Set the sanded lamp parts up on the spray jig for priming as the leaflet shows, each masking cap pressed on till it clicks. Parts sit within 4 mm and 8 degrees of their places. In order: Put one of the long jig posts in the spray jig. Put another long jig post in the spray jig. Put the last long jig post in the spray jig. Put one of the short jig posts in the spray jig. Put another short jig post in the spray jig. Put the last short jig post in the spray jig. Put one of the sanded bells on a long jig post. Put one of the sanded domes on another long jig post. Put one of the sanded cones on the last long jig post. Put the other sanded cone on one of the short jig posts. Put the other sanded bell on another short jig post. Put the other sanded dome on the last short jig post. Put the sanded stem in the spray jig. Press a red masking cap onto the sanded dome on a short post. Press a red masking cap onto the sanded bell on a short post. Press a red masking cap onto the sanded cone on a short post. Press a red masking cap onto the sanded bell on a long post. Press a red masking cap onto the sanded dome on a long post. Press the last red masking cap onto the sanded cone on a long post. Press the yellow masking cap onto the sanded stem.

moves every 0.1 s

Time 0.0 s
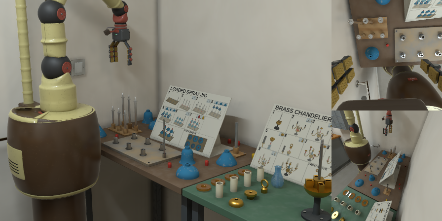C514 R445581837500600500563500422132e398463758

R500498498
B500495500
B500482500
B500466501
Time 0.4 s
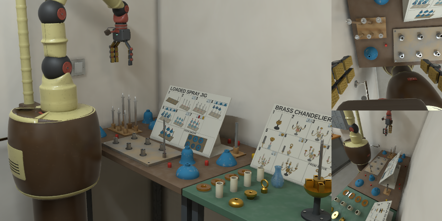C514 R447582835500600499563499423132e400463756

R503498494 B500454501
B501449501
B501451500
B500461500
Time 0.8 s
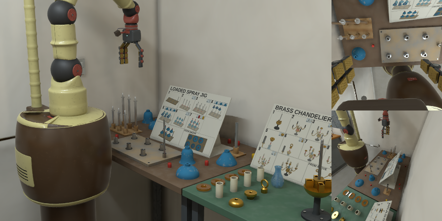C514 R462581818499600500563500423132e413463741

B500477500
hold
hold
hold
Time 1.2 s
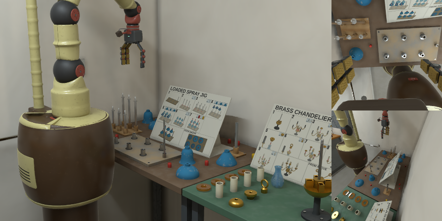C514 R462582817500600499563500423132e416463737

hold
hold
R501502501500500500460
R499508511500500500460
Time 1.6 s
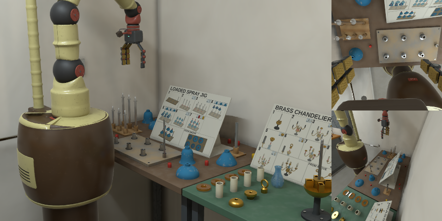C514 R463582817500600500563500423132e416463737

R496519524500500500460
R496527533
R497532539501500500460
R499531542501500500460
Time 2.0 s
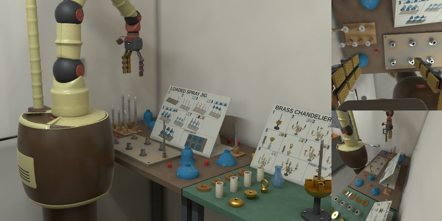C514 R462594832500600499563499422108e422468751

R499530544502500500460
R499530544502500500460
R499533541502500500460
R500537536502500500460
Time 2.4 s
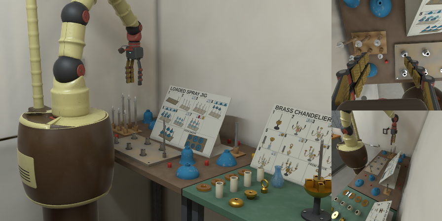C514 R461608850499600499563500422071e427477769

R500537525501500500461
R500533514
R500523505502500499500
R499513500
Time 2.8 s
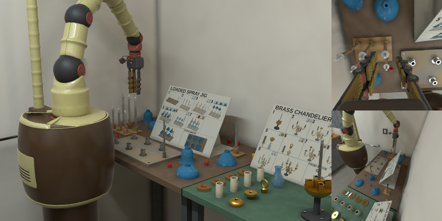C514 R461620856500600499563500422036e430486779

R499505498
hold
hold
hold
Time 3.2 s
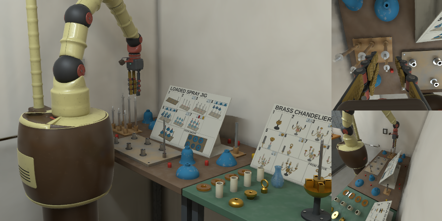C514 R461622856500600500563500422036e430486780

hold
R500497498
R500496497
R500496497
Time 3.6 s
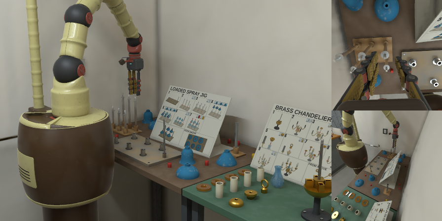C514 R461621856500600500563500422036e430486779

R500497497
hold
hold
R499500501
R498503504
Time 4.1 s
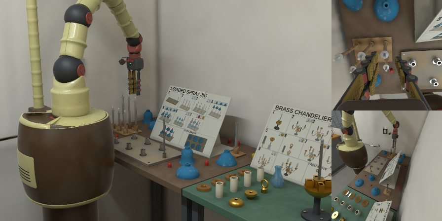C514 R461621856500600500563500422036e430486779

R498508503
R499513500
R499519498
R500522498500500500500
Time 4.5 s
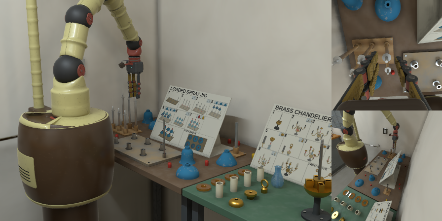C514 R461627857500600500563500422036e431489782

R500519498
R500513499
R499506499
hold
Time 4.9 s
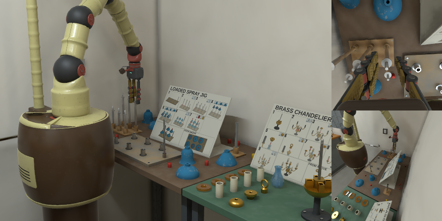C514 R461634857500600499563500422036e432492785

hold
R500497498500500500475
hold
hold
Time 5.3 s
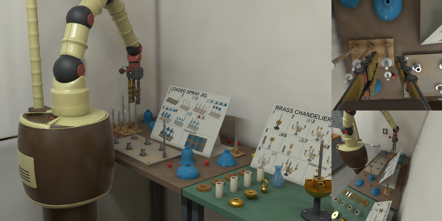C514 R461633857500600499563500422036e432492785

hold
hold
hold
hold
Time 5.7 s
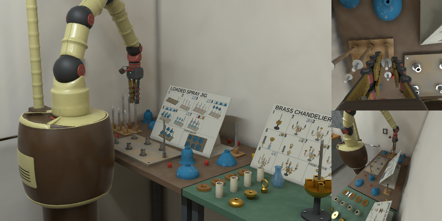C514 R461633857500600499563500422020e432492785

hold
hold
hold
R500497499
R500492499
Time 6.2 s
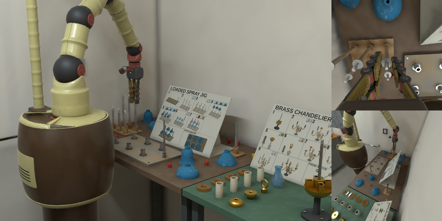C514 R461633857500600499563500422019e432492785

R500486498
R500477498
R500471497
R503471491
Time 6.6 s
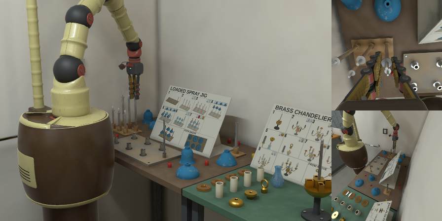C514 R461626857500600500563500422019e430488782

R508477481
R515484467
R520487456
R522492449
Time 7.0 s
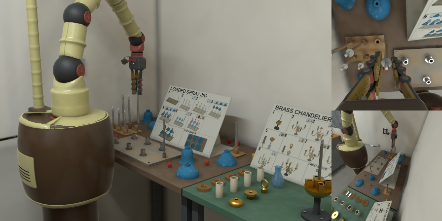C514 R466619845500600500563500422019e431482772

R522494448500500500500
R521497449
R522498450
R521500449
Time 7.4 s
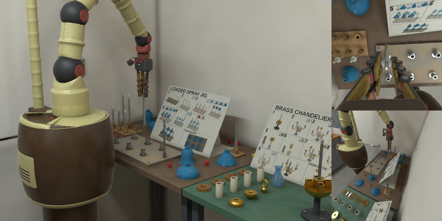C514 R475618825499600501563501422019e433477760

R522500448
R521500448
R521501448
R521502448
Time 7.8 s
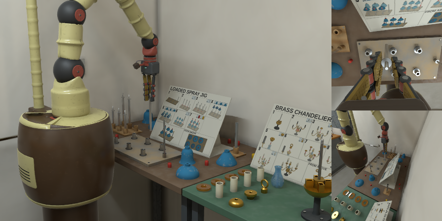C514 R484619804499600501563501422019e436474750

R522502448
R522503449
R521503452
R517504457
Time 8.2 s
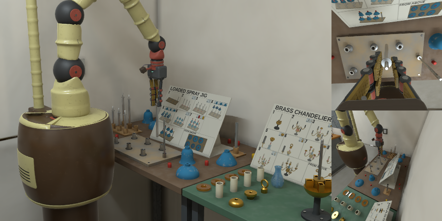C514 R493620784499600501563501422019e438473742

R514504466
R510505477
R506505487
R502502494
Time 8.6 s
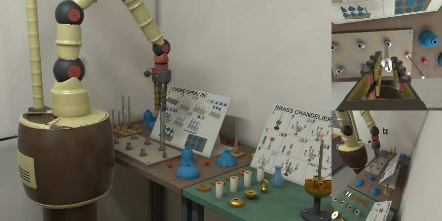C514 R498623774499600501563501422019e441473739

hold
R499498499
hold
hold
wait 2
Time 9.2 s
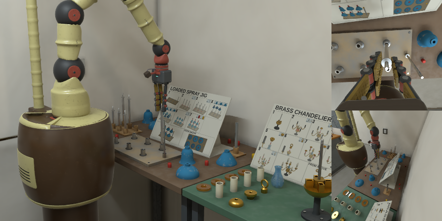C514 R498623774500600500563500422019e441473739

R499499500
hold
R499499499
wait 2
R500500499
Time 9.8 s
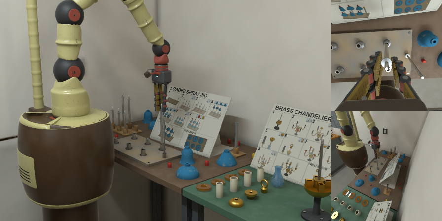C514 R498623774500600500563500422019e441473739

R500502499
R500504499
R500504499
R500504499
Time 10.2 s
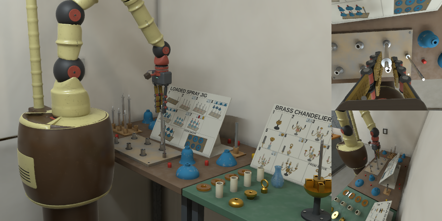C514 R498625774500600500563500422019e443474739

R500504499
R499504498
R499504499
R499503499
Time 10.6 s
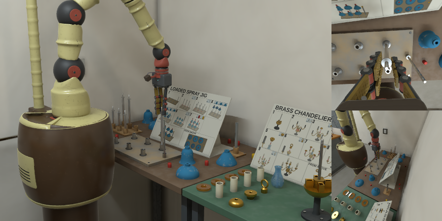C514 R498627774500600500563500422019e444475740

R500503499
R500504499
R500504499
R499504499
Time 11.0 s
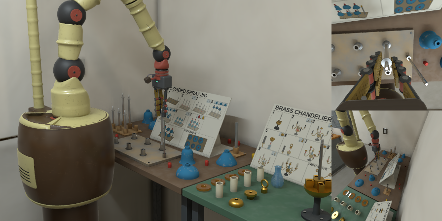C514 R498630774500600500563500422019e445476741

R499503499
R499504499
R500504499
R500503499
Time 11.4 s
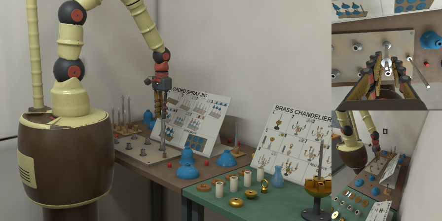C514 R498632774500600500563500422019e447477742

hold
hold
R499498499
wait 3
R500499499500500500517
hold
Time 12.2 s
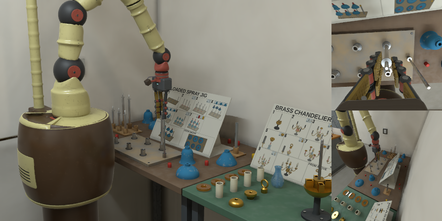C514 R498632774500600500563500422019e447477742

hold
hold
hold
hold
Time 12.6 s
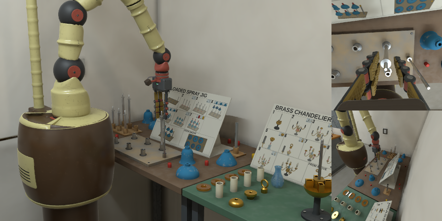C514 R498632774499600500563500422035e447478742

hold
hold
R499496499
R499490499
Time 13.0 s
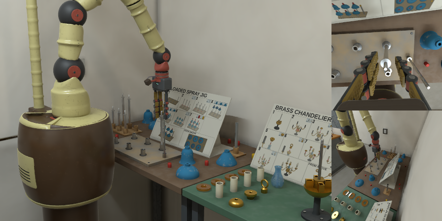C514 R498631774500600500563500422036e447477742

R499482498
R499471498
R498464502
R495462510
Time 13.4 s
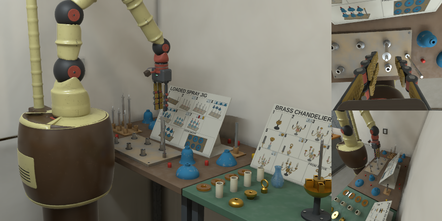C514 R498620774500600500563500422036e440473738

R488468521
R482476536
R477483546
R475489551
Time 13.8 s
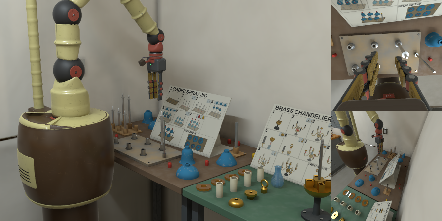C514 R490611790500600499563499422036e433470740

R474493551
R474497551
R474499551
R474500550
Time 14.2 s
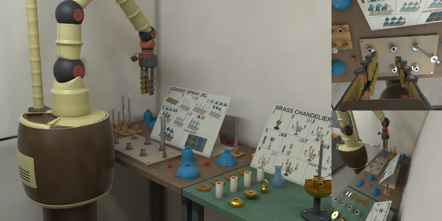C514 R479610811500600499563499422036e431471749

R474501550
R474501550
R474502551
R474502551
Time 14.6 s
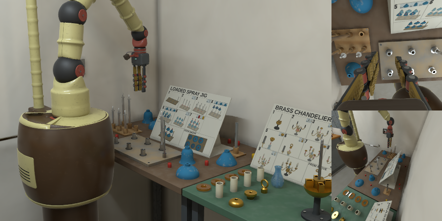C514 R469611832500600499563499422036e429475760

R474503551
R475504551
R476506550
R476509549
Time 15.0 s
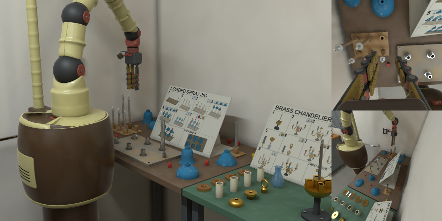C514 R458613853500600499563499422036e427481773

R478512546
R481514538
R486515527
R492513514501499500500
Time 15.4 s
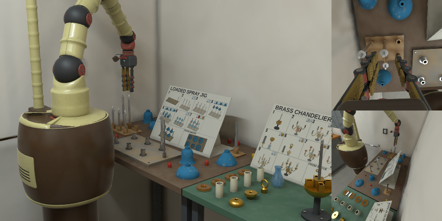C514 R451620868500600499563499422036e426489785

R497509505
R500504500
hold
hold
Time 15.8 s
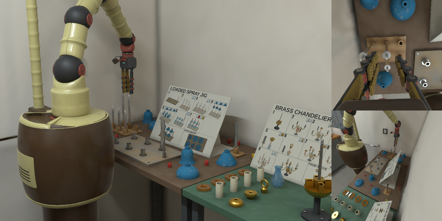C514 R451622868500600499564499423036e426491787

hold
R500506499
R500515499
R500522498
R500522499501500500500
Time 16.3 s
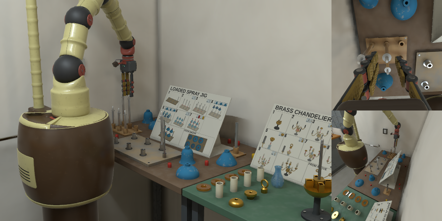C514 R451627868500600499564499423036e426494789

R500518498
R500512498
hold
hold
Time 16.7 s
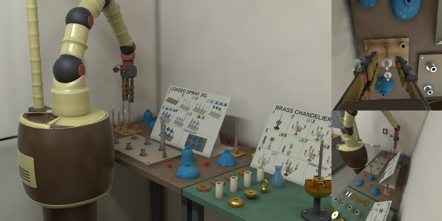C514 R451634868500600500564500423036e427496791

R500498499
R500499498500500500474
hold
hold
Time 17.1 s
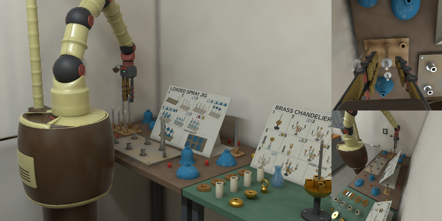C514 R451634868500600500564500423036e427496791

hold
hold
hold
R499498499
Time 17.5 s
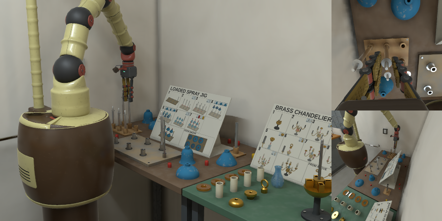C514 R451634868500600500564500423020e427496791

hold
hold
hold
R500495498
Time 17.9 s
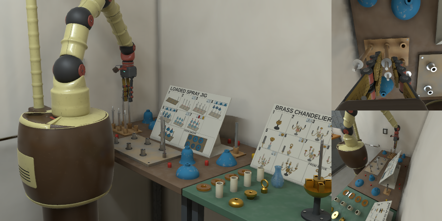C514 R451634868500600500564500423019e427497791

R500489498
R500480499
R500472499
R502470494
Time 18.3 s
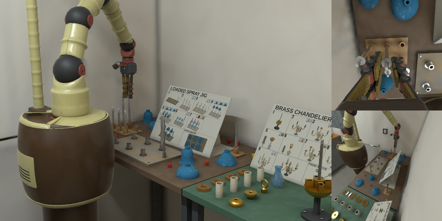C514 R451627868500600500564500423019e426493789

R504474487
R509480474
R514486462
R518491452
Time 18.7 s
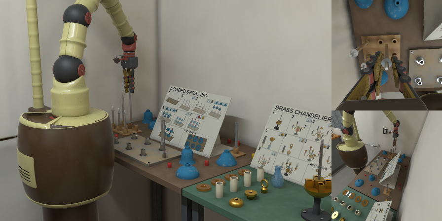C514 R455619860500600500564500423019e427486780

R519495448
R519497449
R519500449
R519501449
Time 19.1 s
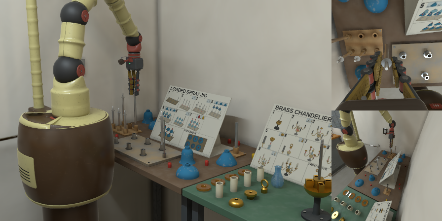C514 R463619839500600501564501423019e429480768

R519500449
R519500448
R519500448
R518501448
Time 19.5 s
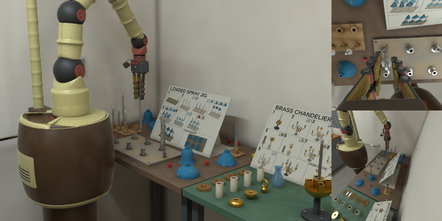C514 R471620819499600501564501423019e431475757

R518502450
R517503455
R514504462
R510505472
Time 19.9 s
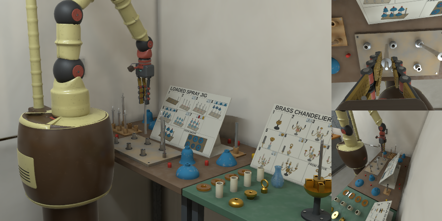C514 R477621800499600501564501423019e432473748

R506504483
R503503491
hold
hold
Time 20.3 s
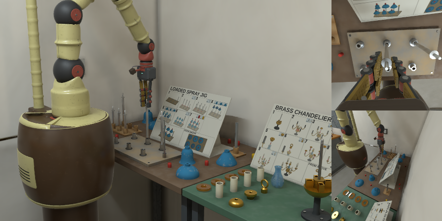C514 R479623796500600500564500423019e434474747

hold
R500498498
R500500498
R501503499
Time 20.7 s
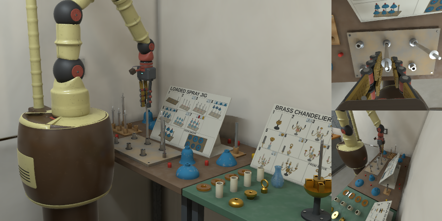C514 R479624796500600500564500423019e434474747

R501505499
R500504499
R499504499
R499503498
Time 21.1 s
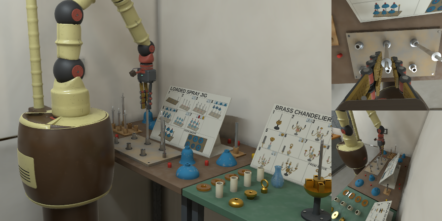C514 R479626796500600500564500423019e435475749

R500504498
R500504498
R500504499
R500504499
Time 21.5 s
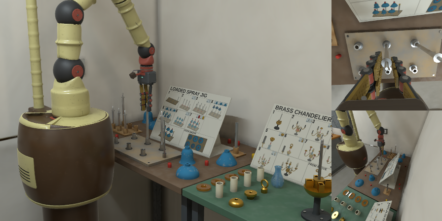C514 R480628796500600500564500423019e436476750

R500504499
R499504498
R500503498
R500503498
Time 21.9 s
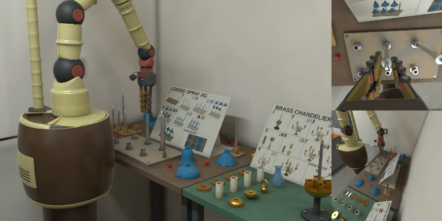C514 R480631796500600500564500423019e437477751

R500504499
R499504499
hold
hold
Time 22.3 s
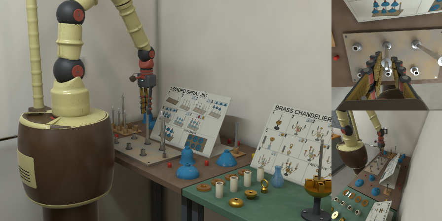C514 R480632796500600500564500423019e438478752

R500499498
R500499498
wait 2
R500499498500500500517
hold
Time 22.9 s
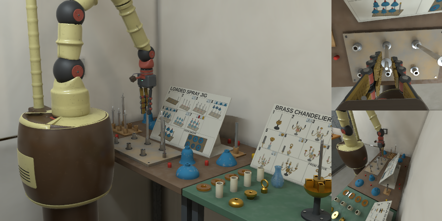C514 R480632796500600500564500423019e438478752

hold
hold
hold
hold
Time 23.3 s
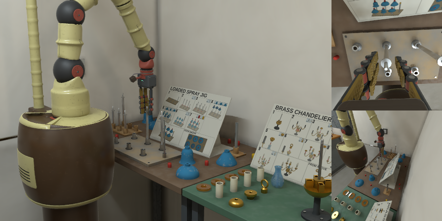C514 R480632796500600500564500423036e438478752

hold
hold
R499495499
R499488499
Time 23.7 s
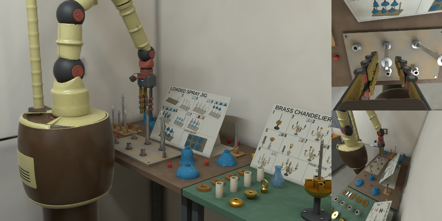C514 R479632796500600500564500423036e438478752

R500478499
R500468498
R498461503
R495459510
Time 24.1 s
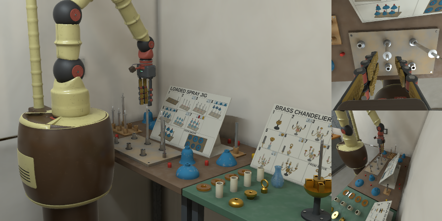C514 R479619797500600500564500423036e432473746

R490464523
R484473537
R479482547
R476490551
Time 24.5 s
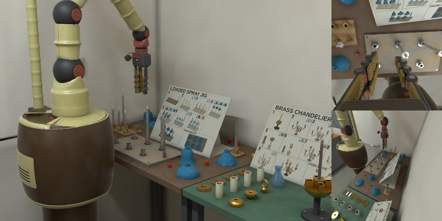C514 R472609813500600499564499423036e427470747

R476495551
R475499550
R476501550
R477502551
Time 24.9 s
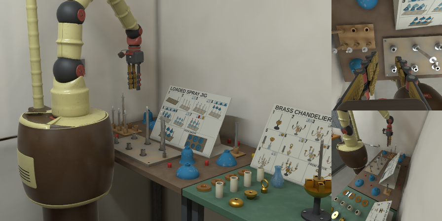C514 R462609834500600499564499423036e426474759

R477502552
R477503552
R477505551501501501500
R477507550
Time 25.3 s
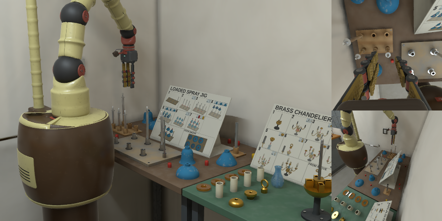C514 R453611855500600498563499422036e424480773

R477509550
R477511549
R480513544502500500500
R484516535
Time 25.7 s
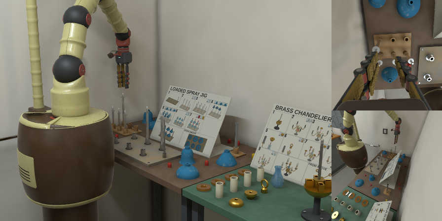C514 R444616875500600499563499422036e422490787

R489517523
R494514512
R498508504
hold
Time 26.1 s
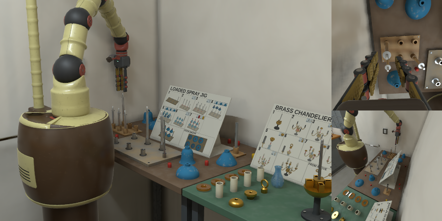C514 R441621880500600499563500422036e421495793

R500499498
hold
hold
R500507499
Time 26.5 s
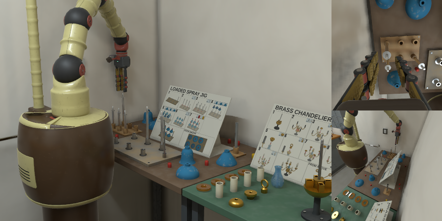C514 R441622880500600500563500422036e421495793

R500515498
R500522498
R500522498
R500518498
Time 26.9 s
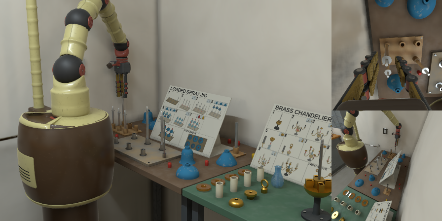C514 R442631880500600500563500422036e422499796

R500511498
R500504498
hold
R499498499
R499498499500500500475
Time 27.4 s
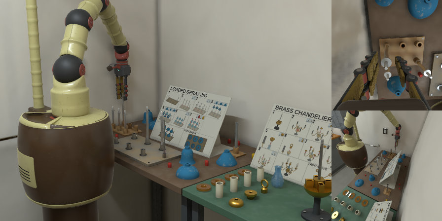C514 R442633880500600500563500422036e422501797

hold
hold
hold
hold
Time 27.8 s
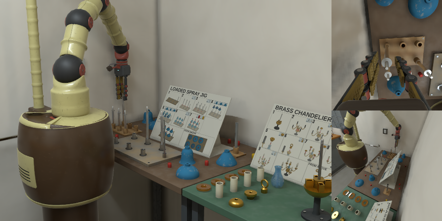C514 R441634880500600500563500422033e422501797

hold
hold
hold
hold
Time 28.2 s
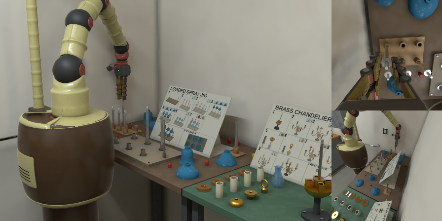C514 R441633880500600500563500422020e422501797

hold
R500497498
R500492498
R500486499
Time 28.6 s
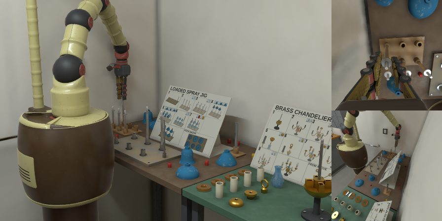C514 R441633880500600500563500422019e422501797

R500476499
R500470497
R504469491
R508475481
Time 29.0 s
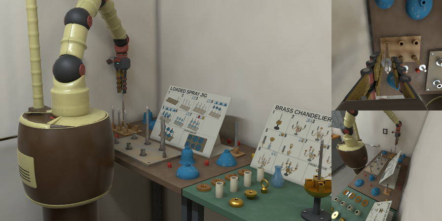C514 R442623879500600500563500422019e422495792

R515481468
R521484458
R523488452
R523490450
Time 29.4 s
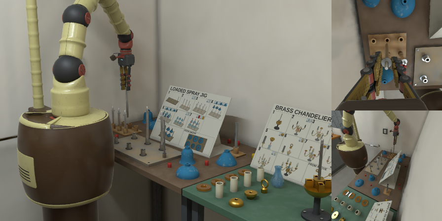C514 R450617864499600501563501422019e424486781

R521493449
R519493450
R514498448
R510502447
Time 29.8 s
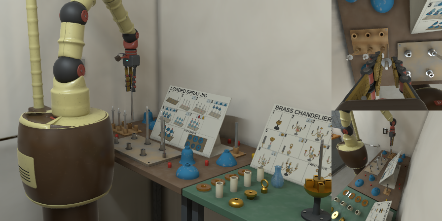C514 R458615844499600501563501422019e426479768

R506507446
R505510449
R505511457
R505512467
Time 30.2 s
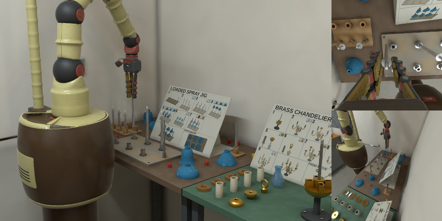C514 R460619824499600501563501422019e426475758

R503510479
R501508488
R500502495
hold
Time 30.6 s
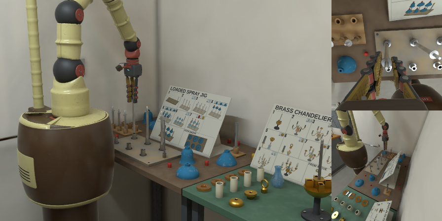C514 R461623818500600500563500422019e427476757

hold
hold
hold
R500499499
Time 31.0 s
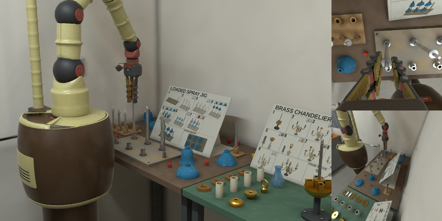C514 R461623818500600500563500422019e427476757

R500500499
R500502499
R500503499
R500504499
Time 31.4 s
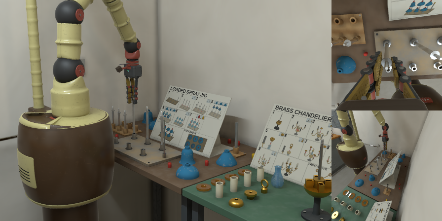C514 R461625818500600500563500422019e428476758

R500504498
R499504498
R499504498
R500504499
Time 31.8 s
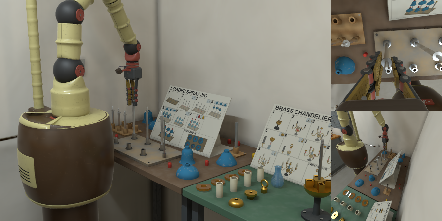C514 R461627818500600500563500422019e428477759

R500504499
R500503499
R500503498
R500503498
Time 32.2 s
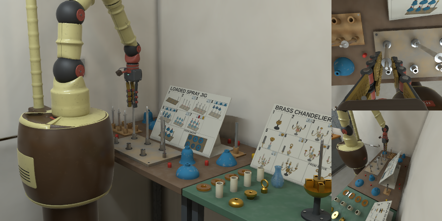C514 R461629818500600500563500422019e429478761

R500503499
R500504499
R500504499
R499504498
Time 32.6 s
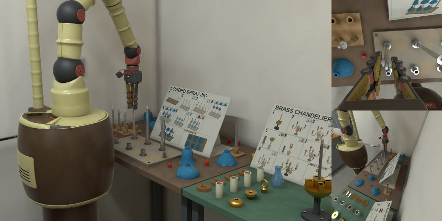C514 R461632818500600500563500422019e430480762

R499502498
Re505501508
hold
hold
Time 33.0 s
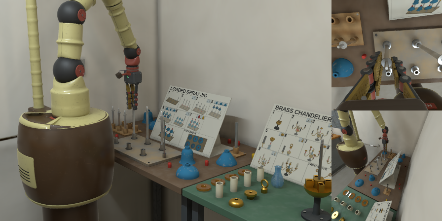C514 R461632818500600500563500422019e430479763

hold
R500500498500500500516
hold
hold
hold
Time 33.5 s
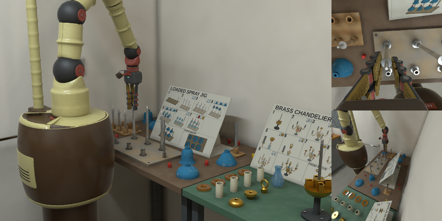C514 R461632818500600500563500422023e430480763

R500498499
hold
hold
hold
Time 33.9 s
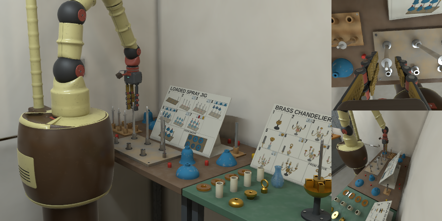C514 R461632818500600500563500422036e430480763

R500495499
R500488499
R500478499
R500468498
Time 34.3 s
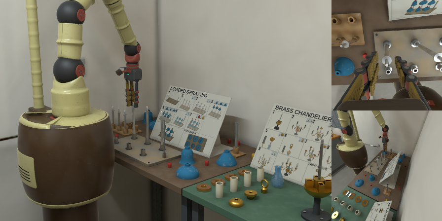C514 R461627818500600500563500422036e429478761

R498466502
R495472510
R489483521
R484492534
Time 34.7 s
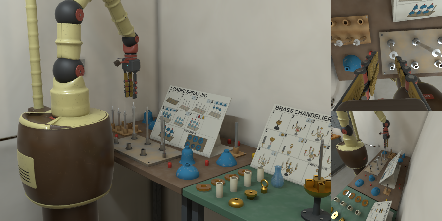C514 R458617824500600500563500422036e425474757

R480503540
R479514540
R481524535
R485531528
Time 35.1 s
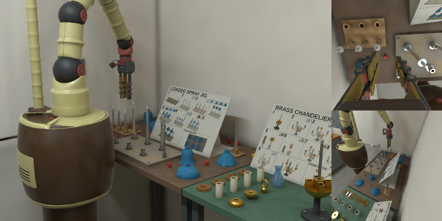C514 R450624840500600498563499422036e424480769

R489533519
R493531511
R496524506
R498515501
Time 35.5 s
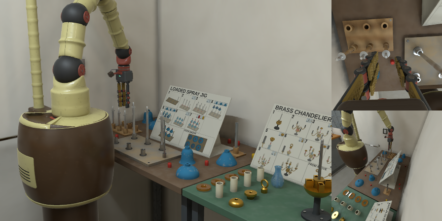C514 R447636846500600499563499422036e425488780

R499507500
R500502498501499500500
hold
hold
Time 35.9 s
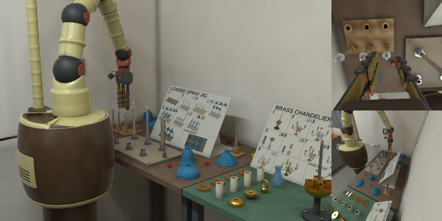C514 R447638845500600500564500423036e426489781

hold
R500506499
R500514499
R500522498
R500523499
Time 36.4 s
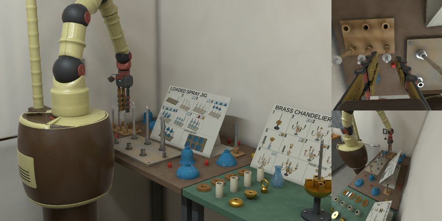C514 R447643846500600499564500423036e427492784

R500519498
R500512498
hold
R499500498
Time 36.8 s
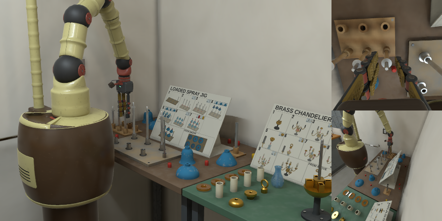C514 R447650846500600499564500423036e428496787

hold
R499499499501500500475
R500498499
hold
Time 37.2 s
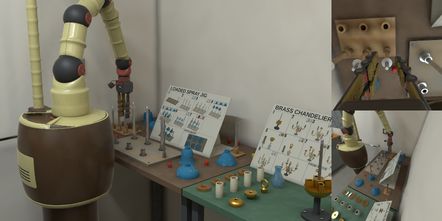C514 R447650846500600500564500423035e428496786

hold
hold
hold
hold
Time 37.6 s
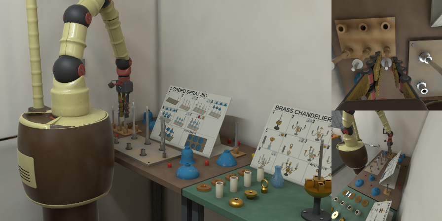C514 R447650846500600500564500423020e428496786

hold
R500497499
R500492499
R500486499
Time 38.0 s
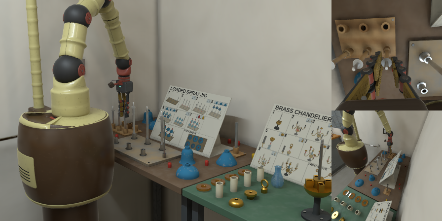C514 R447649846500600500564500423019e427495786

R500477499
R500471497
R499469488
R499472477499500500500
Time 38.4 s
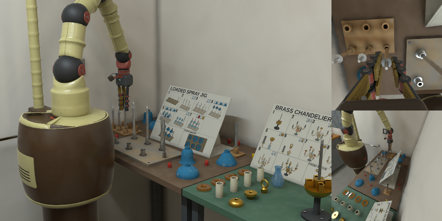C514 R447639844500600501564501423019e426489780

R498478462
R499483450
R500488443
R503490442
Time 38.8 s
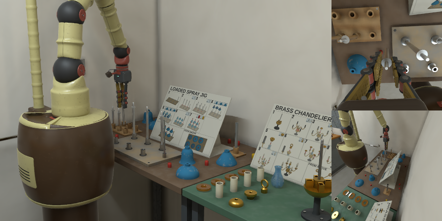C514 R447632826500600501564501423019e424480766

R510494443
R518498445
R524501446
R526503447
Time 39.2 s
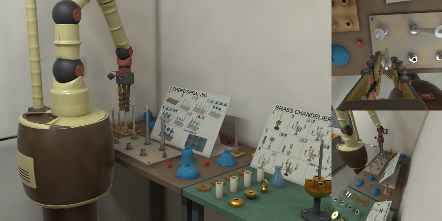C514 R453631804499600501564501423019e425475753

R526504447
R524505446e513497482
R524505446e514498483
R524505446499501499500e513499483
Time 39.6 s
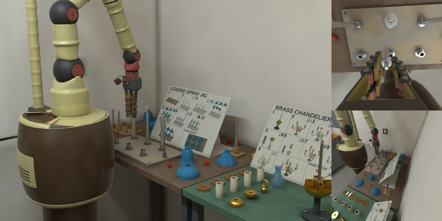C514 R464633783499600501564501423019e430473744

R524506446e514501483
R523507448e515503484
R519507454e515504487
R516507462e514505491
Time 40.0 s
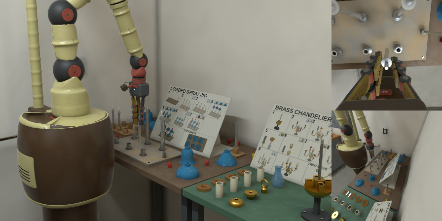C514 R473637763499600501563502422019e435474736

R511506474e512505496
R506506485e510505500
R502504493e507504502
Re504502502
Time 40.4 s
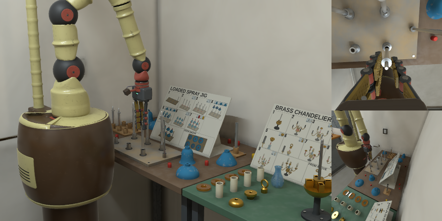C514 R476639756499600500563501422019e439475735

R500498499
hold
R500499499
R500501499501500500500
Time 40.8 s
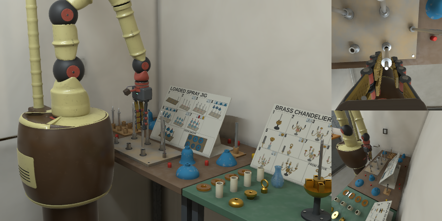C514 R476639755500600500563500422019e439475735

R500504500
R499504500
R499504499
R499504499501500499500
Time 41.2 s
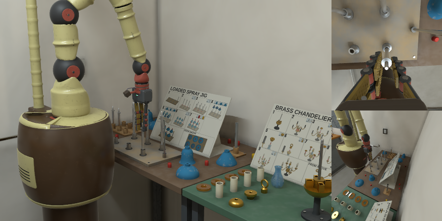C514 R476641756499600501563501422019e441476736

R500504499
R500504499
R500504499
R499504499
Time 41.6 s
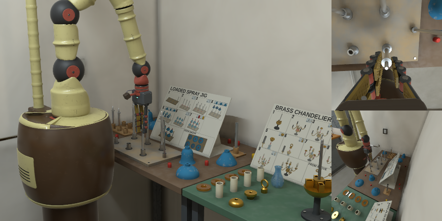C514 R476644756500600501563501422019e442478736

R499504499
R499504499
R499504499
R500504499
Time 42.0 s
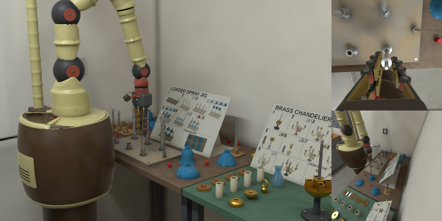C514 R476646756500600501563501422019e444479737

R500504499
R500504499
R499503499
R499501499
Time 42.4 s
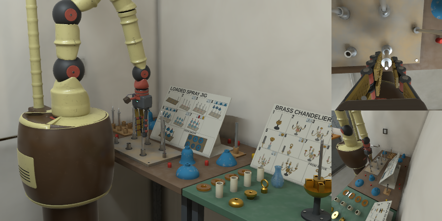C514 R476648756500600501563501422019e446480738

hold
hold
R499499499500500500517
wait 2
R500499499
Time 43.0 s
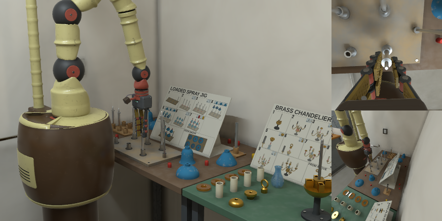C514 R476648756500600501563501422019e446481738

hold
hold
hold
hold
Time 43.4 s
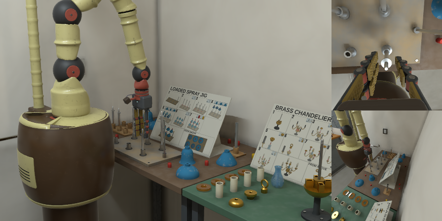C514 R476648756500600501563501422036e446481738

R499495499
R499488499
R500478499
R500468499
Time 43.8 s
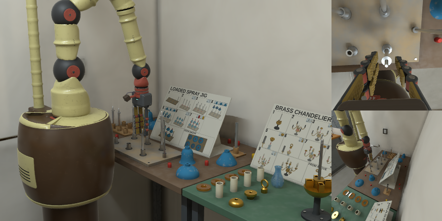C514 R476644756500600501563501422036e443478737

R498463504
R494463511
R489468523
R484474536
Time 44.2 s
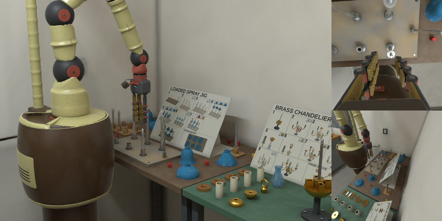C514 R474630760501600501563501422036e430470732

R480481545
R478486549
R477490550500500501500
R477492550
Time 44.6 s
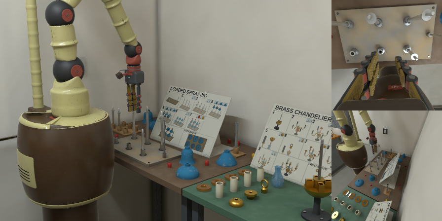C514 R465624779501600500563499422036e424469737

R477494550
R476495550
R476495549
R475494549
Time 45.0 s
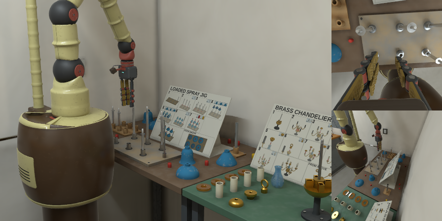C514 R456622800501600499563499422036e422470746

R476496549
R479500550
R483505551
R485508552
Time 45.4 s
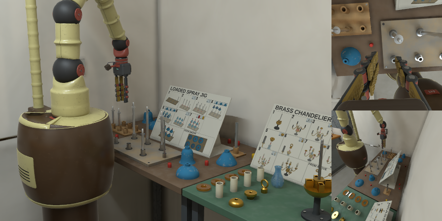C514 R447622820501600499563499422036e421474757

R486510552
R486512552501499501500
R486514550
R486516549501500501500
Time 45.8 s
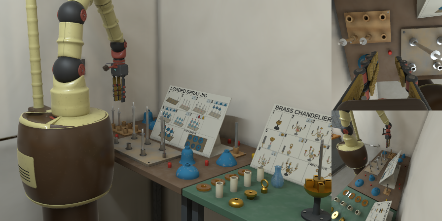C514 R442627842500600499564499423036e421481773

R488519542
R491520533
R494518521
R497514511
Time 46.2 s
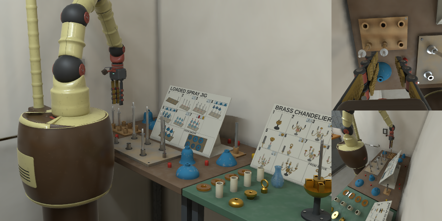C514 R438635856500600499563499423036e421490785

R499508503
R499503500
hold
hold
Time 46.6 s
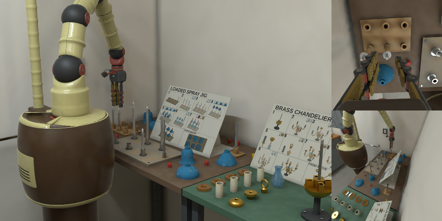C514 R437638857500600500563500423036e421492787

hold
R501506498
R501515498
R500522498
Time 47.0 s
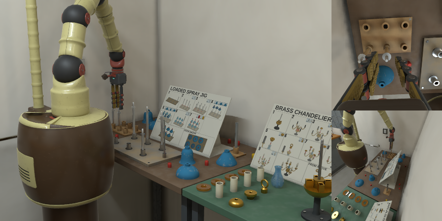C514 R438642857500600500563500423036e421494788

R500522499
R500518498
R500512498
R500505498
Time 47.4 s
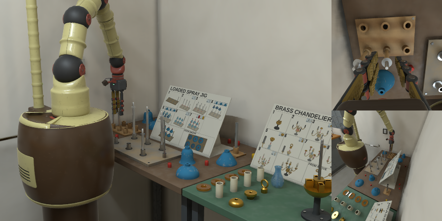C514 R438649857500600500563500423036e422499792

hold
hold
R500498499500500500475
hold
hold
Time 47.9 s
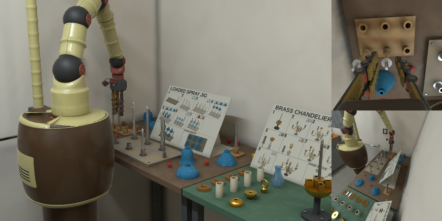C514 R438650857500600500563500423036e422499793

hold
hold
hold
hold
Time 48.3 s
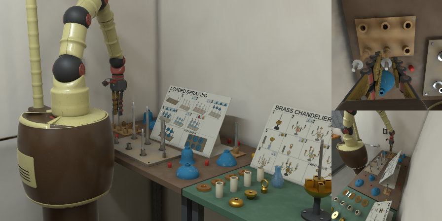C514 R438650857500600500563500423020e422499793

hold
hold
hold
R499497498
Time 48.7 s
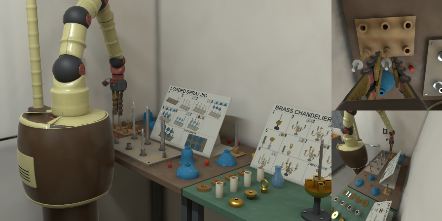C514 R438650857500600500563500423019e422499793

R499492498
R500485499
R500476499
R500471497
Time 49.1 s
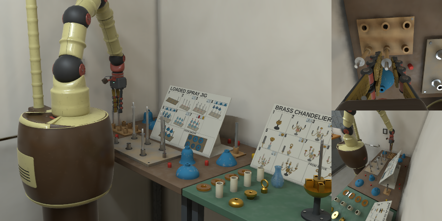C514 R438645857500600500563500423019e422496790

R502471490
R505476480
R508483464
R511488452
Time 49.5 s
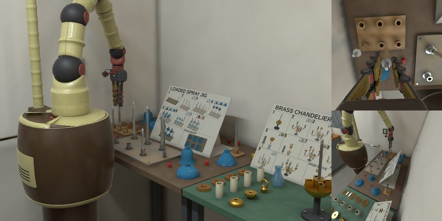C514 R440636850500600500563500423019e421488782

R513493445
R513495444
R513499444
R513500445
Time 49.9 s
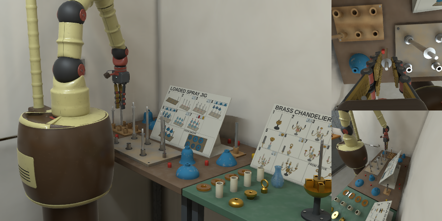C514 R445634828499600501563501422019e423481768

R513501445
R513500445
R513501444
R513502444
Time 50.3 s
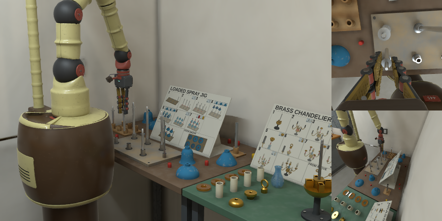C514 R451635806499600501563501423019e426477757

R513503445
R512503447
R511504454
R509505462
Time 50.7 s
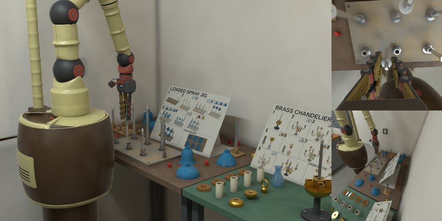C514 R456637785499600501563501423019e428475747

R506505475
R503505485
hold
R501500497
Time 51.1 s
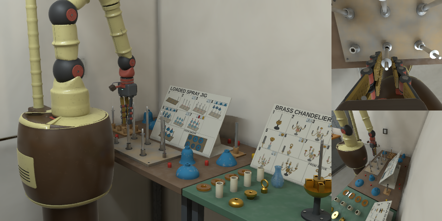C514 R457639778499600500563500422019e430475745

hold
hold
hold
hold
R500500499
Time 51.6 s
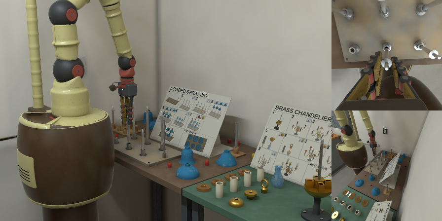C514 R458639778500600500563500423019e430475745

R500502499
R500504499
R500504499
R500504499
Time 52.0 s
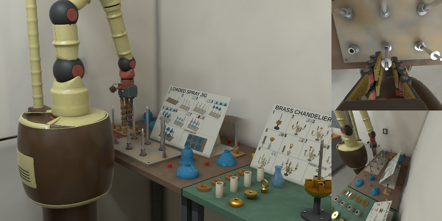C514 R458641778499600499563500423019e431476747

R500504499
R500504499
R500504499
R500504499
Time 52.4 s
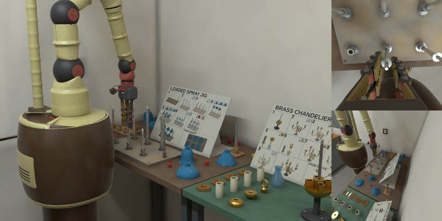C514 R458643778500600500563500423019e432478749

R499504498
R499504498
R500504498
R500504499
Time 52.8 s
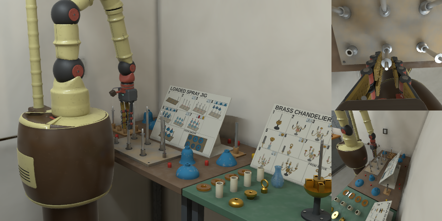C514 R458646778500600500563500423019e434479750

R500504499
R500504499
R500503499
R500502499
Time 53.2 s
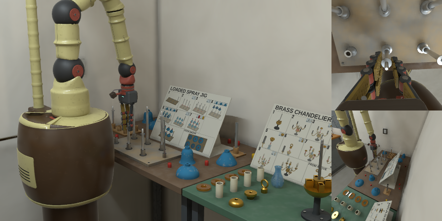C514 R458648778499600500563500423019e435481752

hold
hold
R500499498500500500517
hold
hold
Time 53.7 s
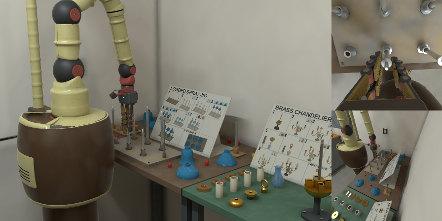C514 R458648778499600500563500423021e435481752

hold
hold
R499499499
R499498499
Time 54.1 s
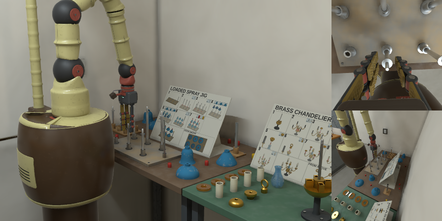C514 R458649778500600499563500423036e435481752

R500492499
R500484499
R500473499
R499465500
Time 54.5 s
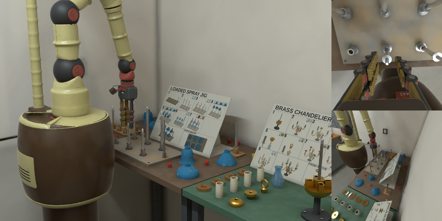C514 R458641778500600500563500423036e432477748

R496466508
R493473519
R487482535
R483486548
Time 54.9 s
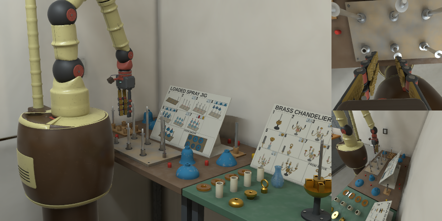C514 R454631788500600499563499422036e425472744

R481490554
R480492555
R480494554
R480493554
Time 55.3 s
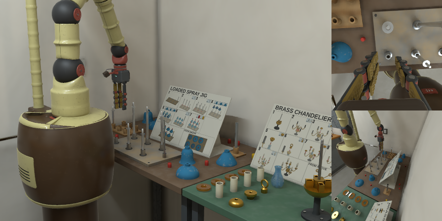C514 R446629811500600498563499423036e422474754

R481494554
R482494555
R483495556
R484495556
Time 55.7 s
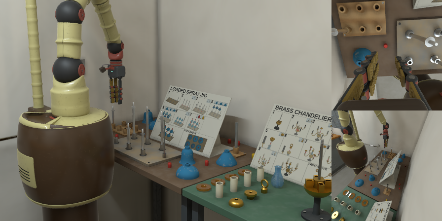C514 R438627834500600498563499422036e419478767

R485498556502500500500
R485502555
R484508554
R484512552
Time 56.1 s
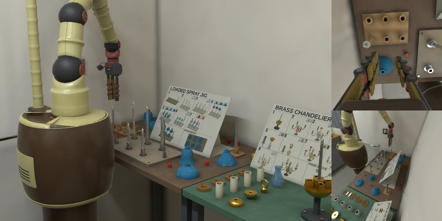C514 R432629857500600499563499422036e417486780

R486517542
R489519531
R494518517
R498512507
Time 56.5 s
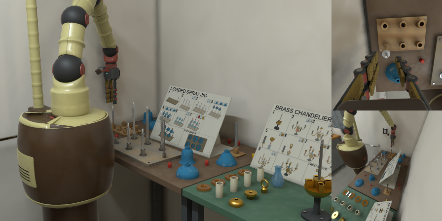C514 R428637869500600499563499423036e416495792

R500505500
R500501498
hold
hold
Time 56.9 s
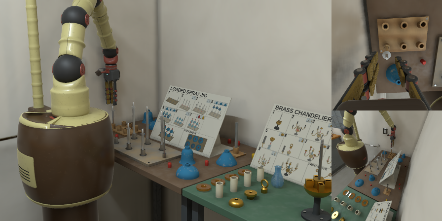C514 R428638869500600500563500423036e416496793

R500507499
R500515499
R500522498
R500521499
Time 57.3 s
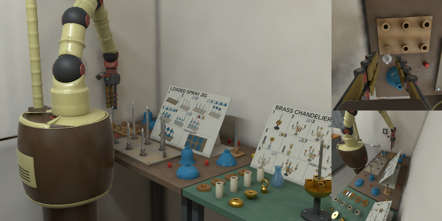C514 R428645869500600500563500423036e416500795

R500518498
R500512498
R500505498
hold
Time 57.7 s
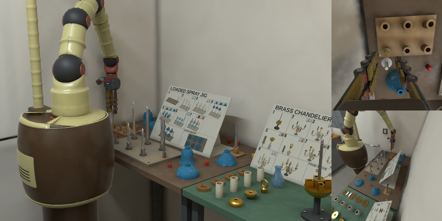C514 R428650869500600500563500423036e417503798

hold
R500498498500500500475
hold
hold
hold
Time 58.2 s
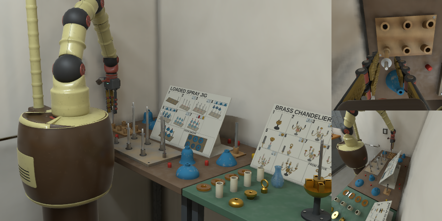C514 R428650869500600500563500423028e417503798

hold
hold
hold
hold
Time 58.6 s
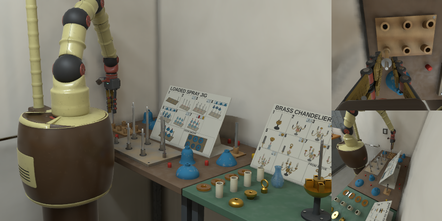C514 R428650869500600500563500423019e417503798

hold
hold
R499497499
R499492499
R500485499
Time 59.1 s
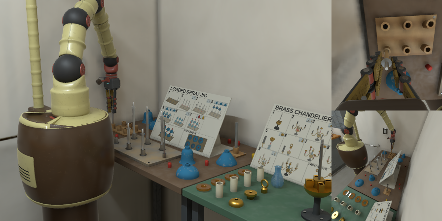C514 R428649869500600500563500423019e417503798

R500476499
R500471497
R501471490
R503476479
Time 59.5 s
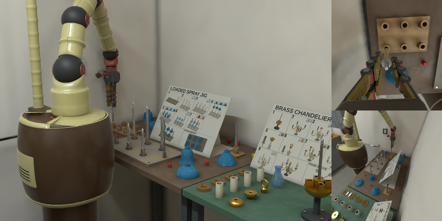C514 R428639867500600500563500423019e416497793

R506483464
R507488452
R508493445
R508496444
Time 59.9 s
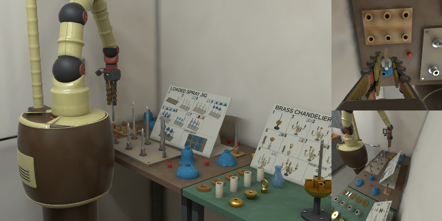C514 R431635850500600501563501423019e417487781

R508499444
R508500444
R508501444
R508502444
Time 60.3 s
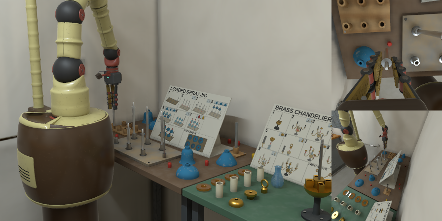C514 R435635828500600501563501423019e418481768

R508503444
R508503446
R507504453
R505504463
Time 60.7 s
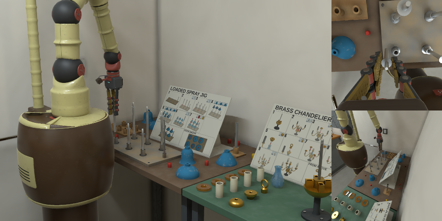C514 R438637807500600501563501422019e420477758

R503505475
R502505486
R501503494
R500500497
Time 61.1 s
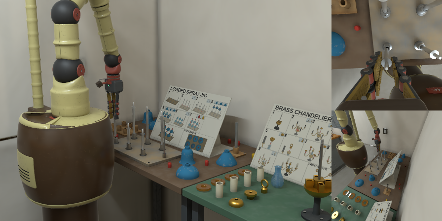C514 R439640800500600500563500423019e421477757

hold
hold
hold
hold
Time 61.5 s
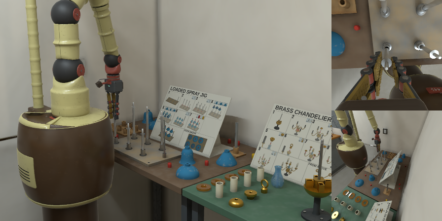C514 R439639800500600500563500423019e421477756

R500500499
R501502498
R501504498
R501504498
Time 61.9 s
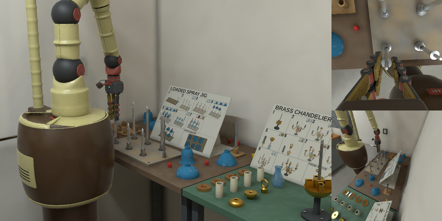C514 R439641800500600500563500423019e421478757

R500504499
R500504499
R499504499
R500503499
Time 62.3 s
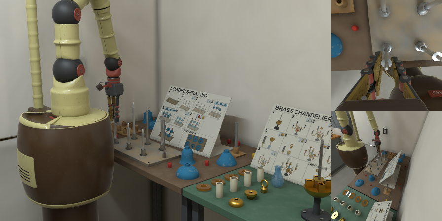C514 R439643800500600500563500423019e422479759

R500503499
R500504498
R500504498
R500504498
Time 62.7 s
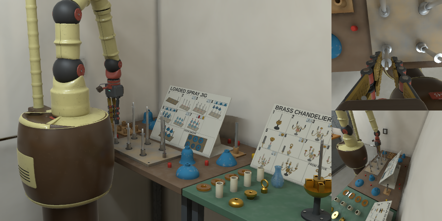C514 R439645800500600500563500423019e423480761

R500504499
R499504498
R499504498
R500504498
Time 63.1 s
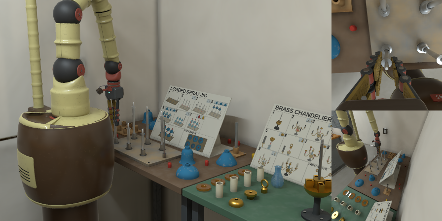C514 R439648800500600500563500423019e424482763

R500502499
R500500499
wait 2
R500499499500500500517
hold
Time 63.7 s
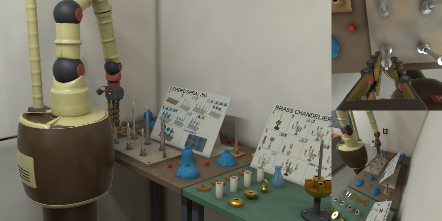C514 R439648800500600500563500423019e424483763

hold
hold
hold
hold
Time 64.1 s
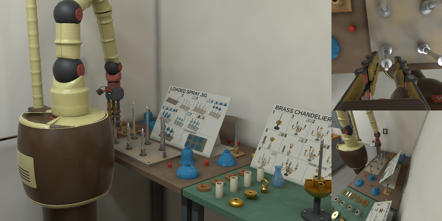C514 R439649800500600500563500423037e424483764

hold
hold
R500495498
R500488498
R500478499
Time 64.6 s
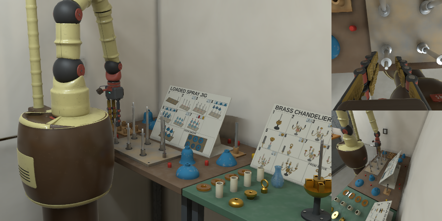C514 R439647800500600499563500423036e423482762

R500468499
R501464503
R503465511
R506473524
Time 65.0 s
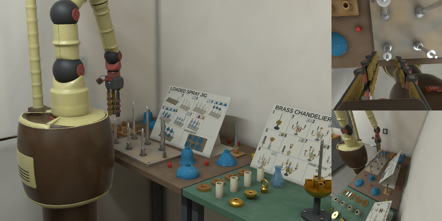C514 R440634801500600500563500423036e419474753

R511481539
R515490550
R515497554
R515502553
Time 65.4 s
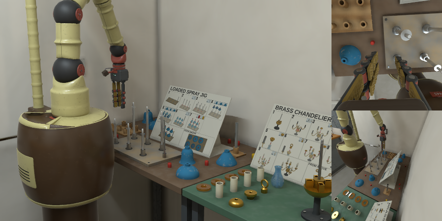C514 R445629821500600499563499423036e422477762

R514504552
R515505551
R515507551
R516508552
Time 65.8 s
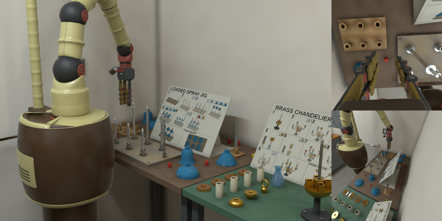C514 R451632842500600499563499423036e426486776

R516509552
R517510551
R518511550
R520512549
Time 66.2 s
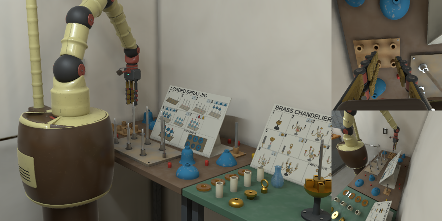C514 R458637864500600498563499422036e431498791

R522514547
R523515547
R522515547
R520515548
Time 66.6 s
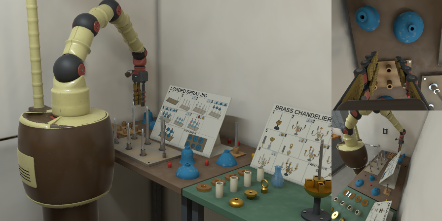C514 R467643885500600498563499423036e436515804

R519516547
R517515543
R514514536
R510511525
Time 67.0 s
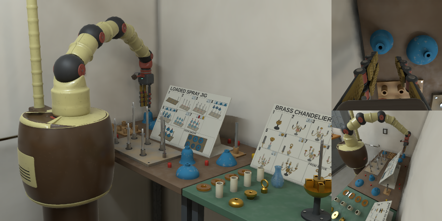C514 R474650903500600498563499423036e440535814

R505509514
R502505506
hold
hold
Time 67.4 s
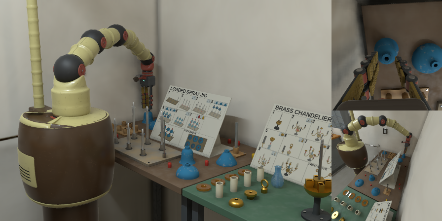C514 R475654908500600499563499423036e441543816

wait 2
R500498498
hold
R500497497
hold
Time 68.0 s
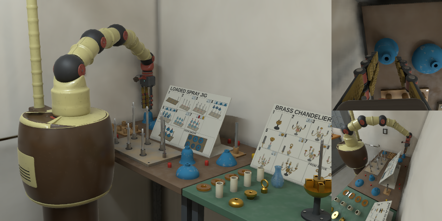C514 R475654907500600499563500423036e441542816

hold
hold
R500502499
R499507499
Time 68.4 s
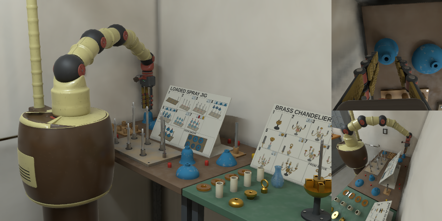C514 R475654908500600500563500423036e441542816

R499509498
R499507498
R500503498
hold
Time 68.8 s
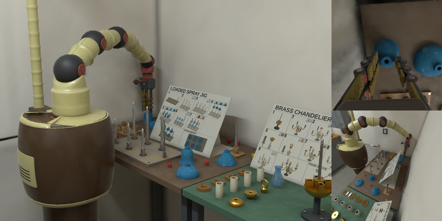C514 R475658908500600499563500423036e441545817

hold
R499497498501500500475
hold
hold
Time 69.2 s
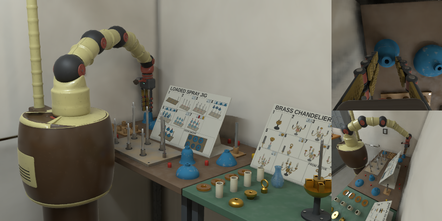C514 R475658908500600500563500423035e441544817

hold
R500498498
hold
hold
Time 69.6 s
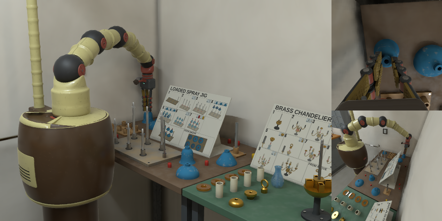C514 R475658908500600500563500423020e441545817

hold
hold
hold
R499497498
R499491498
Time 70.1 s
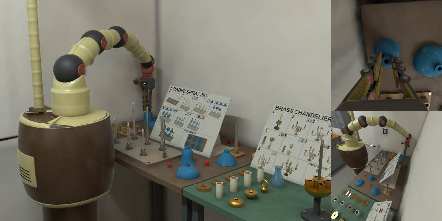C514 R475658908500600500563500423019e441545817

R499484496
R498475488
R497470478
R495464467
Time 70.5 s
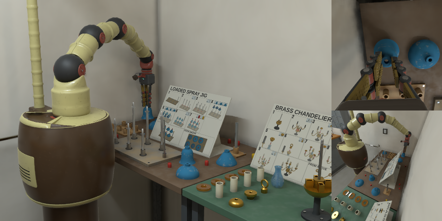C514 R474648902500600501563501423019e440534813

R493462458
R492462454
R493462454
R493463455498500501500
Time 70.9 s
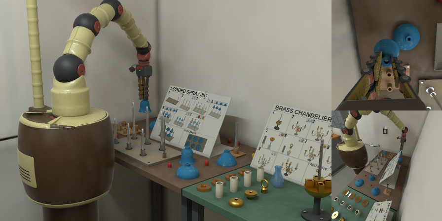C514 R472634884500600502563501423019e438511801

R492463455
R492463454
R492462454
R493461454
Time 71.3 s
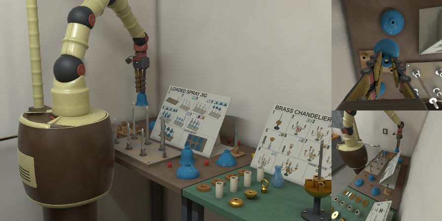C514 R468619866500600501563501423019e434493786

R493462454
R493463454
R492464454
R492468451
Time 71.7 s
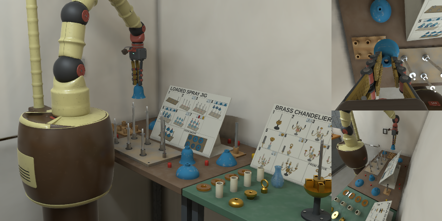C514 R465605847500600501563501423019e429479769

R492474448
R491484445
R492493445
R493502452
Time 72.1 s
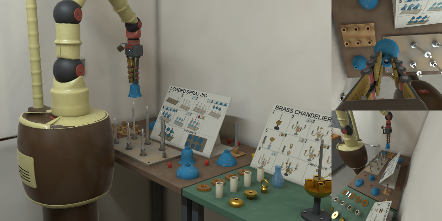C514 R462600826500600501563501423019e423470752

R495509462
R497519477
R499527489
R500533497
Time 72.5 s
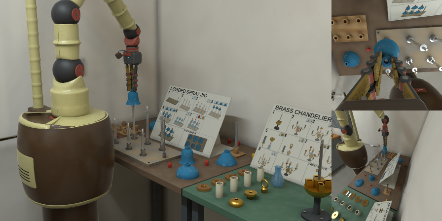C514 R461609818499600500563500423019e422470749

R500533499
R499525498
R499514497
R499504497
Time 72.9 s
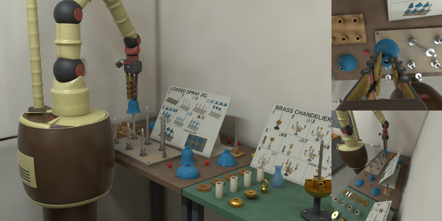C514 R461619818500600499563500423019e426474754

hold
R500498499
hold
hold
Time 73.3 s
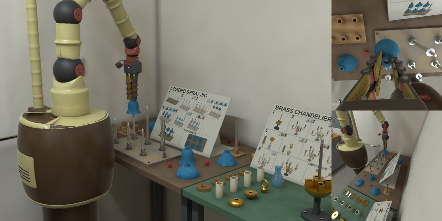C514 R461619818500600500563500423019e426474755

hold
R500499498
R500502498
R500504499
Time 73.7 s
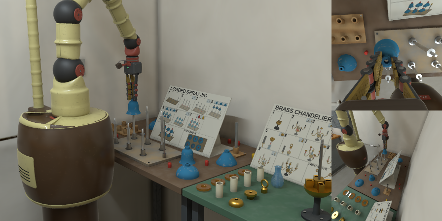C514 R461620818500600500563500423019e426475755

R501504499
R500503499
R500504498
R500504498
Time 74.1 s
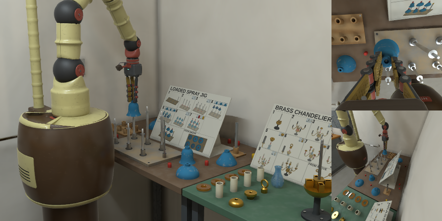C514 R461623818500600500563500423019e427476756

R500504498
R500503499
R499504499
R499504499
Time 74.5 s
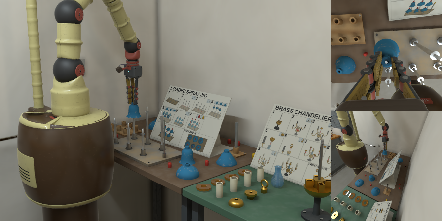C514 R461625818500600500563500423019e428477758

R499504498
R500503498
R500503498
R500502498
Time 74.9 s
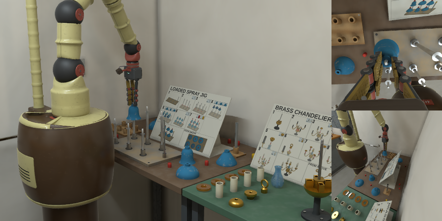C514 R461627818500600500563500423019e428478759

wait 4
R500499499
hold
R500500499
hold
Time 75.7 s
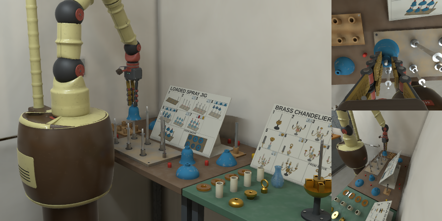C514 R461627818500600500563500423019e428478759

hold
hold
R499499499500500500517
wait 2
R500499498
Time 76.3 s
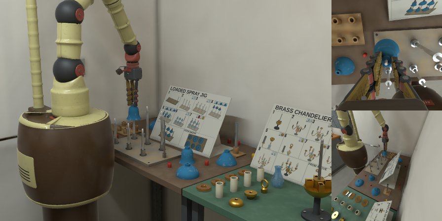C514 R461627818500600499563500423022e428478760

hold
hold
R500497498
R500490499
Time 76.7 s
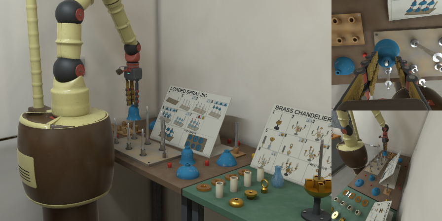C514 R461627818500600500563500423036e428478759

R500482500
R502474504
R506472509
R514481522
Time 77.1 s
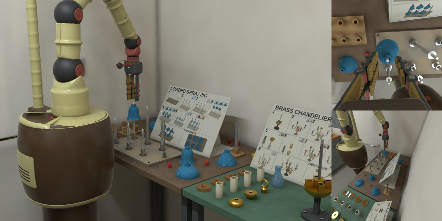C514 R462619820500600500563500423036e426475756

R521496533
R525511541
R526519543
R523525542
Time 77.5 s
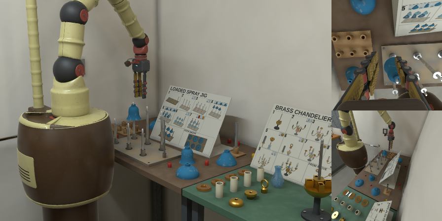C514 R472622836499600499563500423037e434482768

R521527541
R518530539
R516533539
R515536539
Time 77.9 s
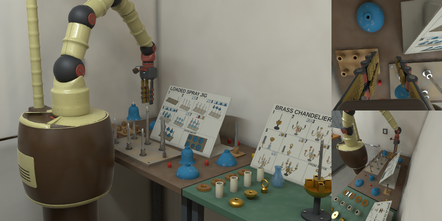C514 R479634853499600498563499422036e441497784

R515536539
R516537537
R516536535
R514531530
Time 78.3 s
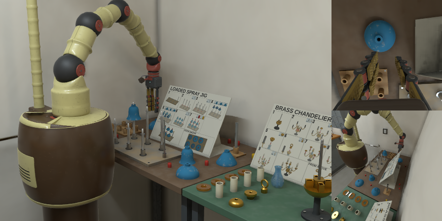C514 R486650869499600498563499423036e447515797

R511526523
R507518514
R503511507502500499500
R501504502
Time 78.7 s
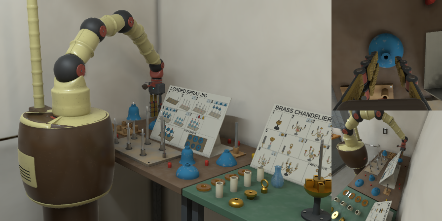C514 R489659877499600499563500423036e450525803

hold
hold
hold
hold
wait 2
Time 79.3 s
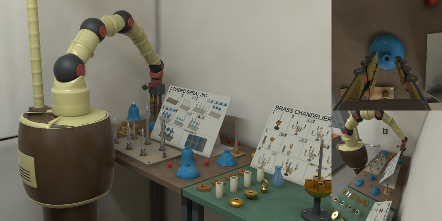C514 R489659877500600500563500423036e450526803

R499497498
hold
R500497498
hold
hold
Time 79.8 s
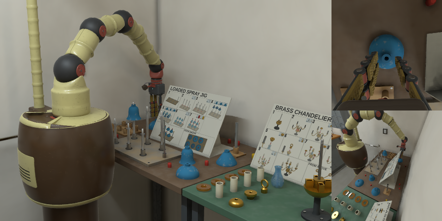C514 R489659877500600500563500423036e450525803

R500503499
R500508499
R500510499
R500507499
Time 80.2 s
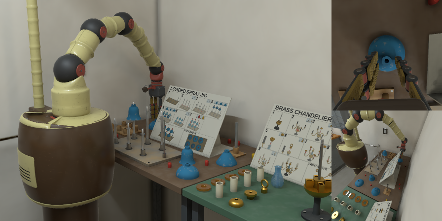C514 R489663877500600500563500423036e450528803

hold
R499499498
hold
R499498498500500500474
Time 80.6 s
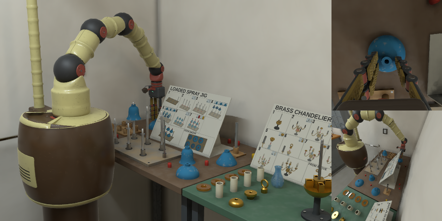C514 R489663877500600500563500423036e450528804

hold
hold
hold
hold
hold
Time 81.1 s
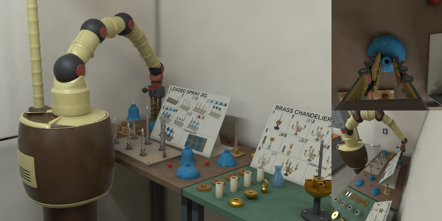C514 R489663877500600500563500423021e450528804

hold
hold
hold
hold
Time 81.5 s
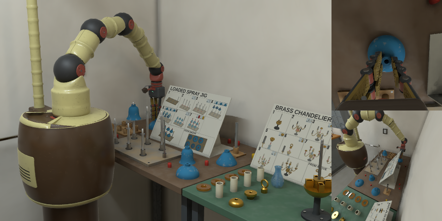C514 R489663877500600500563500423020e450528804

R500497499
R500491499
R500483498
R497468494
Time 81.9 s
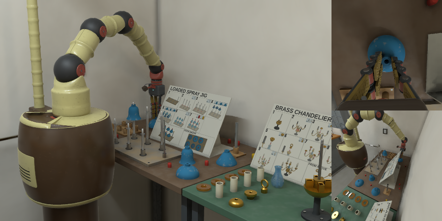C514 R489660877500600500563500423019e450526803

R493456489
R487450481
R482451472
R479455466
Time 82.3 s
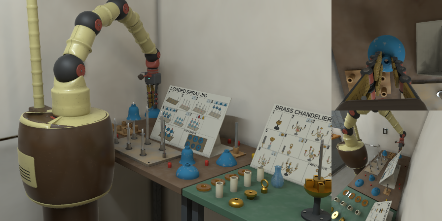C514 R484641868500600501563500423019e445510795

R479456463
R481458461
R485457460
R490457459
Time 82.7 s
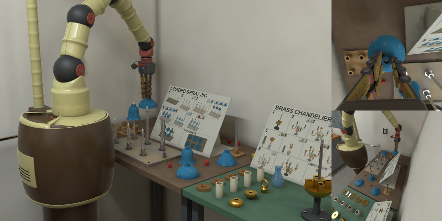C514 R477624853500600501563500423019e438492781

R495456458
R501459456
R505463453
R506471448
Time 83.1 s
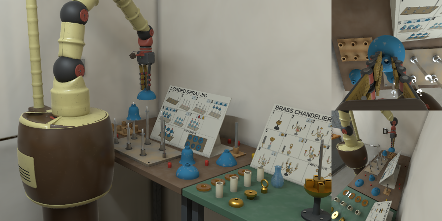C514 R477609835500600501563501423019e433479764

R505479444
R504488441
R503494440
R502500442
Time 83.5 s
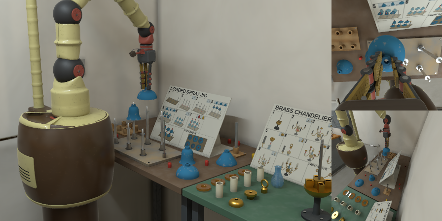C514 R479605812500600501563501422019e429471748

R502505446
R501510457
R501514469
R501521484
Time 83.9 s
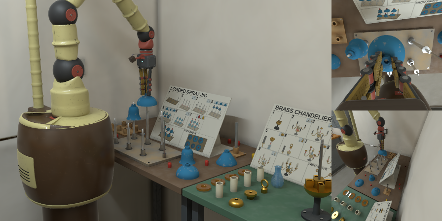C514 R479610797500600500563500422019e427470740

R500528493
R499525498
R500515499
R499505498
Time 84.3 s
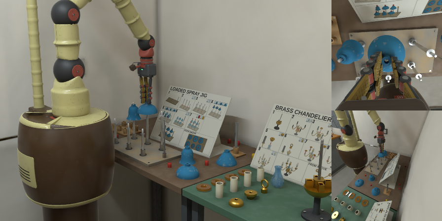C514 R480620796500600499563500423019e431473745

hold
hold
hold
hold
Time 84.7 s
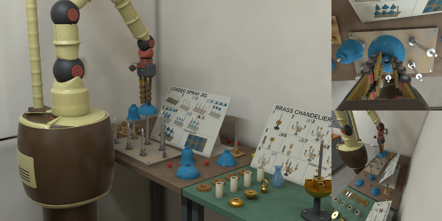C514 R479619796500600500563500423019e431473745

hold
R500499499
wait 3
R500500498
R501502498
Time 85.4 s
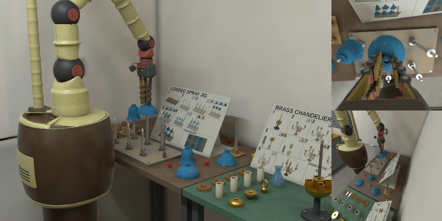C514 R479620796500600500563500423019e431473745

R500503498
R500503498
R499504498
R500504498
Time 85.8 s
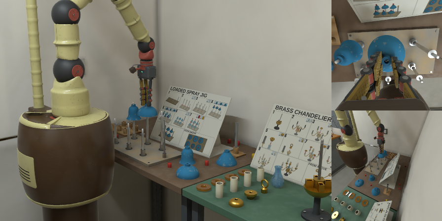C514 R480622796500600500563500423019e432474746

R500504498
R500504499
R499504499
R499503498
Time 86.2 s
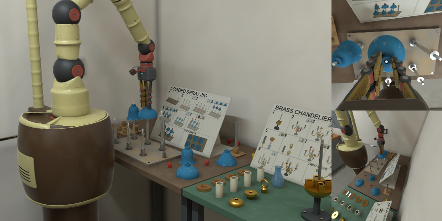C514 R480624796500600500563500422019e433475747

R500503498
R500504498
R500504499
R500504499
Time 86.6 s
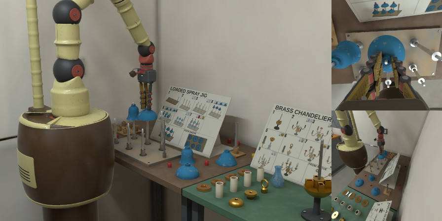C514 R480627796500600500563500422019e435476748

R500502499
hold
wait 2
R500498498500500500516
hold
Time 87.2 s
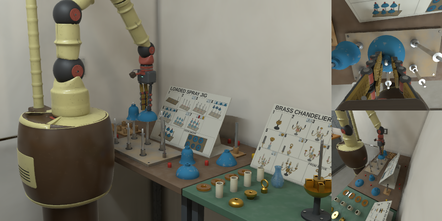C514 R480627796500600500563500423019e435476749

hold
hold
hold
hold
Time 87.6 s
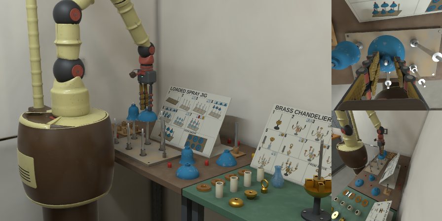C514 R480627796500600500563500422035e435476748

R500497499
R500491499
R500482499
R503468496
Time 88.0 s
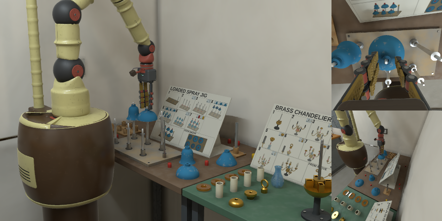C514 R480624796500600500563500423035e433475747

R508458493
R519458486
R530466479
R540480473
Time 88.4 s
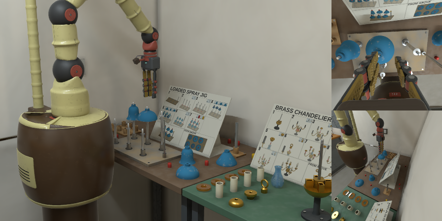C514 R486609791500600500563500423036e429470739

R546493470
R548504469
R548510468
R546514468
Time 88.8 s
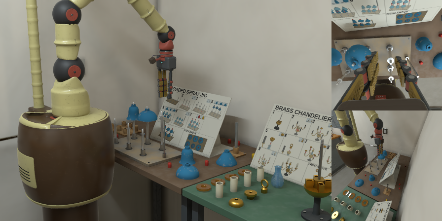C514 R505609780499600500563501423036e439472737

R545517468
R545520469
R544522470
R544524470
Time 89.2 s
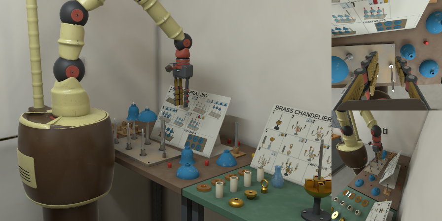C514 R524617768499600500563501423036e453478737

R543524470
R543525470
R543524471
R542525471
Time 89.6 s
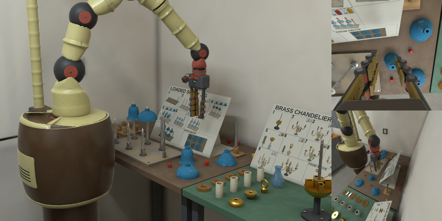C514 R542627757498600500563501423036e468488735

R542525471
R541527472
R540528473
R537532474
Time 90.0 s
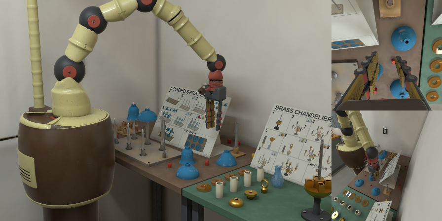C514 R559638746498600500563501423036e482500731

R533534476
R524535482
R516531488
R508523494
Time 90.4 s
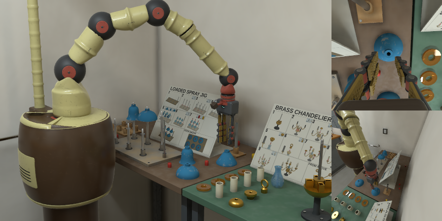C514 R571652739498600500563501423036e493513728

R502514497
R499506499
Re509503501
R499499500
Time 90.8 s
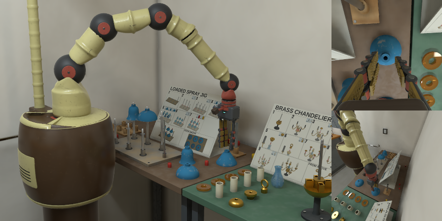C514 R571656738499600500563500423035e495515728

hold
hold
hold
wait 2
R497497501
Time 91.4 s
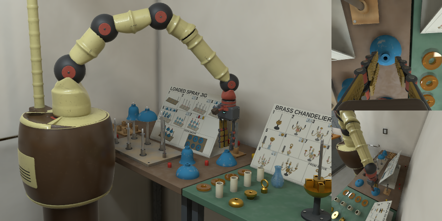C514 R572657738500600500563500423036e495515728

hold
hold
hold
R499504501
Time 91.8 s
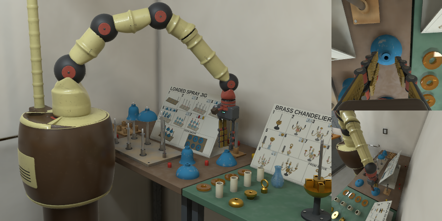C514 R571656738500600500563500423036e495515728

R499509502
R499510501
R499507500
R498503500
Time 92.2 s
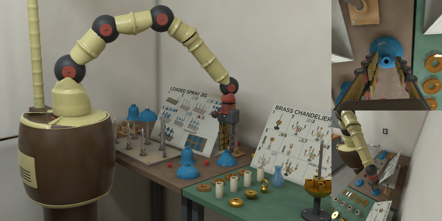C514 R571661739499600500563500423036e497518728

hold
hold
R498498500500500500475
hold
hold
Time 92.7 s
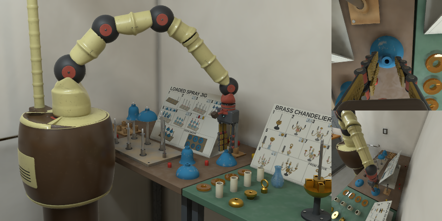C514 R571661739499600500563500423036e497518728

hold
hold
hold
hold
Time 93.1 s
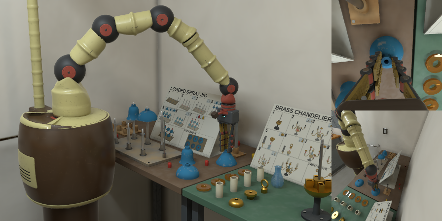C514 R571661739499600500563500423020e497518728

hold
hold
hold
R499497500
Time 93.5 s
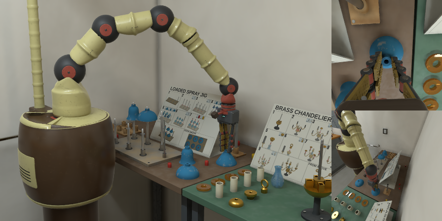C514 R571661739499600500563500423019e497518728

R499491500
R498482500
R494468500
R488457501
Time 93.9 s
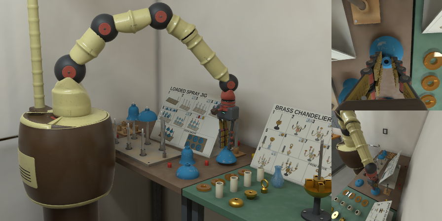C514 R570655738500600500563500423019e494514728

R477451502
R466453504
R459457508
R456459512
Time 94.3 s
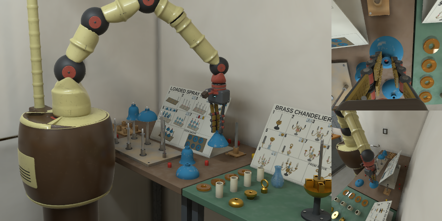C514 R559637740501600500563500422019e481497728

R457460516
R459460519
R460461522
R460462524
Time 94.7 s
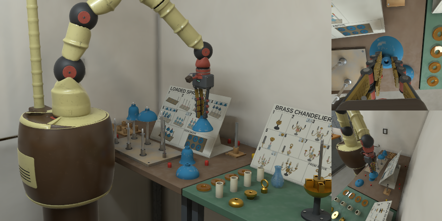C514 R542621747501600500563499422019e464483729

R459463526
R458465528
R456470529
R454475530
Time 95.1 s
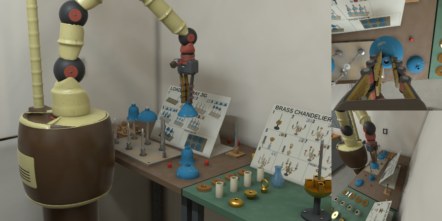C514 R525608758501600500563499422019e448473731

R452483530
R451489530
R453497527
R458503523
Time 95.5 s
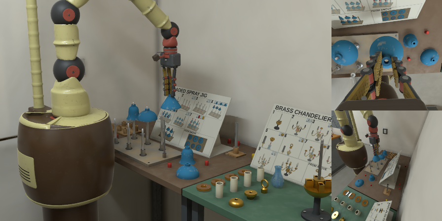C514 R506603769501600499563499422019e434468732

R470512516
R483520509
R493528503
R498532500
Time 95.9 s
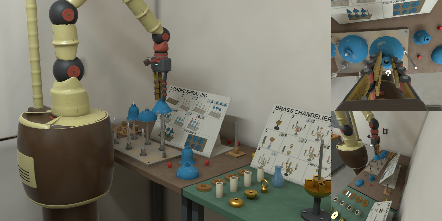C514 R498611774500600499563500422019e434470734

R499526499
R499515498
R499505498
hold
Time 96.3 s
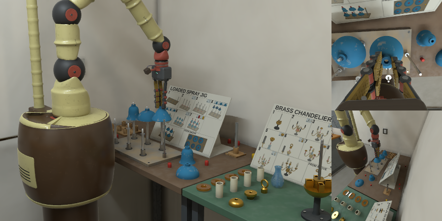C514 R498620774499600500563500423019e438473737

hold
Re505497503
hold
hold
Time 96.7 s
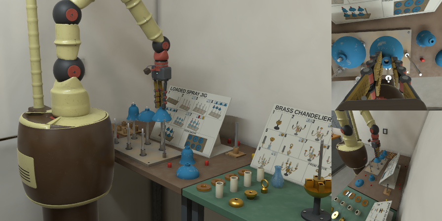C514 R498619774500600500563500423019e439472737

R499499499
R499500499
R499503498
R500504498
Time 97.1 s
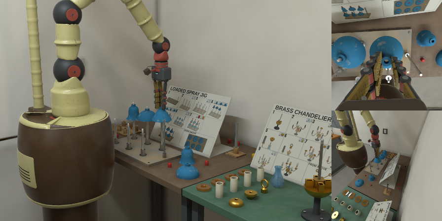C514 R498620774500600500563500423019e439473738

R500504499
R500504499
R499504499
R499504499
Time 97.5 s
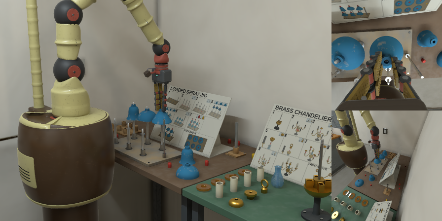C514 R498623774500600500563500423019e441474738

R499504499
R499504498
R500504499
R500504499
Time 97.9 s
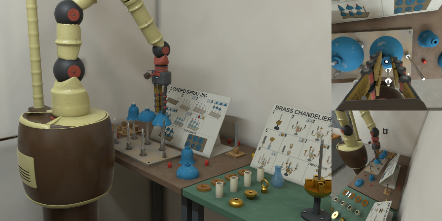C514 R498625774499600500563500423019e442475739

R500504499
R499504499
R499503499
hold
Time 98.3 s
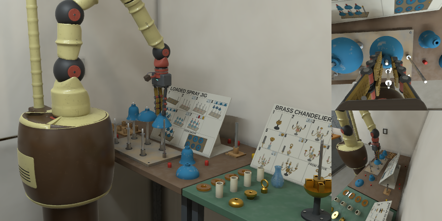C514 R498627774500600500563500422019e443476740

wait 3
R500499499
R500500498
hold
R500500498
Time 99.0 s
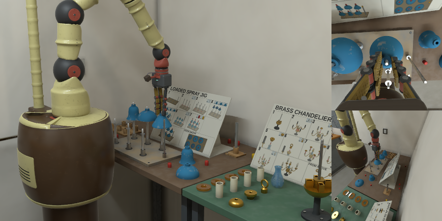C514 R498628774500600500563500423019e444476740

R500500498
hold
hold
hold
R499499499500500500517
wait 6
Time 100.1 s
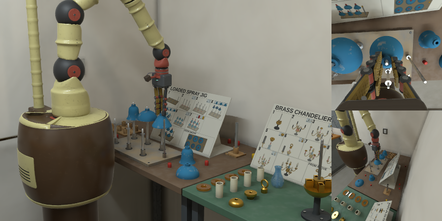C514 R498628774499600500563500423020e444476740

hold
hold
hold
R500497498
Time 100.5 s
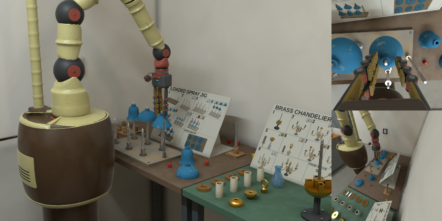C514 R498628774499600500563500423036e444476740

R500491498
R498482499
R493470504
R485463509
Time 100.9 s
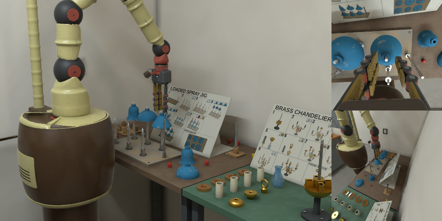C514 R497621774500600500563500422036e439473738

R472467518
R460476525
R452488530
R451497532
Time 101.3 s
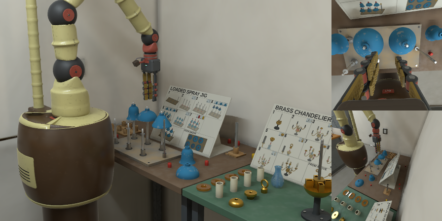C514 R483611783500600500563499422036e427468735

R451506533
R452512532
R452517532
R453520531
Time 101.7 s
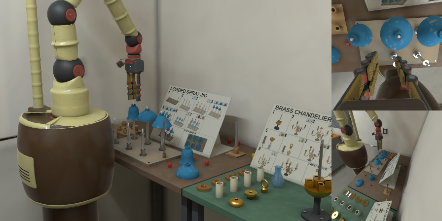C514 R463616797501600499563499422036e422469741

R455523532
R457525532
R458527532
R459528533
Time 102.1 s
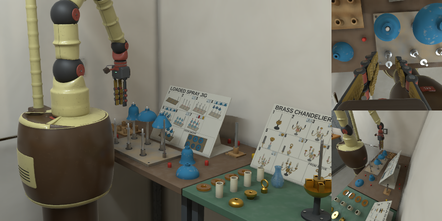C514 R445626810501600499563499422036e420473753

R460529532
R461529533
R461530533
R461531533
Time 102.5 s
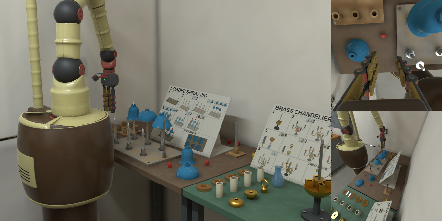C514 R429638824500600499563499422036e416481769

R462531533
R464530532
R469528527
R475525522
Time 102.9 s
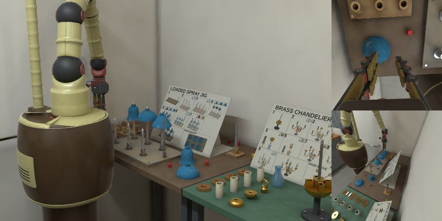C514 R415651837500600498563499422036e410492783

R483519514
R491512507
R496505501
R499501499
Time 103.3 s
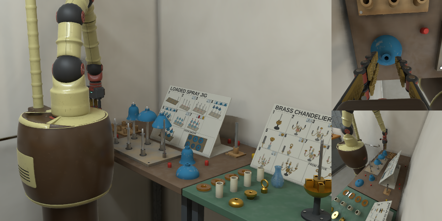C514 R410657841500600499563499423036e407497789

R500499499501500500500
hold
hold
R500504499
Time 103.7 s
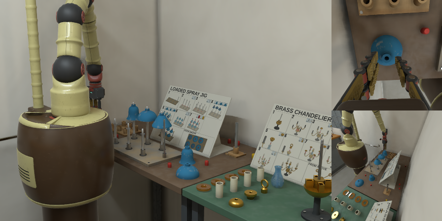C514 R410657841500600500563500423036e407497789

R500509499
R500510499
R500507499
hold
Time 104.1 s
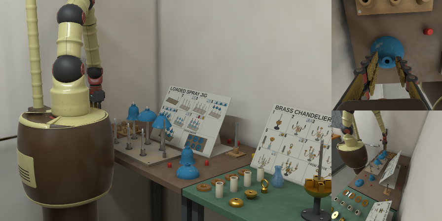C514 R410661842500600500563500423036e407500791

R500500498
hold
R500498499500500500474
hold
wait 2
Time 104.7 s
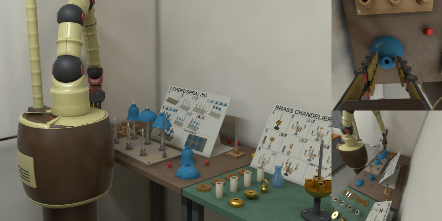C514 R410661842500600500563500423034e407500791

hold
hold
hold
hold
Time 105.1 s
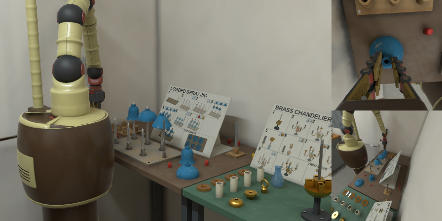C514 R410661842500600500563500423020e407500791

hold
hold
R500497499
R500492499
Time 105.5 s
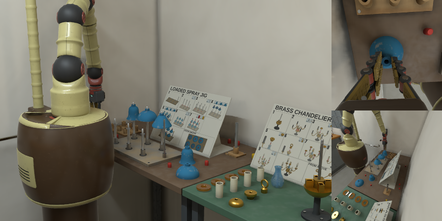C514 R410661842500600500563500423019e407500791

R500483498
R503468494
R507456489
R513451480
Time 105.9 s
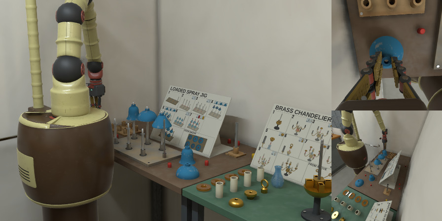C514 R411650840500600500563500422019e408492784

R518453472
R522455467
R523457465
R524459464
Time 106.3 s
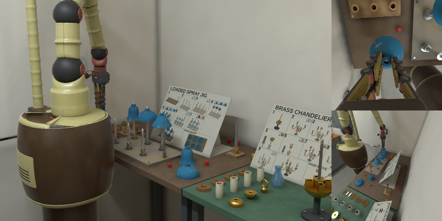C514 R420632828499600501563501422019e411479766

R525462462
R528469459
R530479455
R529492456
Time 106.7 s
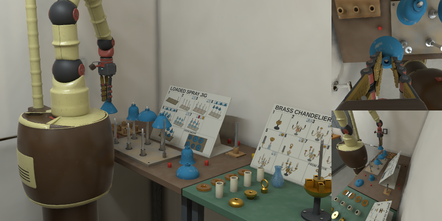C514 R431620812499600501563501423019e413470747

R526503460
R518513472
R510521483
R504528493
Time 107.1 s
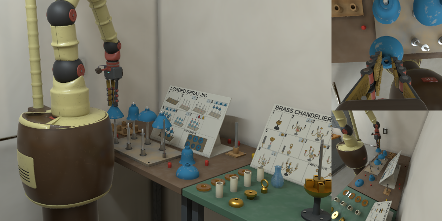C514 R439625800499600500563500422019e416470744

R501532497
R501525498
R500516497
R500506497
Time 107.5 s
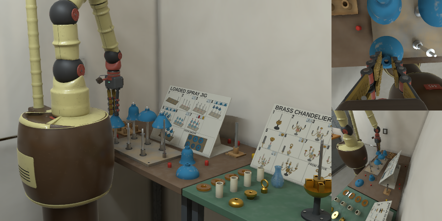C514 R439636800500600499563500423019e419475753

hold
hold
hold
hold
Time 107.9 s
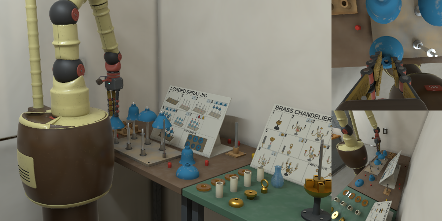C514 R439636800500600500563500423019e420476753

R500501499
R500503499
R500504499
R500503499
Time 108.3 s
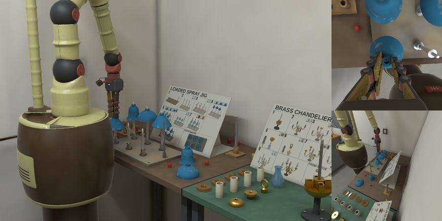C514 R439638800500600500563500423019e420477754

R500504499
R500504499
R500504498
R500503498
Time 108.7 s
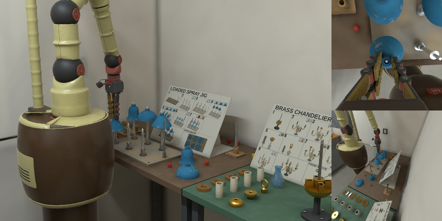C514 R439640800500600500563500423019e421478756

R499504498
R499504499
R500504499
R500503499
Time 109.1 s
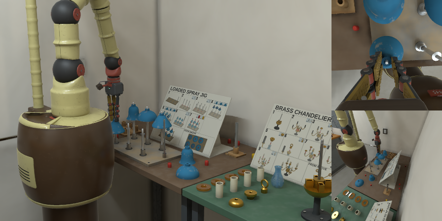C514 R439643800500600500563500423019e422479758

R500504498
R500504498
hold
R500498498
hold
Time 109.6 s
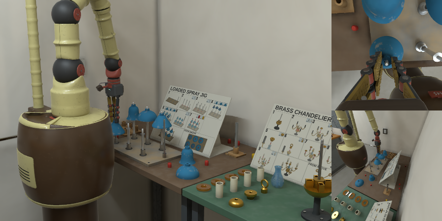C514 R439644800500600500563500422019e422480759

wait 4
R499499499500500500517
hold
hold
hold
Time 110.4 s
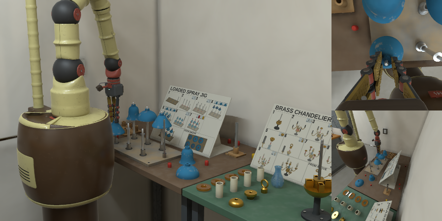C514 R439644800500600500563500423020e422480759

hold
hold
R500498499
R500492499
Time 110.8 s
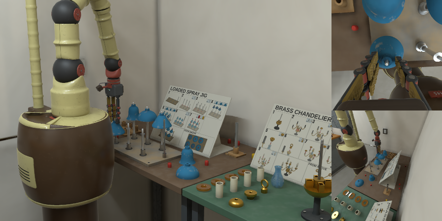C514 R439644800500600499563500423036e422480759

R500485499
R502471497
R504458495
R511450491
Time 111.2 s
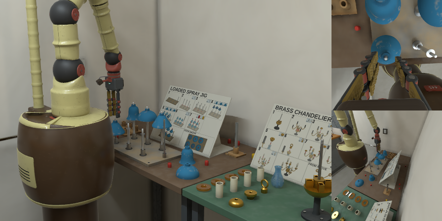C514 R440634799500600500563500422036e419474751

R519450485
R530458479500500500500
R539468474
R545480469
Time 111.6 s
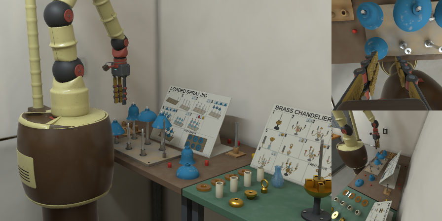C514 R451617792500600501563501423036e416467735

R548489467
R549496466
R550500466
R549502466
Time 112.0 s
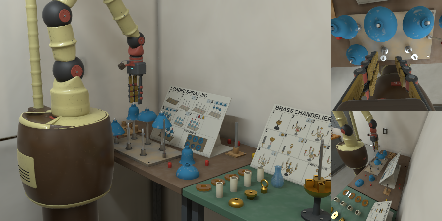C514 R471615779499600501563502423036e421467732

R550502467
R550500467
R550498468
R549502468
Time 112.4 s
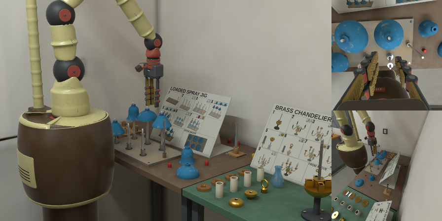C514 R491615767499600501563502423036e431469731

R549508469
R545520469
R541529471
R535538472
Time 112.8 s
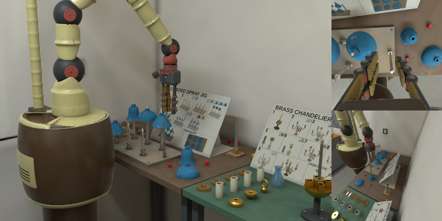C514 R509622756499600501563502423036e446474731

R532541474
R528543475
R526544477
R521542481
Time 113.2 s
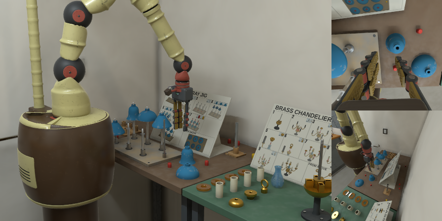C514 R522640746499600501563501423036e463486730

R516538485
R509529491
R504519495
R500508498
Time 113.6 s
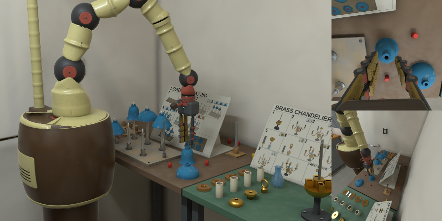C514 R527653742499600501563501423036e473494730

hold
R499499500
hold
hold
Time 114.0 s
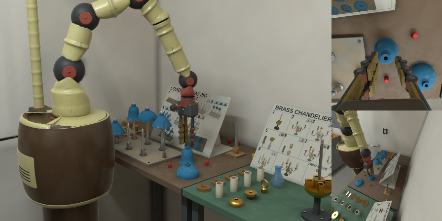C514 R527653741500600500563500423036e474495730

hold
hold
R498498501
hold
hold
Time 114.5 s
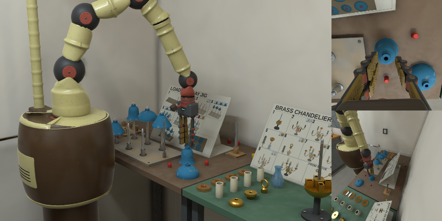C514 R527654742500600500563500423036e474495730

hold
R498504501
R498509502
R498510501
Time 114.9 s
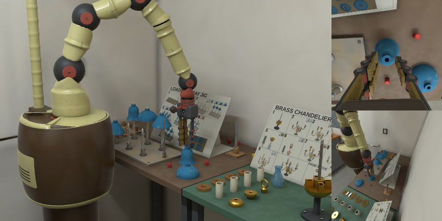C514 R527656742500600500563500423036e475497731

R499506500
R498503500
hold
hold
R499498500500500500475
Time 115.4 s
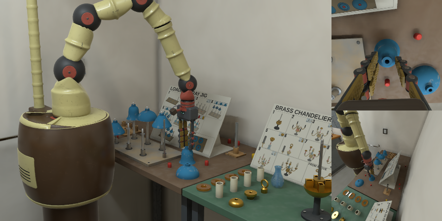C514 R527658742500600500563500423036e476498731

hold
hold
hold
hold
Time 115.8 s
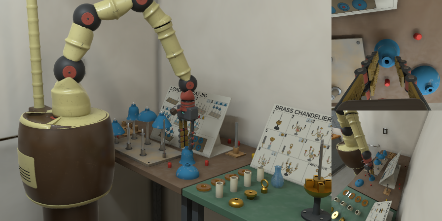C514 R527658742500600500563501423031e476498731

hold
hold
hold
hold
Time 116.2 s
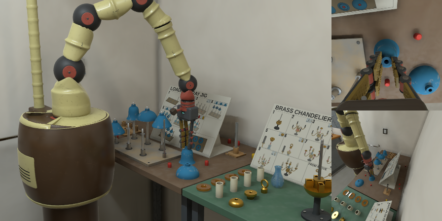C514 R527658742500600500563501423020e476498731

hold
R499497500
R499491500
R498483501
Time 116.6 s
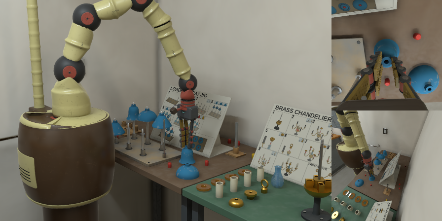C514 R527656742500600500563500423019e475497731

R497469504
R496458509
R495449514
R492446517
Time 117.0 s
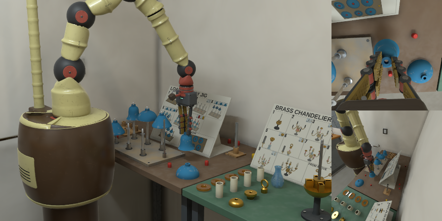C514 R526639746500600500563500423019e466488731

R490445518
R488446519
R485447519
R482448520
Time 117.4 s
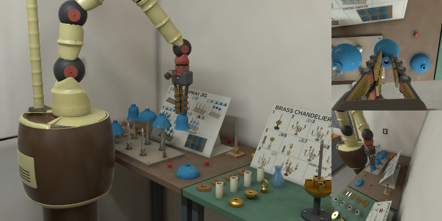C514 R520618754500600500563500423019e451477730

R476451519
R469455519
R460463517
R454471515
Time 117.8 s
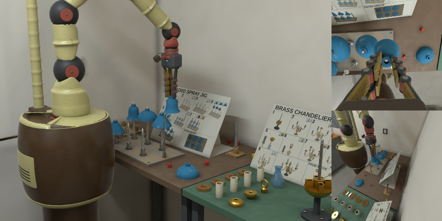C514 R507602761501600500563499423019e434468728

R448483513
R445493511
R444503511
R445510511
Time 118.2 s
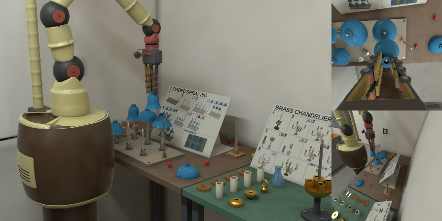C514 R485600766501600500563499423019e418464724

R448517513
R451522516
R454527519
R459529520
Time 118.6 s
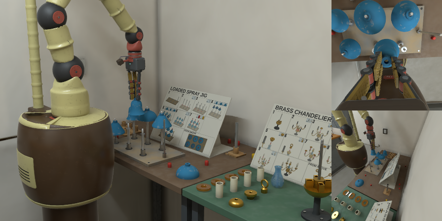C514 R466610773501600499563499423019e413465724

R466529518
R475528515
R486530508
R494532502
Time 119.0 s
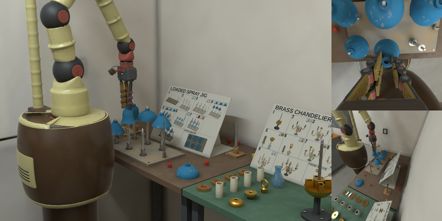C514 R457623778500600499563500423019e417468731

R498534499
R499533498
R500525499
R500515498
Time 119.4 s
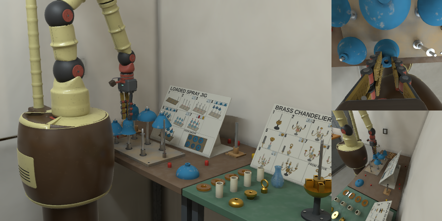C514 R457635778500600500563500423019e425473740

R499506498
R499501498
hold
hold
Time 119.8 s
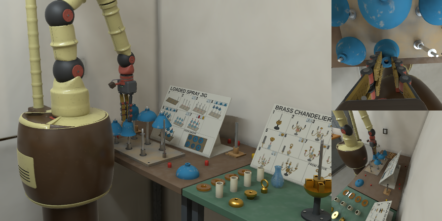C514 R457636778500600500563500423019e426474741

hold
hold
R501499498
hold
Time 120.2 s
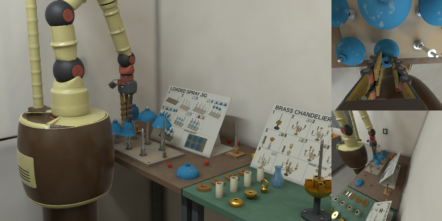C514 R457636778500600500563500423019e426474742

hold
R500498498
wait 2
R500500498
R500502498
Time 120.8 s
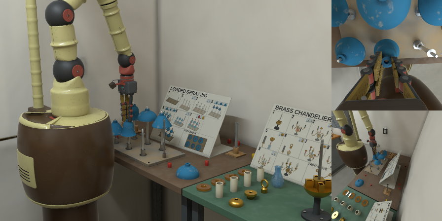C514 R458636778500600500563500423019e426474742

R500504498
R500504499
R500504499
R500504498
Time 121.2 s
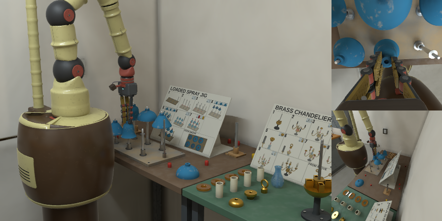C514 R458639778500600500563500423019e428476743

R500504498
R500503498
R500503499
R500504499
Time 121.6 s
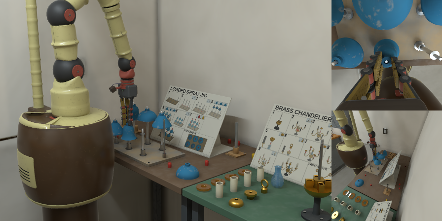C514 R458641778500600500563500423019e429477745

R500504499
R500504499
R499504498
R499504498
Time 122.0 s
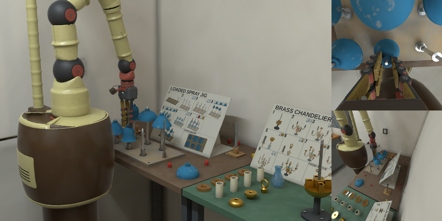C514 R458643778500600500563500423019e431478746

R500503498
R500500499
R500498499
hold
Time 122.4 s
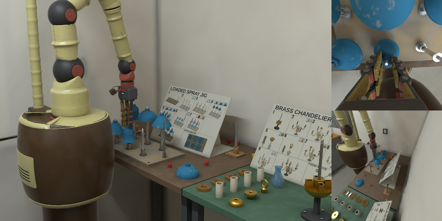C514 R458644778500600500563500423019e431479747

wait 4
R500499498500500500517
hold
hold
hold
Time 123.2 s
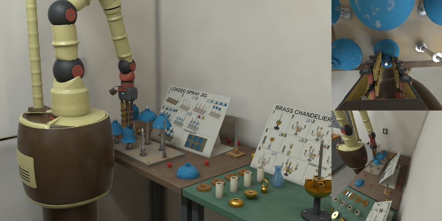C514 R458644778500600500563500423025e431479747

hold
hold
R499497499
R499490499
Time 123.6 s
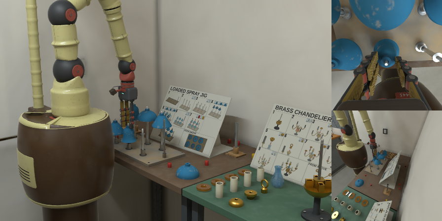C514 R458644778500600500563500423036e431479747

R500480498
R501465496
R504454493
R508449486
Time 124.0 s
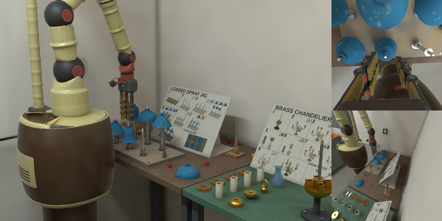C514 R458632777500600500563500423036e423472737

R514453477
R522467465
R528482457
R531499452
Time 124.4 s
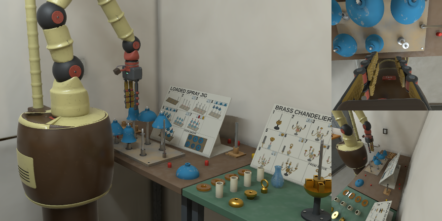C514 R466618764500600501563501423036e416466725

R532509451
R531517451
R532520452
R532523454
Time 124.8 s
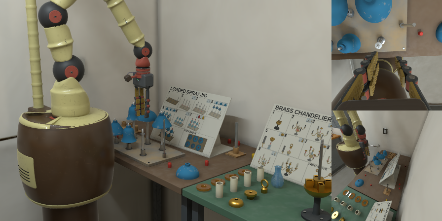C514 R479623746499600502563502423036e425469724

R534524455
R534525457
R535525458
R536526460
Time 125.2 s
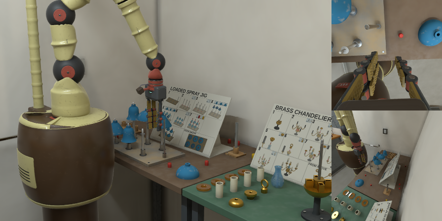C514 R494634729499600501563502423036e442475721

R537527462
R538527464
R539527466
R540527468
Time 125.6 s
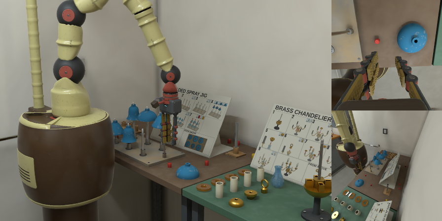C514 R510645715499600501563502423036e459485715

R539527470
R534525476
R526523482
R515518489
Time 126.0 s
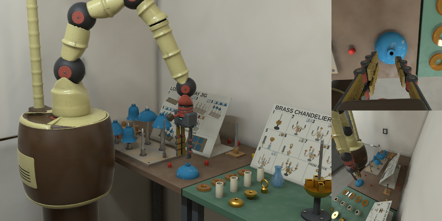C514 R524655705498600501563502423036e473495709

R507512495
R502505499
hold
hold
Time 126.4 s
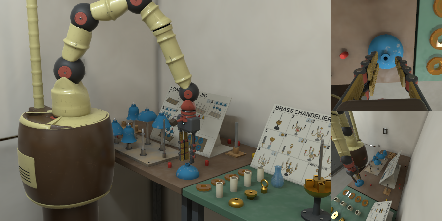C514 R526659704499600500563501423036e476498708

hold
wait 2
R497498501
hold
hold
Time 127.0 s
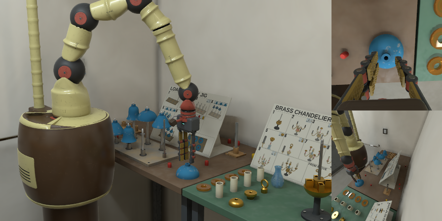C514 R526659704500600500563500423036e476498708

hold
R499504501
R499509501
R499511501
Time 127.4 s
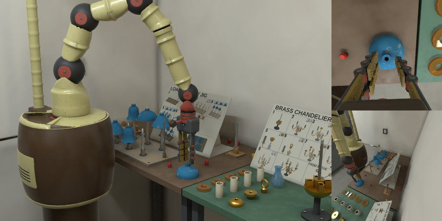C514 R526661704499600500563501423036e477500709

R500507501
R499503501
hold
hold
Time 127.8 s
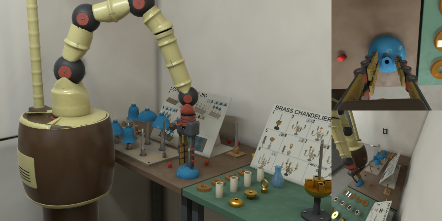C514 R526664704500600500563500423036e478502709

R499498500500500500474
hold
hold
hold
hold
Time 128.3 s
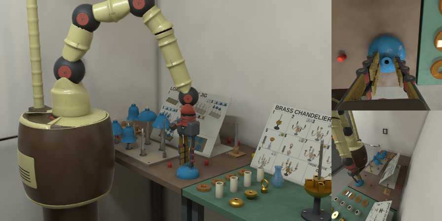C514 R526664704499600500563501423027e478502709

hold
hold
hold
hold
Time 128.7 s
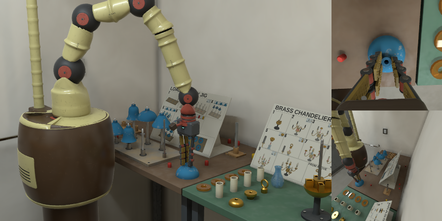C514 R526664704499600500563501423020e478502709

hold
R499497500
R499491500
R498484501
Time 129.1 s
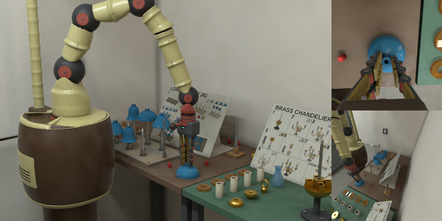C514 R526663704499600500563501423019e478501709

R492477506
R485472513
R477468520
R471465526500500500500
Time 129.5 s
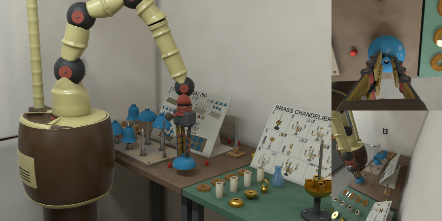C514 R521653709500600500563500423019e469492712

R467465528
R466465528
R464466527
R463466526
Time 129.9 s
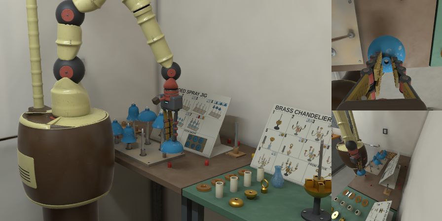C514 R508639720501600499563499423019e453480718

R462467525
R461468524
R460472527
R461476531
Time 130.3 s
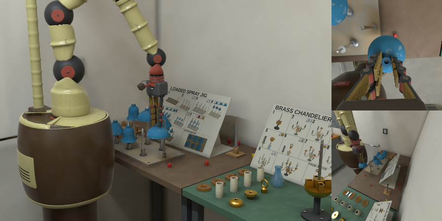C514 R492627730501600499563499423019e433471721

R465483538
R470490543
R476498544
R482504541
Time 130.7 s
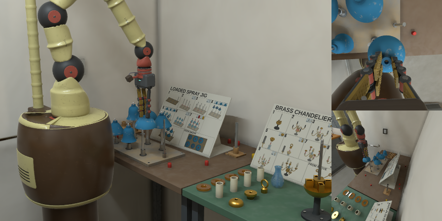C514 R479622747501600498563498423019e423468724

R488510530
R492516519
R496522508
R499526502
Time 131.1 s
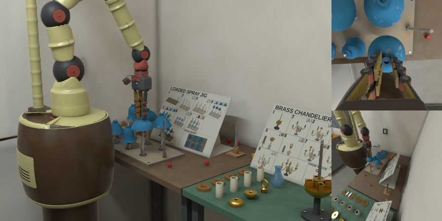C514 R476629756500600499563500423019e428471729

R500522499
R500514498
R499506498
hold
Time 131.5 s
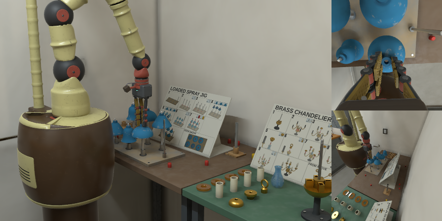C514 R476636756500600500563500423019e434474732

hold
hold
hold
hold
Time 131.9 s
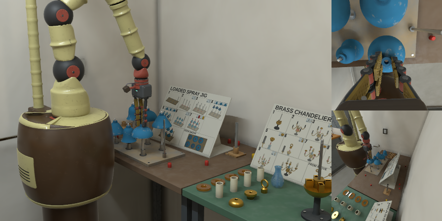C514 R476636756500600500563500423019e434474732

R501498499
hold
hold
hold
R500500499
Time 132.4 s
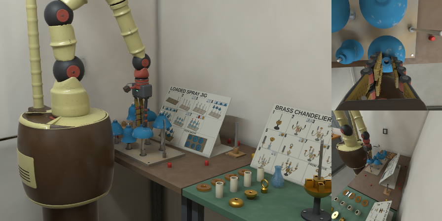C514 R476636756500600500563500423019e434474732

R500502498
R500504498
R500505499
R499505499
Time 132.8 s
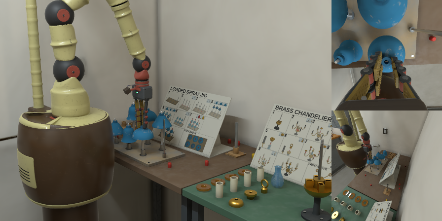C514 R476638756500600500563500423019e436475733

R499504499
R499503499
R500503499
R500504499
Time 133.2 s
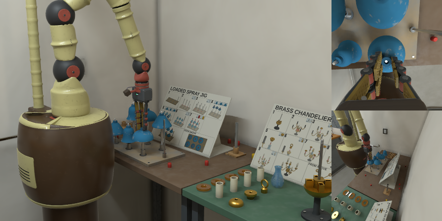C514 R476640756500600500563500423019e437477734

R500504499
R499504499
R499504499
R499504499
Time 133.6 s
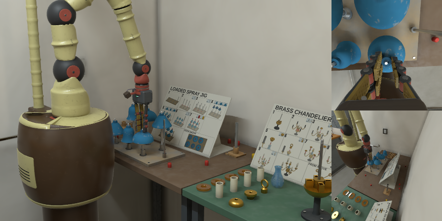C514 R476643756500600500563500423019e439478735

R499504499
R499503499
R500501499
R499498499
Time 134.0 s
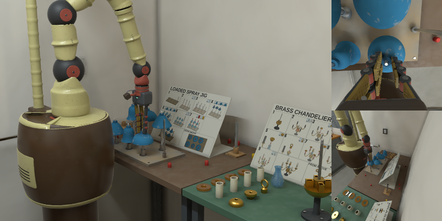C514 R476644756500600500563500423019e440479736

R500498499
hold
R500499499
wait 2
R500498499
R500498499500500500517
hold
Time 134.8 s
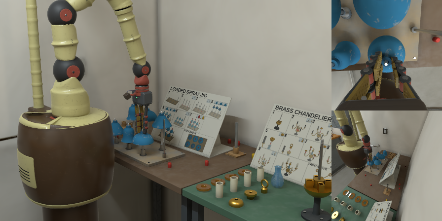C514 R476644756500600500563500423019e440479736

hold
hold
hold
hold
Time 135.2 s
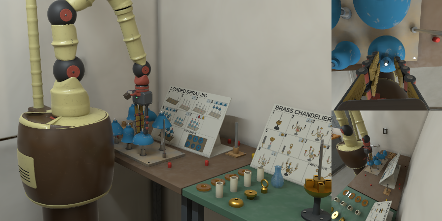C514 R476644756500600500563500423035e440479736

hold
hold
R499498499
R499491499
R500482499500500500492
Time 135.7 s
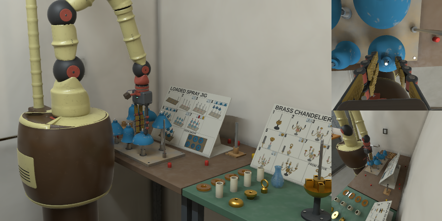C514 R476643756500600500563500423036e439478735

R505467499
R511456498500502500500
R525453499500506500500
R537458499500510500500
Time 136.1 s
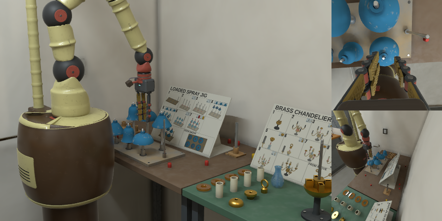C514 R481627755500600500561500421029e430471729

R550469499500514500500
R556479498499517501500
R559488497499519501500
R559493497500520500500
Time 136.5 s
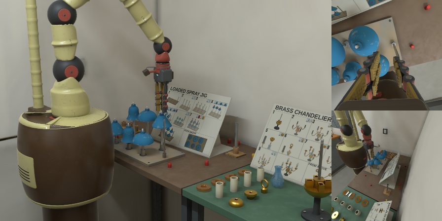C514 R502618756499600500542500409028e438472729

R558497496500520499500
R557499496500520499500
R558499496499520499500
R559500496499520498500
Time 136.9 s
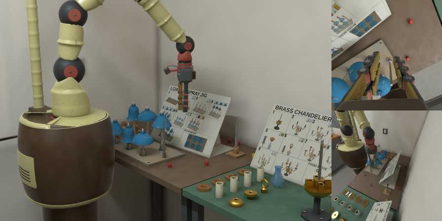C514 R526618754498600500514500401028e454478731

R558501496500520498500
R557501495500520499500
R557501496500520499500
R558502497500520498500
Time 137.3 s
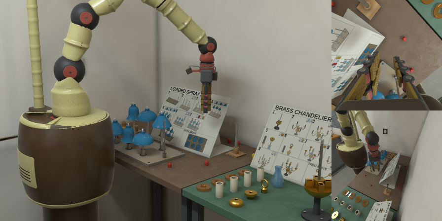C514 R551619753498600500486500401028e470487732

R557504500500520498500
R556507504500518499500
R552512513500514499500
R547518521500510498500
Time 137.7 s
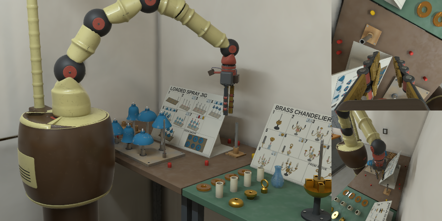C514 R574622755498600500462499408028e486501734

R534521526500506498500
R522521526
R510516519
R503511511
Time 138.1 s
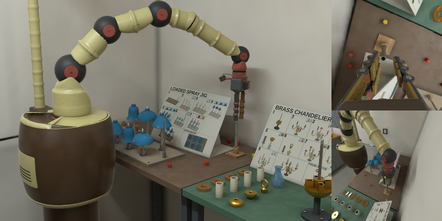C514 R586631764499600499457499410028e495514740

R499505504
R498501501
hold
hold
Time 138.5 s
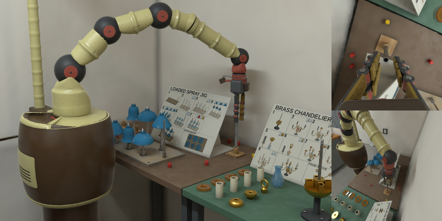C514 R586633765500600500457500410028e495515740

hold
R498498501
R497497501
R497497501
hold
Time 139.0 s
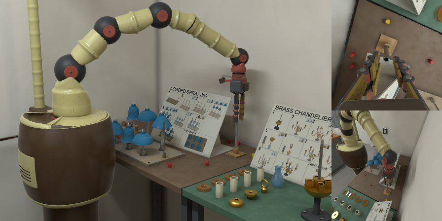C514 R586633766500600500457500410028e495515741

hold
hold
R498507501
R497516502
R497520501
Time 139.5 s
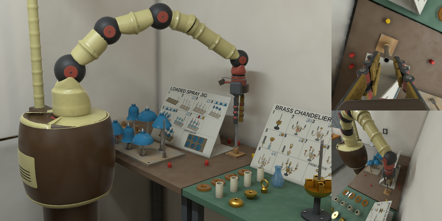C514 R585636766500600500457500410028e496517741

R499515501
R498507500
hold
hold
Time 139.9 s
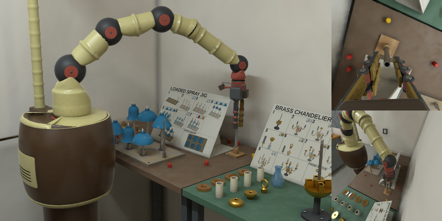C514 R585640766500600500457500410028e497519741

R498498500500500500472
hold
hold
hold
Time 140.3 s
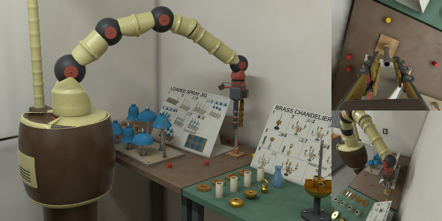C514 R585641766500600500457500410026e497519741

hold
hold
hold
hold
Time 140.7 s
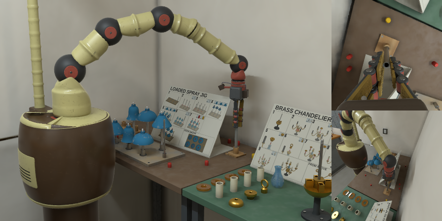C514 R585641766500600500457500410012e497519741

hold
hold
R499496500
R499492500
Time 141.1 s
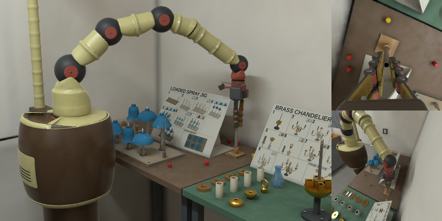C514 R585640766499600500457500410011e497519741

R498485500
R498476500
R498468499
R496461493500499500500
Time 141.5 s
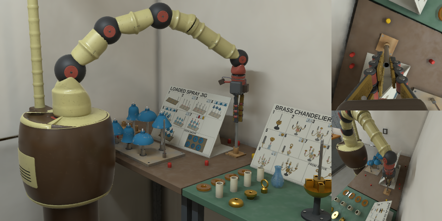C514 R585632766500600500457500410011e495515741

R492457486500497500500
R482455481500493500500
R473458481500488500500
R467462487499484501500
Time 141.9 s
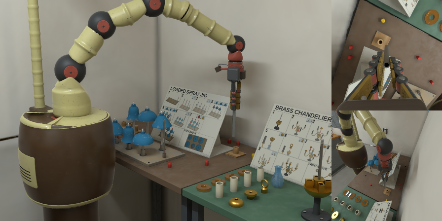C514 R579616759501600501466501406011e486501736

R465467493499482501500
R464472498499482501500
R462475499500481501500
R460477499500481501500
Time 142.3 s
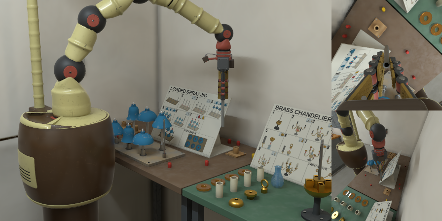C514 R565604757501600500490500400011e473488733

R459478499500481501500
R459479499499481501500
R458481498499481501500
R457484497500482501500
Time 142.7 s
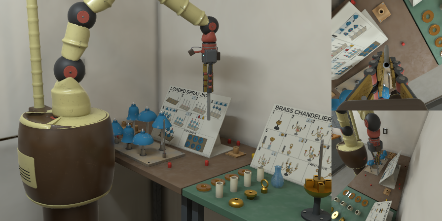C514 R549596756501600500517500401011e459478731

R457485496500482501500
R456487495500481501500
R456488495499481501500
R455490494499481501500
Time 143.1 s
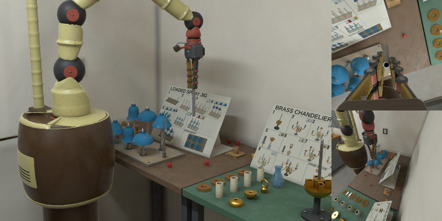C514 R532591754501600500542500409011e444470727

R454490493500482501500
R451492492500484501500
R450494491500487501500
R454497491
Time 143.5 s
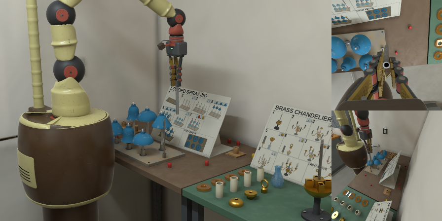C514 R513589751501600500561499421011e427465723

R462499493500497502500
R475501496
R486503497
R494503498
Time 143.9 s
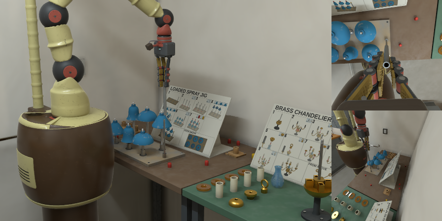C514 R501589748500600500563500422011e418464720

R498501498500500500500
hold
R499498499
hold
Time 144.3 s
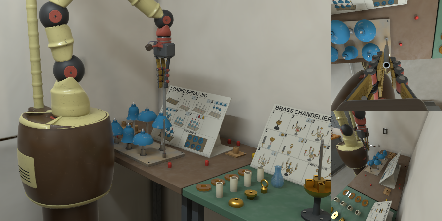C514 R501590748500600500563500422011e418464720

hold
hold
R500499498
hold
hold
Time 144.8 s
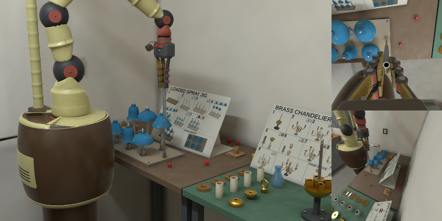C514 R501590748500600500563500422011e418464720

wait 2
R499501500
R499503500499500501500
R499505499
R499504499500500500500
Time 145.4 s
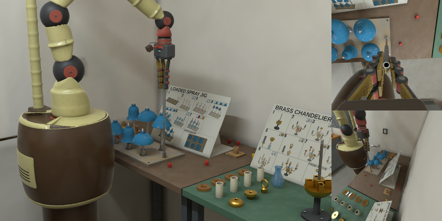C514 R501591748499600499563500422011e420464721

R499504499
R498503499
R498504499
R499504499
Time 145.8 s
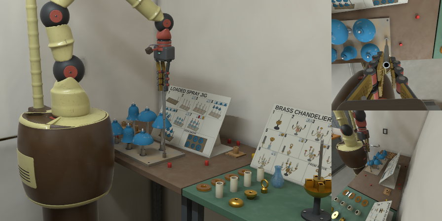C514 R501593748499600499563500422011e420465721

R500505499
R500504499
hold
hold
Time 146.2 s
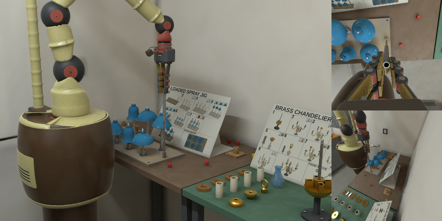C514 R501596748499600499563500422011e422465722

hold
hold
R499504500
R499510500
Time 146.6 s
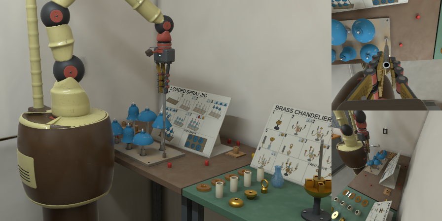C514 R501596748499600499563500422011e422465722

R499521499
R499530499
R498538499
R499540499
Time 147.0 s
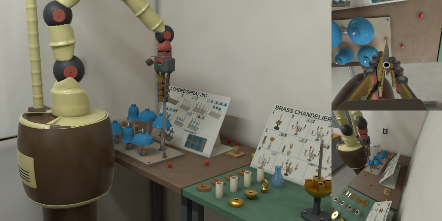C514 R501608748499600499563500422011e429468724

R498541499
R499540499
R499535499
R498530499
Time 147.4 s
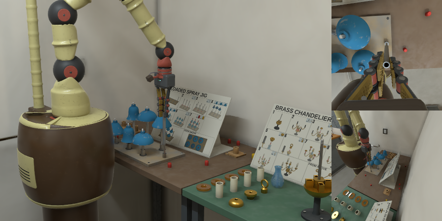C514 R501625748499600499563500422011e440474728

R498523499
R499518499
R499512499
R499507500
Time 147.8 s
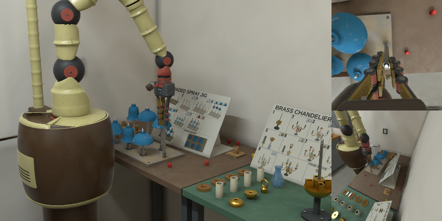C514 R501633748499600499563500422011e446478730

hold
R499499500
hold
hold
R500499499500500500517
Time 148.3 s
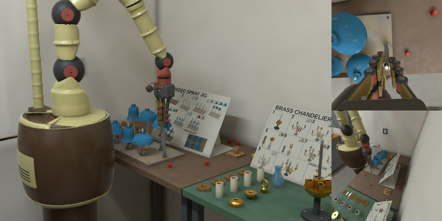C514 R501634748499600499563500422011e446478730

hold
hold
hold
hold
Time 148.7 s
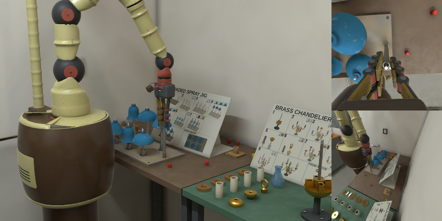C514 R501634748499600499563500422017e447478730

hold
hold
hold
R499495500
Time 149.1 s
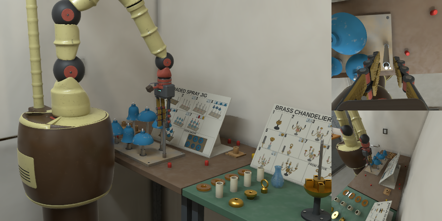C514 R501634748499600499563500422028e447478730

R499488500
R499478499
R499468499
R505466497500500500503
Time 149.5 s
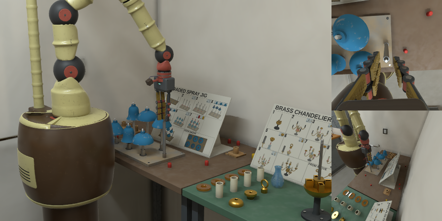C514 R501625748500600500563500422028e441475728

R515473494500500500503
R529486489
R543498485500500501503
R548512482
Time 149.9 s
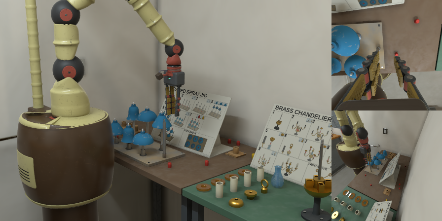C514 R514621744499600500563501422031e444474726

R547525483
R540535485
R534541487500500498500
R530544489
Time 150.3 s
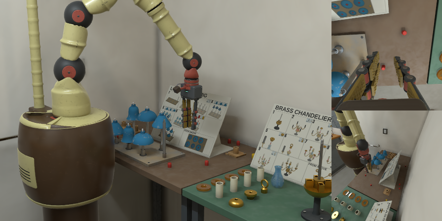C514 R531636738498600500563501422031e463485726

R530545490
R531545489
R531545489
R526542491
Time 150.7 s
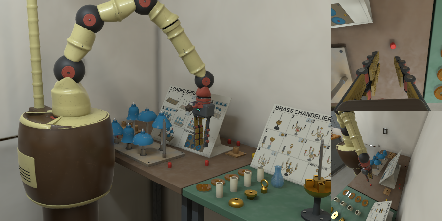C514 R545655734498600500563501422031e480501726

R517538493
R508529496
R502519499
R500509501
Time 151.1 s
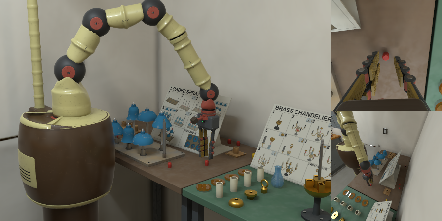C514 R549666732499600500563501422031e488511725

R498504501
hold
hold
R499498500
R499502500
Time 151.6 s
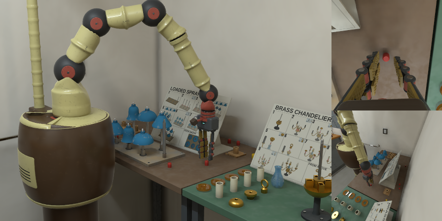C514 R549667732499600500563500422031e489512725

R498509500
R498513501
R499512501500499499500
R499507500
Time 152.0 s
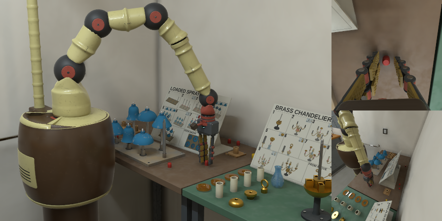C514 R549672732500600500564500423031e491515726

R497503500
hold
hold
R499498500500500500477
hold
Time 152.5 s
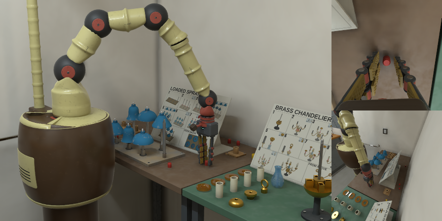C514 R548673732500600500564500423031e491516726

hold
hold
hold
hold
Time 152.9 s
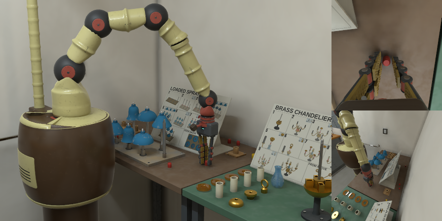C514 R548673732500600500564500423019e491516726

R499498500
hold
hold
hold
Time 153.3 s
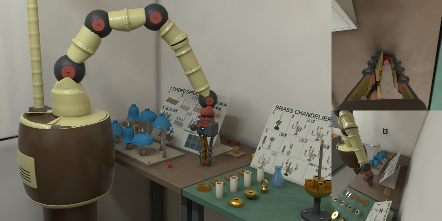C514 R548673732500600500564500423015e491516726

hold
hold
R499494500
R499488500
R494481501
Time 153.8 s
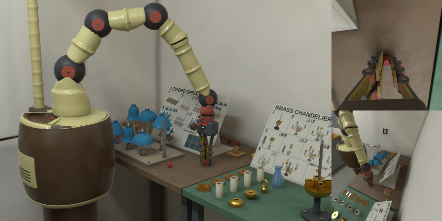C514 R549671732500600500564500423015e490515726

R485476501
R473472501
R463469501
R456468501
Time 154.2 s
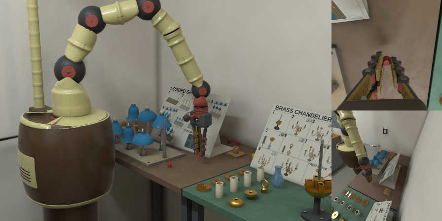C514 R539661733501600500564500423015e481504725

R453468501
R453469499
R453469498
R452470496
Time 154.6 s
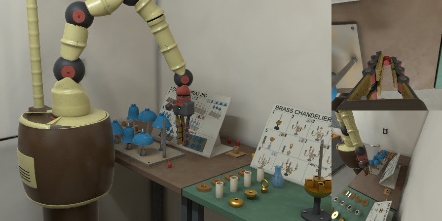C514 R520649732501600500564499423015e466490724

R452469496
R452471500
R452473506
R453478516
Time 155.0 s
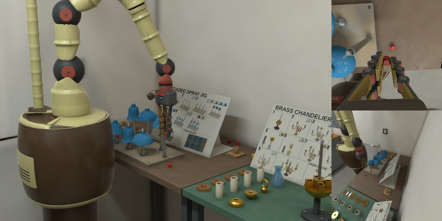C514 R501637732501600500564499423015e448478723

R456483526
R459488534
R463493539
R468497538
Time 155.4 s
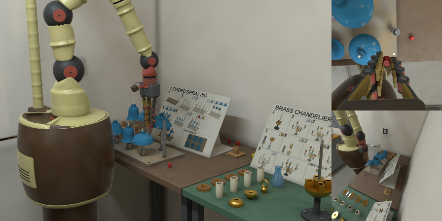C514 R484632744501600499563498423015e434473727

R474501533
R482503524
R489504515
R495504507
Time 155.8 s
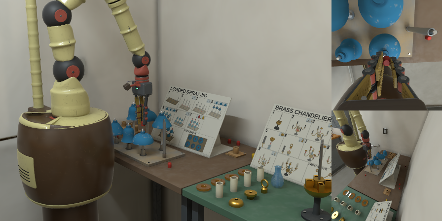C514 R476634755500600499564499423015e432473731

hold
hold
hold
hold
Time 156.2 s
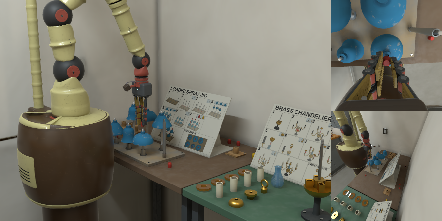C514 R476634756500600500564500423015e432474731

R499500499
R499502499
R500504498
R500505498
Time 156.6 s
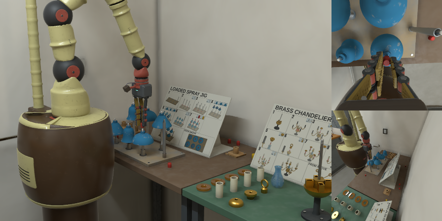C514 R476636756500600500564500423015e433474732

R500505499
R499505499
R499504499
R499504499
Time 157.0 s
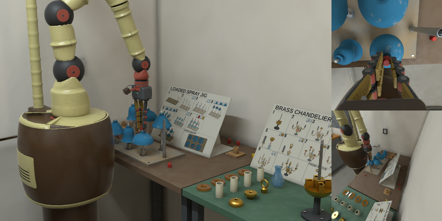C514 R476638756500600500564500423015e435476733

R500504499
R500505499
R500505499
R499505499
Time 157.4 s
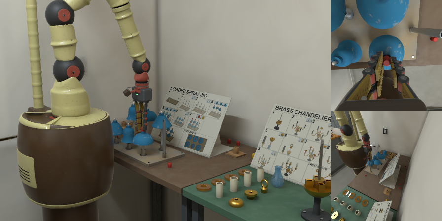C514 R476640756500600500564500423015e437477734

R499505499
hold
R499499499
hold
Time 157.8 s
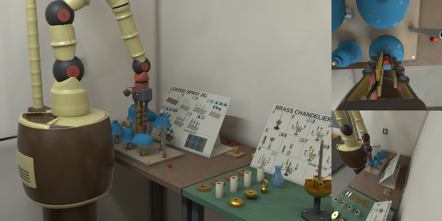C514 R476640756500600500564500423015e437477734

hold
hold
hold
hold
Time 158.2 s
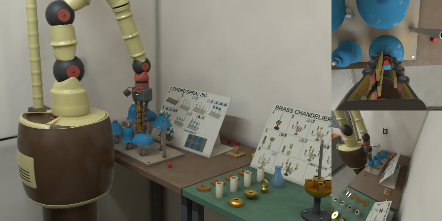C514 R476640756500600500564500423015e437477734

R498499498
R498498498500500500515
hold
hold
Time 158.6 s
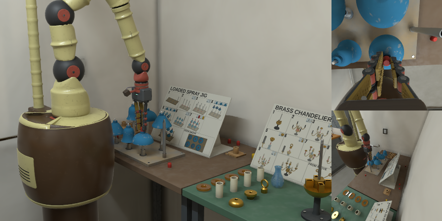C514 R476640755500600499564499423015e437477734

hold
hold
hold
hold
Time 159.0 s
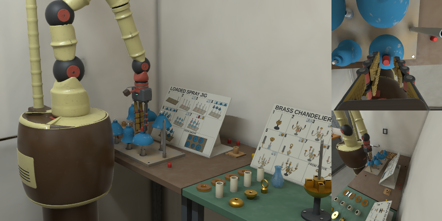C514 R476640755500600499564500423030e437477734

hold
R500498499
R500491499
R500483499
R503475495
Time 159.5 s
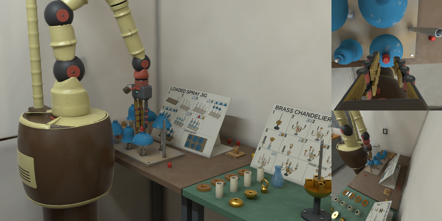C514 R476636755500600500564500423030e434475732

R507473490
R516481480
R524493471
R529507465
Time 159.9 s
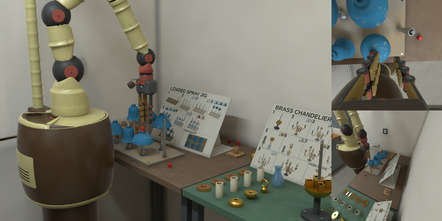C514 R483630747500600500564500423030e431472727

R531516463
R529524463
R527530466
R524536472
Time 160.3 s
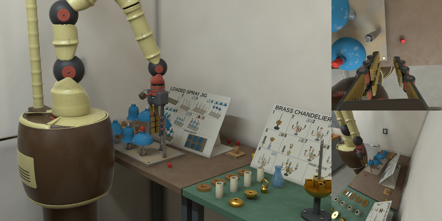C514 R495641733499600501564501423030e446478724

R522541478
R522543484500500499500
R521542487
R516537491
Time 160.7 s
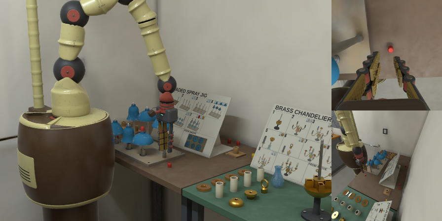C514 R505658727499600501563502423030e464491722

R509531495
R503522498
R500514499
hold
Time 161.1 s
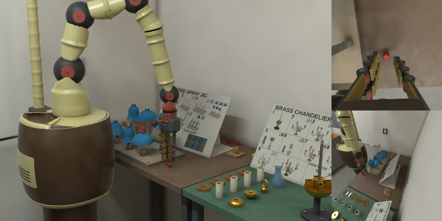C514 R507667726499600501564501423030e472499722

R498501500
hold
hold
hold
R500506501
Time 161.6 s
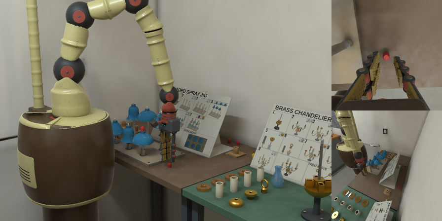C514 R507667726500600501564501423030e472499722

R500513502499500500500
R499515502
R499511501
hold
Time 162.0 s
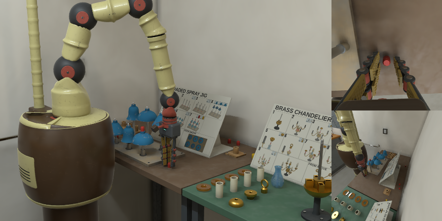C514 R507673727499600500564500423030e476504723

R498500500
R499498500
R499499500500500500478
hold
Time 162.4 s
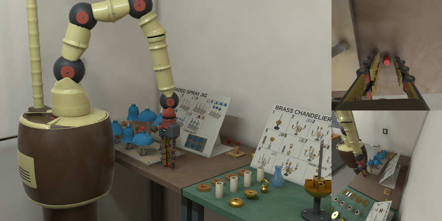C514 R507673727499600500564500423030e476504723

hold
hold
hold
hold
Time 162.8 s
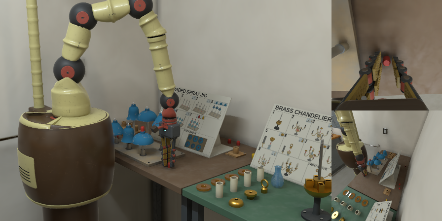C514 R507673727499600500564500423019e476504723

hold
hold
hold
hold
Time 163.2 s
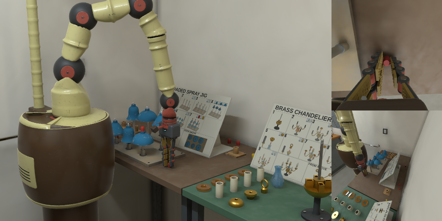C514 R507673727499600500564500423015e476504723

R499497500
R499491500
R498483501
R494469502
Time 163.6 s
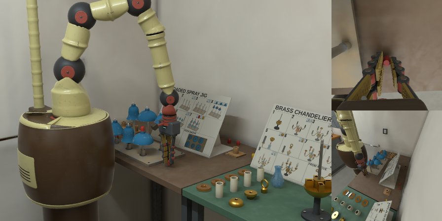C514 R507669727500600500564500423015e474502723

R488457505
R479450510
R471450515
R469452520
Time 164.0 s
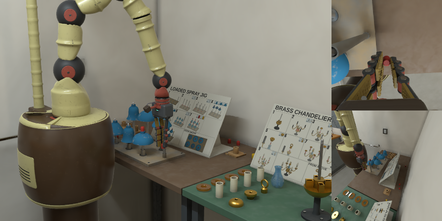C514 R498649731501600499563499423015e458487724

R470453523501500501500
R472456529
R472460534
R469468540
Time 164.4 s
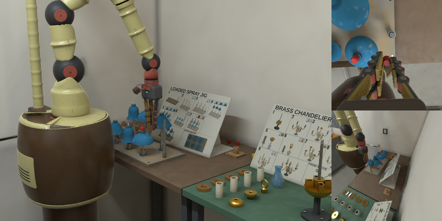C514 R487633743501600500563499423015e438475726

R466477543
R463488546
R462496546
R461503545
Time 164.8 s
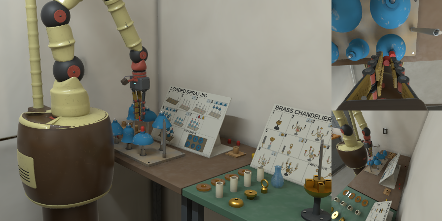C514 R472629761501600499563498423015e427471730

R462506544
R466509538501500501500
R472510530
R481510519
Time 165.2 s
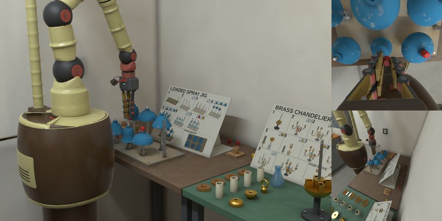C514 R459633776501600498563498423015e424472738

R489508511
R495504503
R498501500
hold
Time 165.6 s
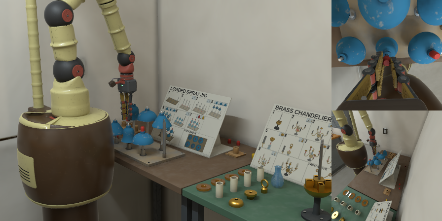C514 R457635778500600499563499423015e425474740

hold
R500500499
R500502498
R500504498
R500504498
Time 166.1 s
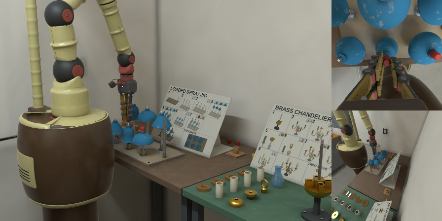C514 R457636778500600499563499423015e426474741

R500504498
R500504498
R499505499
R500505499
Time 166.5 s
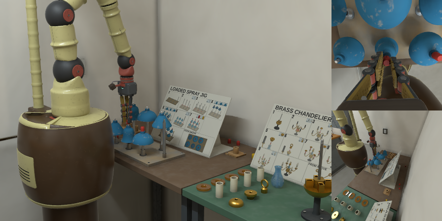C514 R457638778500600499563499423015e427476743

R500504499
R500504499
R500504498
R499505498
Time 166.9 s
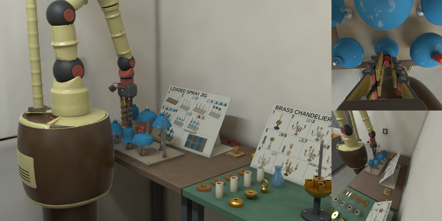C514 R457640778500600499563499423015e428477744

R499505498
R500499499
R500499498
R500499499
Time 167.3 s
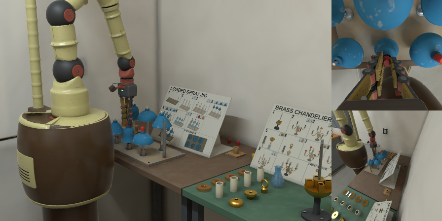C514 R458640778500600499563499423015e429477745

hold
hold
hold
R499499498
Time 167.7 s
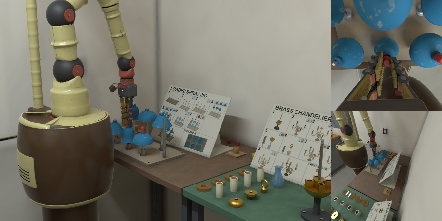C514 R458640778500600499563499423015e428477744

R499498498500500500515
hold
hold
hold
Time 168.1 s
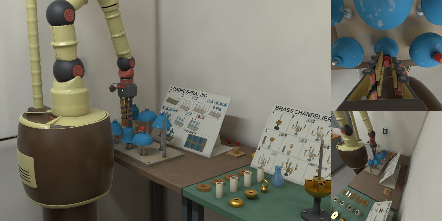C514 R457640778501600499563499423015e428477744

hold
hold
hold
hold
R500498499
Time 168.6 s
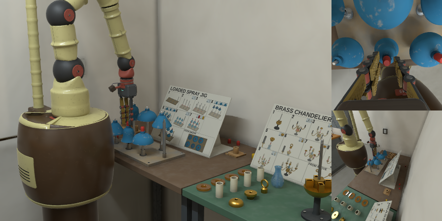C514 R457640778500600499563499423030e428477744

R500491499
R499484500
R495479507
R490480516
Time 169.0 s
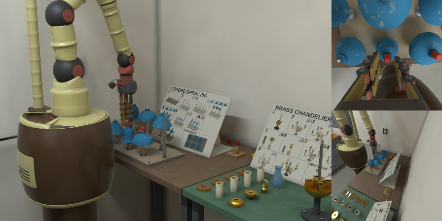C514 R457635779500600499563499423030e425474741

R484484529500498501500
R480488540500497501500
R477493546501495501500
R477497548501494501500
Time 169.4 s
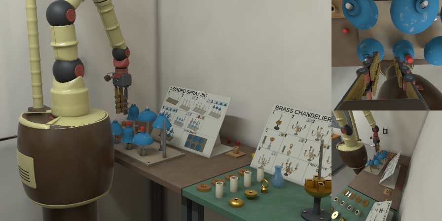C514 R449630794501600499566499425030e421473746

R477504546501493501500
R479510546501493501500
R482519543501493501500
R486527541501493501500
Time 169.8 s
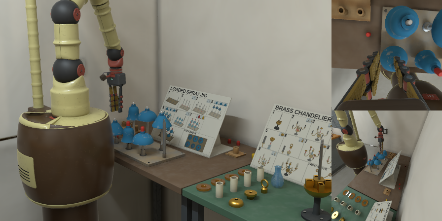C514 R441634813500600499573499432030e420478759

R489535536502493501500
R492540531502493501500
R495544523502494501500
R498546517502495500500
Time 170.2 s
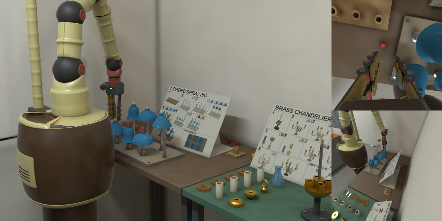C514 R437650827500600499579500439030e422491777

R499542509
R499534504
R500523500
R500514499
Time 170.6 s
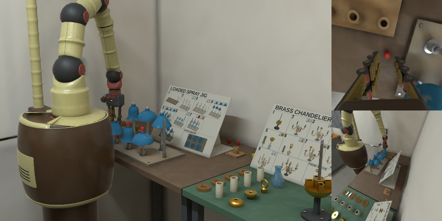C514 R437665830500600499581500441030e424501786

hold
hold
R500499498
hold
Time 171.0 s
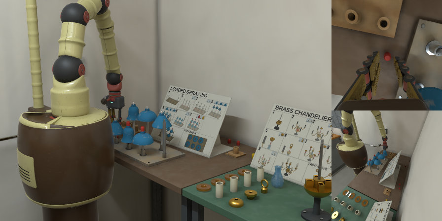C514 R437667830500600500581500441030e424503787

hold
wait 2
R501498498
hold
hold
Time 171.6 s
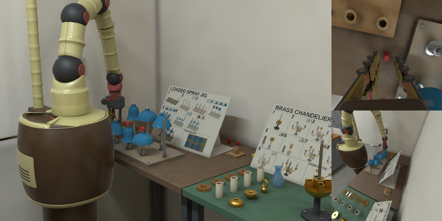C514 R437667830500600500581500441030e425503787

hold
R500505499
R500512500499499500500
R500515499
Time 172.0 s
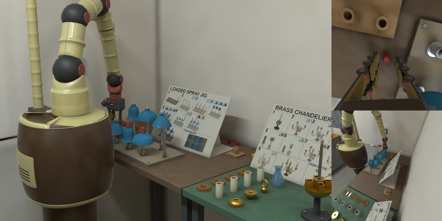C514 R437670830500600499581500442030e425505789

R500511500500500500500
R499505498
hold
hold
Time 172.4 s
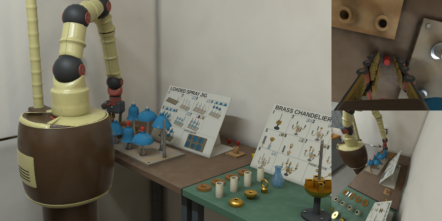C514 R437673830500600499581500441030e425507790

R500498499500500500478
hold
hold
hold
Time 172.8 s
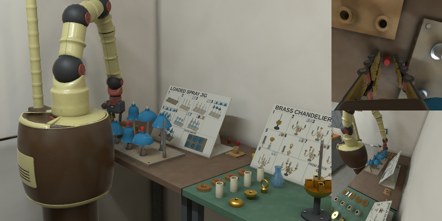C514 R437673830500600499581500441025e425507791

hold
hold
hold
hold
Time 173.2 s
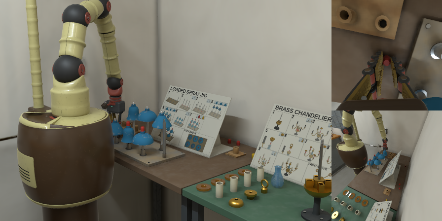C514 R437673830500600499581500441015e425507791

hold
hold
R500497499
R500491499
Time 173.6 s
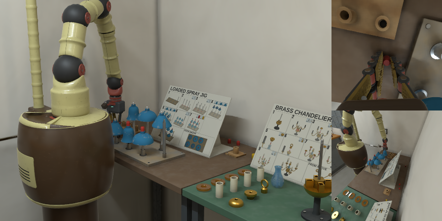C514 R437673830500600499581500441015e425507791

R500483499
R500468498501501500500
R500456496501503500500
R501446492500506500500
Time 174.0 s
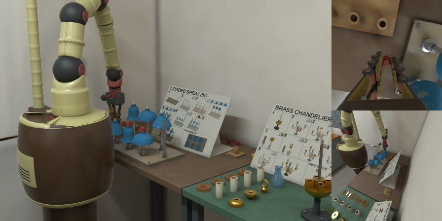C514 R437659829500600501579501439015e424499784

R501443485499508501500
R502446477499510501500
R503451468499511500500
R503460458499511500500
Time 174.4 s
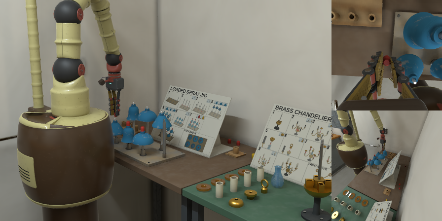C514 R438638819500600501570501428015e420483767

R503468452499509500500
R502482453499507500500
R502494460498504500500
R501503473498502500500
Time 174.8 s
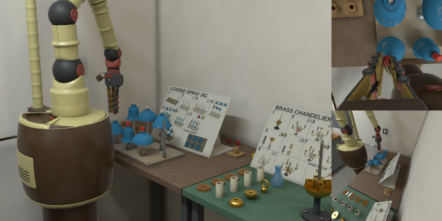C514 R439633802499600500564501423015e418475751

R501506486
R501505493
hold
hold
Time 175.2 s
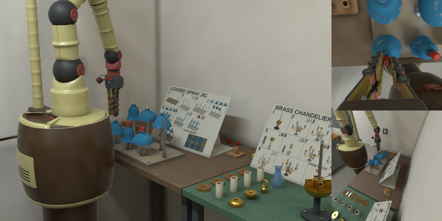C514 R439635800499600499563500423015e419475751

hold
hold
hold
R499500499
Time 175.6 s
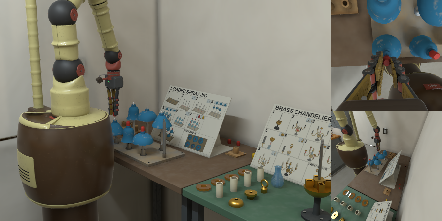C514 R439635800500600499563500423015e419475751

R499502499
R499504498
R500504498
R500504499
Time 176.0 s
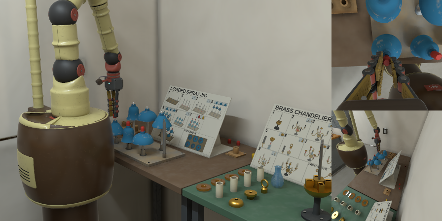C514 R439637799499600499563500423015e419476752

R500504499
R500504499
R500504498
R500505498
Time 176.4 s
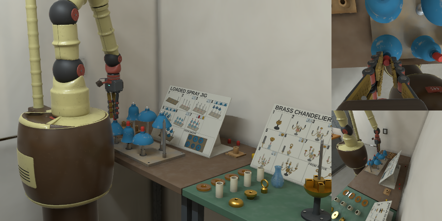C514 R439639799499600499563500423015e420478754

R500505498
R500504499
R500504499
R499505498
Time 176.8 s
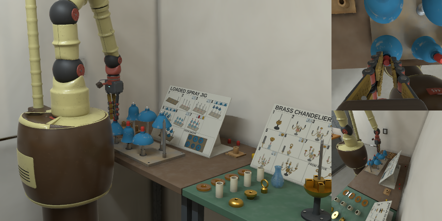C514 R439640800500600500563500423015e421478755

R500499499
R499499498
hold
hold
hold
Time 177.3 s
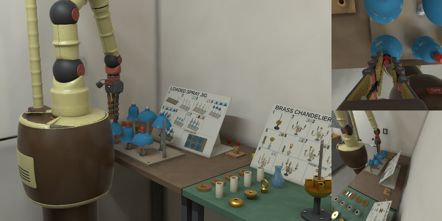C514 R439640800500600499563500423015e420478755

hold
R500498498
R500498498500500501515
hold
hold
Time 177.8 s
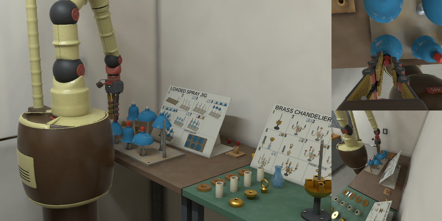C514 R439640799499600499563500423015e421478755

hold
hold
hold
R500497499
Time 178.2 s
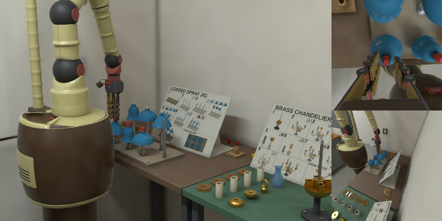C514 R439640799499600499563500423030e421478755

R500491499
R500481500
R502467502
R505455506
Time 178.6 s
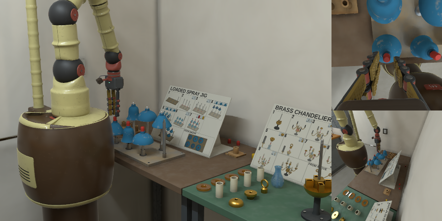C514 R439633800499600500563500423030e418475750

R512452516500500499500
R519456528500501499500
R526468538500502499500
R532480545
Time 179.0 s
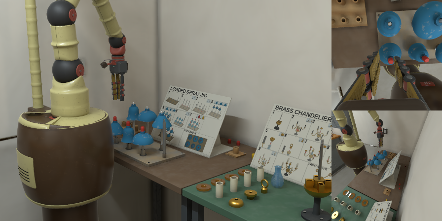C514 R446616810500600500563500422030e417470746

R534491546500502499500
R535498546500503499500
R534504544501503498500
R535508544501503498500
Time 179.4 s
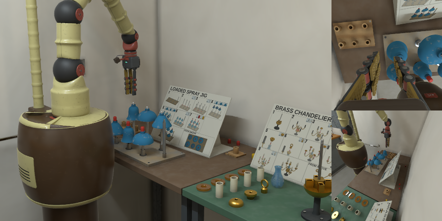C514 R460615830501600499560499420030e425476760

R535512543501503498500
R536515542501503498500
R536519540502502498500
R537520539502502498500
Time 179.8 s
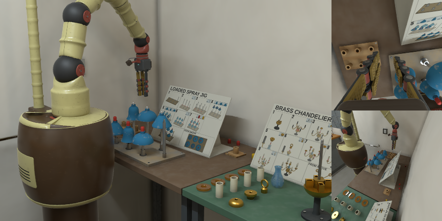C514 R475622848503600499557498418030e435487775

R537523537502503498500
R537525535502503497500
R538527533502503497500
R538529531
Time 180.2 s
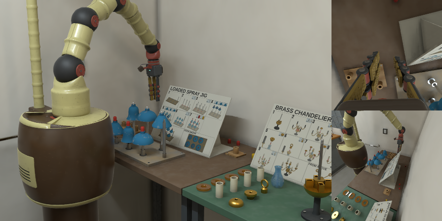C514 R490632864505600500553497415030e444502788

R539531528502502498500
R540533524502503498500
R542534519502503498500
R543535515502502498500
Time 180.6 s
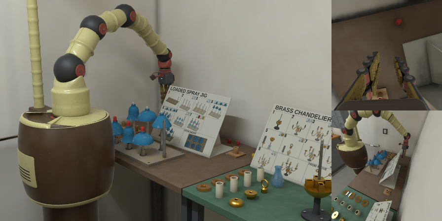C514 R506646875506600500550497414030e455521798

R544535508
R543534501501501498500
R537531495
R529526492
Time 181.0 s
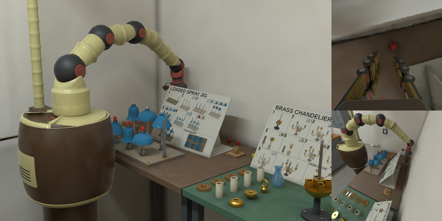C514 R524660877507600500549497413030e465539801

R518519492
R510511494
R503505497
R501500498501500499500
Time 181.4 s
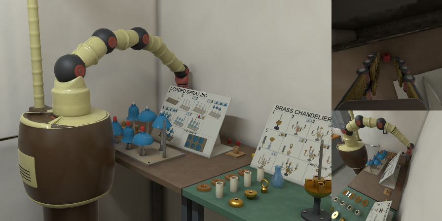C514 R529667875508600501549497413030e468545801

hold
hold
hold
hold
R499505499
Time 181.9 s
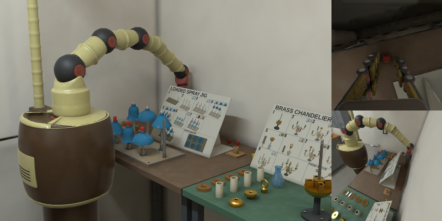C514 R529667875508600501549497413030e468545801

R499512499
R499515498
R500511498
R500504498
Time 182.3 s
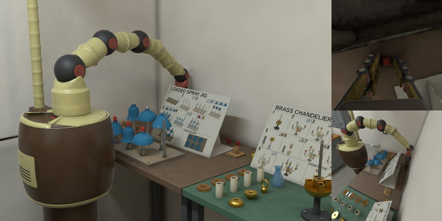C514 R529672875508600501549497413030e468549801

hold
hold
R499498498500500500478
hold
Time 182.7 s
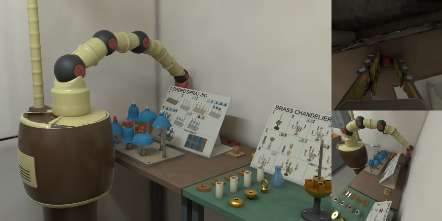C514 R529673875508600501549497413030e468549801

hold
hold
hold
hold
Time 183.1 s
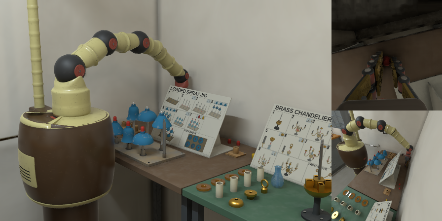C514 R529673875508600501549497413016e468549802

hold
hold
hold
hold
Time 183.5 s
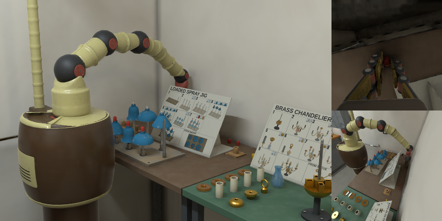C514 R529673875508600501549497413015e468549802

R500497499
R500491499
R498484499
R489476502
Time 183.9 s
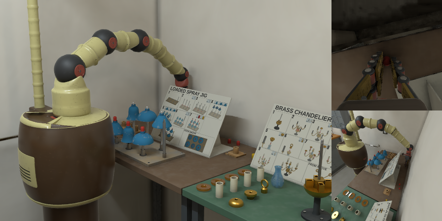C514 R529669875508600501549497413015e468547801

R478472506
R465468508500499500500
R456465506
R454462499500498501500
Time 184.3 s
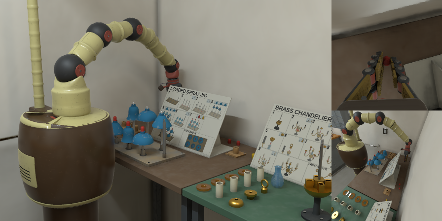C514 R514657879509600502550497413015e460534801

R456460490500497501500
R459459481500496501500
R463459474499496501500
R466460468499496502500
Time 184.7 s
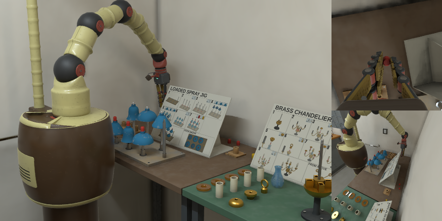C514 R498641871509600503554498416015e450513795

R468462464499497502500
R470463461499497501500
R470465458499497501500
R471467456499496501500
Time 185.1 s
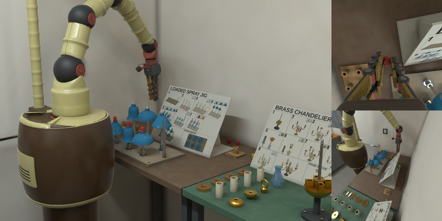C514 R485627855508600504558499419015e440495781

R470470455499496501500
R470474453499497501500
R469478452499497501500
R468483451499497501500
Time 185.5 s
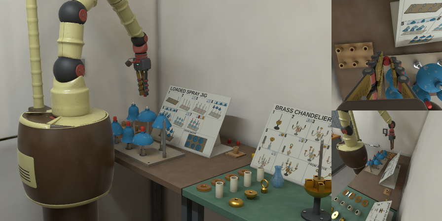C514 R473617836508600505562499422015e431481765

R468488452
R471496456499499501500
R477501464
R484505475
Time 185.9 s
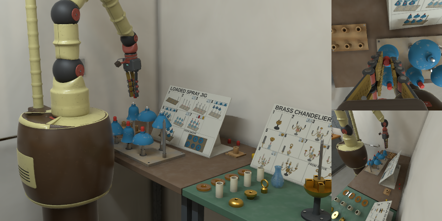C514 R462617820507600505563499423015e423474752

R492506486
R497504494
hold
R499498498
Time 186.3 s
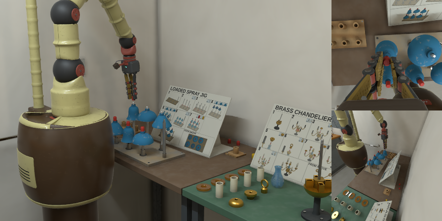C514 R461618818507600504563499423015e422474751

hold
hold
hold
R500500498
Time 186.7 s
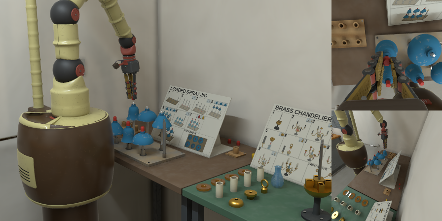C514 R461618818507600504563499423015e422474751

R500502498
R500504498
R500504498
R500504498
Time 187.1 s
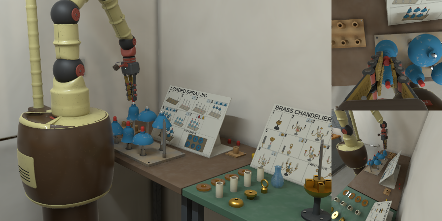C514 R461620818507600504563499423015e423474752

R500504498
R500504499
R500504499
R500504499
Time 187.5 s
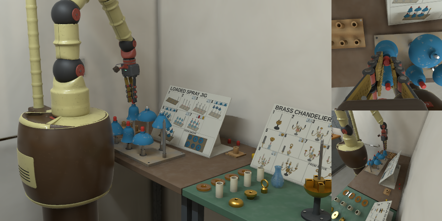C514 R461623818507600504563498423015e424475753

R499504498
R500504498
R500505498
R499505498
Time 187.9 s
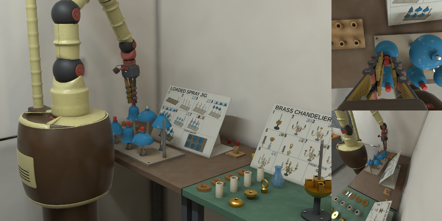C514 R461624818507600504563499423015e424476754

R499505498
R500499498
hold
hold
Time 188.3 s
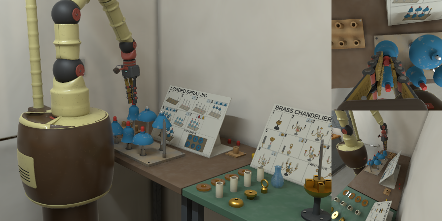C514 R461624818507600504563498423015e424476754

hold
hold
hold
R499498498
R499498498500500500515
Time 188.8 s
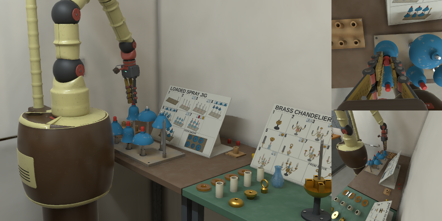C514 R461624818507600504563498423015e424476754

hold
hold
hold
hold
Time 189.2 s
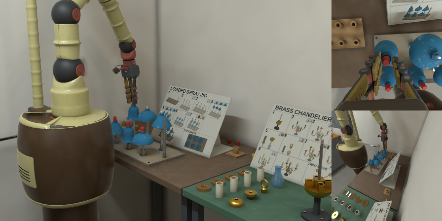C514 R461624818507600504563498423027e424476754

hold
R500497499
R500491499
R501482499
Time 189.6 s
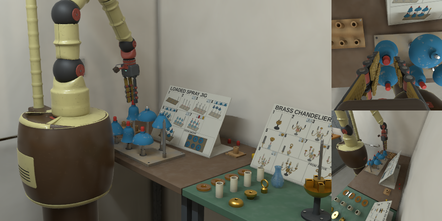C514 R461622818507600504563498423030e424475754

R507469501
R516461503500501500500
R530461508500504500500
R541467512500507501500
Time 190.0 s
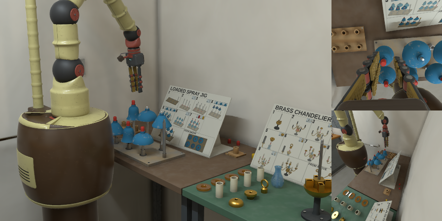C514 R469608820507600504561499420030e423472748

R549475515501510501500
R552481515501514501500
R552484514501517500500
R550486513501518500500
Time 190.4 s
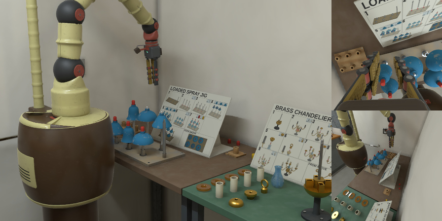C514 R490601827506600504543501410030e432474753

R550488513502519500500
R550489512502519500500
R551490512502519500500
R551490511501519500500
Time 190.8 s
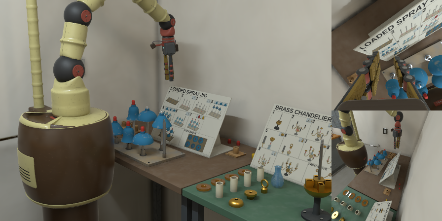C514 R511597833505600504518503402030e443479760

R551491509501519500500
R552493507502519500500
R551500503502519500500
R551507498502519500500
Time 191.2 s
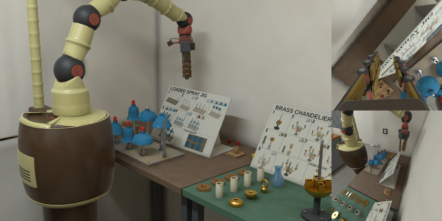C514 R532596836505600504490504401030e455487765

R548516493501519500500
R544524488501519500500
R539531484502519500500
R534535482502519500500
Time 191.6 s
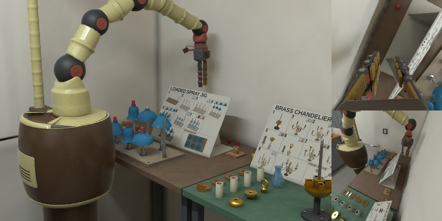C514 R550607832504600504464505407030e468498768

R531537481502519500500
R529539481501519500500
R527541480501519500500
R526544480501518500500
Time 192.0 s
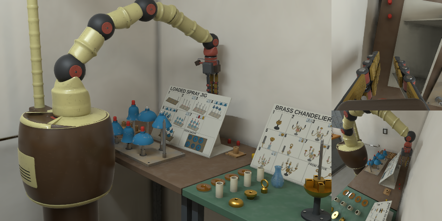C514 R562623825504600504440505420030e479509768

R525545479501515500500
R525546479501512500500
R524546478501508499500
R523547479501505499500
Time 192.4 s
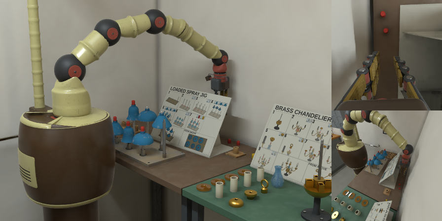C514 R573643817504600504428505430030e488523766

R522547480
R520546481
R516541484
R512534487
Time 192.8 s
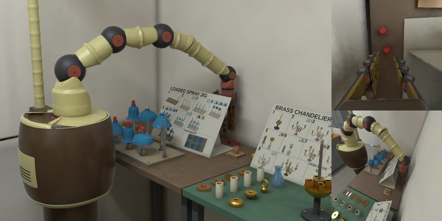C514 R582661810503600504427505431030e496538764

R506523492
R502514496
R499505499
hold
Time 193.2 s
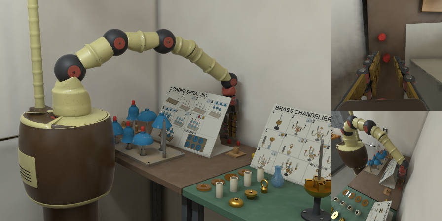C514 R583667808504600504428506431030e499544764

hold
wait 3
R498498500
R497498501
hold
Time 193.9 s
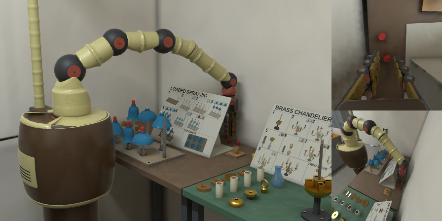C514 R583667808504600504428506431030e498544764

hold
hold
R499505500
R499512500
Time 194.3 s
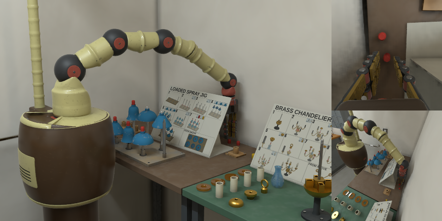C514 R583668809504600504428506431030e498545764

R499515500
R500509501
R499504500
hold
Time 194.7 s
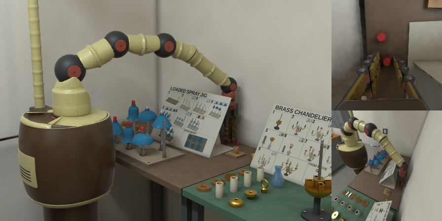C514 R583673809504600504428506431030e499549765

hold
R498497499500500500478
hold
R499498500
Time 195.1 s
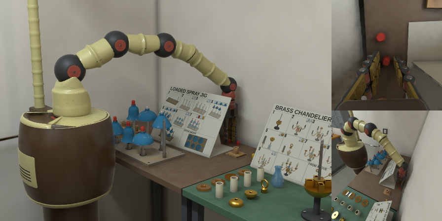C514 R583673809504600504428506431030e499549765

hold
hold
hold
hold
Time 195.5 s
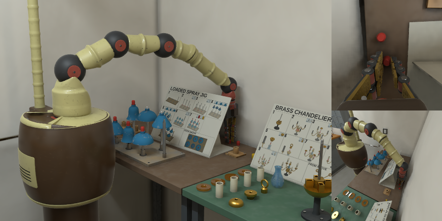C514 R583673809504600504428506431016e499549765

hold
hold
hold
R498497499
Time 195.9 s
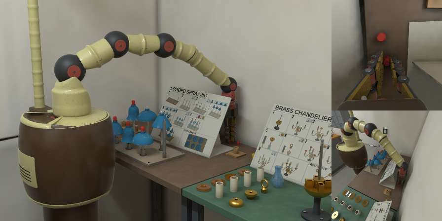C514 R583673809504600504428506431014e499549765

R498492499
R498483500
R496467503
R492455506
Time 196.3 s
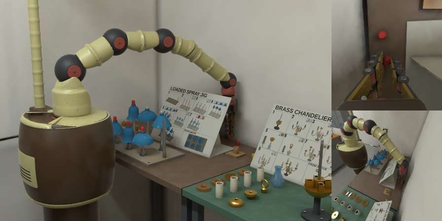C514 R582664810505600505428506431014e498544764

R487445509
R483443511499499500500
R482442513499497500500
R481443513499493501500
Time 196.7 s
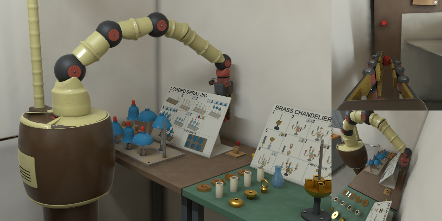C514 R576642814505600504430507429014e491526765

R480444512499488501500
R479445512499485501500
R478448512499482501500
R478451511499481501500
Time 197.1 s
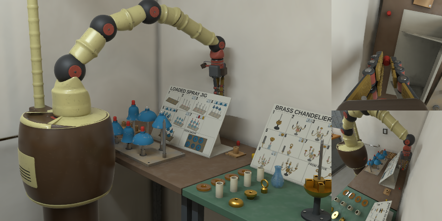C514 R567621819504600504447506415014e483512765

R477453510499480501500
R475454509499480501500
R471456507499480501500
R468459506499480501500
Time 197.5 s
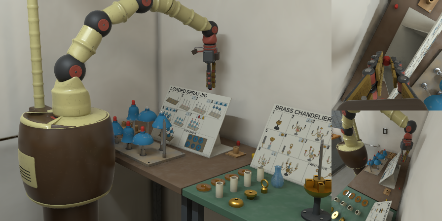C514 R557604823503600504472505404014e474500763

R462465503499479501500
R458473499499479501500
R453484493499480501500
R452493489499480501500
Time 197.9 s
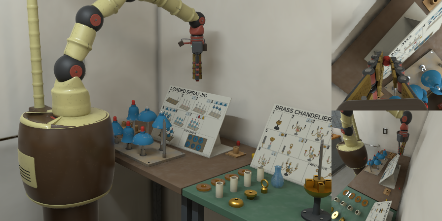C514 R540595822502600503501503400014e462488760

R451502485499480501500
R453507483500480501500
R454511481500480502500
R455512480500480502500
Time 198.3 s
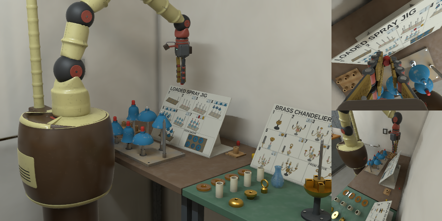C514 R520598815500600504529503404014e450480754

R455513480499480501500
R454513479499481501500
R453514478500481501500
R451516477500483501500
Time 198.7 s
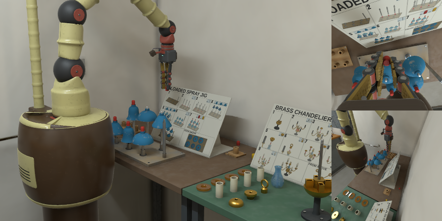C514 R502605807499600503554503416014e440475748

R451519476500486501500
R452521476500491501500
R459521479500495501500
R468520483
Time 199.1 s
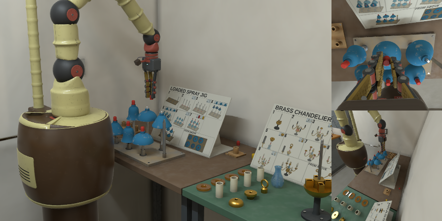C514 R483614798498600503563503423014e431472743

R480515490
R489511494
R497505497
hold
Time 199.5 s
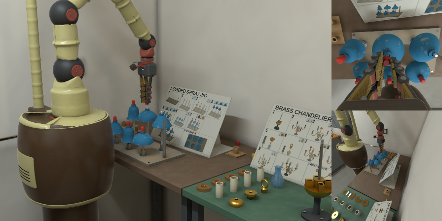C514 R479618796497600502563504423014e431473743

hold
R499498498
hold
hold
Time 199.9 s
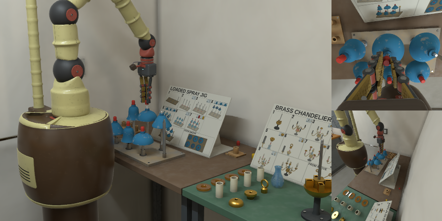C514 R479618796498600503563504423014e431473743

hold
R501499498
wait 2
R500498498
hold
R500500498
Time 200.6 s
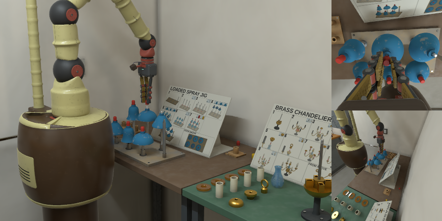C514 R480618796497600503563504423014e431473743

R500502498
R500504498
R500504499
R500504499
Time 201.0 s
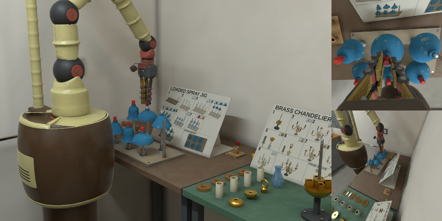C514 R480620796497600502563504423014e432474744

R500504499
R500504498
R500504498
R500504498
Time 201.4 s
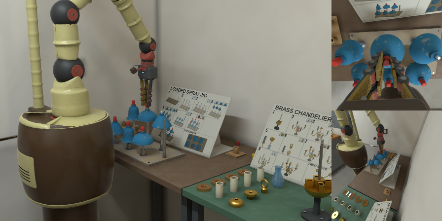C514 R480622796497600503563504423014e433475745

R500504499
R500504499
R499505498
hold
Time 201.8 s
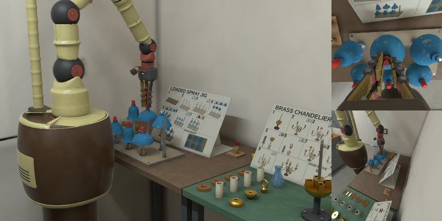C514 R480624796498600503563504423014e434475746

R500499499
R500499499
R500499499
hold
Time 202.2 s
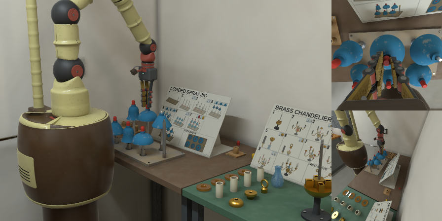C514 R480624796497600502563503423014e434475746

hold
hold
R499499498
hold
R499498498500500500515
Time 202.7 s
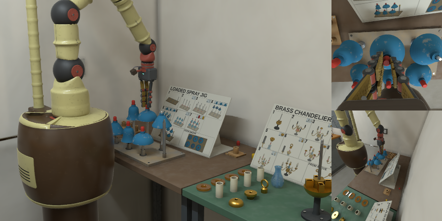C514 R480624796498600502563503422014e433475745

hold
R500498499
hold
hold
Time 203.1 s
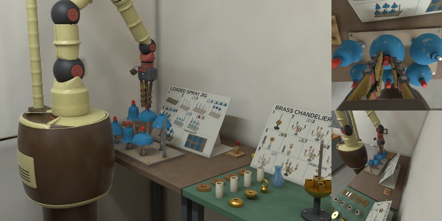C514 R480624796498600502563503423019e433475746

hold
hold
hold
R500498499
R500491499
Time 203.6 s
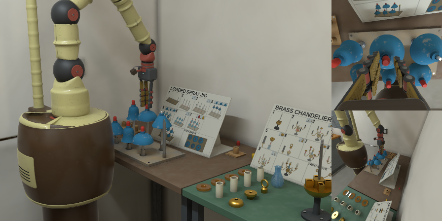C514 R480624796498600502563503423030e433475745

R501482499
R508470502
R517463506500501500500
R531463513500504500500
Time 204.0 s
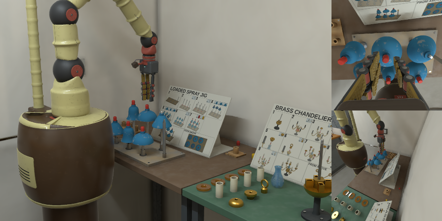C514 R483613797498600503563503422030e431472742

R541470517500508500500
R548477520500512500500
R550481521500515500500
R548484519500518499500
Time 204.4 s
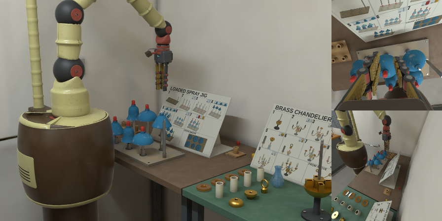C514 R501603806498600503550503414030e438474747

R545487517501519499500
R544488516501519499500
R545489516501519498500
R546490516501520498500
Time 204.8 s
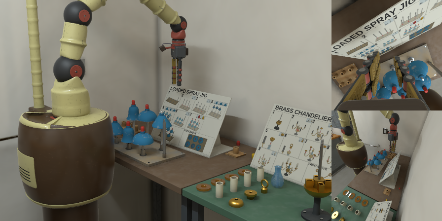C514 R520599813499600503525503403030e449479752

R546490516501520499500
R546490513501520499500
R547490510501519499500
R547493506501519499500
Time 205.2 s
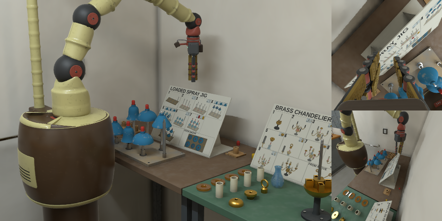C514 R539595820501600504497504400030e460487758

R547498502502519499500
R545510494502519498500
R541520489502519498500
R534530485501520499500
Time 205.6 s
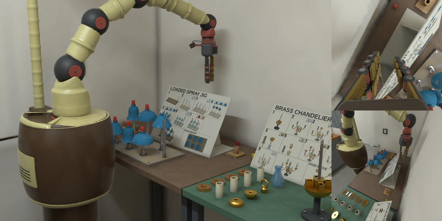C514 R558599819503600505470505405030e472496760

R529534484501520499500
R526539484501519499500
R524540485502519499500
R522542486502519499500
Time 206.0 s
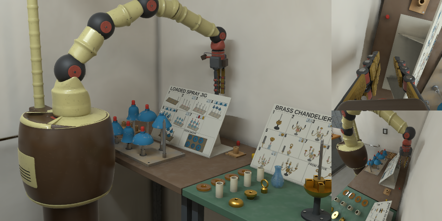C514 R570614813504600505445506417030e481507760

R522544486502519499500
R523547486502517499500
R523549485501514499500
R523550486501509499500
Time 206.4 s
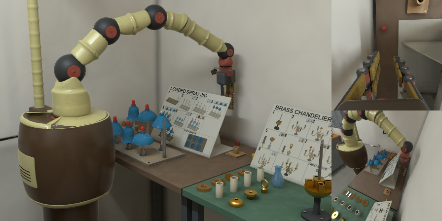C514 R580633808505600506427508432030e490520760

R522551486501506499500
R520551487
R519550487
R516544489
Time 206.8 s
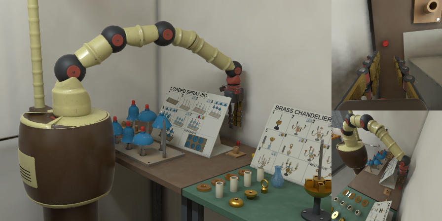C514 R589654803505600506423508437030e499538759

R512536492
R506524495
R502515497
R500505499
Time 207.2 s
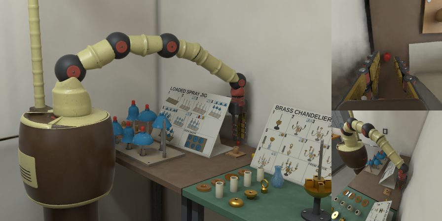C514 R593666801506600506423508436030e503549759

hold
hold
hold
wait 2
R497498500
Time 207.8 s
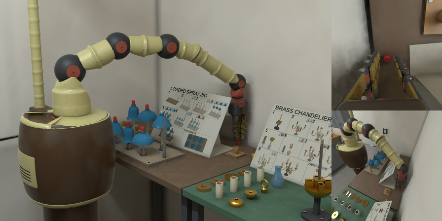C514 R594667801506600506423509436030e503549759

R497497501
R497497501
hold
hold
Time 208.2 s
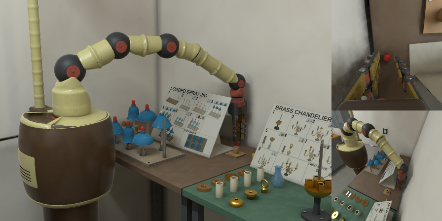C514 R593667801506600506423509436030e503549759

hold
R498505501
R498512501
R498515501
R499510500
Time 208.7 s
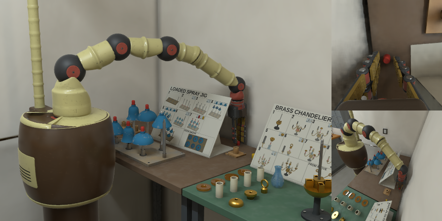C514 R593671801506600506423508436030e503553759

R498504500500500499500
hold
hold
R498497500500500500478
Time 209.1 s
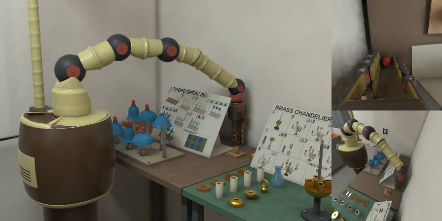C514 R593673801507600506423509436030e503553759

hold
R499498500
hold
hold
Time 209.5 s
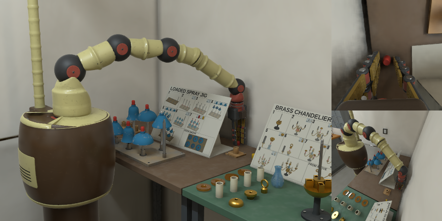C514 R593673801506600506423509436028e503554759

hold
hold
hold
hold
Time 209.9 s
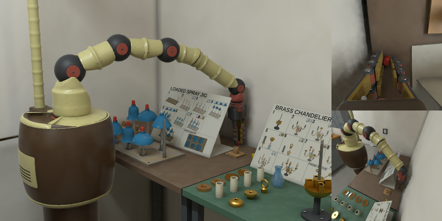C514 R593673801506600506423509436015e503554759

hold
R498497499
R498491499
R498483500
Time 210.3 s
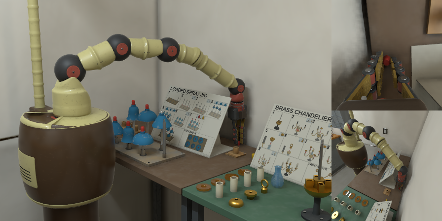C514 R593672801506600506423509436015e503553759

R494470502
R488461503
R484450505
R481445506
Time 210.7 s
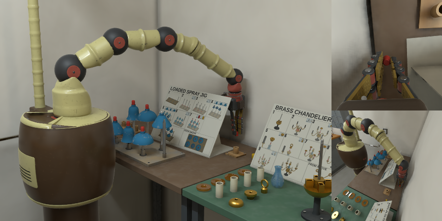C514 R590658802507600507424510436015e499539759

R480443507499498501500
R479444508499494501500
R479445508499489501500
R479445508499486501500
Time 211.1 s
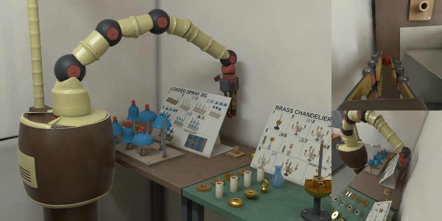C514 R582636805507600506429509430015e491521759

R480448507498483501500
R481451506498481501500
R482454506498480501500
R482455506499481501500
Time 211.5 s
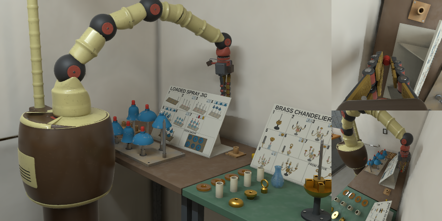C514 R575616808505600506449508415015e484508758

R481455506499481501500
R479456505499480502500
R476461502499481501500
R472469498499482501500
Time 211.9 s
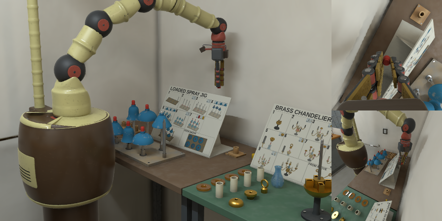C514 R567599810503600506473507404015e476498756

R465482490499482501500
R460493483499481501500
R457501479499481501500
R458502478499481501500
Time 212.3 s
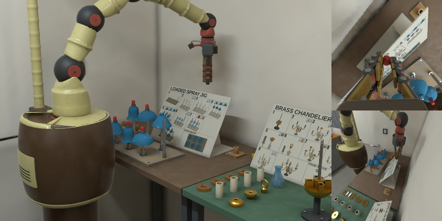C514 R551596804502600506499506400015e465487751

R458503477499481501500
R458504477499480501500
R458504477499480502500
R459504477499481502500
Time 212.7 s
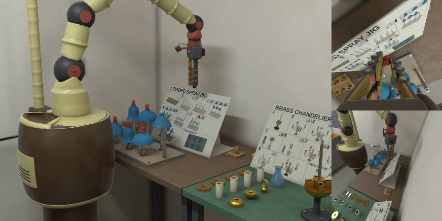C514 R535598795500600505527505404015e454479745

R459506477500481501500
R458507477500481501500
R455509475500482501500
R454512474500483501500
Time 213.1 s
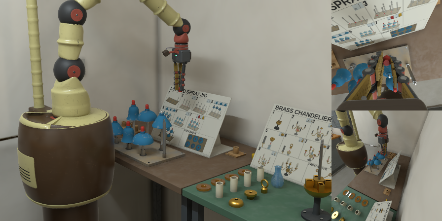C514 R518601785498600505551505414015e443474738

R454519474500487501500
R457523476500491501500
R467527481499495501500
R478527487
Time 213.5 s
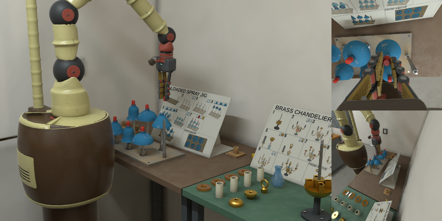C514 R501611776497600504563505422015e436472734

R489522493
R495515497
R498506498
hold
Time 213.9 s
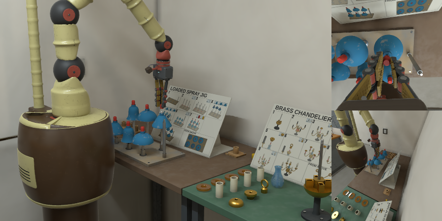C514 R498618774496600503563505423015e438474735

hold
hold
R500499499
hold
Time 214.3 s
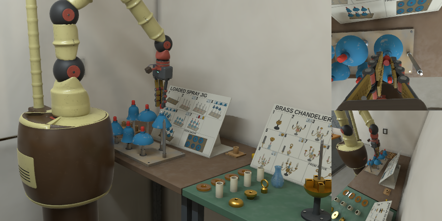C514 R498618774496600504563505423015e438473735

hold
R501500498
hold
hold
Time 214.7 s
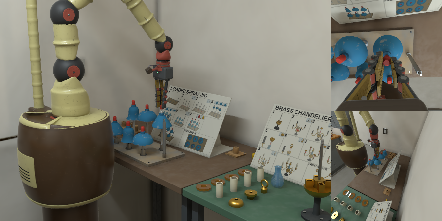C514 R498618774496600504563505423015e438474735

hold
hold
R499500499
R499502498
R498504498
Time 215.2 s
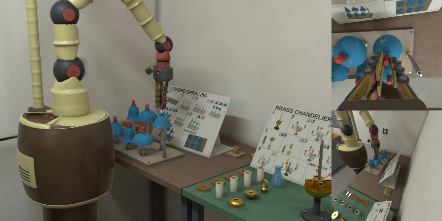C514 R498619774496600504563505423015e439474736

R499504499
R499504499
R499504499
R499505499
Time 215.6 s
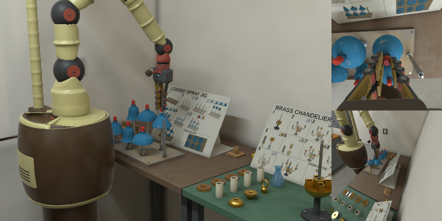C514 R498622774496600503563505423015e440475736

R499504499
R500504499
R500504499
R499505499
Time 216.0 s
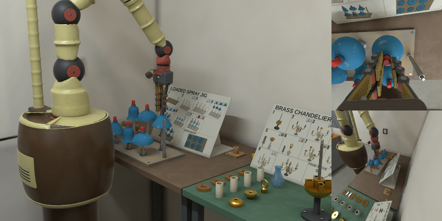C514 R498624774496600504563505423015e441476737

R499505499
R498505499
R498505499
R498505498
R499499499
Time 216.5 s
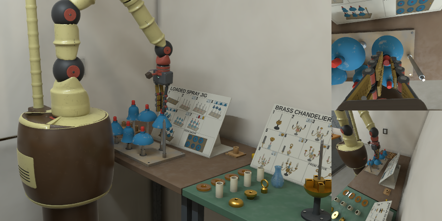C514 R498624774497600504563505423015e441476737

hold
R499499499
hold
hold
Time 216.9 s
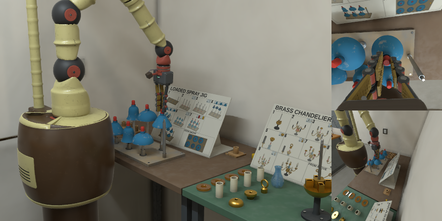C514 R498624774496600503563505423015e441476737

hold
hold
R498499499
R498499499501500500515
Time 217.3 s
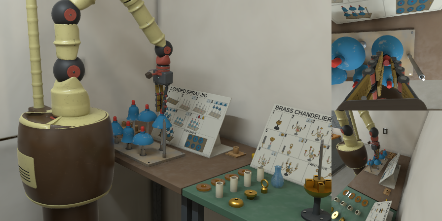C514 R498624774496600503563505423015e441476737

hold
hold
R500498499500500501500
hold
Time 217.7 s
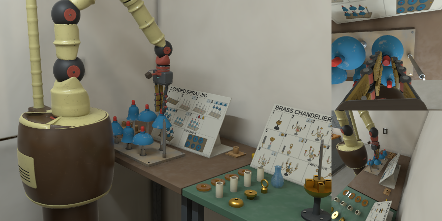C514 R498624774496600504563505423024e441476737

R500498499
hold
hold
R499497499
R499491499
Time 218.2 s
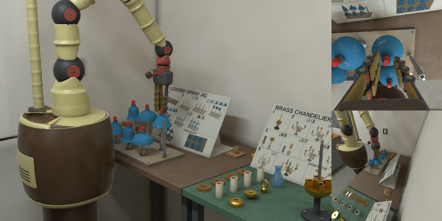C514 R498624774496600504563506423030e441476737

R501483499
R507477497
R516476493
R531483488500502500500
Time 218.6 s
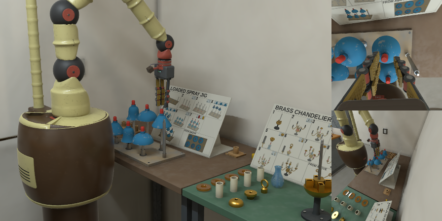C514 R501616773496600504563506423030e438473734

R544492484499505500500
R551501481499508500500
R552506480499510500500
R550510478498513499500
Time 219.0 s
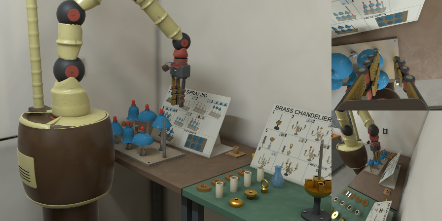C514 R520615766495600504555506417030e450477734

R548512477498514498500
R546514476498515498500
R545516476498515498500
R545519477498515498500
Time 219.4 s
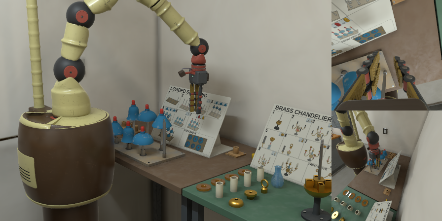C514 R540621757497600502537503407030e465485733

R545523479498515498500
R545526484498515498500
R544528489498515498500
R544529494497515498500
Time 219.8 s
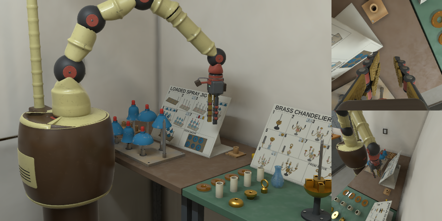C514 R559632750497600500517500401030e480498732

R544530498498514497500
R544531502498514497500
R543531503498514497500
R543531505498514497500
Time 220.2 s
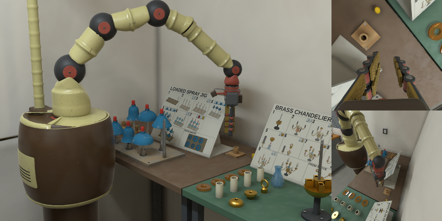C514 R578645750498600497497497400030e494515734

R543531506499513497500
R542531507499510497500
R540530506500506498500
R534527506500503498500
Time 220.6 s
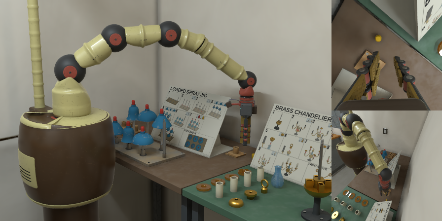C514 R596658752499600496483496402030e506537737

R526523505
R516516504
R508510503
R502503502
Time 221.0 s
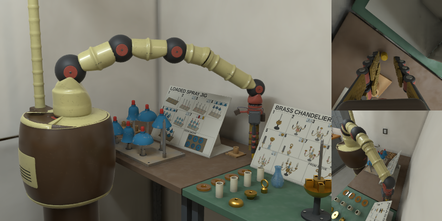C514 R604666754500600496481496402030e510552737

R499500501
hold
hold
hold
hold
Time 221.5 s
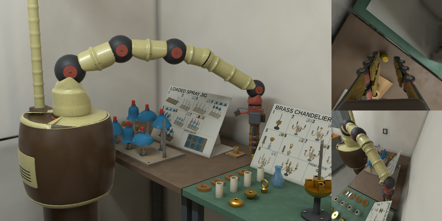C514 R604667754501600496481496402030e510552738

R497497501
R496496501
hold
hold
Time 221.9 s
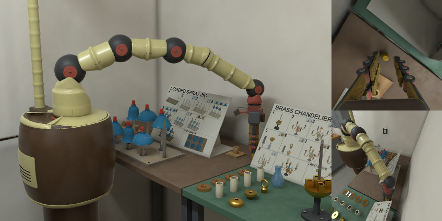C514 R604666754501600496481496402030e510551738

hold
R499506501
R499513502
R498515501
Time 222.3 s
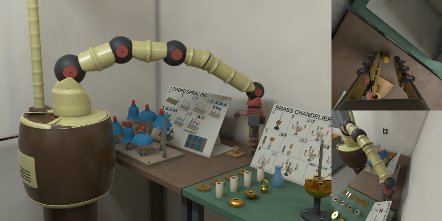C514 R604671755500600496481496402030e510554738

R499510501
R499503500
hold
hold
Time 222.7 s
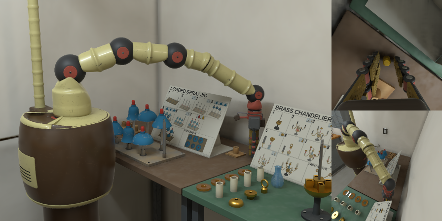C514 R604673755501600496481496402030e511557738

R498498500500500500478
hold
hold
hold
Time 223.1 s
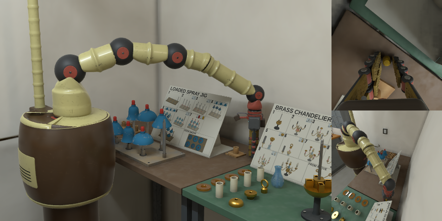C514 R604673755500600496481496402021e511557738

hold
hold
hold
hold
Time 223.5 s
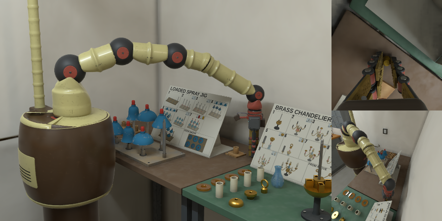C514 R604673755500600496481496402015e511557738

R498496500
R498491500
R496484499
R487478498
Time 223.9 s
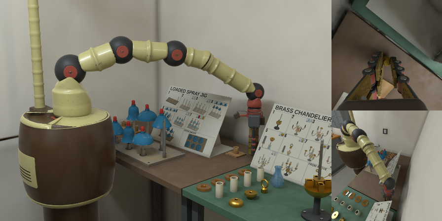C514 R604670755501600496481496402015e510554738

R476474496500499500500
R464471494500497500500
R456469493500494500500
R452468493500491501500
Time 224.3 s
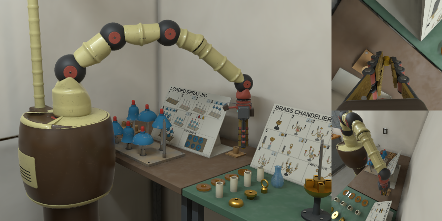C514 R589659752503600496487497401015e503533737

R450469493500487502500
R451470493500485502500
R452470493500484502500
R452469494500484502500
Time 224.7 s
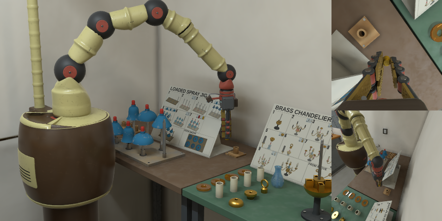C514 R570647749503600497508497400015e491512734

R452467495500484502500
R453465496500484501500
R455463498500484501500
R456463501500484502500
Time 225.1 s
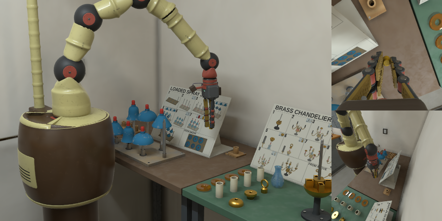C514 R551633747503600498530497405015e475495732

R457463503500484502500
R454468504500484501500
R450475504500484501500
R445483503500485501500
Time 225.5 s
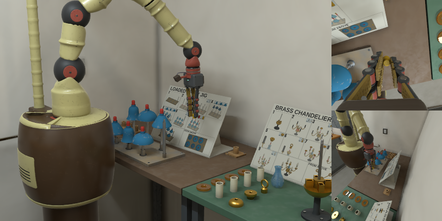C514 R532622748504600499551497414015e458482730

R445488502500486501500
R444492501500489501500
R446495500500492502500
R453498499
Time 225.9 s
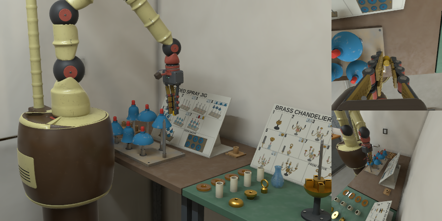C514 R510619748503600499562497422015e442474727

R462500499500498501500
R475503500
R485504500
hold
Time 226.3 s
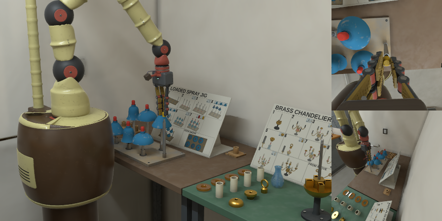C514 R500621748503600499563497423015e435472727

R498500499
hold
hold
hold
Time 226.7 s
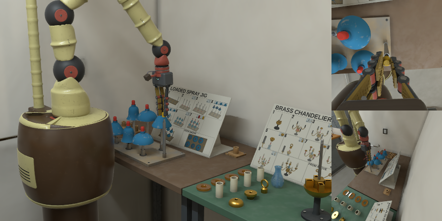C514 R500621748503600499563497423015e435472726

hold
R500499499
hold
R500499499
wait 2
R499500499
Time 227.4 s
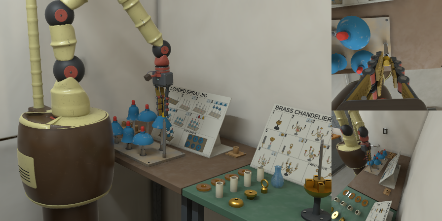C514 R501621748503600499563497423015e435472726

R499502499
R499504499
R499505499
R499505499
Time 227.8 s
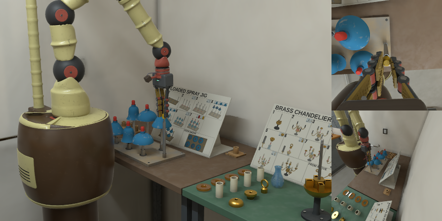C514 R501623748503600499563497423015e437473727

R499504499
R499504499
R499504499
R499505499
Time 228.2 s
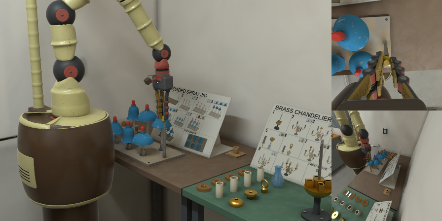C514 R501626748503600499563497423015e438474727

R499504499
R499505500
R499505500
R499506499
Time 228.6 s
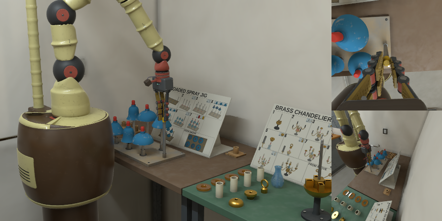C514 R501627748503600499563497422015e439475728

R500499500
R499499499
hold
hold
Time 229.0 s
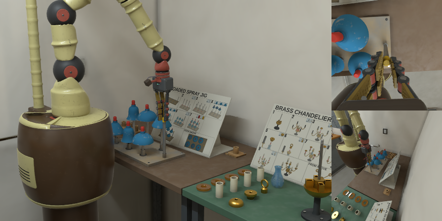C514 R501627748503600499563497423015e439475728

hold
hold
hold
hold
R499498499500500500515
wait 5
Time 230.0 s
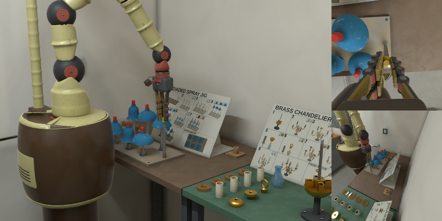C514 R501627748503600499563498423015e439475728

hold
hold
hold
hold
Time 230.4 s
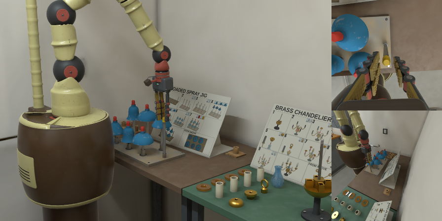C514 R501627748503600499563497422030e439475728

R499498500
R499491500
R499482499
R498468499
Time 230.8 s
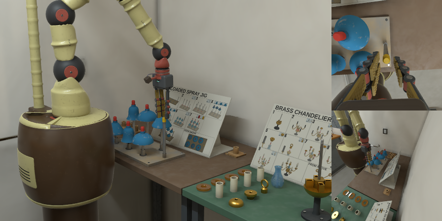C514 R501623748503600499563497423030e437473727

R496458498
R491452497
R485454495
R483464494
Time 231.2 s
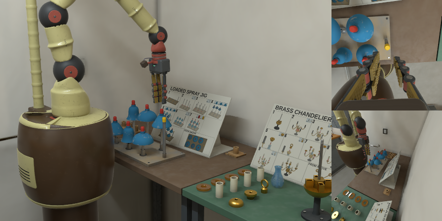C514 R496605746504600499563497423030e422467722

R485476495
R491489496
R498495499
R500499499
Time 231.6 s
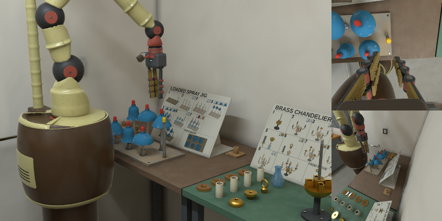C514 R494600746503600499563497423030e415465720

hold
hold
hold
R498498498
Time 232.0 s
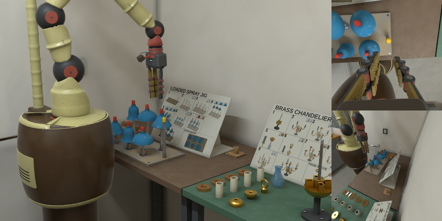C514 R494600745503600499563497423030e415465720

hold
hold
hold
hold
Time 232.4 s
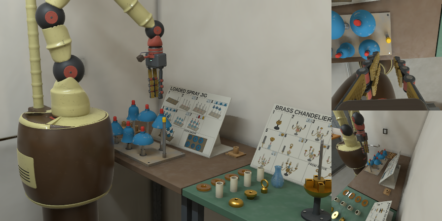C514 R493600745503600499563497423030e415465720

hold
hold
hold
hold
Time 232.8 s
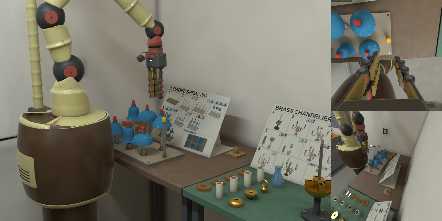C514 R493600745503600499563497423030e415465720

done
